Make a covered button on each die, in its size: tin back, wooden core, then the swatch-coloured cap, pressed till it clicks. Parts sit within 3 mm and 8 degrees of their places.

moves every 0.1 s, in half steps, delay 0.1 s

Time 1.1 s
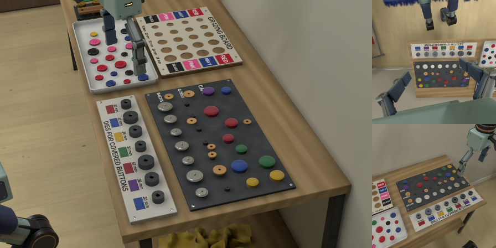C538 R462683545500600500450500587138e375618535

hold
B502500494
B508500480
B515501462
B521501448
B523500442
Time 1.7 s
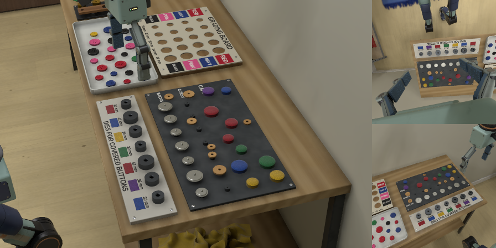C538 R468683537500600500459500591138e380618536

B522500445
B518500455
B512500470
hold
hold
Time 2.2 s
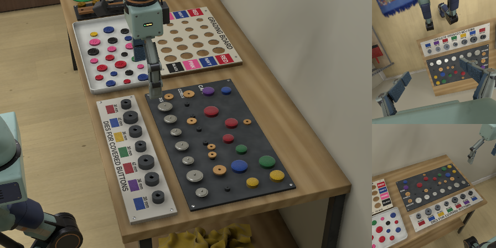C538 R476683525500600500473500596138e389618536

hold
hold
hold
hold
R503504510500500500460
R505510524500500500460
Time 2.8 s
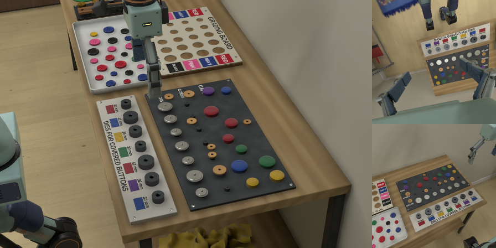C538 R476684527500600500472500596137e388618536

R508520539500500500460
R511528549500500500460
R514542553500500500460
R514560557500500500460
R512576557500500500460
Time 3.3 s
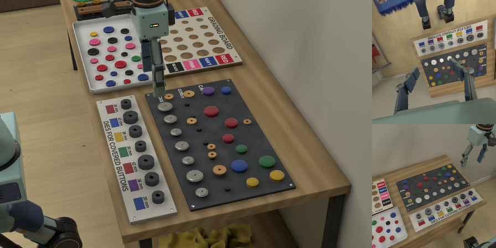C538 R479694539500600499473501596079e391619538

R513590559502500500461
R515596559
R515596559
R512594557
R512596557500500498500
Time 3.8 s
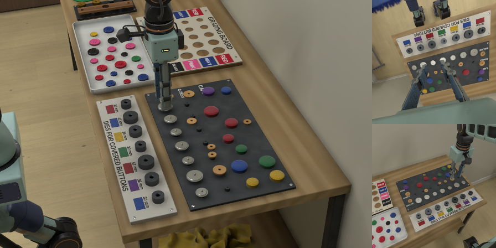C538 R482719555499600500473500596040e400621544

R515596559
R515596559
R512586557
R512574557
R512562553
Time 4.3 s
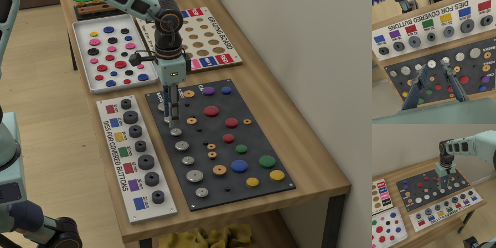C538 R486745572500600500473500596040e413627553

R511550547
R508534535
R505524526
R504516514
R503512508
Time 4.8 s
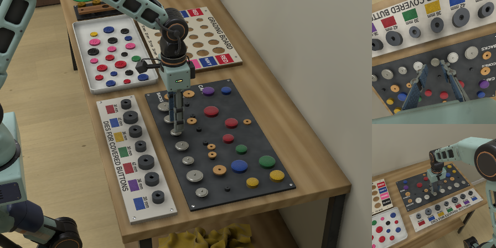C538 R487753579500600500473500596040e419632558

R502508504
R500506502
hold
hold
hold
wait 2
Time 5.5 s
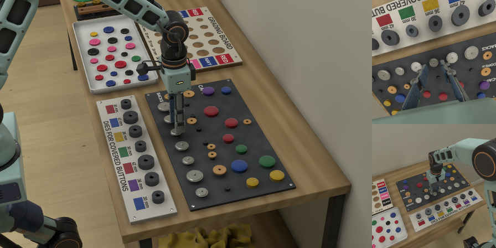C538 R488754580500600500473500596040e420632558

R496508498
R494514499
R496520500
R500522500500500500496
R500518500
R500510500
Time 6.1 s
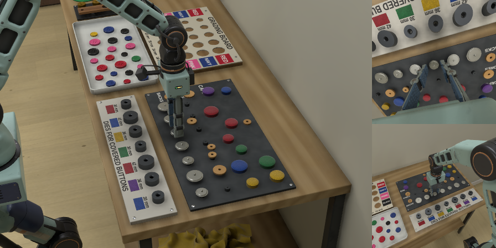C538 R487759580500600500473500596036e422634559

R500504500
hold
R500500500500500500489
hold
hold
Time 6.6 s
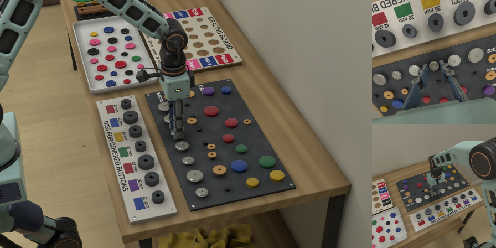C538 R487760580500600500473500596029e422634559

hold
hold
R500500500500500500494
hold
hold
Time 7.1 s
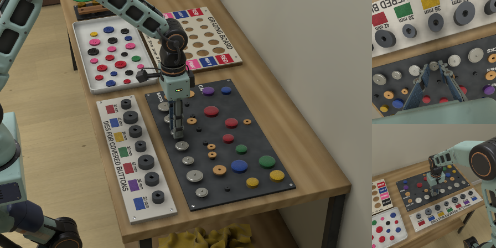C538 R487760580500600500473500596028e422634559

R500492500
R496482502
R485472514
R473468527
R455466545
R440470561
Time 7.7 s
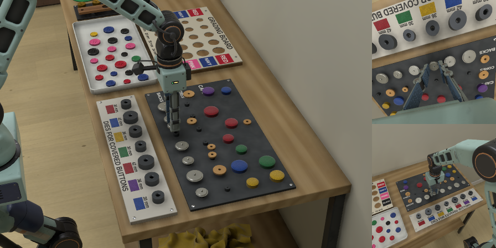C538 R483753584500600500473500596028e415630559

R427478572
R426486575
R427494572
R433498568
R442500559
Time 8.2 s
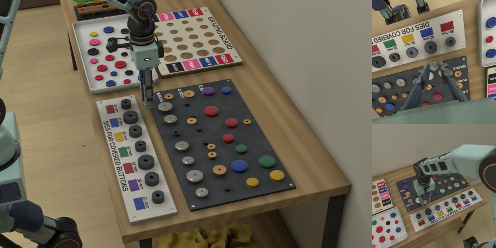C538 R462749605501600500473500596028e405627563

R453500547
R467500534
R478502523
R487506511
R493508507
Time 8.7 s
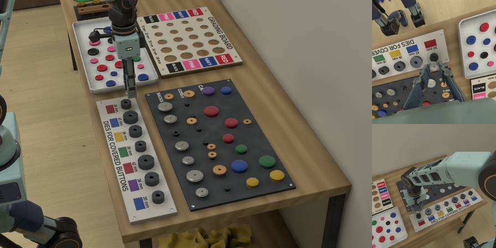C538 R453749613500600500473500596028e402626565

R498510502
R500510500
R500510500
R500506500
R500504500
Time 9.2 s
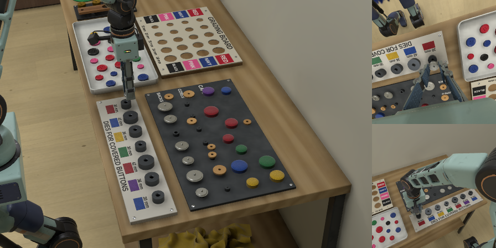C538 R453752614500600500473500596028e403627566

hold
hold
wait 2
R496502496
R489506495
R487510495
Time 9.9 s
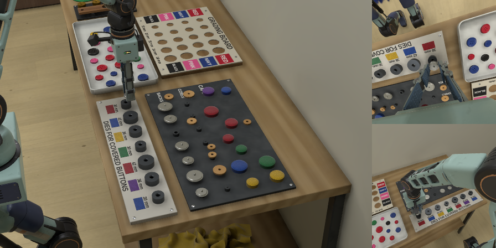C538 R452753613500600500473500596028e402627566

R489512495
R494512497
R498512498
R500510500
R500508500
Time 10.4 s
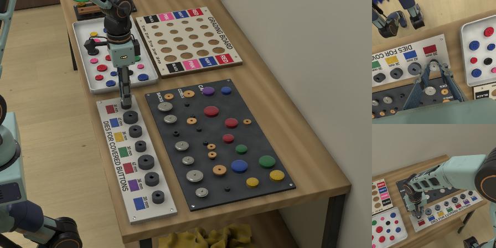C538 R450756612500600500473500596028e403627567

R500506500
R500506500500500500515
hold
hold
hold
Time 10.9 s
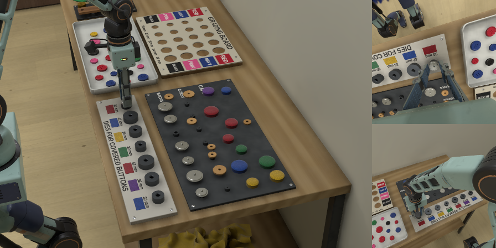C538 R450757612500600500473500596042e403628567

hold
hold
R500490500
R504480500500500500488
R517472494
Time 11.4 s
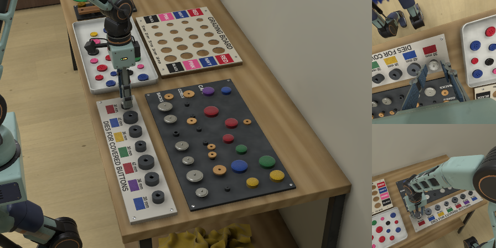C538 R451754612500600500473500596041e402627566

R537470490
R563474485
R582484481
R598492475
R602498473
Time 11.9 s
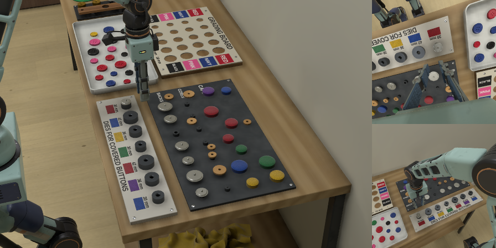C538 R469749608500600500473500596032e410630566

R604500473
R606500474e556536512
R606500474
R604500474
R606500472
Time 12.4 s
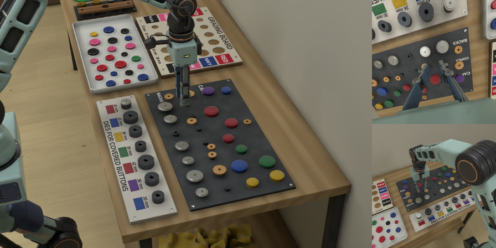C538 R497749601499600500473500596032e426640568

R606500474
R606502474
R604502474
R594504478
R580508481
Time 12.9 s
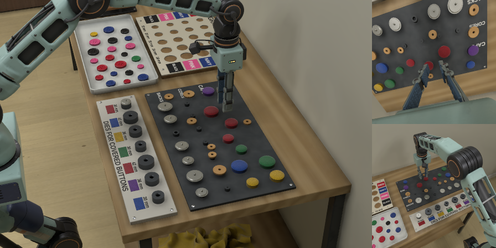C538 R525750594499600500473500596032e445659566

R561516487
R543518491
R526516495
R514512496
R506508499
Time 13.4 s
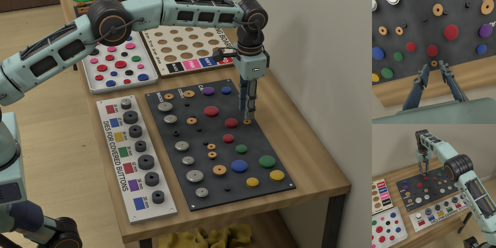C538 R536754591500600500473500596032e453672565

R502506500
hold
hold
hold
R502510504
R502522504
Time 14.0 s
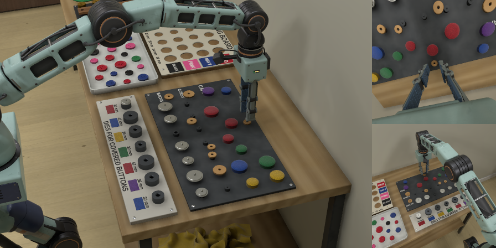C538 R536755591500600500473500596032e453673565

R500528504
R500524500500500500496
R500518500
R500510500
R500504500
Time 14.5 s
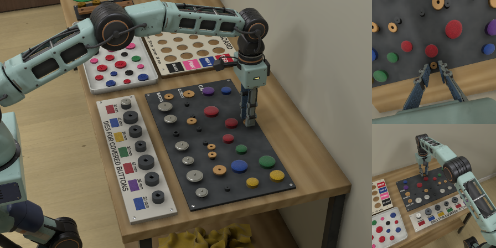C538 R536761592500600500473500596028e454675566

hold
hold
R500500500500500500489
hold
hold
hold
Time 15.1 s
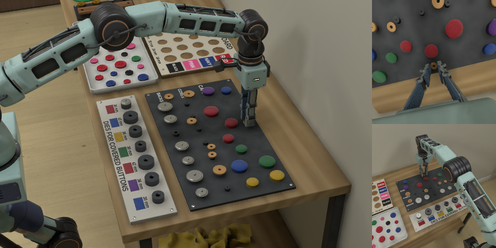C538 R536761592500600500473500596021e454675566

hold
R500500500500500500494
hold
hold
R500490500
R498478500
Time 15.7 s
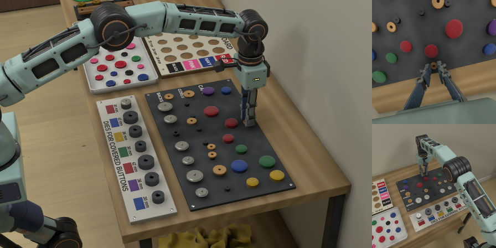C538 R536761592500600500473500596021e454674566

R484462504
R467454510
R443454514
R426462518
R412470522
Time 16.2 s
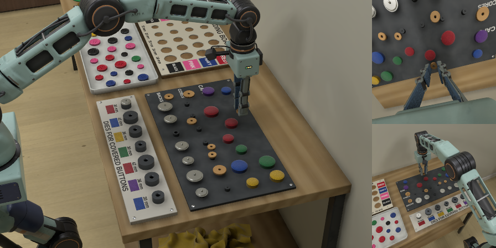C538 R525750595501600500473500596021e444658567

R406480524
R404490525
R406498524
R404500525
R404500525
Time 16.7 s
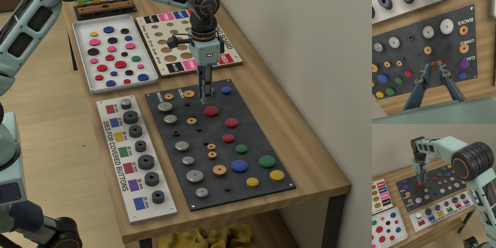C538 R501747601501600500473500596021e426640567

R404500525
R406500524
R408500524
R406500524
R410500524
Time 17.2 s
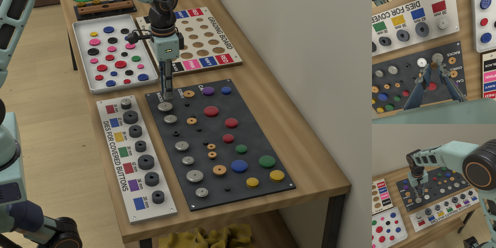C538 R475747607501600500473500596021e411630566

R416500523
R430500520
R443500514
R461500508
R473500507
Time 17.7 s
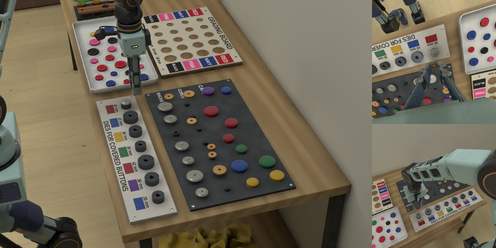C538 R456747612500600500473500596021e402626564

R485504506
R492508503
R498512500
R500510500
R500508500
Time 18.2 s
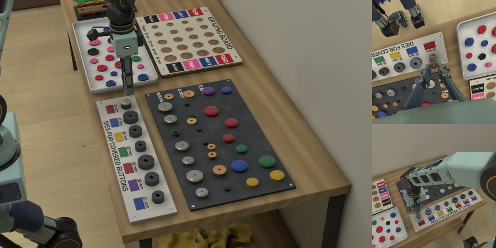C538 R453749613500600500473500596021e401626565

R500506500
R500504500
hold
hold
R494504499
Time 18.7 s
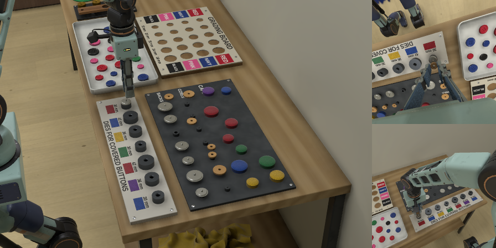C538 R453750613500600500473500596021e402626565

R490508497
R488512497
R490512497
R494514499
R498512500
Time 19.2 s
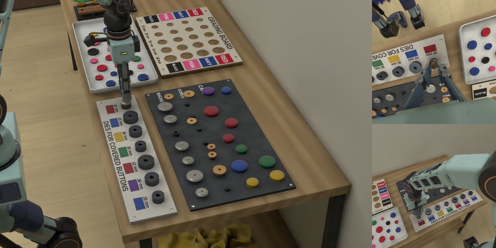C538 R450753612500600500473500596021e401626565

R500510500
R500508500
R500506500
R500504500500500500510
hold
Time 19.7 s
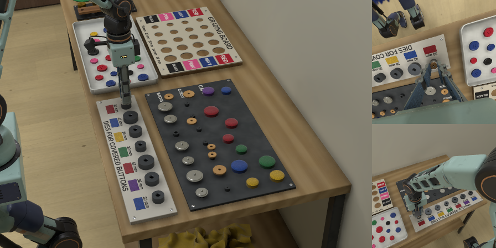C538 R450755612500600500473500596021e402627566

hold
hold
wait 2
R502494500
R504486498500500500509
R515480490
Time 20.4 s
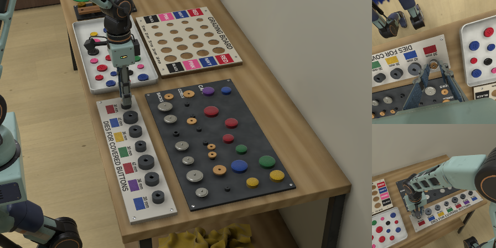C538 R450754612500600500473500596032e402627566

R530478483
R551482472
R568488462
R580496455
R587498452
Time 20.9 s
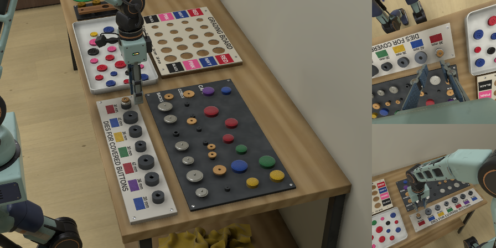C538 R465750604500600500473500596040e407628563

R587500452
R589500452
R587500450
R585500452e544526499
R589500452
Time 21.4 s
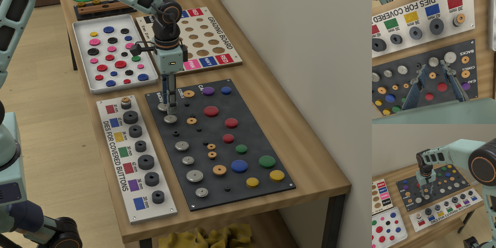C538 R487749592499600500473500596040e420634562

R587502452
R587500450
R585500452
R578504457
R566510463
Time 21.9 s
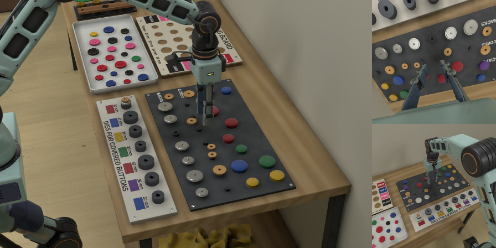C538 R511750579499600500473500596040e435644559

R551516472
R536520482
R521518490
R511512495
R504508498
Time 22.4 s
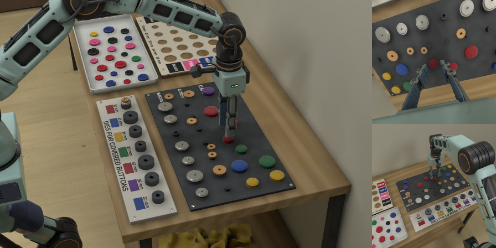C538 R521754573499600500473500596040e442651558

R500508500
hold
hold
hold
R502508502
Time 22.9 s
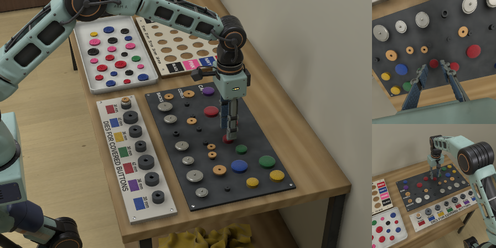C538 R522755573500600500473500596040e442651558

R502518502
R500524500
R500522500500500500496
R500516500
R500510500
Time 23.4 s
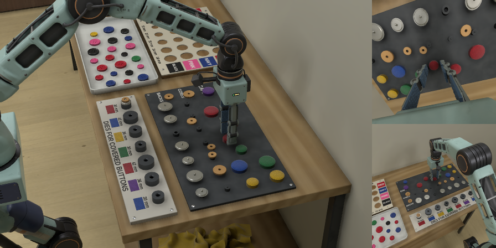C538 R522760574500600500473500596036e444653558

R500504500
hold
R500500500500500500489
R500500500
hold
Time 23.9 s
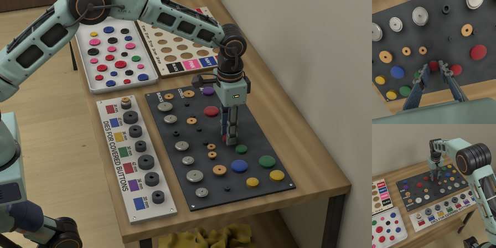C538 R522761573500600500473500596029e444654558

hold
R500500500500500500493
R500500500500500500504
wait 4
R500490500
R498478502
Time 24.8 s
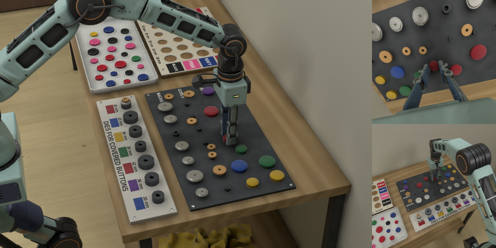C538 R522761573500600500473500596029e444653558

R485464510
R466456518
R445456530
R430462540
R419474547
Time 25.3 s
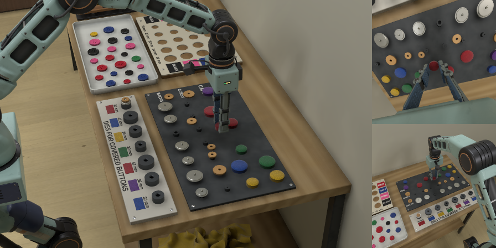C538 R513750579500600500473500596029e433643560

R413482550
R411490552
R409496554
R409500554
R411500552
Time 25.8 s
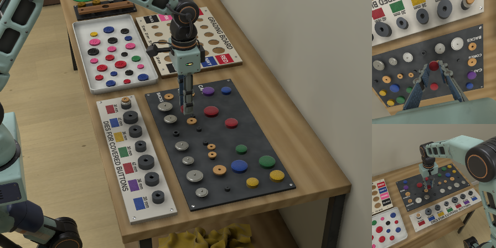C538 R489747592500600500473500596029e417632563

R411500552
R409500552
R413500550
R420502545
R434500539
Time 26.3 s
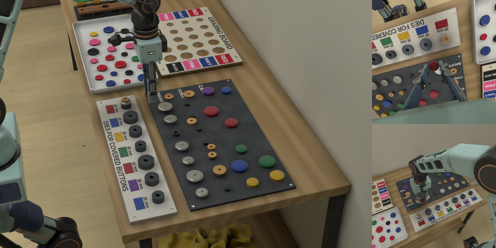C538 R465747606500600500473500596029e405627564

R445500532
R462500522
R473502515
R487504507
R492508505
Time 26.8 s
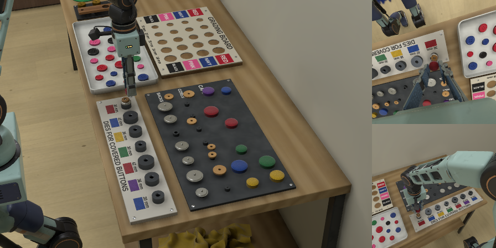C538 R453747613500600500473500596029e401626564

R498510502
R500510500
R500508500
R500506500
R500504500
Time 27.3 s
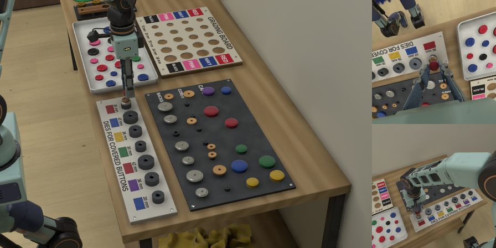C538 R453750613500600500473500596029e402627565

hold
hold
R494504497
R487508495
R488510497
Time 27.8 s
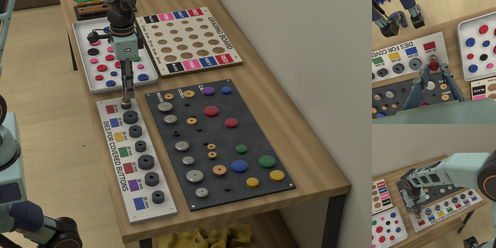C538 R451751613500600500473500596029e401626565

R490512497
R494514499
R498512500
R500510500
R500508500
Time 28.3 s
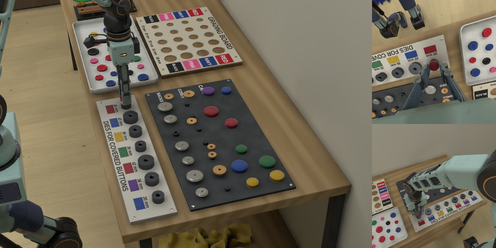C538 R450754612500600500473500596029e402627566

R500506500
R500504500500500498510
hold
hold
hold
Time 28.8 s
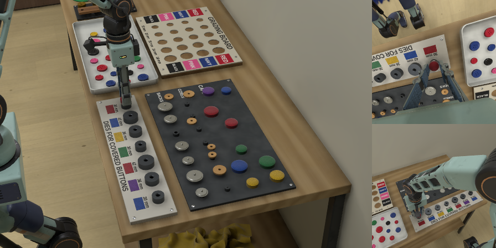C538 R450755612500600500473500596039e402627566

hold
hold
R500490500
R500482500500500500475
R500484500
R500490500
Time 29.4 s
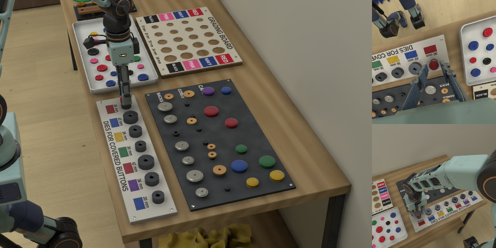C538 R450753612501600500473500596032e401626565

hold
hold
R502500500500500500486
hold
hold
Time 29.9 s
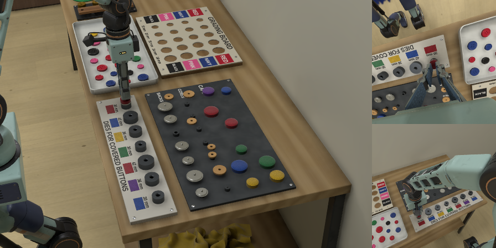C538 R450752612500600500473500596003e401626565

hold
R500502502
R500508500
R500514500
R500520500
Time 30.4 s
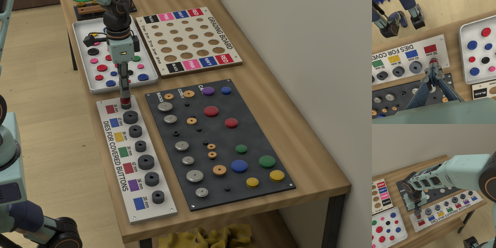C538 R450753612500600500473500596000e401627566

R498524500
R498528500
R498532500
hold
hold
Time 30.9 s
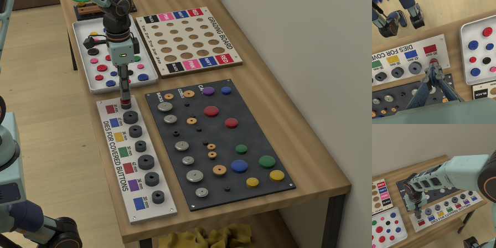C538 R450754612501600500473500596000e402627566

R498522500
R498512500
R498498500500500502500
R502484500500500502540
R518478498500500500540
R540480494500500500540
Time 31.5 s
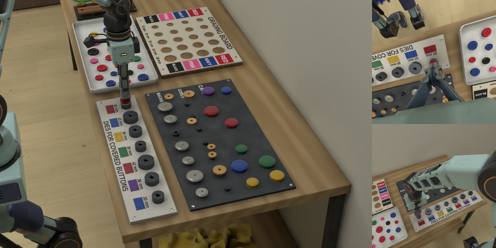C538 R451751612500600500473500596006e401626565

R563492491500500500540
R582498491
R585500491
R582500491
R562504493
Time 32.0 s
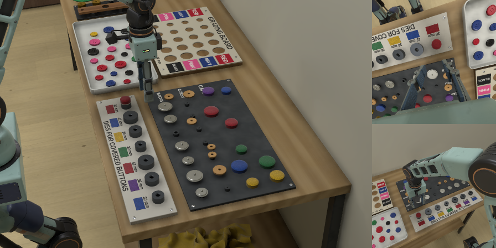C538 R470750610500600500473500596051e412631567

R544508495
R524514497e513512513
R514516498
R504516500
R502510500
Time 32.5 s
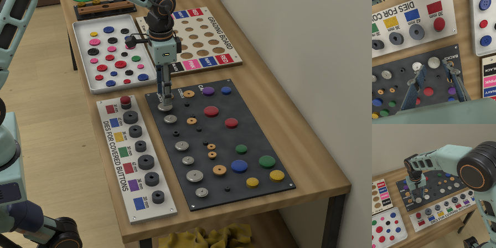C538 R479753609500600500473500596051e416635570

R500508500
R500506500
hold
hold
hold
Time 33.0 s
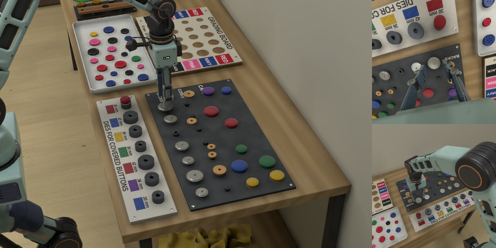C538 R478754609500600500473500596051e417635570

R498510500
R498518500
R498522500
R500520500500500500497
R500516500
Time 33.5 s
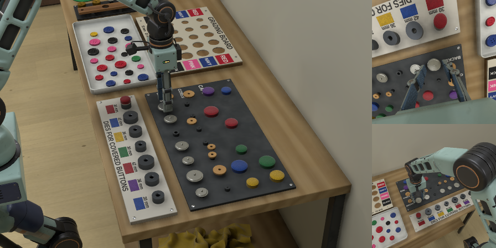C538 R478758609500600500473500596050e418636571

R500510500
hold
hold
R500500500500500500489
hold
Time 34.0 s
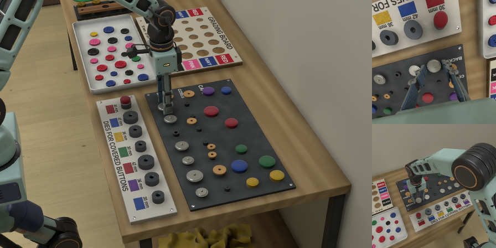C538 R478760609500600500473500596043e418637572

hold
R500500500500500500494
hold
hold
R500492500
R496484498
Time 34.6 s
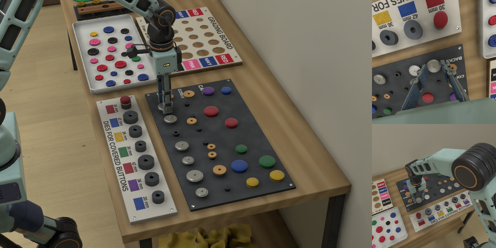C538 R478759609500600500473500596040e418637571

R483472492
R468466481
R446464470
R429470461
R432478463
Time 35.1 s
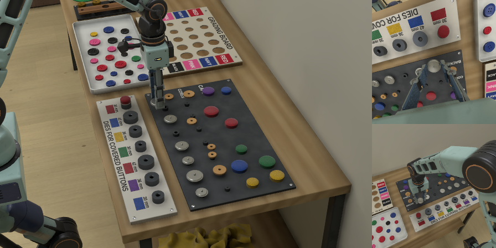C538 R469752604501600500473500596040e408628564

R444486470
R459494478
R474498485
R487504491
R494508497
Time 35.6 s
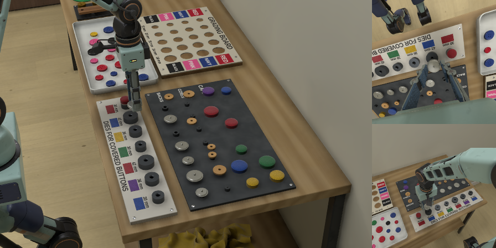C538 R457749598501600500473500596040e401624558

R498512500
R500510500
R500508500
R500506500
R500504500
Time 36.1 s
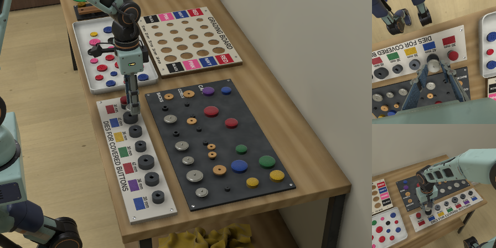C538 R457752597500600500473500596040e402625559

hold
hold
R496504498
R492508497
R489510495
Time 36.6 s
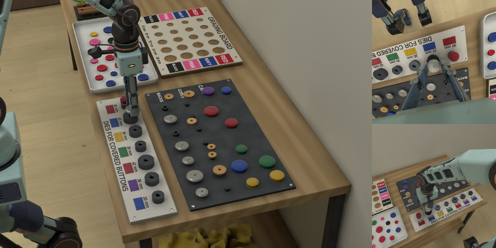C538 R456753597500600500473500596040e402625559

R489512495
R494512499
R498512500
R500510500
R500508500
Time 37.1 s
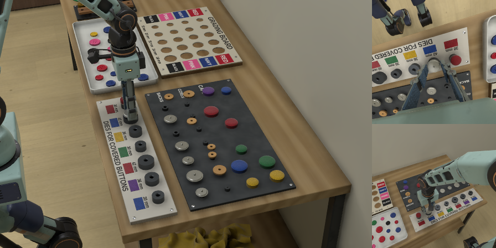C538 R455756596500600500473500596040e402625560

R500506500
R500506500500500500515
hold
hold
hold
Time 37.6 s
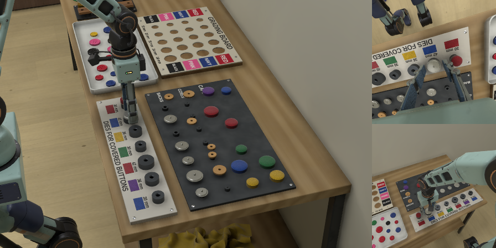C538 R455757596500600500473500596056e403625561

hold
hold
R500492500
R502482502500500500488
R513474511
R530470521
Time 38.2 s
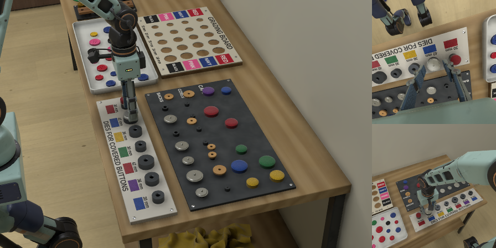C538 R456754597500600500473500596049e402625560

R550476537
R568484549
R579494558
R583498559
R581500560
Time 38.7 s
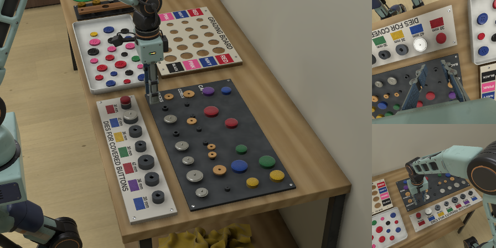C538 R474750611500600500473500596044e413632569

R583500561
R577506556
R564510547
R550514537
R535518524
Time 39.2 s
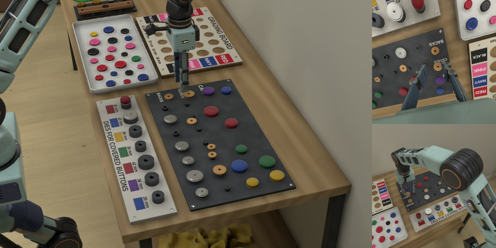C538 R494752625499600500473500596044e427647579

R520516514
R509512507
R504508504
R502506500
hold
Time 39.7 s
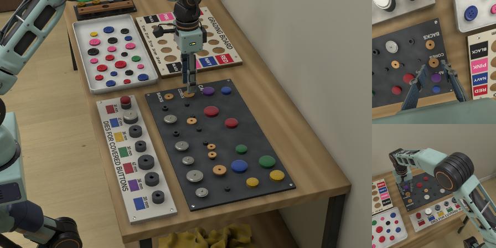C538 R495755627500600500473500596044e429651580

hold
hold
R500510500
R500520500
R498526498
R498524498500500500496
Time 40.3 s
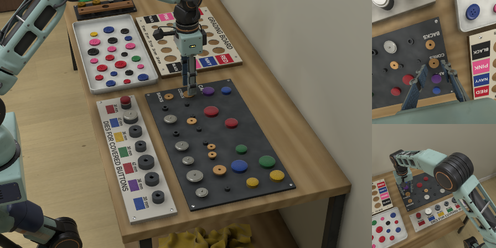C538 R495758627500600500473500596044e430651581

R500520500
R500512500
R500504500
hold
R500500500500500500489
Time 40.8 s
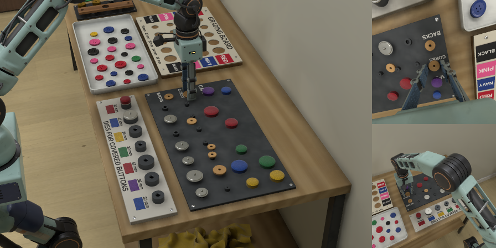C538 R495761626500600500473500596040e430652581

hold
hold
hold
R502500500500500500494
hold
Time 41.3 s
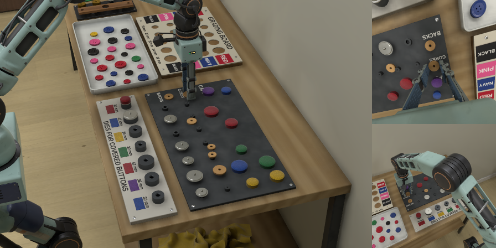C538 R495761626500600500473500596033e430652581

R500500500
hold
hold
R500490500
R498476498
R485462490
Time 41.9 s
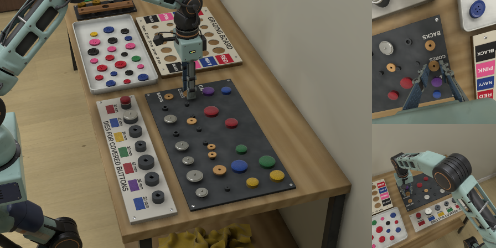C538 R495759626500600500473500596033e430651581

R467456475
R447456462
R432462449
R421472440
R414480435
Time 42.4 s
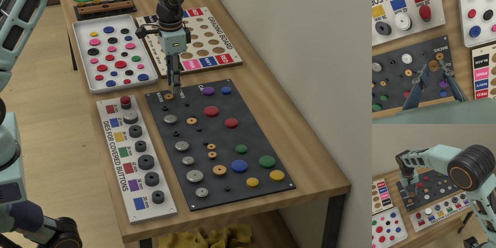C538 R480749615501600501473500596033e417635571

R417490437
R421496440
R434500451
R445500460
R463502472
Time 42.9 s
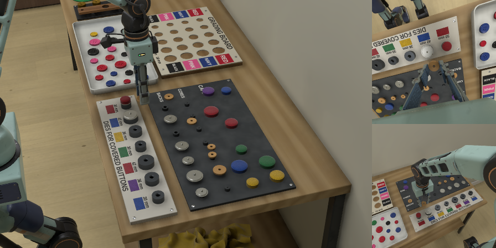C538 R460747599501600500473500596033e402625559

R476502481
R487504489
R493508495
R498510498
R500510500
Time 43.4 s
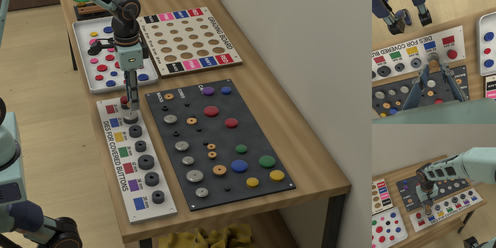C538 R457749597500600500473500596033e401624558

R500508500
R500506500
R500504500
hold
hold
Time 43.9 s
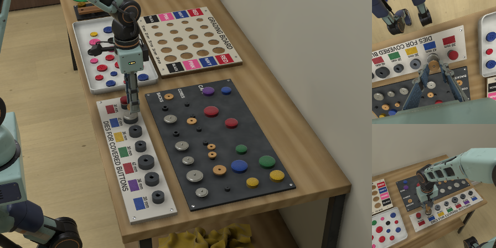C538 R457750597500600500473500596033e401624558

hold
R496504498
R490508499
R488510499
R490512497
R494512499
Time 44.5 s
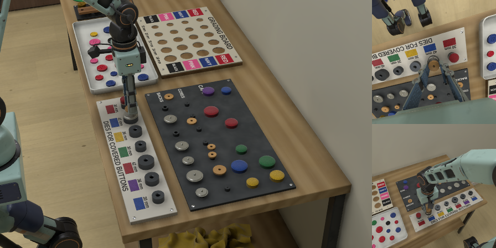C538 R455752597500600500473500596033e401624558

R498512500
R500510500
R500508500
R500506500
R500506500500502500510
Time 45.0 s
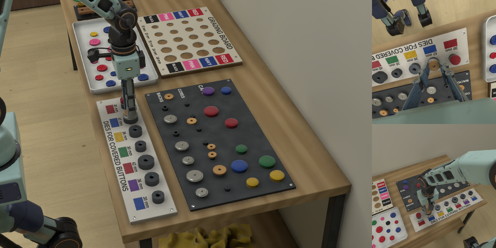C538 R455755597500600500473500596033e402625559

hold
R500500500500500500500
hold
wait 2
R500494500
R502486498500500500509
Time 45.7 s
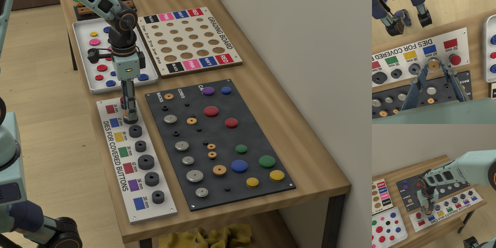C538 R455755597500600500473500596043e402625559

R515480488
R534478476
R554482462
R569488450
R580496443
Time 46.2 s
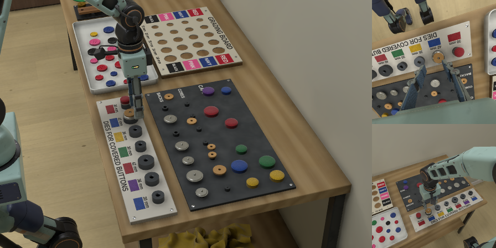C538 R463750590500600500473500596052e405625557

R588498438
R588500438e546520501
R590500436
R590502436
R589500434
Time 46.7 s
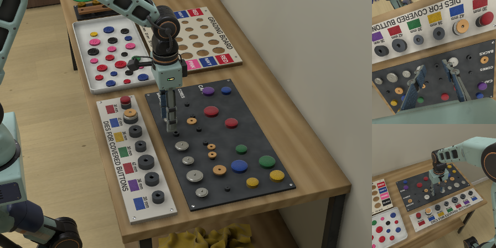C538 R490750572499600500473500596052e419631555

R588500438
R590500438
R588500438
R586500438
R578506443
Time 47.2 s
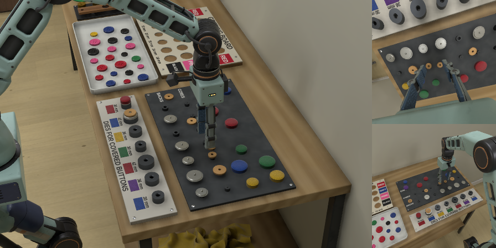C538 R511749557499600500473500596052e435642550

R569510452
R552516464
R536518476
R521516486
R511512493
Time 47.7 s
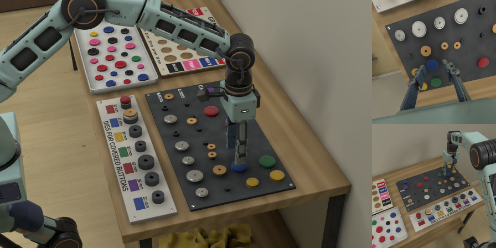C538 R526753546499600500473500596052e445652546

R504508498
R500506500
hold
hold
R500500500
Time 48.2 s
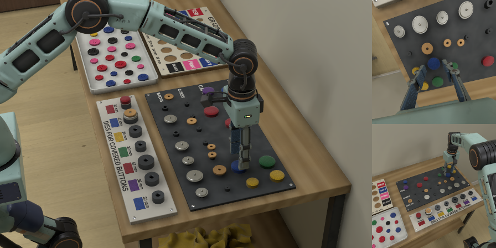C538 R527755546500600500473500596052e446652546

hold
R500502500
R502510500
R504518500
R504522500
R502522500500500500496
R500516500
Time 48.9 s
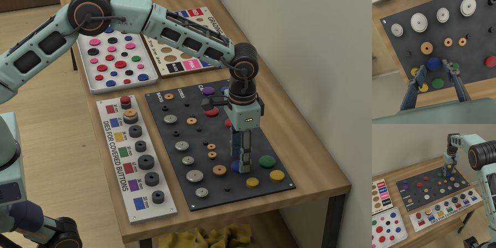C538 R528759546500600500473500596052e447654546

R500510500
hold
hold
R500500500500500500489
hold
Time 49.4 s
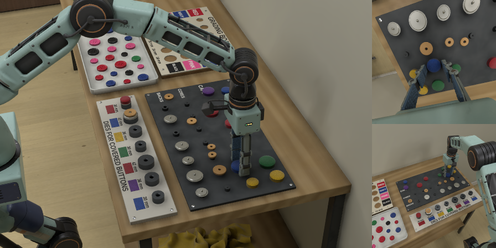C538 R528761546500600500473500596046e448655546

hold
hold
R500500500500500500494
hold
hold
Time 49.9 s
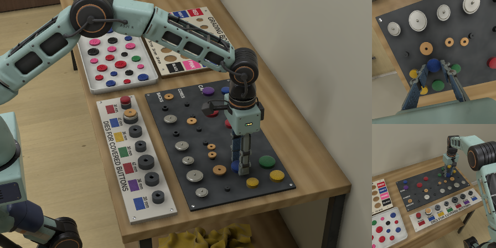C538 R528761546500600500473500596041e448655546

R500490500
R496478502
R485464510
R472456521
R454456535
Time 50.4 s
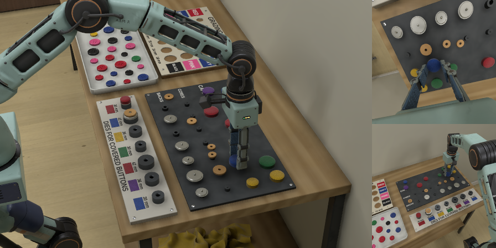C538 R524752549501600500473500596041e443650547

R437462547
R426472554
R422482557
R422492559
R420496559
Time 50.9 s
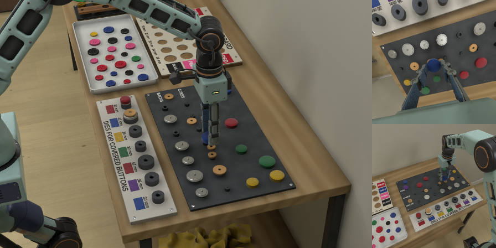C538 R505747562501600500473500596041e427636553

R420500559
R420500559
R422500559
R420500559
R422500559
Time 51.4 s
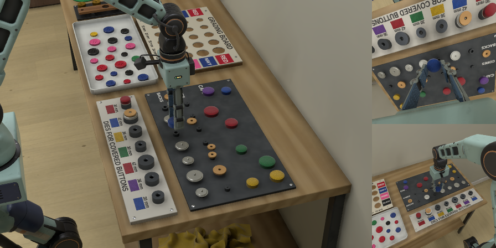C538 R483747578501600500473500596041e413628556

R422500561
R424500557
R427500552
R440500543
R452500536
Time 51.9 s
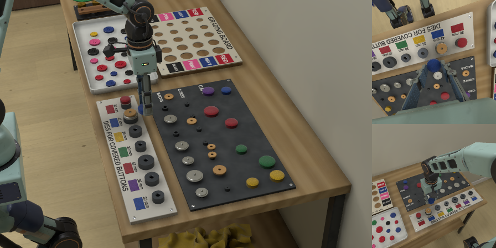C538 R463747593501600500473501596041e402624557

R467500526
R478502519
R487504511
R492508505
R498510500
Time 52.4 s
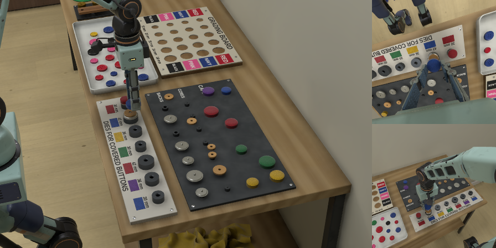C538 R457748597500600500473500596041e400624558

R500510500
R500508500
R500508500
hold
hold
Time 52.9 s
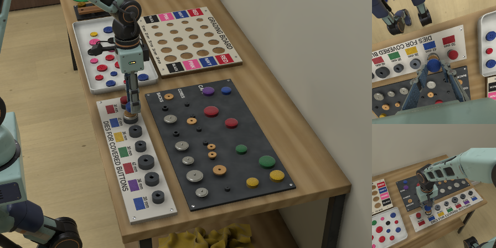C538 R457750597500600500473500596041e401624559

hold
R496504498
R490508497
R488510497
R490510499
R494512499
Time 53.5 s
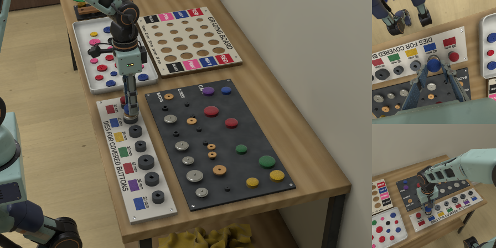C538 R455752597500600500473500596041e401624558

R498512500
R500510500
R500508500
R500506500
R500504500500500500510
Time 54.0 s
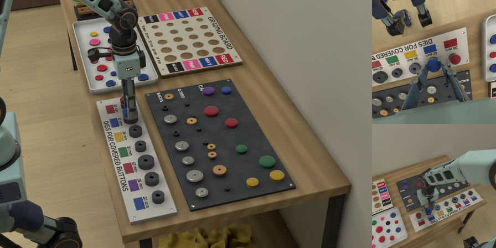C538 R455755596500600500473500596041e402625560

hold
R500502500
hold
hold
hold
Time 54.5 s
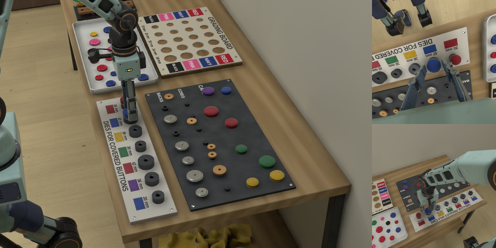C538 R455755597500600500473500596051e402625560

R500490500
R500480500500500500463
R500482500
R498492500
R500498500
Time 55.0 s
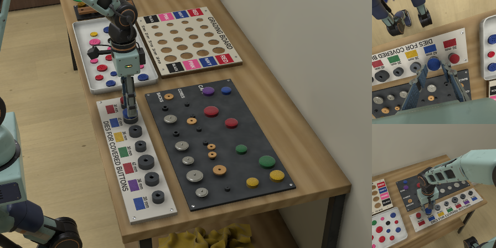C538 R455752597500600500473500596031e401624558

hold
R500500500500500500483
hold
hold
hold
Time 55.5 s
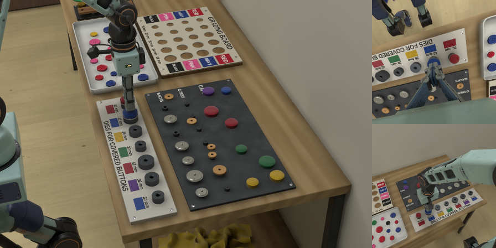C538 R455752597500600500473500596000e401624558

hold
R500506500
R500514500
R500522500
R500524500
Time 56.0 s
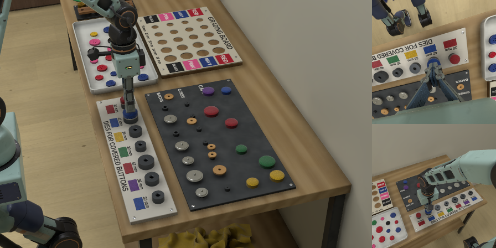C538 R455753597500600500473500596000e402624559

R500528500
R500530500
R500532500
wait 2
R500522500
R500512498
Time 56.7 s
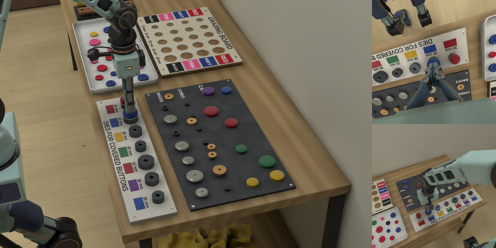C538 R455753597500600500473500596000e402625559

R500498498
R502484500500500500540
R518478498
R538482496
R562492495
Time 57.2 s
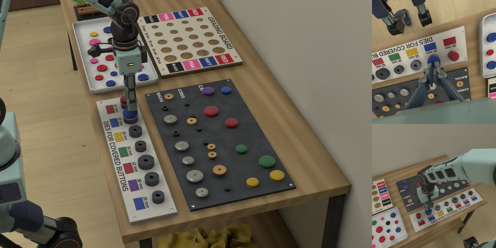C538 R460750596500600500473500596026e402624558

R580496495
R584500493e545524523
R578502493
R558504496
R542508495
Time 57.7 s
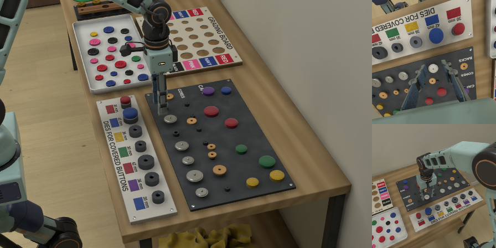C538 R479750595499600500473500596046e414630563

R526514499
R512516501
R504514502
R502510500
R500508500
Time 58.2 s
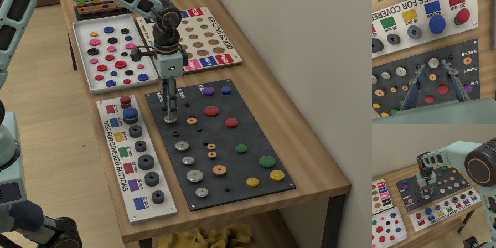C538 R482754595500600500473500596046e417633564

R500506500
hold
hold
hold
R500510500
R500518500
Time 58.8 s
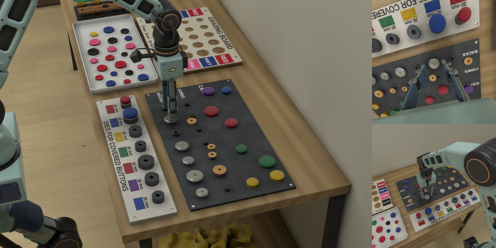C538 R482754595500600500473500596046e418633565

R500522500
R500522500500500500496
R500516500
R500508500
R500504500
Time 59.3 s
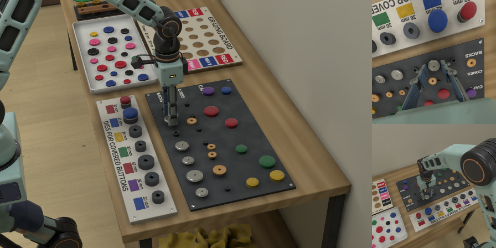C538 R482759595500600500473500596042e420635566

hold
hold
R500500500500500500489
hold
hold
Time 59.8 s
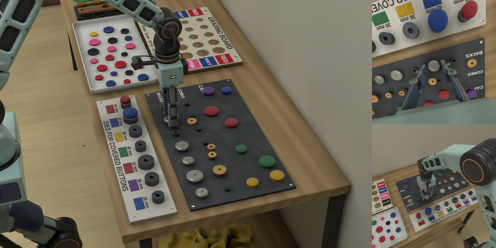C538 R483760595500600500473500596036e420635566

hold
hold
R500500500500500500494
hold
hold
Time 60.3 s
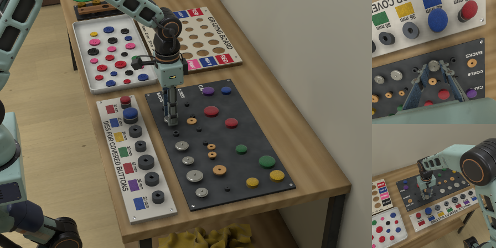C538 R483760595500600500473500596034e420635566

R498492500
R496482498
R485472490
R468466479
R446466466
R431470457
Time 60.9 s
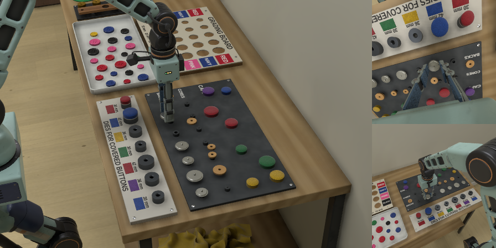C538 R477753592501600500473500596034e412629561

R435478461
R446486466
R461494476
R474500485
R485504492
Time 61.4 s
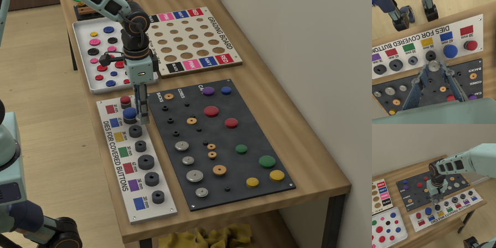C538 R463749583501600500473500596034e401623553

R491508495
R498510498
R500510500
R500508500
R500506500
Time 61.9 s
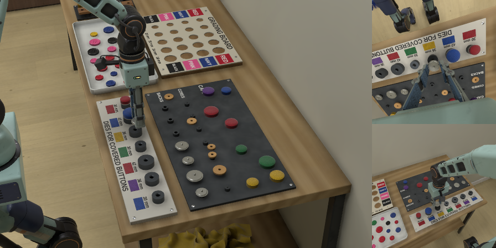C538 R461751582500600500473500596034e402623554

hold
hold
R500500500
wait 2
R496504498
R492508497
R489512495
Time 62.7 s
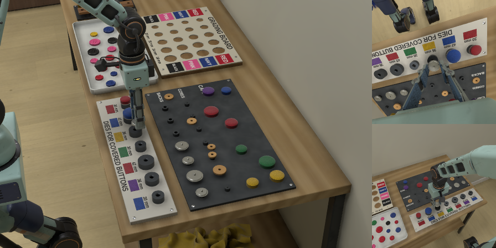C538 R461752581500600500473500596034e402623554

R491514495
R494514499
R498512500
R500510500
R500508500
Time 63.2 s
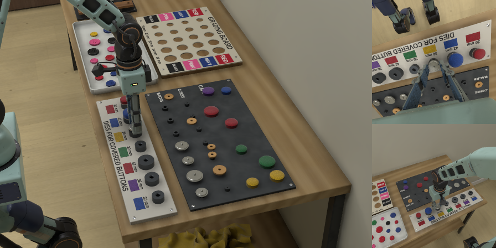C538 R459756581500600500473500596034e403624555

R500506500
R500506500500500500515
hold
hold
hold
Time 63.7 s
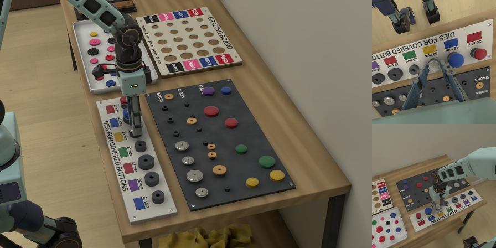C538 R459757581500600500473500596049e404624555

hold
hold
R500492500
R500482502500500500488
R508472515
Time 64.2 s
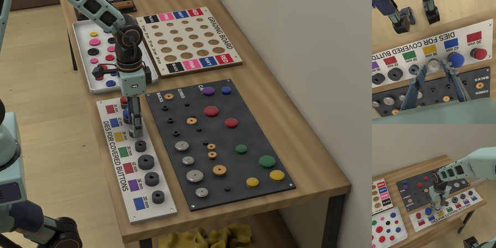C538 R459755581500600500473500596047e403623554

R518470532
R526476551
R534484569
R541492580
R546498588
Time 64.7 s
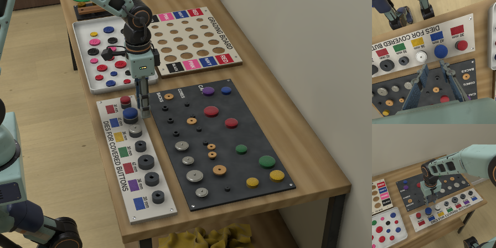C538 R467750596500600500473500596038e407627561

R544502588
R544502588
R539504578
R533510567
R526516551
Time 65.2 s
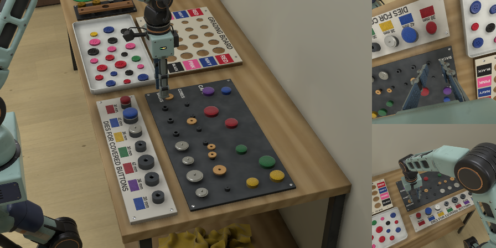C538 R478751618500600500473500596038e417637574

R518518536
R512514521
R507512511
R502510502
R500508500
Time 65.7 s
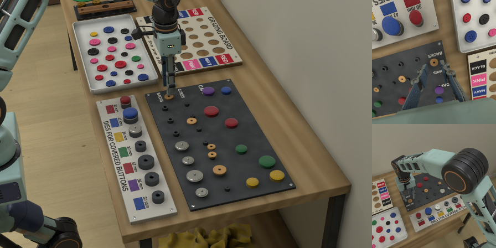C538 R481755624500600500473500596038e420641577

hold
hold
hold
R500510500
R498520500
R498524500
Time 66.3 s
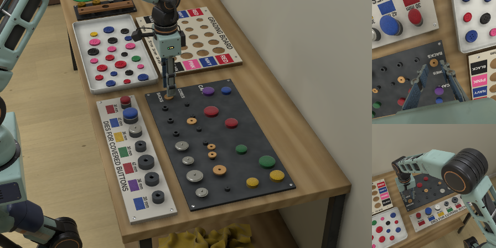C538 R481757624500600500473500596038e421642578

R498522500500500500496
R500518500
R500512500
hold
hold
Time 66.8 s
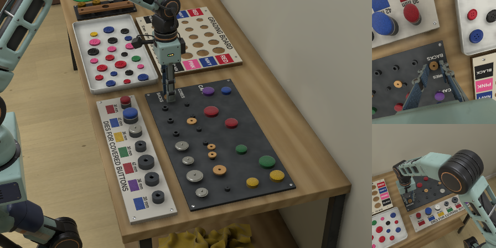C538 R480761624500600500473500596034e422643579

R500500500500500500489
hold
hold
hold
R500500500500500500494
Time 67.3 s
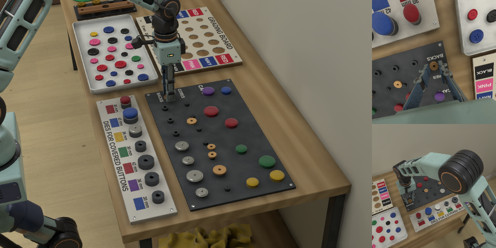C538 R480761624500600500473500596027e422643579

hold
hold
R500490500
R500478498
R494464483
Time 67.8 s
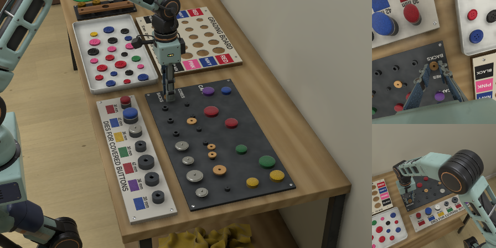C538 R480760624500600500473500596027e421642578

R484456466
R474454443
R465462423
R460472412
R458482408
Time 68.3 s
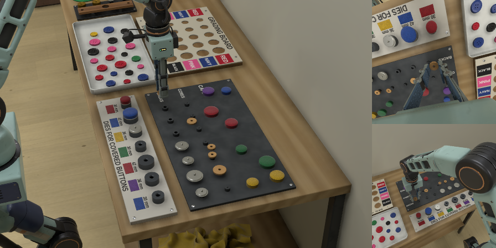C538 R474749609501600501473499596027e411630566

R458490410
R461498416
R468500427
R476500442
R481502460
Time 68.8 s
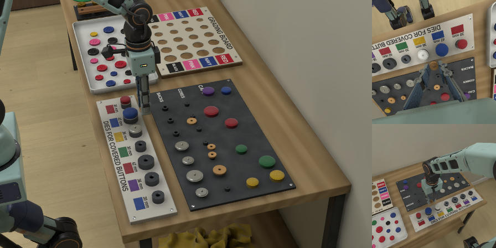C538 R464747587501600501473500596027e401623554

R487502473
R492504485
R497506492
R500510498
R500510500
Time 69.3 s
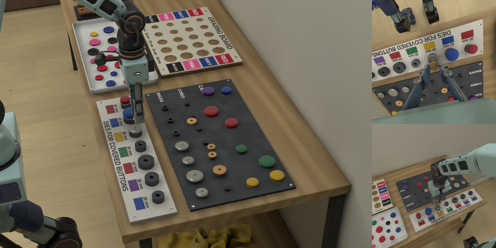C538 R462748581500600500473500596027e401622552

R500508500
R500506500
hold
hold
hold
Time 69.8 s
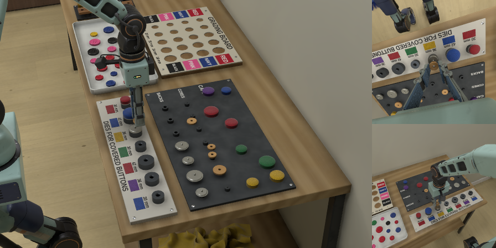C538 R462750581500600500473500596027e401623553

R494504499
R490508497
R488510497
R490512499
R494514499
R498512500
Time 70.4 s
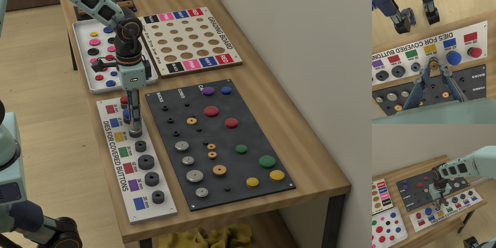C538 R459753581500600500473500596027e401623553

R500510500
R500508500
R500506500
R500506500500500500510
hold
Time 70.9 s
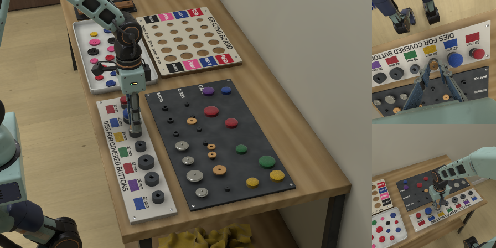C538 R459755581500600500473500596027e403623554

hold
hold
hold
hold
R500492500
R502486500500500500509
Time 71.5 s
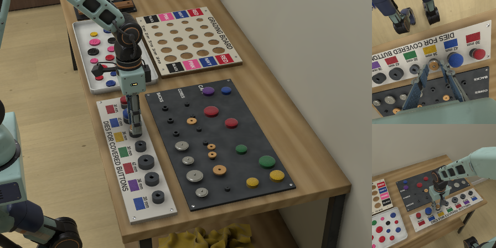C538 R459754581500600500473500596037e402623554

R517480492500506500500
R536480482500512500500
R559484469500516498500
R576488459500516498500
R588494454500516498500
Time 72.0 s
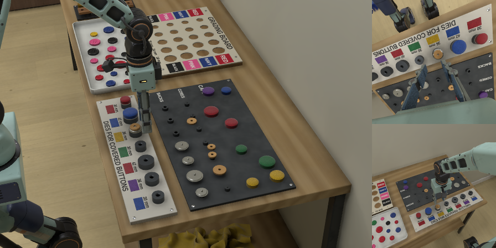C538 R473750574501600500485500599046e406624553

R595498451500516498500
R599500451500516498500
R597500451500516498500
R595500449500514498500e561536505
R595500451500514498500
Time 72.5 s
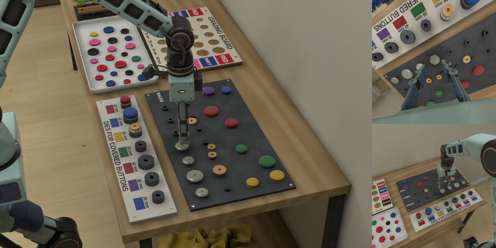C538 R497750561501600500498500600046e423633554

R599500451500516496500
R597502451500516496500
R595500451500516498500
R595500451500516498500
R597500451500514496500
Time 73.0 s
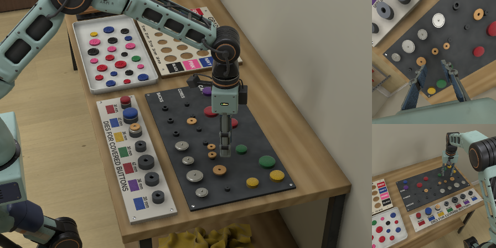C538 R524750548502600499513500599046e441648551

R597500451500516496500
R590504456500516496500
R576508463500514496500
R559514473500514496500
R540518483500516496500
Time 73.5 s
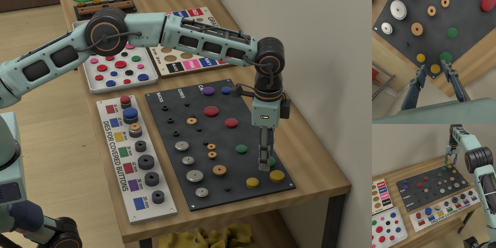C538 R546752537503600499527500596046e457670543

R525514489500516496500
R515510494500514496500
R506506497500508498500
R502506500
hold
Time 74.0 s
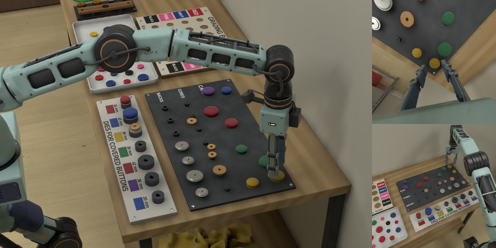C538 R549755536504600498537500593046e459675542

hold
hold
R504508502500500498500
R506516501
R504524502
R502524500500500498496
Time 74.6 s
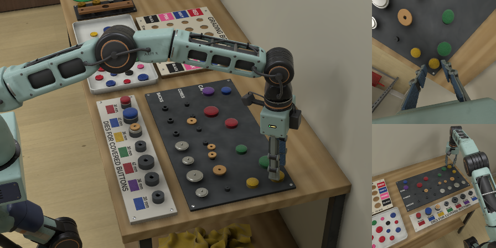C538 R550757536505600498537500593046e460677542

R500518500
R500510502
hold
R500502500
R500500500500500500489
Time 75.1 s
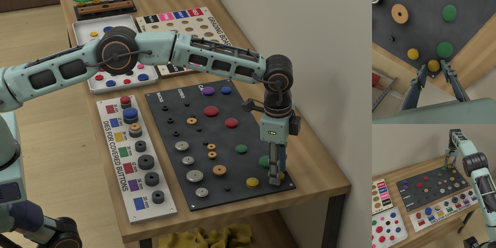C538 R550761536506600498537500593042e460677543

hold
hold
hold
hold
R500500500500500500494
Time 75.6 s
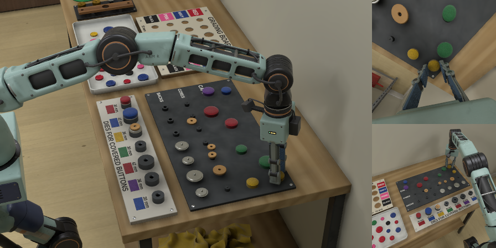C538 R550761536506600498537500593035e460677543

hold
hold
R500490500
R496478500
R485462508500494500500
R468456516500488500500
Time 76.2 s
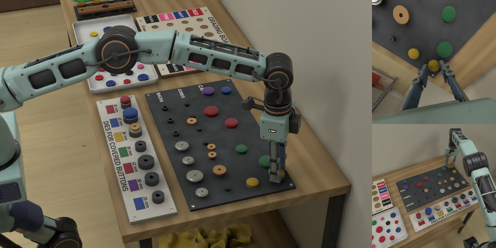C538 R550757536506600498536500593035e458673543

R447456528498486500500
R428462536498486502500
R418472543500486502500
R412482544500486502500
R410490544500488502500
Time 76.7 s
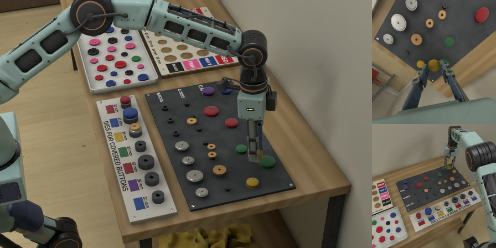C538 R532748545507600499523500597035e442649550

R409498546500486502500
R407502548500486502500
R409500546500486504500
R410500546500486504500
R410500546500486502500
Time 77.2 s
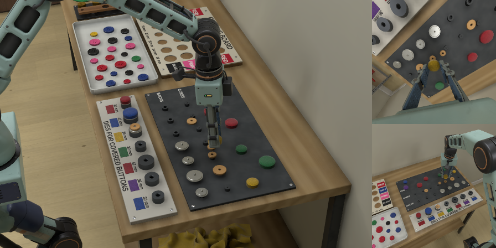C538 R508747558507600499510500599035e424634554

R409500546500486502500
R411500546500486502500
R410502546500486502500
R410500546500486502500
R416500543500486502500
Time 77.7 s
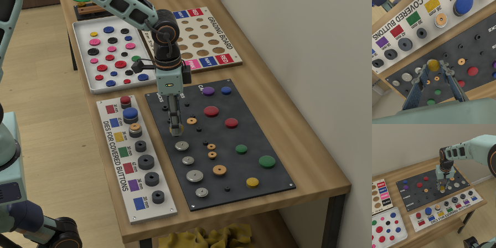C538 R483747570507600500497500600035e407625553

R420500541500486502500
R431500536500486502500
R447500528500486502500
R462500520500486502500
R475500515500486500500
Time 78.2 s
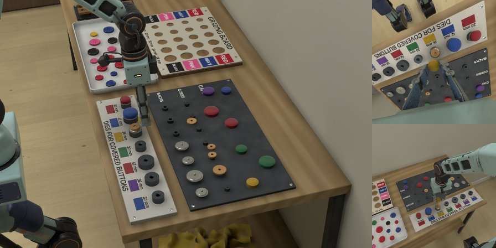C538 R464747580506600501483500599035e397621551

R485504508500486500500
R492508505500486500500
R498510500
R500512500
R500510500
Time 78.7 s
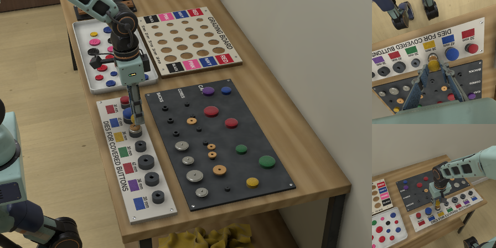C538 R461749581506600502473500596035e397621551

R500506500
R500502500
hold
hold
R496504498
R490508497
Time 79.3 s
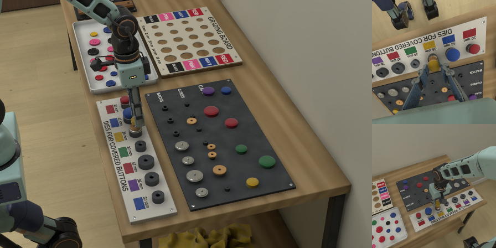C538 R461750581506600502474500596035e398621551

R490512499
R492512499500498500500
R496512498
R498512498
R500510500
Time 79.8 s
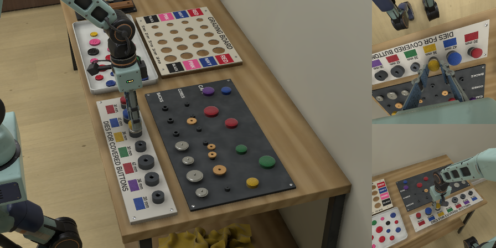C538 R459753581506600502473500596035e399622552

R500508500
R500506500
R500506500500500500510
hold
hold
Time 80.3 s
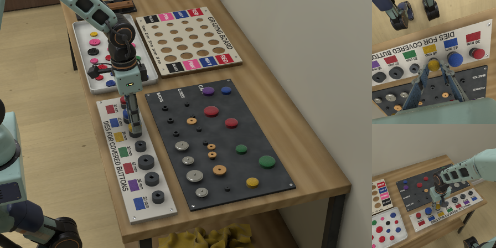C538 R459755581506600502473500596040e400622553

hold
hold
hold
R502490500500500504500
R502480500499500506469
R502482500497500508500
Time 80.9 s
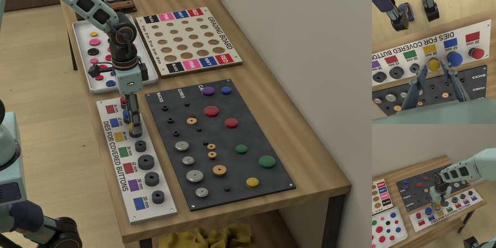C538 R459753581504600501473500596043e400622552

R500492502497500508500
R500498502
hold
hold
R500500500500500500486
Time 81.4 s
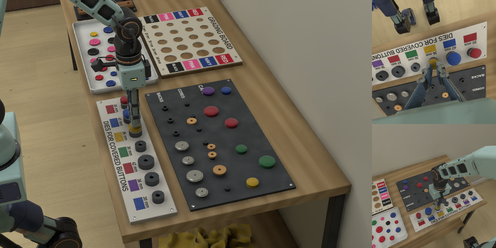C538 R459752581500600500473500596014e401622553

hold
hold
hold
R500502500
R500508500
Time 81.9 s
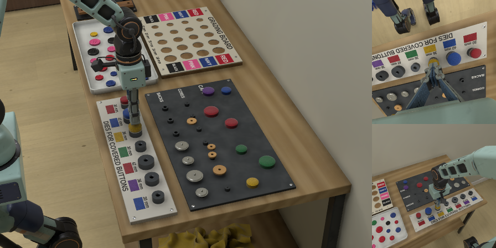C538 R459752581500600500473500596000e401622553

R500514500
R500520500
R500524500
R500528500
R500532500
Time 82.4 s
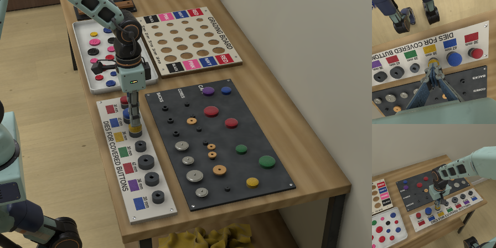C538 R459754581500600500473500596000e402623554

hold
hold
R500522500
R500512500
R500498500
R502486498500500500534
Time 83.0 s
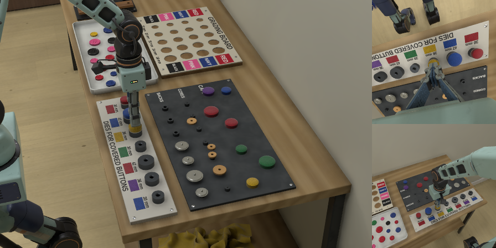C538 R459753581500600500473500596000e402623553

R513478489
R526482477
R542492463
R557498451
R564500443
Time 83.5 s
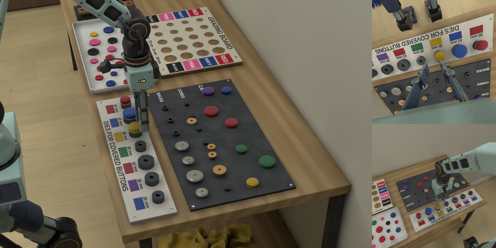C538 R470750572500600500473500596040e404623552

R570500440
R574500438e542520501
R572500438
R562500445
R555500452
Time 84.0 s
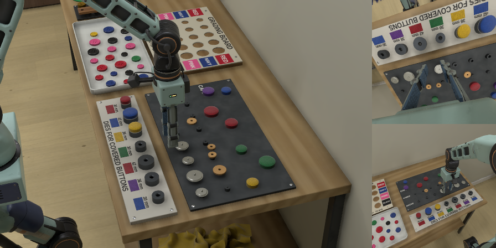C538 R487750557499600500473500596040e416629550

R542504463
R529508475
R517512486
R509516493
R504514498
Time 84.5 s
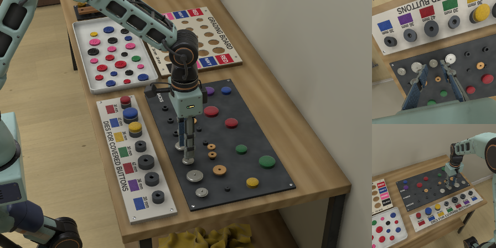C538 R495752551500600500473500596040e422632549

R500512500
R498508500
R500506500
hold
hold
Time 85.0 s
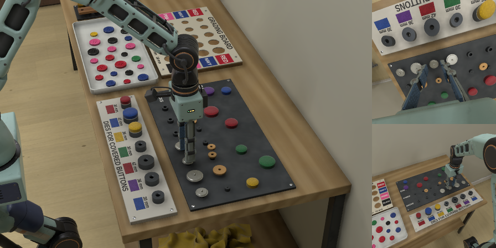C538 R495754551500600500473500596040e423633550

hold
R502508500
R504518500
R504524500
R502522500500500500496
R500516502
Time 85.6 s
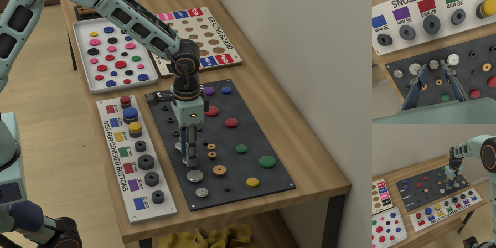C538 R495759551500600500473500596038e426635550

R500508502
hold
hold
R500500500500500500489
hold
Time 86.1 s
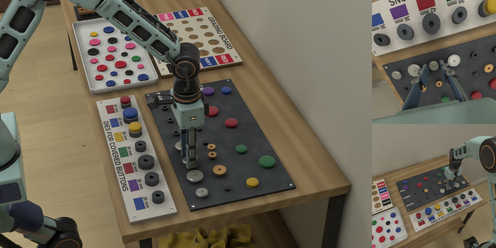C538 R495760551500600500473500596030e427635550

hold
hold
hold
R500500500500500500494
hold
hold
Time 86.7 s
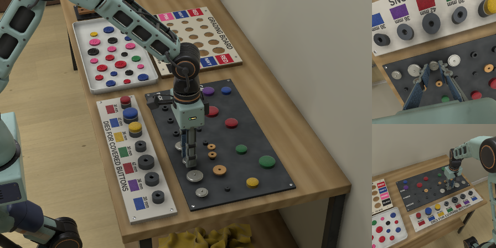C538 R495760551500600500473500596028e427635550

R500492500
R496484500
R485474508
R468466516
R447466528
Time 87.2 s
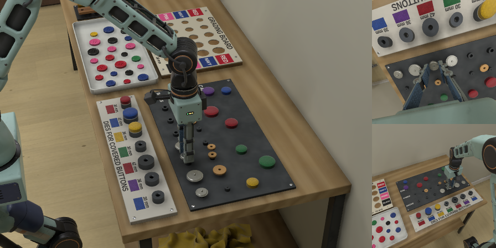C538 R490753553500600500473500596028e421631550

R433470535
R426478538
R424486539
R435494533
R447498528
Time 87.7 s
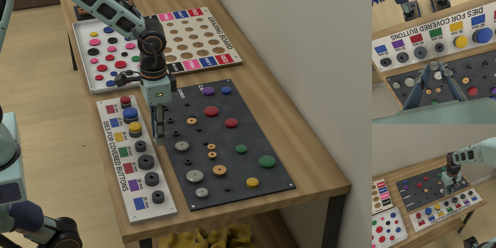C538 R472749563501600500473500596028e405624549

R462500520
R473502513
R485504508
R494508505
R498510502
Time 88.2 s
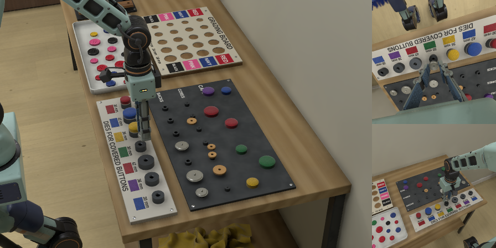C538 R466750565500600500473500596028e402622549

R500510500
R500508500
R500506500
R500504500
hold
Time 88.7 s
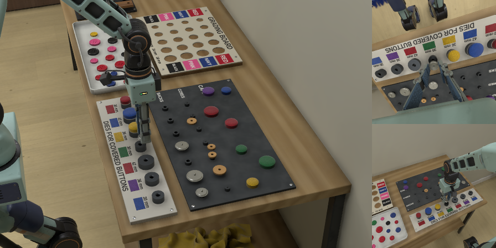C538 R466752566500600500473500596028e403623550

hold
hold
R496504498
R489508495
R487510495
R492512497
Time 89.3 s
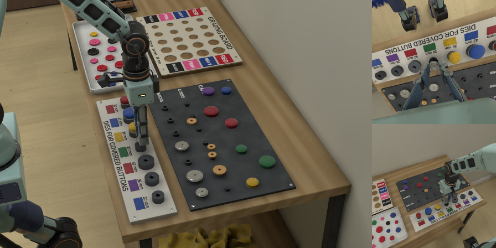C538 R465753565500600500473500596028e403623549

R496514498
R498512500
R500510500
R500508500
R500506500
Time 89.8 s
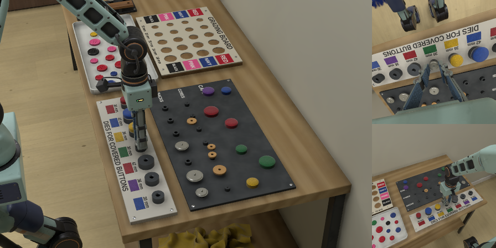C538 R464756565500600500473500596028e404623550

R500506500500500500515
hold
hold
hold
hold
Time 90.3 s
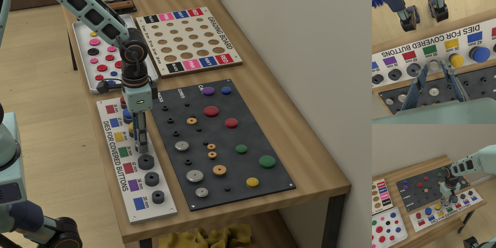C538 R464757565500600500473500596044e405624550

hold
R500490500
R502480500500502500488
R516474500500516500500
R536472500500528500500
R557478502500532500500
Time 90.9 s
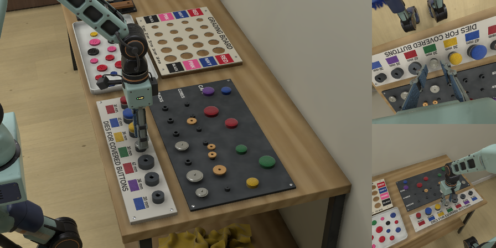C538 R468752565500600500483500599032e404623550

R575484502500534500500
R589492500500536500500
R595498500500536500500
R597500501500534500500
R593500502500532498500
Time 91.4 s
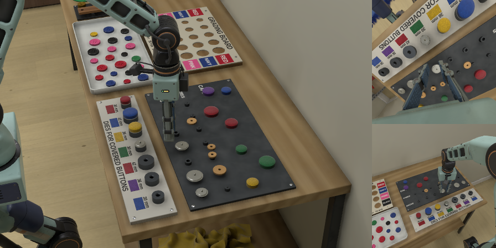C538 R489750565499600500513500599032e419631556

R585504501500534498500
R575510502500534498500
R557516502500534498500
R540518502500534498500
R522516500500534498500
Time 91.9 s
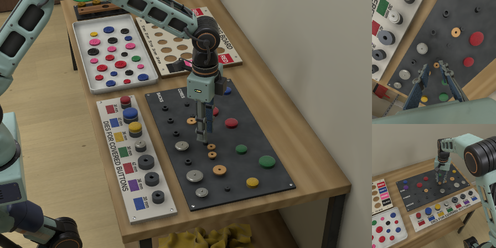C538 R508752566499600500544501590032e432642561

R510512501500532498500
R504508502500518498500
R502506500500506498500
hold
hold
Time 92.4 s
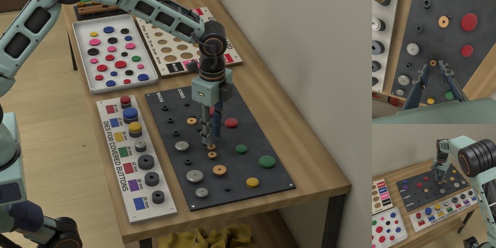C538 R511755566500600499560500580032e433644562

hold
R498510498
R498520498
R498526498
R498526498500500500496
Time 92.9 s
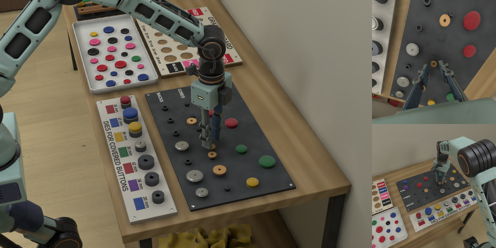C538 R510758565500600500560500580032e434645562

R500520500
R502510500
R500504500
hold
hold
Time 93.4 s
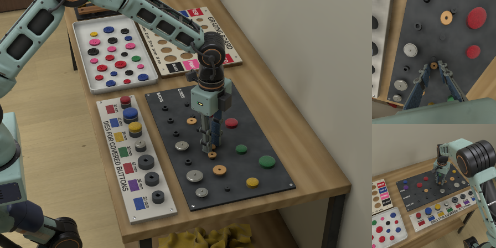C538 R510761565500600500560500580028e435646562

R500500500500500500489
hold
hold
hold
R500500500500500500494
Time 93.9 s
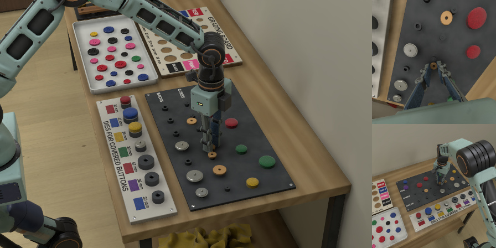C538 R510761565500600500560500580021e435646562

hold
hold
R500490500
R496476500500498500500
R482462502500484500500
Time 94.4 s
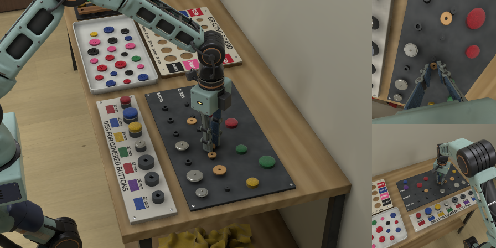C538 R510759565500600500560500580021e434645562

R464456502500472500500
R440456501500468502500
R422462501500466502500
R407472500500466502500
R401482501500466502500
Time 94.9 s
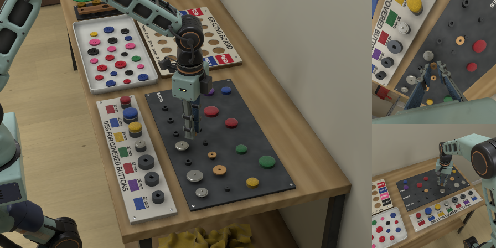C538 R492748565501600500533500594021e418631557

R406490502498466502500
R412496502498466502500
R426500500500466502500
R440502501500466502500
R458502501500466502500
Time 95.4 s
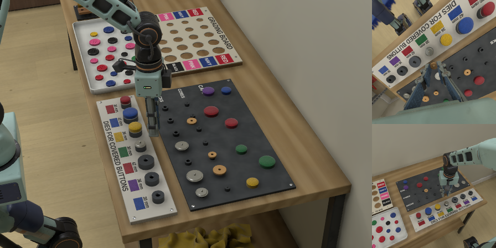C538 R470747565501600500501500600021e403623550

R472502501500466502500
R484504500500466502500
R492508499500468500500
R498508500500482500500
R500510500
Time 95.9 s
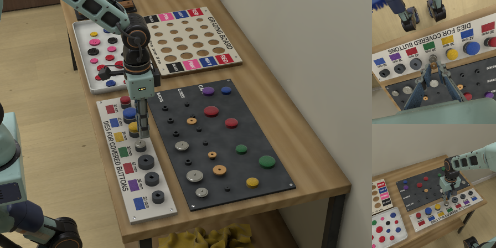C538 R466749566500600500473500596021e401622548

R500508500
R500506500500500500500
R500504500
hold
hold
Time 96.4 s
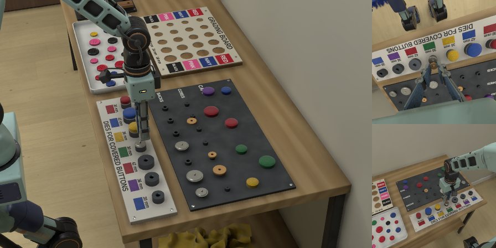C538 R466750566500600500473500596021e402622549

hold
R496504498
R489508495
R489510495
R492512497
R494514499
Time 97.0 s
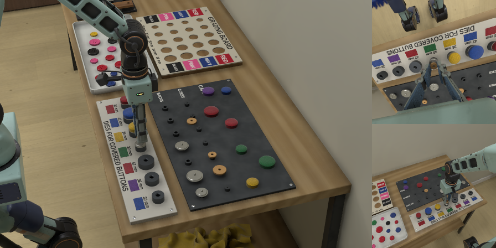C538 R464753565500600500473500596021e402622549

R498512498
R500508500
R500508500
R500506500
R502506500500500500510
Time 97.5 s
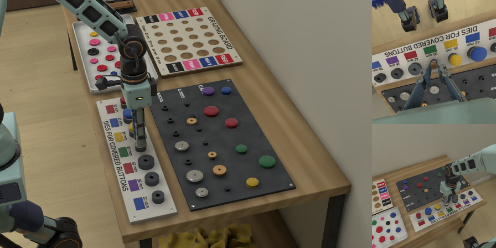C538 R464755565500600500473500596021e403623549

hold
hold
hold
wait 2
R498492500
R502486500500500500509
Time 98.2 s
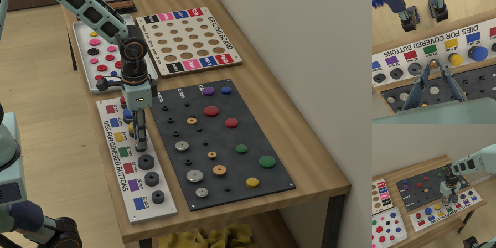C538 R464755565500600500473500596031e403623549

R520480500
R540478498
R564482497
R586488497e553524522
R600496495
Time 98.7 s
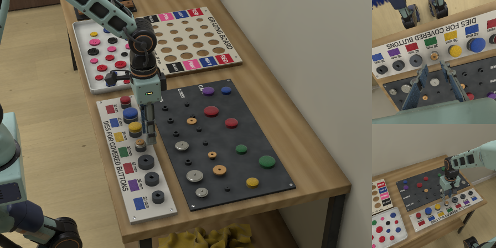C538 R474750564500600500473500596040e409626551

R608498494
R610500494
R610500496
R610500496
R606502494
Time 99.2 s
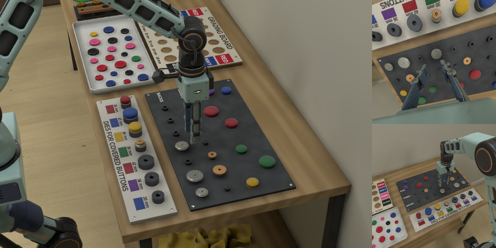C538 R504750563499600500473500596040e430639555

R598506495
R586508497
R566514499
R544518499
R526516501
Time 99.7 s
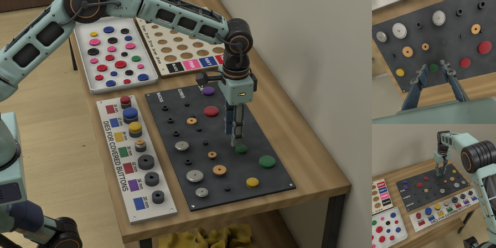C538 R528753562499600500473500596040e445654555

R514512498
R506508499
R502506500
hold
hold
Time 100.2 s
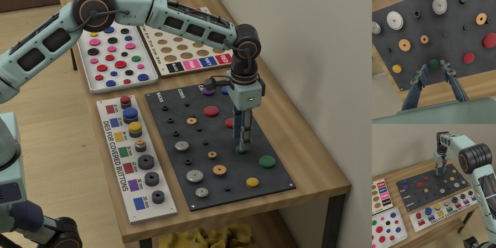C538 R530755562500600500473500596040e447656555

R502510500
R504520502
R502524502
R500522500500500500496
R500516500
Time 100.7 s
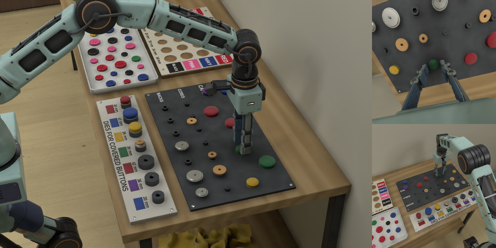C538 R530760562500600500473500596036e448658555

R500510500
R500504500
hold
hold
R500500500500500500489
hold
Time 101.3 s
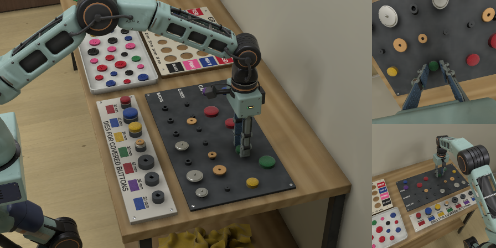C538 R530761562500600500473500596035e449659555

hold
hold
hold
R500498500500500498494
hold
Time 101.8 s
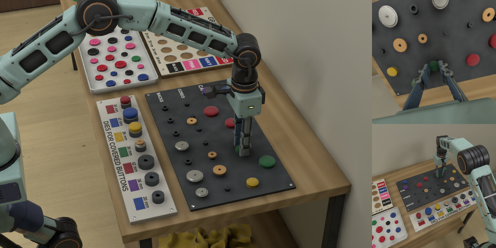C538 R530761562500600500473500596029e448659555

hold
hold
R500492500
R498480500
R484464500
R464458502
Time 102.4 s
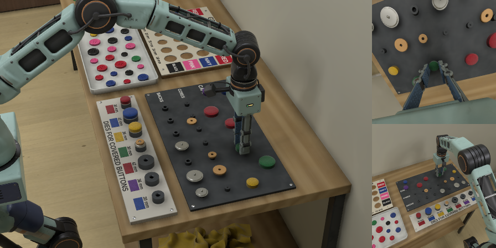C538 R529757562501600500473500596029e446655555

R442456504
R424462504
R412472506
R404482505
R402492505
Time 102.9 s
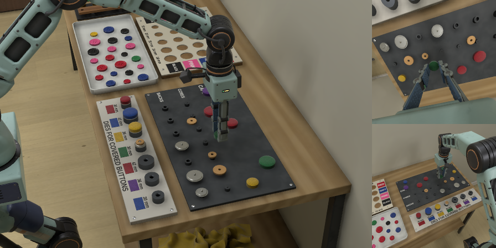C538 R510748563502600500473500596029e429638554

R402498507
R402500507
R404500507
R410500504
R416500505
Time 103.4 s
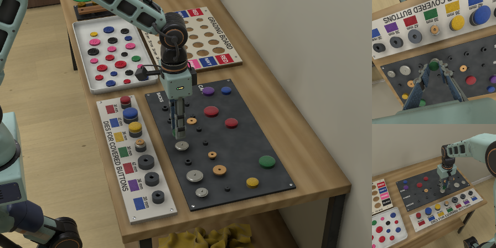C538 R484747565501600500473500596029e410626551

R428500504
R440500505
R456500503
R472502501
R484504500
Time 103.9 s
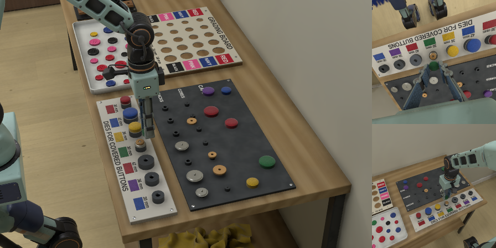C538 R468747565501600500473500596029e400622548

R492508501500500502500
R498510502
R500510500
R500508500
R500506500
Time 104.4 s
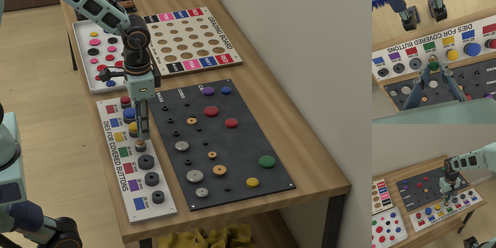C538 R466750565500600500473500596029e402622549

R500504500
hold
hold
hold
R496504498
R491508495
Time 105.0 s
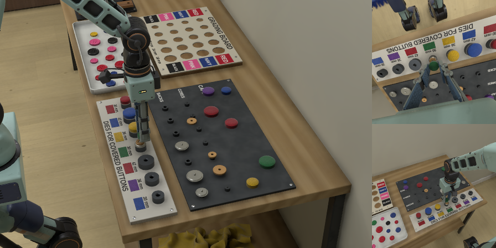C538 R466751565500600500473500596029e402622549

R489510495
R490510497
R494512499
R498512500
R500510500
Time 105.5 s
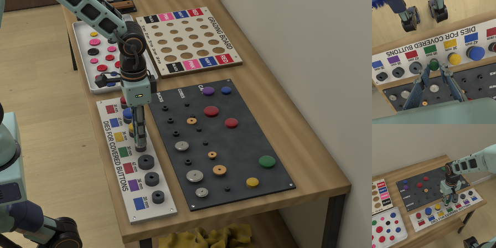C538 R464753565500600500473500596029e402623549

R500508500
R500506500
R502506500500500500510
hold
hold
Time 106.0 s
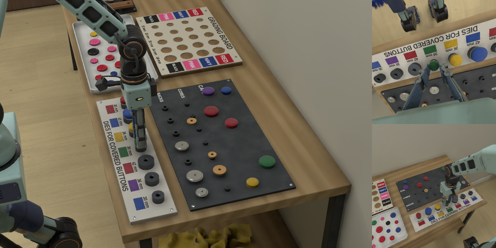C538 R464755565500600500473500596029e403623550

hold
hold
hold
hold
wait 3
R498488500
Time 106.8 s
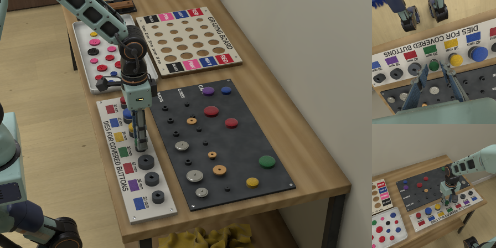C538 R464755565500600500473500596039e403623550

R498478500500500500475
R500482500
R502490500
hold
hold
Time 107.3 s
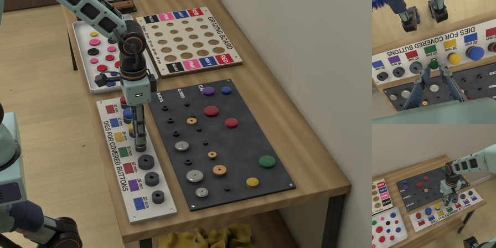C538 R464752565500600500473500596014e401622548

R500502500500500500486
hold
hold
hold
hold
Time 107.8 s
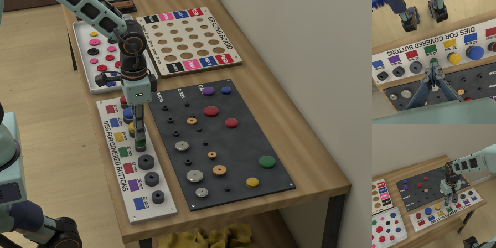C538 R464752565500600500473500596000e401622549

R500506500
R500514500
R500520500
R500522500
R500528500
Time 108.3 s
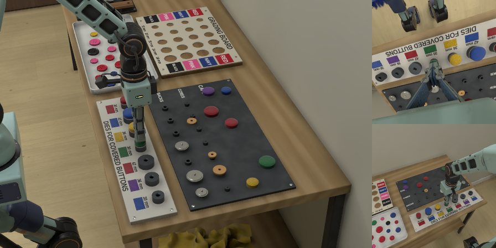C538 R464753565500600500473500596000e403622549

R500530500
R500532500
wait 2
R500522500
R500512500
R500498500
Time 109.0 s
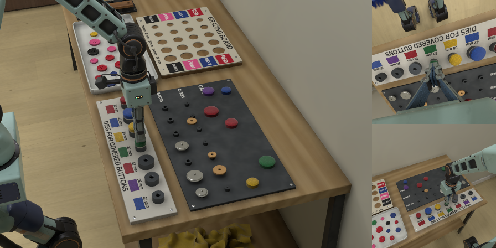C538 R464754565500600500473500596000e402623549

R502484498500500500540
R513478489500500500540
R526480479500500500540
R542492465500500500540
R557498455500500500532e535512506
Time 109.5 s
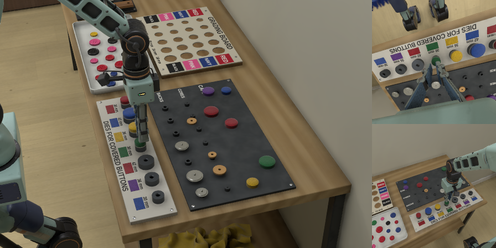C538 R468750562500600500473500596027e403623548

R567500446
R570500442
R572500440
R572500442
R565500449
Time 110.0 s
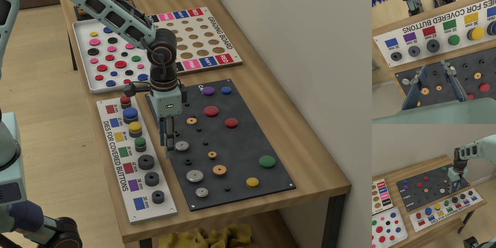C538 R488750545499600500473500596053e417629547

R555502456
R542504465
R530508477
R517512486
R509516493
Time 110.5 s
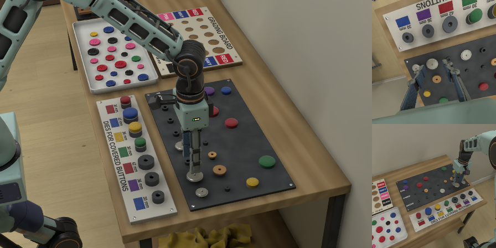C538 R498751537499600500473500596053e426633545

R504514498
R502512500
R500508500
R500506500
hold
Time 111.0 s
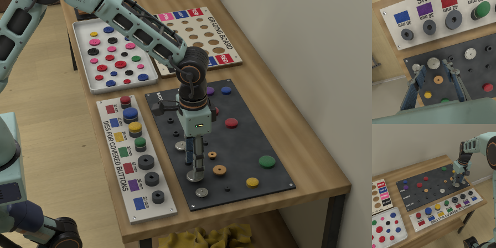C538 R499754536500600500473500596053e427635545

hold
hold
R500508500
R502518498
R502524498
R500522500500500500495
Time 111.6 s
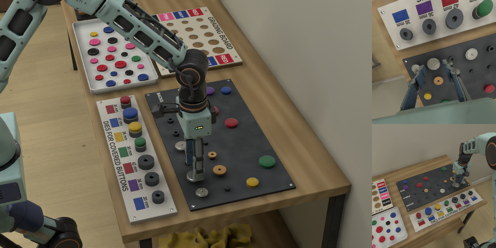C538 R499757536500600500473500596053e429636545

R500516500
R500508500
R500504500
hold
R500500500500500500489
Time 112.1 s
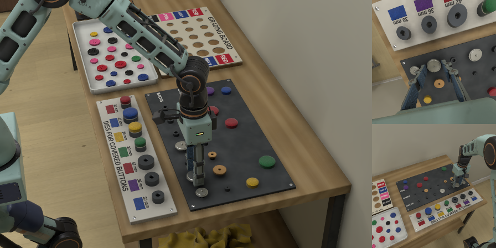C538 R499760536500600500473500596048e430637545

R500500500
hold
hold
R500500500500500500494
hold
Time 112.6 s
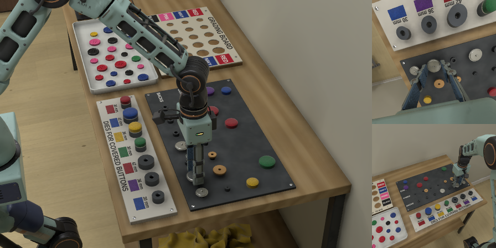C538 R499760536500600500473500596040e430637545

hold
R500492500
R496482500
R485472508
R468466516
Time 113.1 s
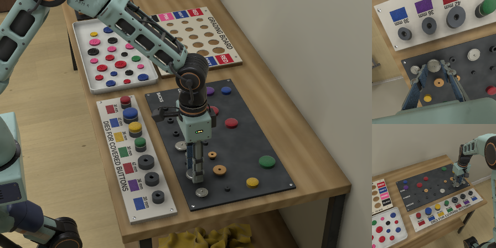C538 R498756537500600500473500596040e427635545

R448466524
R433470532
R426478536
R426486536
R433494532
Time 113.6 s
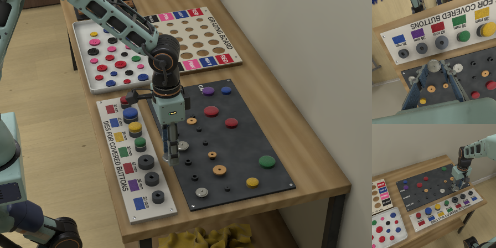C538 R481749545501600500473500596040e410625546

R447498526
R464500518
R475500513
R487504506
R492508503
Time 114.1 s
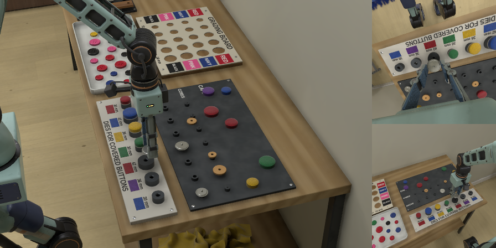C538 R471749549500600500473500596040e404623545

R498510502
R500510502
R500508500
R500506498
R500504498
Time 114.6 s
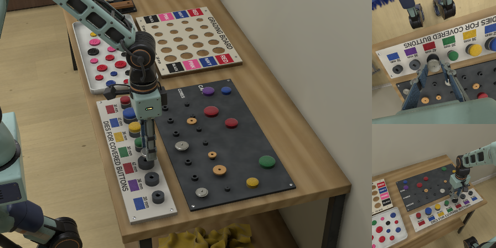C538 R471752549500600500473500596040e405623546

R500502500
hold
hold
R496504498
R492508497
R490512497
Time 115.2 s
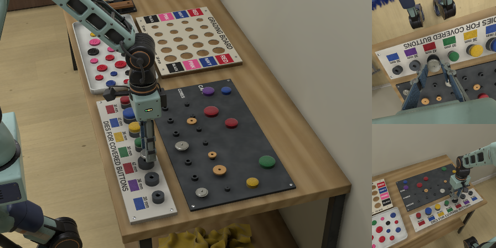C538 R470753549500600500473500596040e405623546

R492512499
R494512499
R498512500
R500510500
R500508500
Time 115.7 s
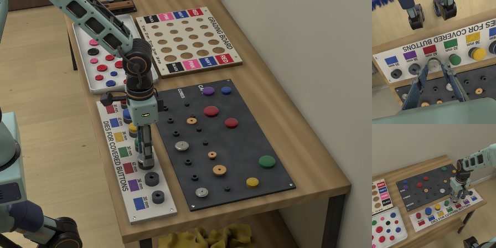C538 R468756549500600500473500596040e406624546

R500506500
R500506500500500500515
hold
hold
hold
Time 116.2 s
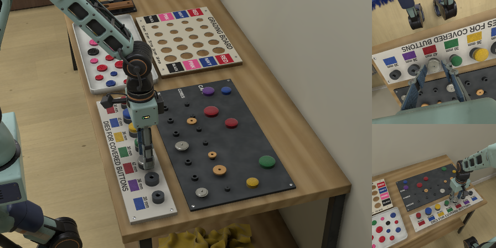C538 R468757549500600500473500596056e407624546

hold
hold
R500490500
R504480500500500500488
R518474496
R534472494
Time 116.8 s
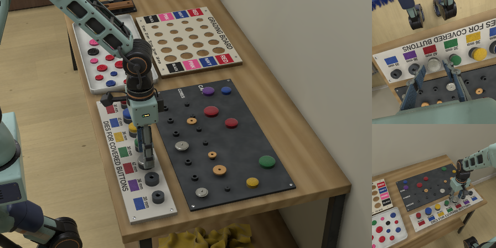C538 R469754549500600500473500596052e406623546

R557478490
R575484486
R589494482
R593498482
R595500482
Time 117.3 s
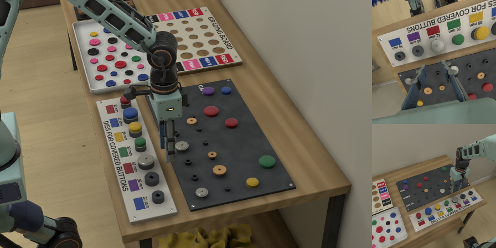C538 R488750545499600500473500596044e419629547

R595500482
R587500482e559542506
R575502486
R557504490
R539508492
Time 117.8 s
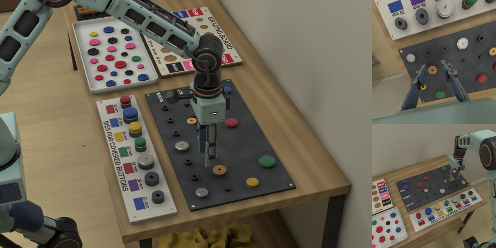C538 R511750541499600500473500596044e434640547

R522512498
R510516499
R504514500
R502510500
R500508500
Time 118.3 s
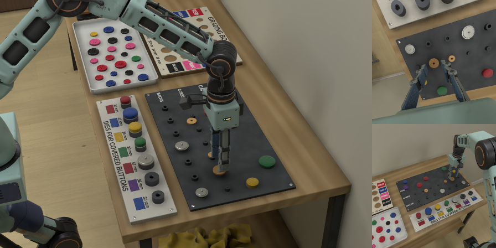C538 R515753540500600500473500596044e437643547

R500506500
hold
hold
hold
R500508500
R500516500
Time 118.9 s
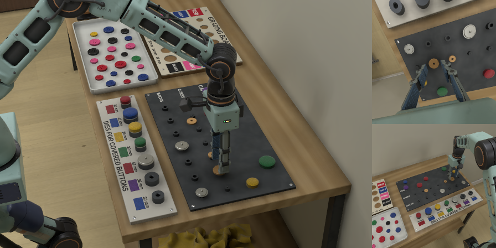C538 R515754540500600500473500596044e438644547

R498520500
R500518500500500500496
R500512500
R500508500
hold
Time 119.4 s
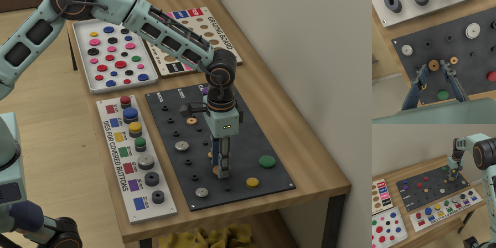C538 R515759540500600500473500596040e439645547

hold
R500500500500500500489
hold
hold
hold
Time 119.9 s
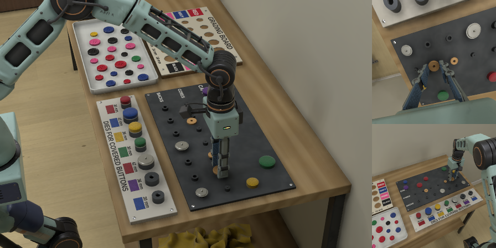C538 R515759540500600500473500596033e439645547

R500500500500500500494
hold
hold
R500490500
R498480500
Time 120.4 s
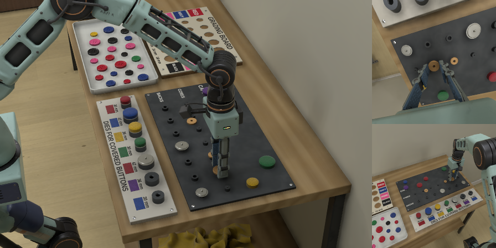C538 R515758540500600500473500596033e439645547

R482470504
R463464508
R439462513
R419466517
R407476518
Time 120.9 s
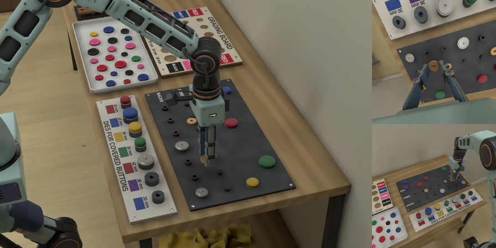C538 R502749543501600500473500596033e427634548

R402484521
R406492520
R412498520
R423500516
R437500513
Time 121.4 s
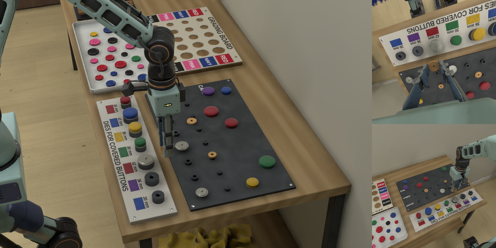C538 R478747548501600500473500596033e407624546

R457500509
R472502505
R484504504
R490508503
R496510500
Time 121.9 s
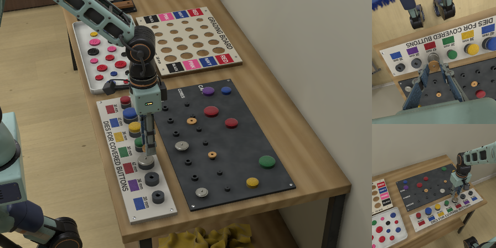C538 R470748549500600500473500596033e403622545

R500510500
R502508500
R500506500
R500504500
hold
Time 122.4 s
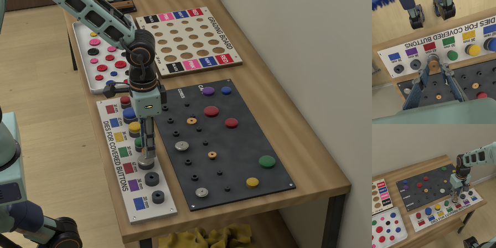C538 R470750549500600500473500596033e404623546

hold
hold
R496504498
R492508497
R490510497
R492512497
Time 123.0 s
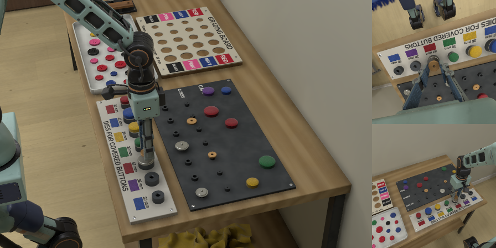C538 R469752549500600500473500596033e404623545

R496512498
R498512500
R500510500
R500508500
R500506500
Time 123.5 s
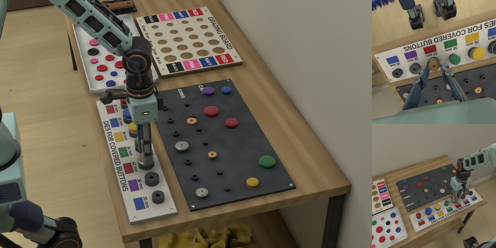C538 R468754549500600500473500596033e405623546

R500506500500500500510
hold
hold
hold
hold
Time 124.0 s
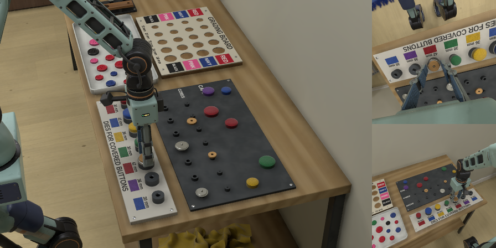C538 R468755549500600500473500596043e406623546

hold
R500494500
R500486502500500500509
R509480513
R521480528
R537484546
R549488559
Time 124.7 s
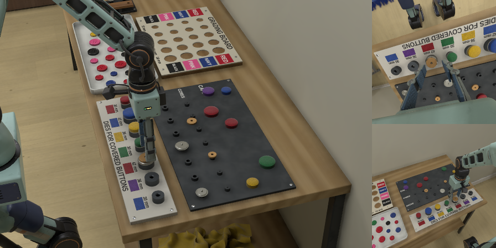C538 R471751553500600500473500596052e406624548

R556494570
R561498576
R563500578
R563502578
R561502578
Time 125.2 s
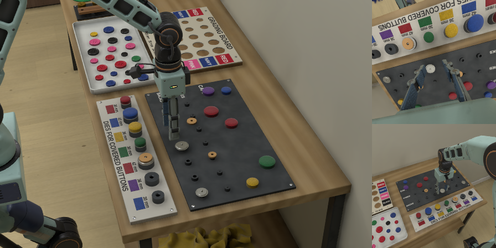C538 R487750573499600499473500596052e418631558

R561500578e539538546
R563500578
R561502576
R556506568
R547508559
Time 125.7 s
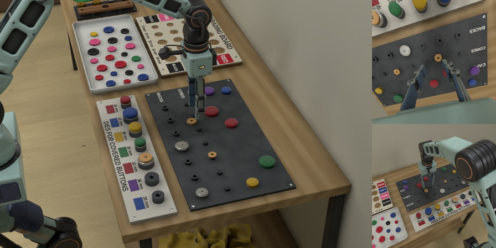C538 R504750594499600500473500596052e430644569

R537514546
R526518531
R514516517
R507512509
R504508504
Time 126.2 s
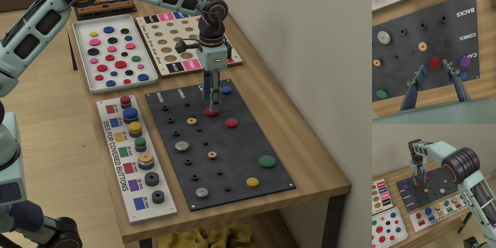C538 R511754603499600500473500596052e436652573

R502506502500500498500
R500504500
hold
hold
R498508500
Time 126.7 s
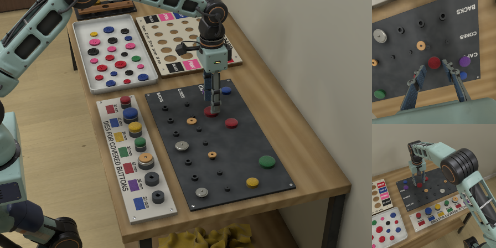C538 R512755604500600500473500596052e436652574

R496518500
R498524502
R500522502500498500496
R500516500
R500510498500500500500
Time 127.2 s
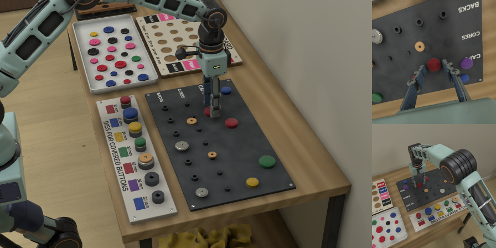C538 R511760604500600500473500596049e437654574

hold
hold
R500500500500500500489
hold
hold
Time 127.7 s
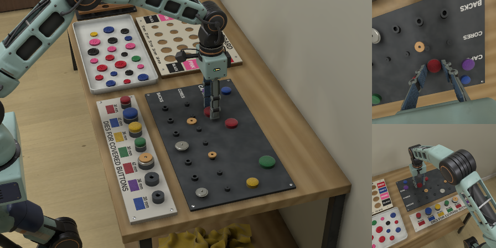C538 R511761604500600500473500596041e437654575

hold
R500500502500500500494
hold
hold
hold
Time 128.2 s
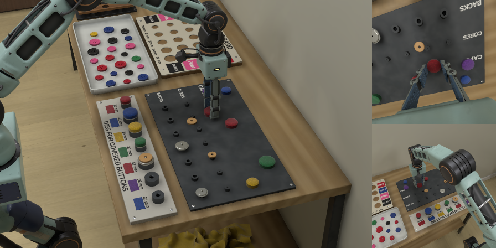C538 R511761604500600500473500596041e437654575

R500490498
R498478496
R488464485
R477458470
R464456452
R453462435
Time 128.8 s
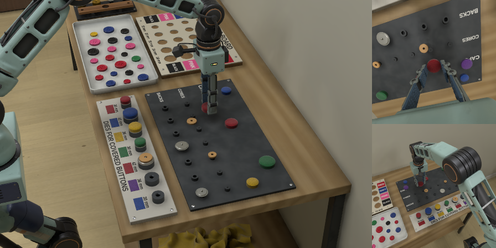C538 R508753599501600500473500596041e431645570

R443472424
R439482420
R439490418
R438496416
R438500416
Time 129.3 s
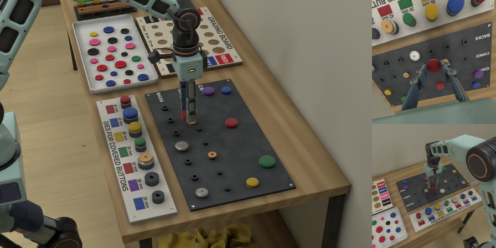C538 R492747578501600500473500596041e417631558

R439502418
R441500422
R446500429
R453500441
R463500452
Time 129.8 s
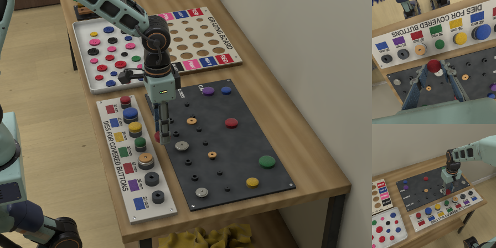C538 R476747557501600500473500596041e406623548

R472500463
R483500476
R493504487
R495508492
R498510498
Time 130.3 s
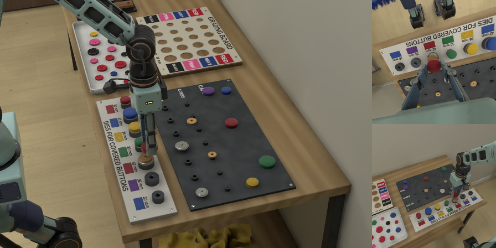C538 R471748549500600500473501596041e403622545

R500510500
R500508500
R500506500
hold
hold
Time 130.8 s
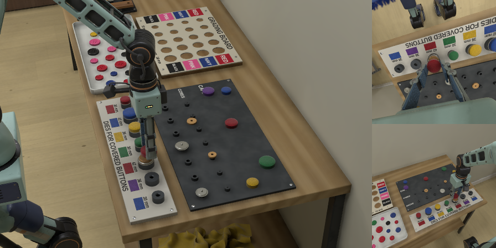C538 R470750549500600499473501596041e404622546

hold
R494504501
R490508499
R488510497
R490512497
R494512499
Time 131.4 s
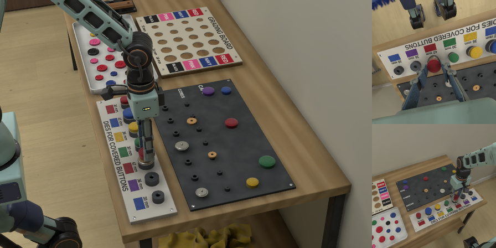C538 R468752549500600499473501596041e404622545

R498512500
R500510500
R500508500
R500506500
R500506500500500500510
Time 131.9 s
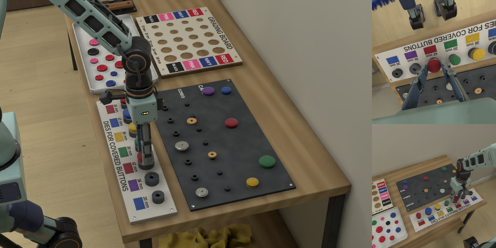C538 R468754549500600499473501596041e405623546

hold
hold
hold
hold
hold
hold
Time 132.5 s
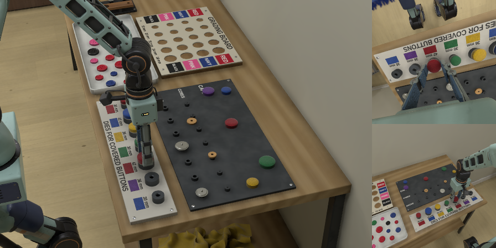C538 R468755549500600499473501596047e406623546

hold
hold
hold
R500490500
R500480500500500500463
R502482500
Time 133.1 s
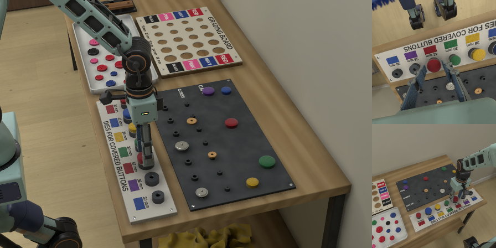C538 R468753549500600499473501596049e404622546

R502492500
R502498502
hold
R500500500500500500486
hold
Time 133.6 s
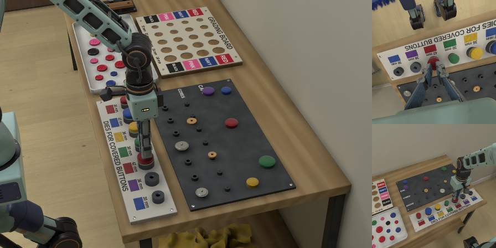C538 R468752549500600499473501596008e404622546

hold
hold
R500504500
R500510500
R500518500
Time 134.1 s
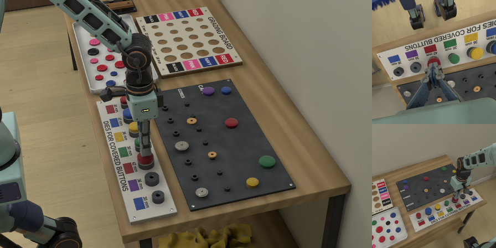C538 R468753549500600499473501596000e404623546

R498522500
R498524500
R498530500
R498530500
hold
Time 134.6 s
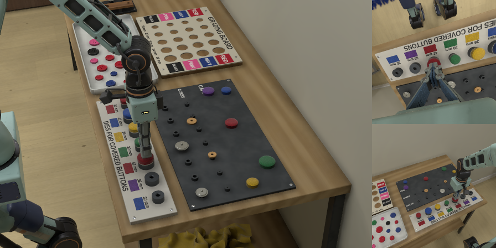C538 R468754549501600500473501596000e405623546

hold
R498522500
R498512500
R498498500
R500484502500500500540
R513478511
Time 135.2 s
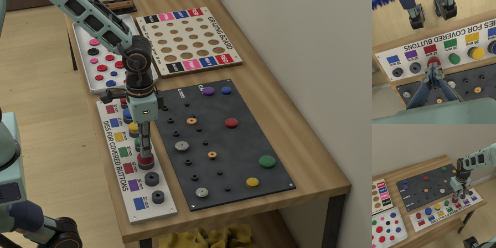C538 R468753549500600499473501596000e404623546

R531480523
R550492537
R564498547
R568500551
R564502547e544528533
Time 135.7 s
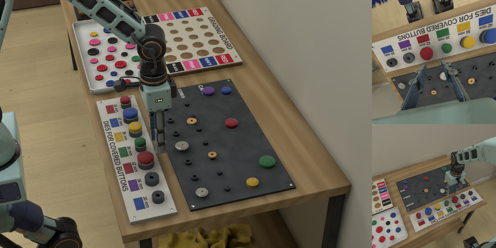C538 R482750559500600499473501596046e412627551

R548504535
R535508524
R522512514
R511516507
R502514504
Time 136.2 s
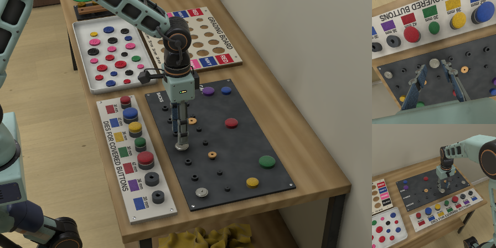C538 R490752565500600499473501596046e419632556

R500510502
R500508500
R500506500
R500504500
hold
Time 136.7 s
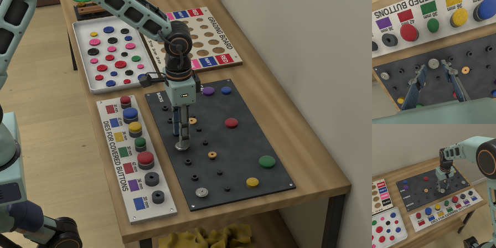C538 R491754566500600500473501596046e420632556

hold
hold
R502510498
R502518498
R502522498
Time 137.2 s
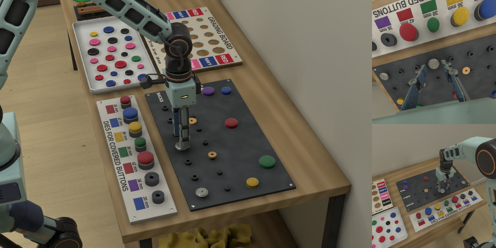C538 R491756565500600500473500596046e421633556

R502520500500500500496
R500516500
R500510500
hold
hold
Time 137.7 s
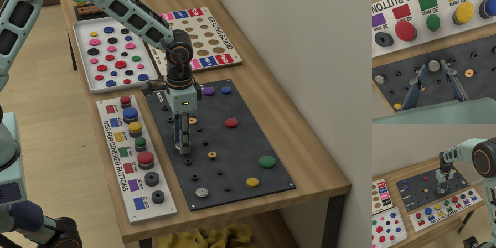C538 R491760565500600500473500596042e423634557

R500500500500500500489
hold
hold
hold
hold
R500500500500500500494
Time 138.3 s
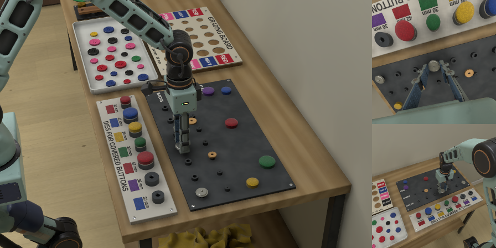C538 R491760565500600500473500596035e423634557

hold
hold
R500492500
R500482496
R492472483
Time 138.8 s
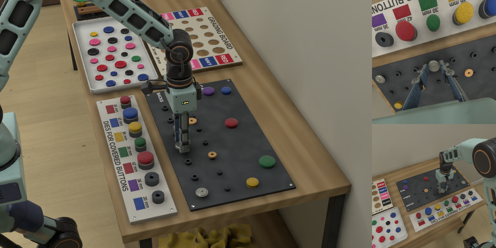C538 R491758565500600500473500596034e422633556

R482468466
R472466443
R462470426
R457478418
R457486418
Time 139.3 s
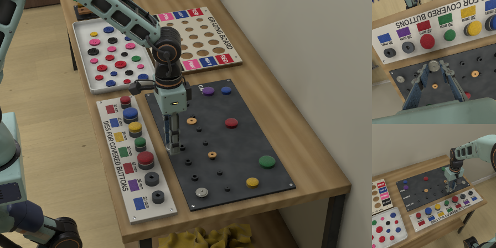C538 R482749547501600500473500596034e413626548

R462494428
R469498441
R479500458
R487500473
R492504485
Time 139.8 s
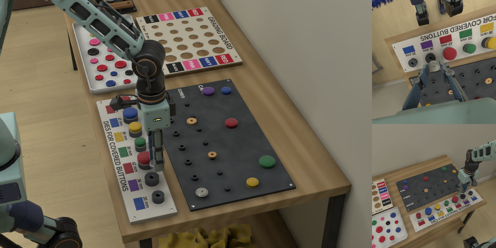C538 R475749534500600500473500596034e408624542

R495508492
R498510496
R500510500
R500508502
R500506500
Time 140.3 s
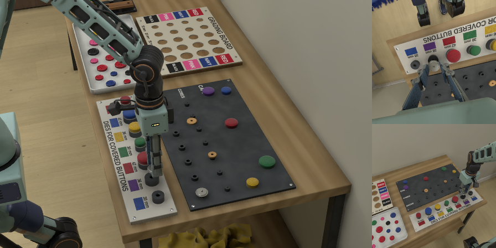C538 R475751534500600499473501596034e409624542

R500504500
hold
hold
hold
R496504498
R492508497
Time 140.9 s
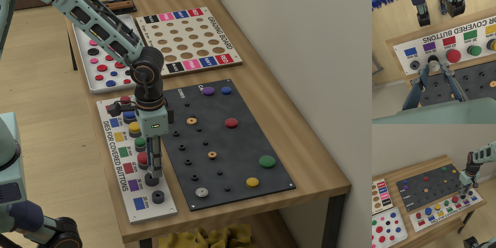C538 R475752534500600499473501596034e409624542

R492512497
R492512497
R496512498
R498512498
R500510500
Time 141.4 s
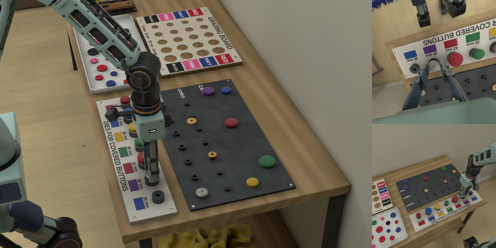C538 R473755533500600499473501596034e410625542

R500508500
R500506500
R500506500500500500515
hold
hold
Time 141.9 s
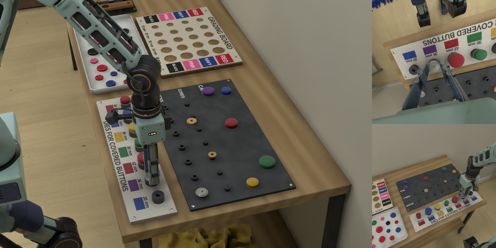C538 R473757533500600499473500596047e411625542

hold
hold
hold
R500490500
R500482502500498500488
R508474517500490500500
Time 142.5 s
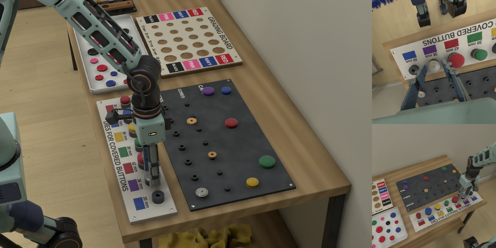C538 R473756533500600499473501596050e410625542

R516470536500480500500
R527476561500474500500
R531486579500474500500
R536494593500474500500
R541496600502474500500
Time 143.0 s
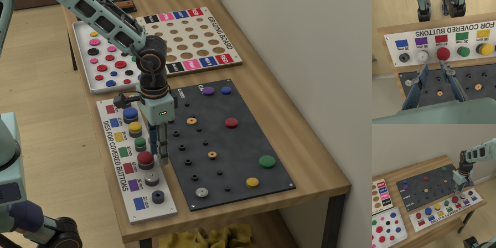C538 R479750548500600499454501589038e411625547

R544500604502474500500
R543502602500474500500
R541500600500476500500
R541500600502476500500
R536506589502474500500
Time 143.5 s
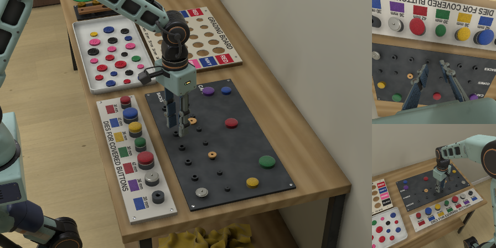C538 R491750576500600499434500575038e421633557

R533510577502474498500e528530537
R525516560502474498500
R517518542500474498500
R510516521500474500500
R505512511502476500500
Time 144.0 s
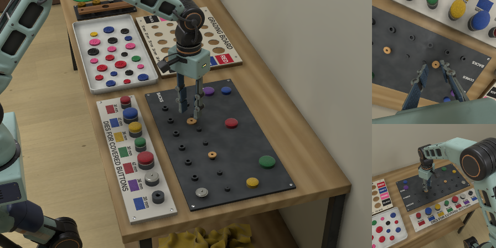C538 R497753593500600499418500557038e428640564

R502510504502486500500
R500506502
hold
hold
hold
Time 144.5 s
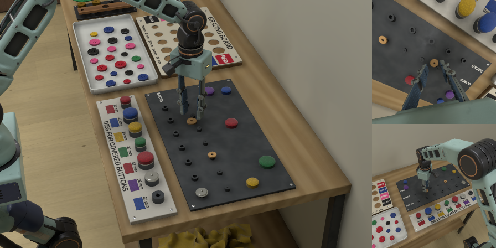C538 R498755594500600500413500549038e428640564

R500510500
R498520500
R498526500
R500524500500500500496
R500518500
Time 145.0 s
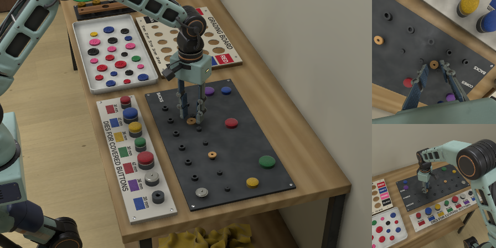C538 R497760594500600500413500549036e430642564

R500510500
hold
R500502500
R500500500500500498489
hold
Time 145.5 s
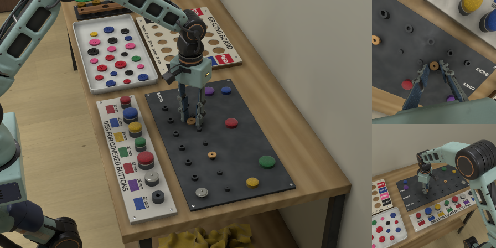C538 R497761594500600500413500549028e430642565

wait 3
R500500500500500500495
hold
hold
R500490500
R500478498
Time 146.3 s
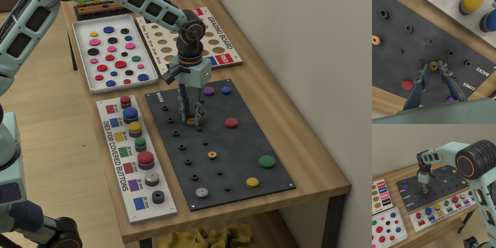C538 R497761594500600500413500549026e430642565

R494464485500510500500
R488456467500518502500
R478456446500522502500
R472462429500524500500
R469470415500524500500
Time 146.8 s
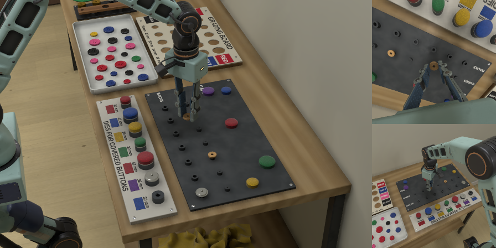C538 R493750583501600500422500562026e422634558

R466480411500522502500
R466492407498524502500
R466498409498524502500
R466500409498522500500
R466500409500522500500
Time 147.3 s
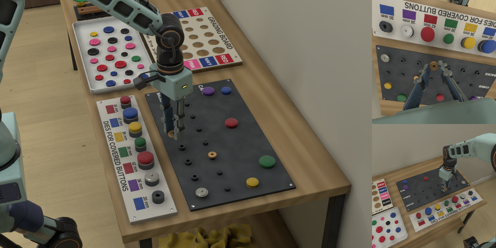C538 R483747555501600500439500579026e413626548

R468500413500522500500
R469500421498522502500
R474500430498524502500
R480500444500524500500
R486500461500522500500
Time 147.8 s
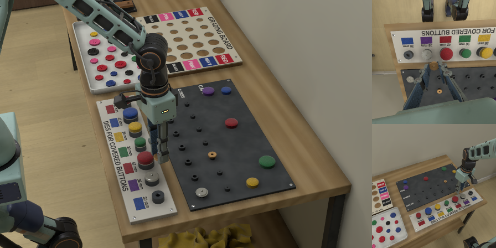C538 R477747538500600501456500590026e407623542

R489500475498522500500
R494504485498522500500
R497508492498522500500
R500510498500514502500
R500510500
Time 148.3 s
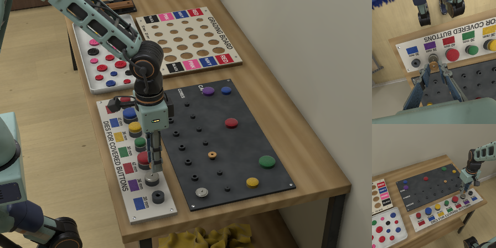C538 R475749534500600500473500596026e407623542

R500508500500500500500
R500506500
hold
hold
hold
R494504499
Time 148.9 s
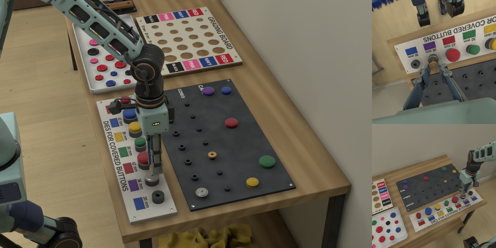C538 R475750534500600500473500596026e408624542

R490508497
R490512497
R492512497
R494514499
R498512500
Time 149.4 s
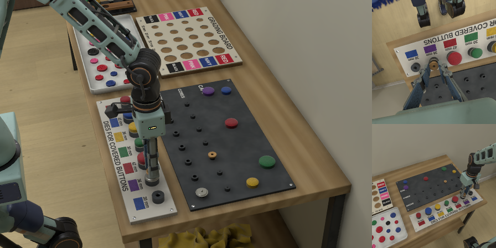C538 R473753533500600500473500596026e408624541

R500510500
R500508500
R500506500
R500504500500500500510
hold
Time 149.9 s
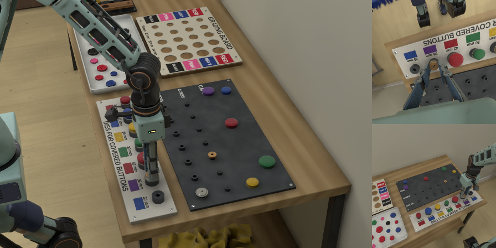C538 R473755533500600500473500596027e410624542

hold
R500500500
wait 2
R500494500
R500486504500500500509
R508480517
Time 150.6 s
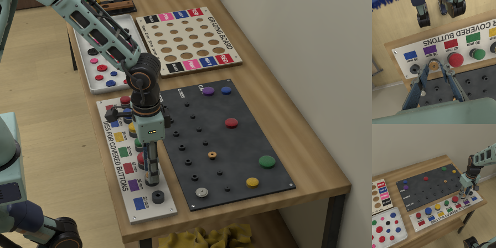C538 R473754533500600500473500596037e409624542

R516478536
R525482562
R531488581
R537496595
R539500602
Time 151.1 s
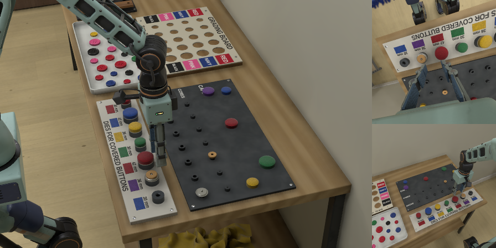C538 R479750548500600500473500596046e411626547

R539502602
R541500602
R542500604e528526551
R540500604
R540500604
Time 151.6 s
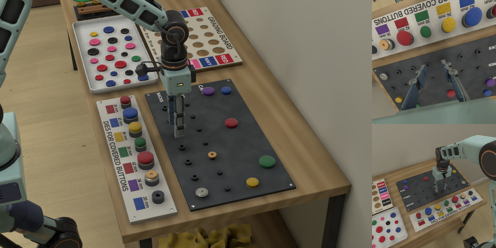C538 R490750576499600499473501596046e419633561

R541500602
R541500602
R542500604
R540502604
R539502602
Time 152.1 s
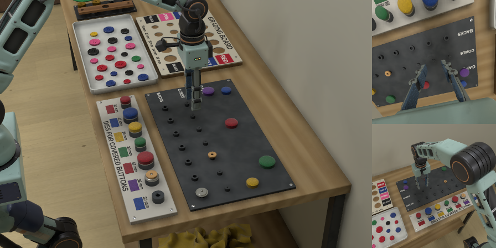C538 R501750605499600499473501596046e429646574

R536504593
R531510581
R525516560
R519518542
R511516525
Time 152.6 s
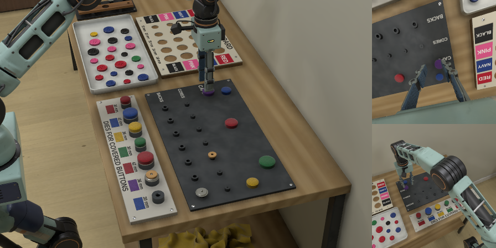C538 R509752626499600499473500596046e437662584

R506512513
R503508506
R500506502
hold
hold
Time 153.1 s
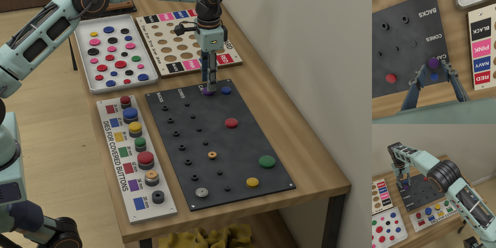C538 R510755629500600500473500596046e437664585

hold
hold
R502510498
R502518498
R500524500
R498522500500500500496
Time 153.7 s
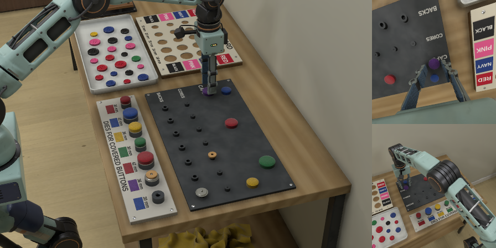C538 R510758629500600500473500596046e438665585

R500516500
R500510500
hold
hold
R500500500500500500489
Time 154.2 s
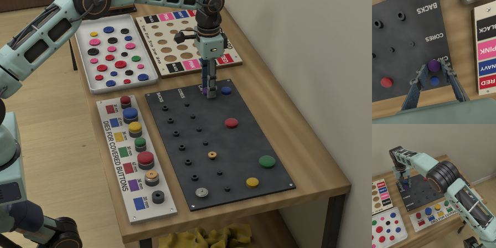C538 R510761629500600500473500596042e438665585

hold
hold
hold
R500500500500500500494
hold
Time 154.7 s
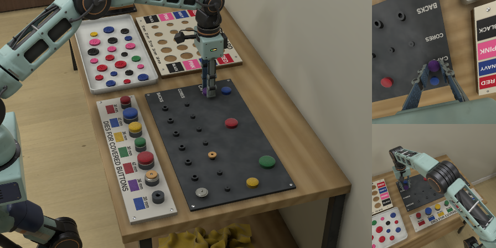C538 R510761629500600500473500596035e438665585

hold
R500490500
R500478498
R494464485
R488458465
R480456442
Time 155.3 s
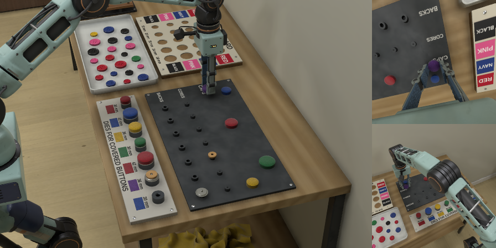C538 R509755627500600500473500596035e436659583

R471462423
R466470411
R466480407
R465492403
R465498401
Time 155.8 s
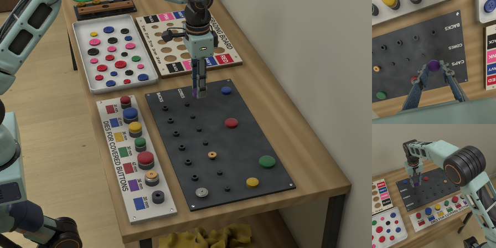C538 R501747604500600501473500596035e426641570

R465500403
R465498403
R463500405
R463500403
R465500405
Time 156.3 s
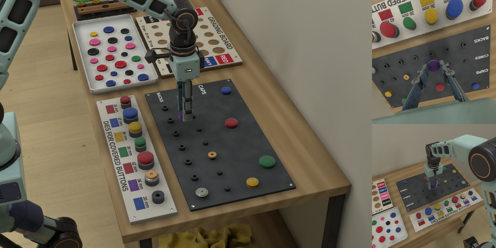C538 R491747578500600500473500596035e418631557

R465500403
R463500401
R465498405
R466500409
R469500415
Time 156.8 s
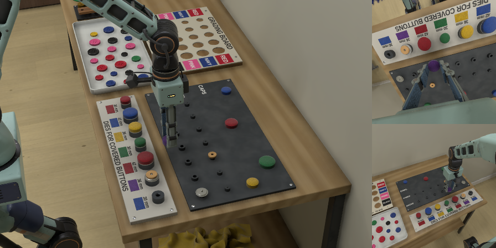C538 R482747551500600500473500596035e410625546

R474500426
R480500442
R485500457
R489500473
R494504485
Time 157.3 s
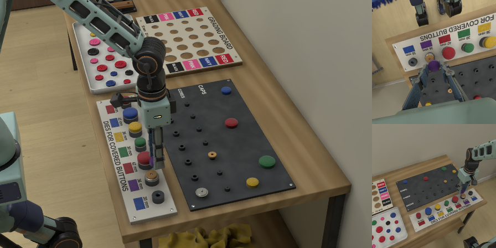C538 R476747535500600500473500596035e407623541

R497508492
R500510498
R500510500
R500508500
R500506500
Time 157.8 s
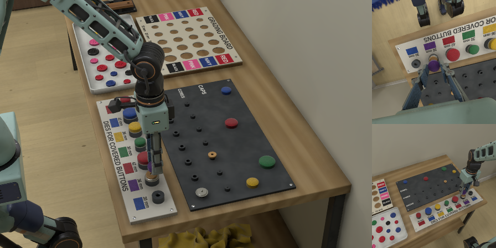C538 R475749533500600500473500596035e408624541

hold
hold
hold
R496504500
R490508499
R488512499
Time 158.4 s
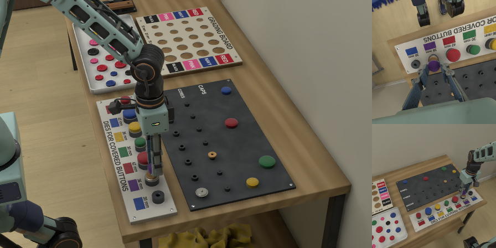C538 R475751533500600500473500596035e408624541

R490512497
R494512499
R498512500
R500510500
R502508500
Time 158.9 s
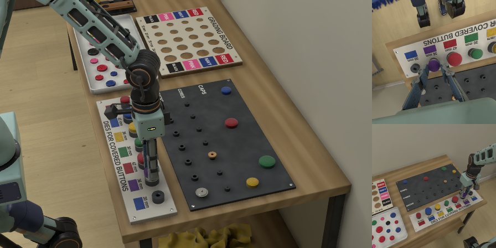C538 R473754533500600500473500596035e409624541

R502506500
R500506500500500500510
hold
hold
hold
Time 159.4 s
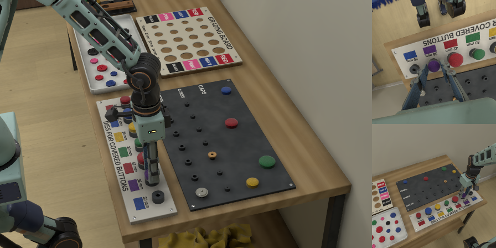C538 R473755533500600500473500596045e410624541

hold
hold
R500488500
R500480500500500500469
R500482500
R502492500
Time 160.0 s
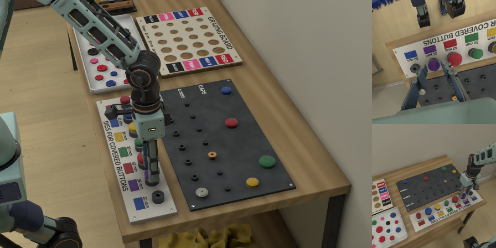C538 R473752533500600500473500596041e408624541

hold
R500500500
R498500500500500500487
hold
hold
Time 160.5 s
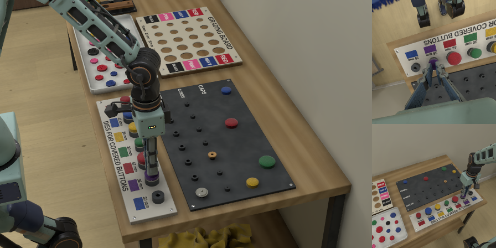C538 R473752533500600500473500596003e408623541

hold
hold
R502506500
R502514500
R500520500e511506509
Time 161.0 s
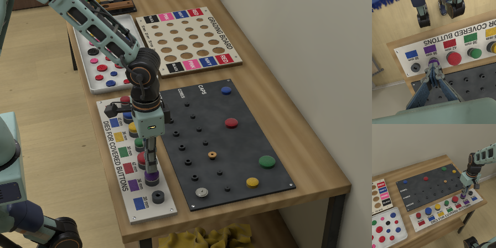C538 R473753533500600500473500596000e409624541

R498524500
R498528500
R500530500
R500532500
hold
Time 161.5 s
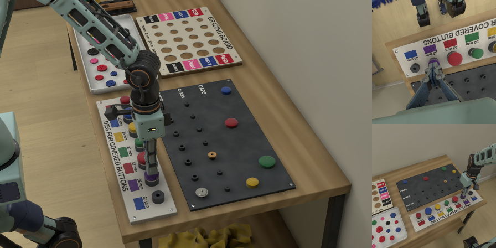C538 R473754533500600500473500596000e410624542

R498532500500500500500
hold
hold
R500522500
R500512500
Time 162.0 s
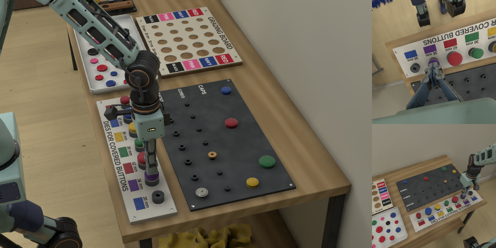C538 R473754533501600500473500596000e409624542

R498498500
R502484500500500500534
R513478494
R529482489
R548492481
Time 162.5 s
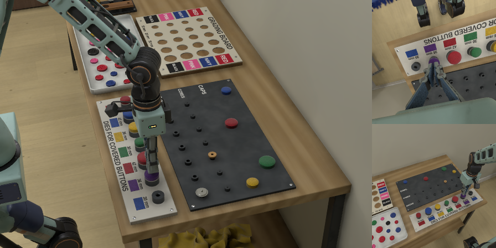C538 R475750532500600500473500596015e409624542

R564498475
R573500472
R577500471
R573500472
R562502475
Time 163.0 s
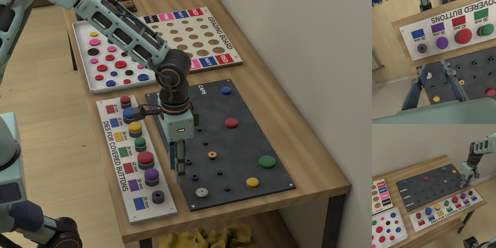C538 R493750526499600500473500596040e423632541

R546504481
R533508488
R519512494
R510516497
R504514498
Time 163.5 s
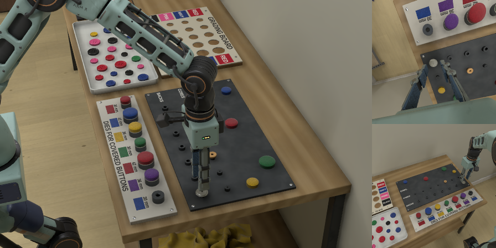C538 R503752522500600500473500596040e430637539

R500512500
R500508500
R500506500
R500504500
hold
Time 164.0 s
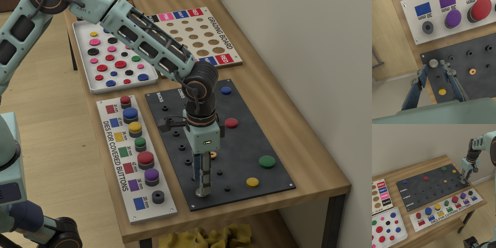C538 R504754522500600500473500596040e431637539

hold
R500508500
R500518500
R500524500
R500522500500500500496
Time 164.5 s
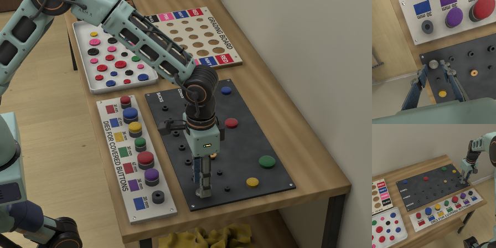C538 R503757522500600500473500596040e433638539

R500516500
R500510500
hold
hold
R500500498500500500489
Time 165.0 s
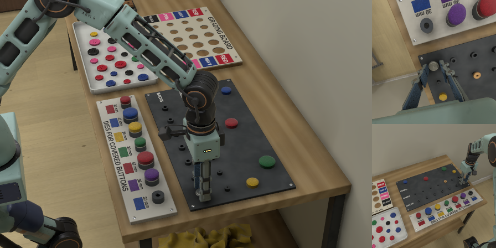C538 R503760522500600500473500596034e434639539

hold
R500500500
hold
hold
R500500500500500500494
hold
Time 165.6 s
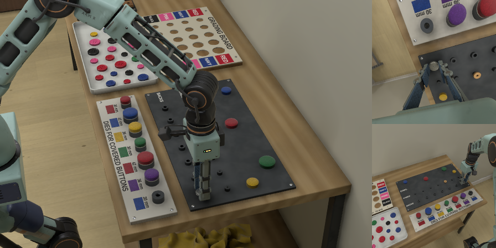C538 R503760522500600500473500596029e434639539

hold
R500492500
R498482500
R482472498
R463466494
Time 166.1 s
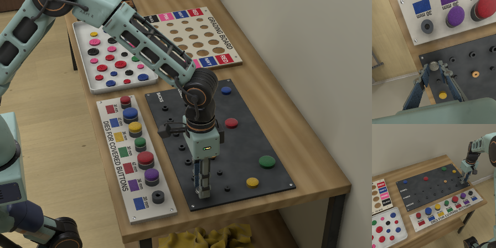C538 R502756521500600500473500596028e431637539

R439466493
R422472490
R424478490
R439484493
R455494495
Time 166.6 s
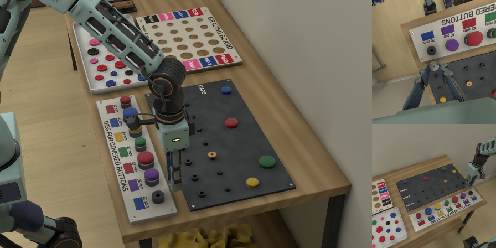C538 R484749519501600500473500596028e416627538

R470500497
R484504498
R492508499
R498510498
R500510500
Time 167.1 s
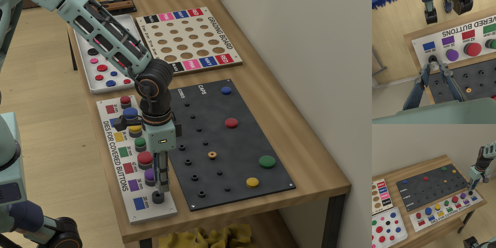C538 R480751518500600500473500596028e413626537

R500508500
R500508500
hold
hold
hold
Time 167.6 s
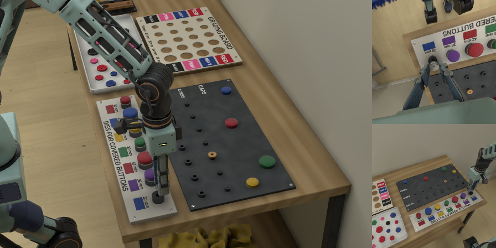C538 R480752518500600500473500596028e414626537

R496504498
R491508495
R489510495
R491512495
R496512498
R498512498
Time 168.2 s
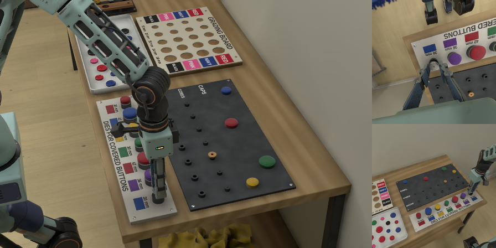C538 R478754517500600500473500596028e415627537

R500510500
R500508500
R500506500
R500506500500500500515
hold
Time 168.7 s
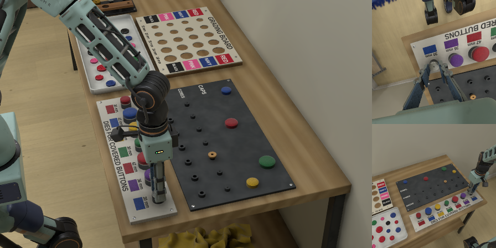C538 R478756517500600500473500596028e416627537

hold
hold
hold
hold
R500490500
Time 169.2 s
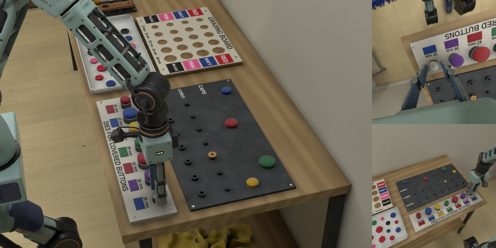C538 R478757517500600500473500596044e416627537

R502480502500500500488
R511472513
R525472527
R541476546
R553484563
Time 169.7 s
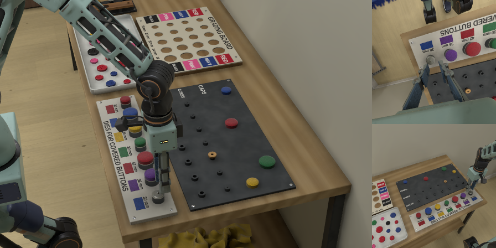C538 R483750523500600500473500596032e415627539

R562492572e534520534
R569498577
R571500577
R569500575
R562500570
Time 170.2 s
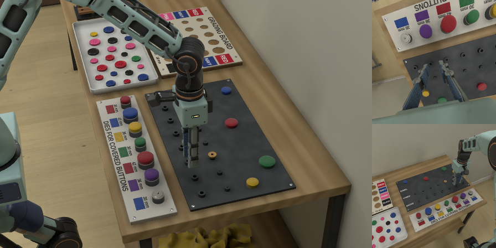C538 R501749543499600500473500596032e426634548

R551502561
R539504544
R530508531
R516514516
R507516509
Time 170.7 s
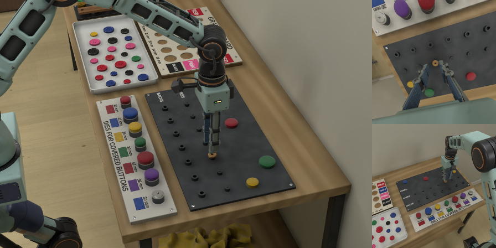C538 R511751555499600500473500596032e433641553

R504514504
R502510500
R500508498
R500506500
hold
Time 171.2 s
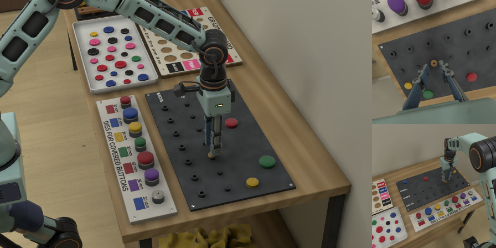C538 R511754555500600500473500596032e434642553

hold
hold
R498508500
R498516500
R498520500
R500520500500500500496
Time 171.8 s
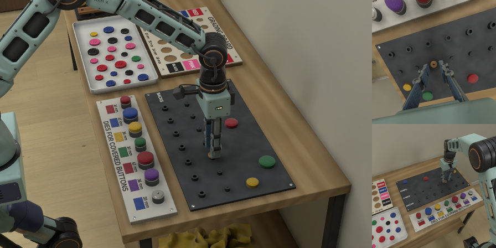C538 R511757555500600500473500596032e435642553

R500514500
R500510500
hold
hold
R500498500500500500489
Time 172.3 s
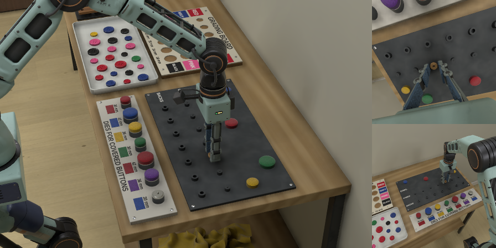C538 R511759555500600500473500596028e436643554

hold
R500500500
hold
R500500500500500500494
hold
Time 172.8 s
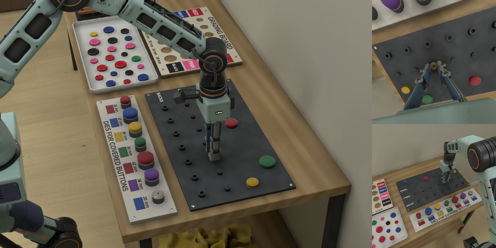C538 R511759555500600500473500596021e436643554

hold
R500492500
R498482498
R486468485
R474462469
R458462450
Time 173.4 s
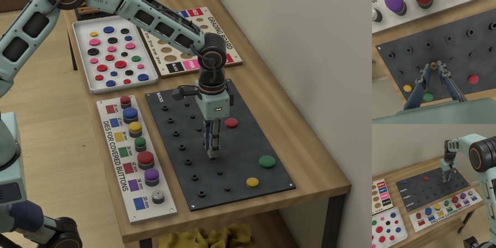C538 R509754553500600500473500596021e432639552

R444468434
R435476425
R431484419
R433492419
R437498424
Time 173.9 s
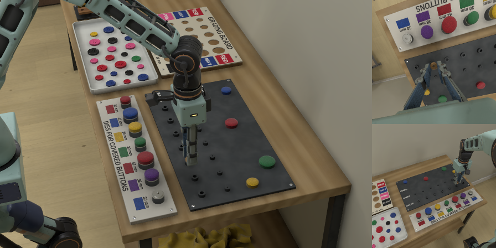C538 R493747534501600500473500596021e418629542

R447502437
R456500448
R468500463
R479502476
R489504487
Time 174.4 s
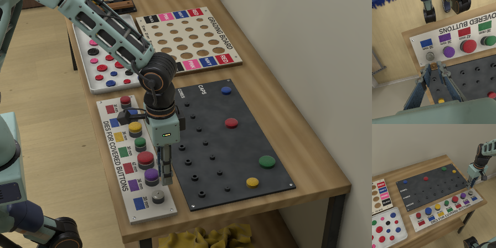C538 R481747519500600500473500596021e412625538

R493508493
R498510496
R502510500
R502508502
R500506500
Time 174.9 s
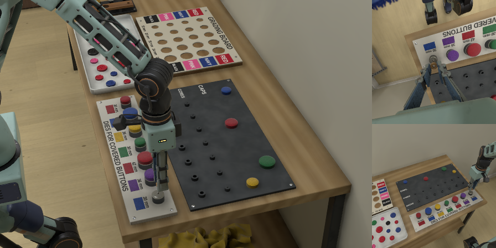C538 R480750518500600500473500596021e413626537

R500504500
hold
hold
hold
R496504498
R490508497
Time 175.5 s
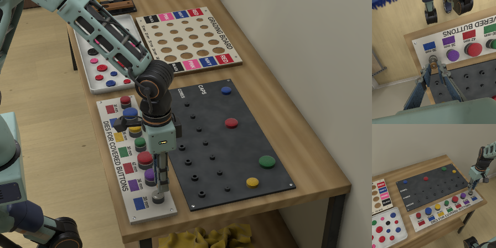C538 R480750518500600500473500596021e413626537

R490512497
R492512499
R496512498
R498512498
R500510500
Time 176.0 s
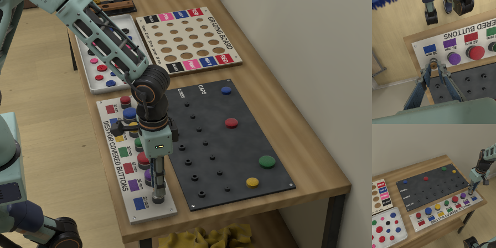C538 R478753517500600500473500596021e414626537

R500508500
R500506500
R500506500500500500510
hold
hold
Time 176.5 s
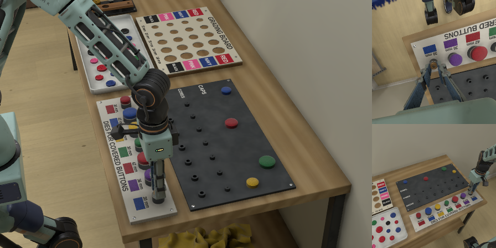C538 R478755517500600500473500596028e415627537

hold
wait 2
R500494500
R500486502500500500509
R506478517
R514476535500500498500
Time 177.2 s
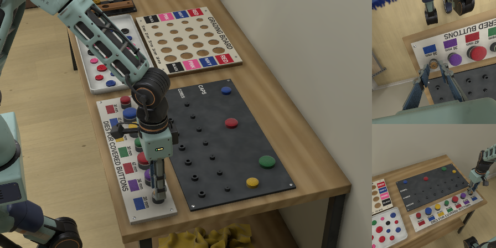C538 R478753518500600500473500596038e414626537

R524482558
R533488577
R538496590
R539498596
R539500596e521514542
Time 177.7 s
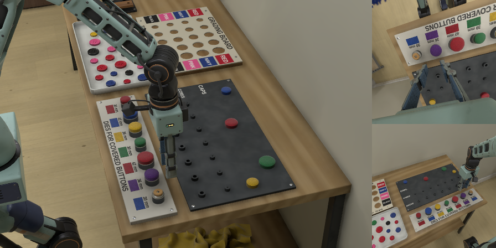C538 R486750537501600500473500596040e416627545

R541500598502500498500
R541500598
R541500598502500498500
R541500598
R539500598
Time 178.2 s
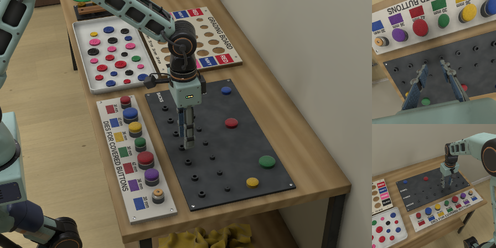C538 R496750564501600500473500596040e423633556

R539500598502500498500
R541500598
R541502594
R539502596
R539500600502498498500
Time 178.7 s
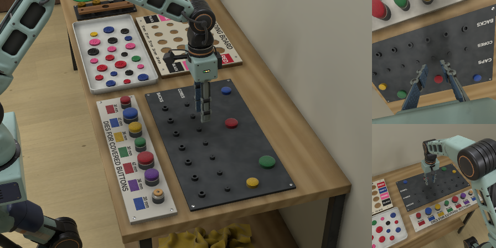C538 R508750593502600500473500596040e431644568

R541500598
R541500596502500496500
R539502594
R536504587
R532510573
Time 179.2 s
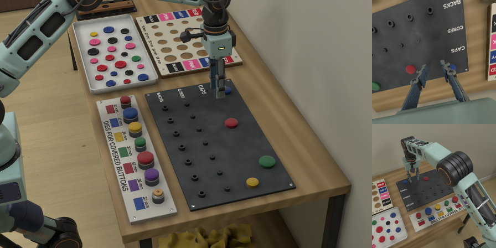C538 R518750617503600501473500596040e440662580

R524514558
R517518540
R511516525502500496500
R506512513
R502506504
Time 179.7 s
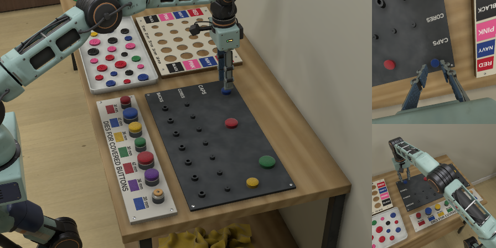C538 R522754629505600501473500596040e444675584

R502506500
R502504500
hold
hold
hold
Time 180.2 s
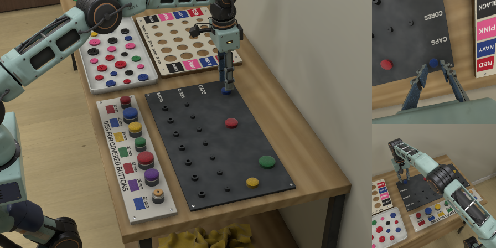C538 R523755629505600501473500596040e444675584

R500508500
R502518500
R502526500
R502524500500500500496
R500516500
R500510500
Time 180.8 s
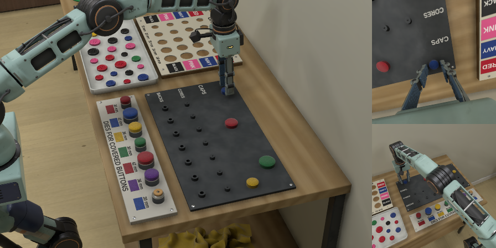C538 R523760629505600501473500596036e445677585

hold
hold
R500500500500500498489
hold
R500498500500500500500
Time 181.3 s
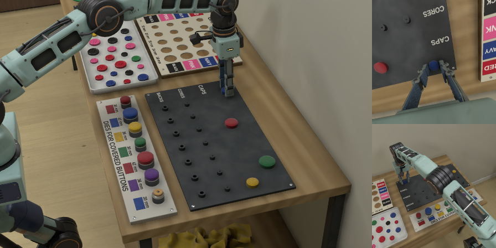C538 R523761629506600501473500596029e444676585

hold
hold
R500500500500500500494
hold
hold
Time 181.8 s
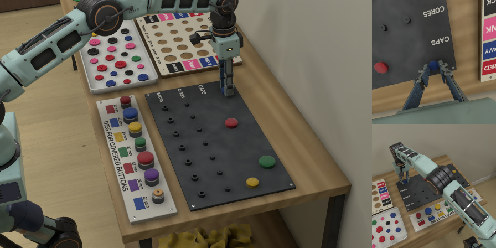C538 R523761629505600501473500596029e444677585

R500490500
R498478498
R492464483
R486458463
R477454438
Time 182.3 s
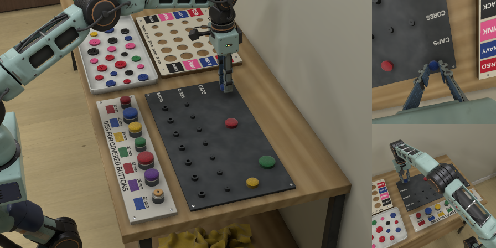C538 R522754625506600501473500596029e442669583

R467462419
R461472406
R461482402e459424458
R459492400e461436458
R458498396e465444456
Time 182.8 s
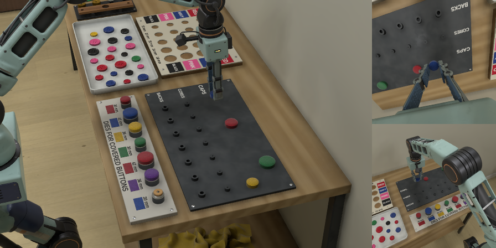C538 R512747601506600502473500596029e431646571

R458500396
R461500400
R461500400
R459500398
R459500398
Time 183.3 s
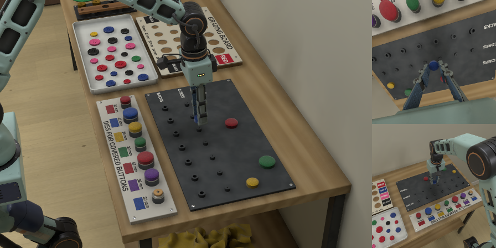C538 R501747573506600501473500596029e422633558

R461500400
R461500402
R461500400
R459500398
R459500398
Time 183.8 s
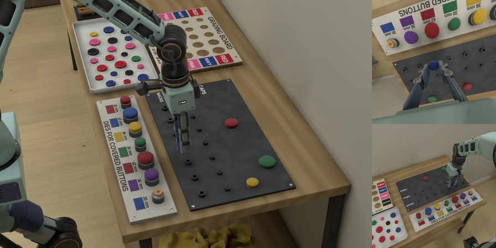C538 R490747545506600501473500596029e414627546

R461500406
R466500413
R470500425
R475500436
R483498456
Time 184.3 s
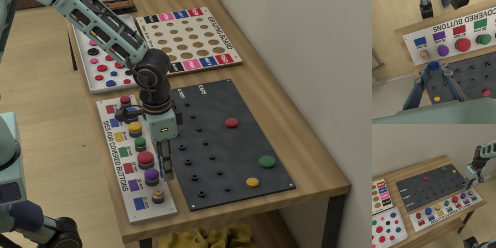C538 R481747522506600501473500596029e409624538

R489500471
R492504483
R497508492
R500510498
R500512500
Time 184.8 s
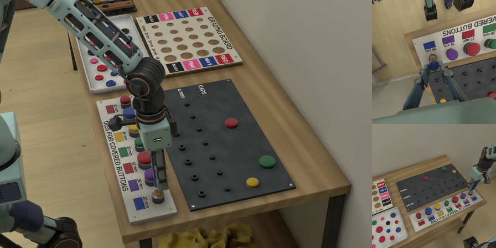C538 R479749518505600501473501596029e409624537

R500510500
R500506500
hold
hold
R498504498
R494508499
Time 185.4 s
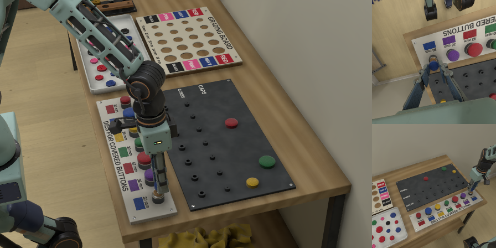C538 R479750518505600501473501596029e410624537

R492512499
R492512497
R494514499
R498512500
R502510500
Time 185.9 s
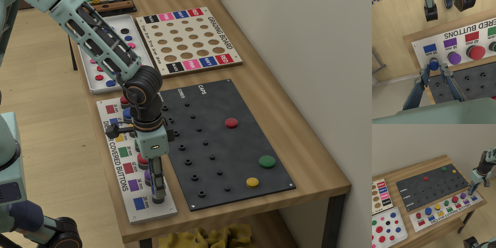C538 R477753517505600501473501596029e411625537

R500508500
R500506500
R500506500500500500510
hold
hold
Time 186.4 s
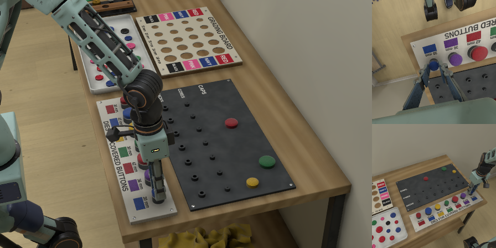C538 R477755517505600501473501596031e413625536

hold
hold
hold
R500488500500500504500
R500478500499500506475
R502480500499500506500
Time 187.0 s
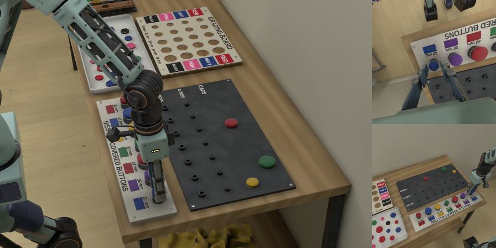C538 R478753517503600501473500596037e412625537

R500490500499500506500
hold
hold
hold
R500500500500500500486
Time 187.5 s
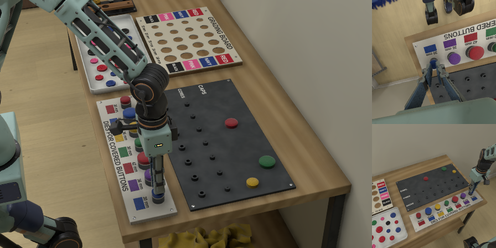C538 R478752517500600500473500596014e413625537

hold
hold
hold
hold
hold
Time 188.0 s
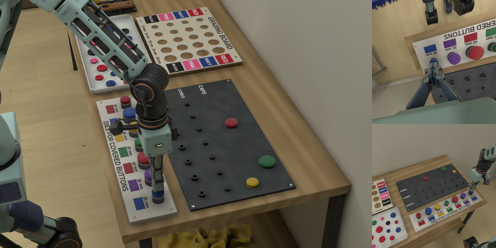C538 R478752517500600500473500596000e413625537

R500504500
R500510500
R500518502
R500522500
R500524500
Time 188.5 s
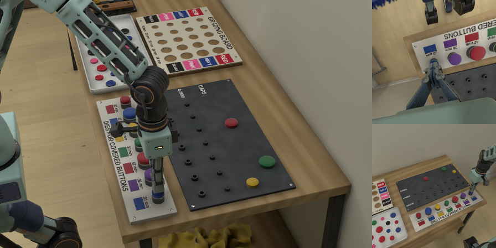C538 R478753517501600500473500596000e414626537

R500530500
R500530500500500502500
hold
R500532500
hold
hold
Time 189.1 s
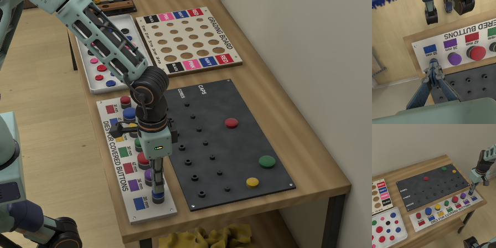C538 R478754517501600500473500596000e415626537

R500522500
R500510500
R500490500
R500470502500500500540
R500450516500500500540
R500442532500500500540
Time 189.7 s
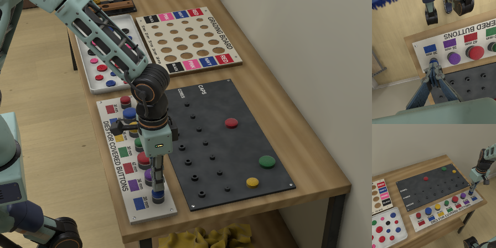C538 R478749518500600500473500596006e410624537

R500440552500500500540
R499440568500500500540
R501442580500500502540
R501444586500500502540
R501446578500500500540
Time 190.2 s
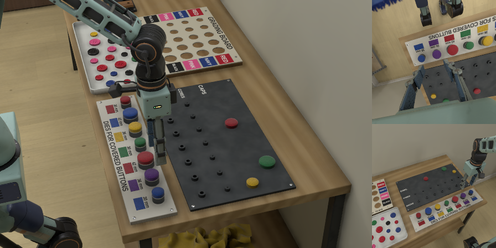C538 R478733535500600500473500596075e400621540

R499446568502500500540
R500454550502500502540
R502464536500500502528
R500476520500500500500
R499482512
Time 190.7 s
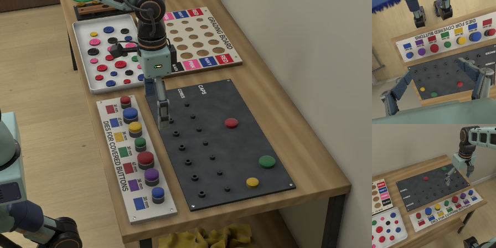C538 R478720550500600499473501596138e395620541

R500490504
hold
hold
hold
hold
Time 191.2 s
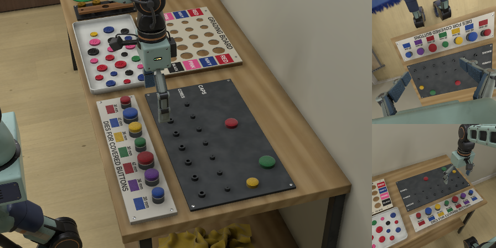C538 R477719551500600500473500596138e395620541

hold
hold
hold
hold
hold
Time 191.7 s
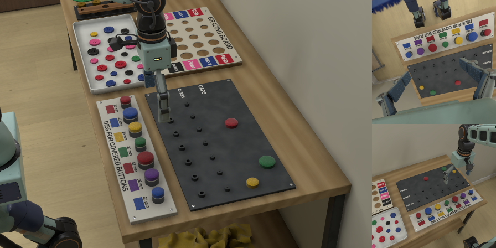C538 R478719551500600500473500596138e395620541

hold
hold
hold
hold
hold
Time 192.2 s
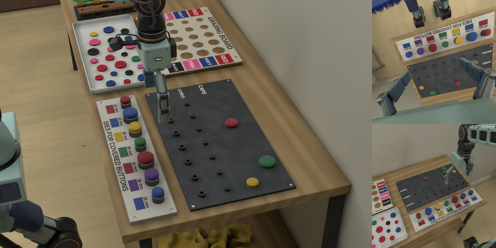C538 R478719551500600500473500596138e395620541

done
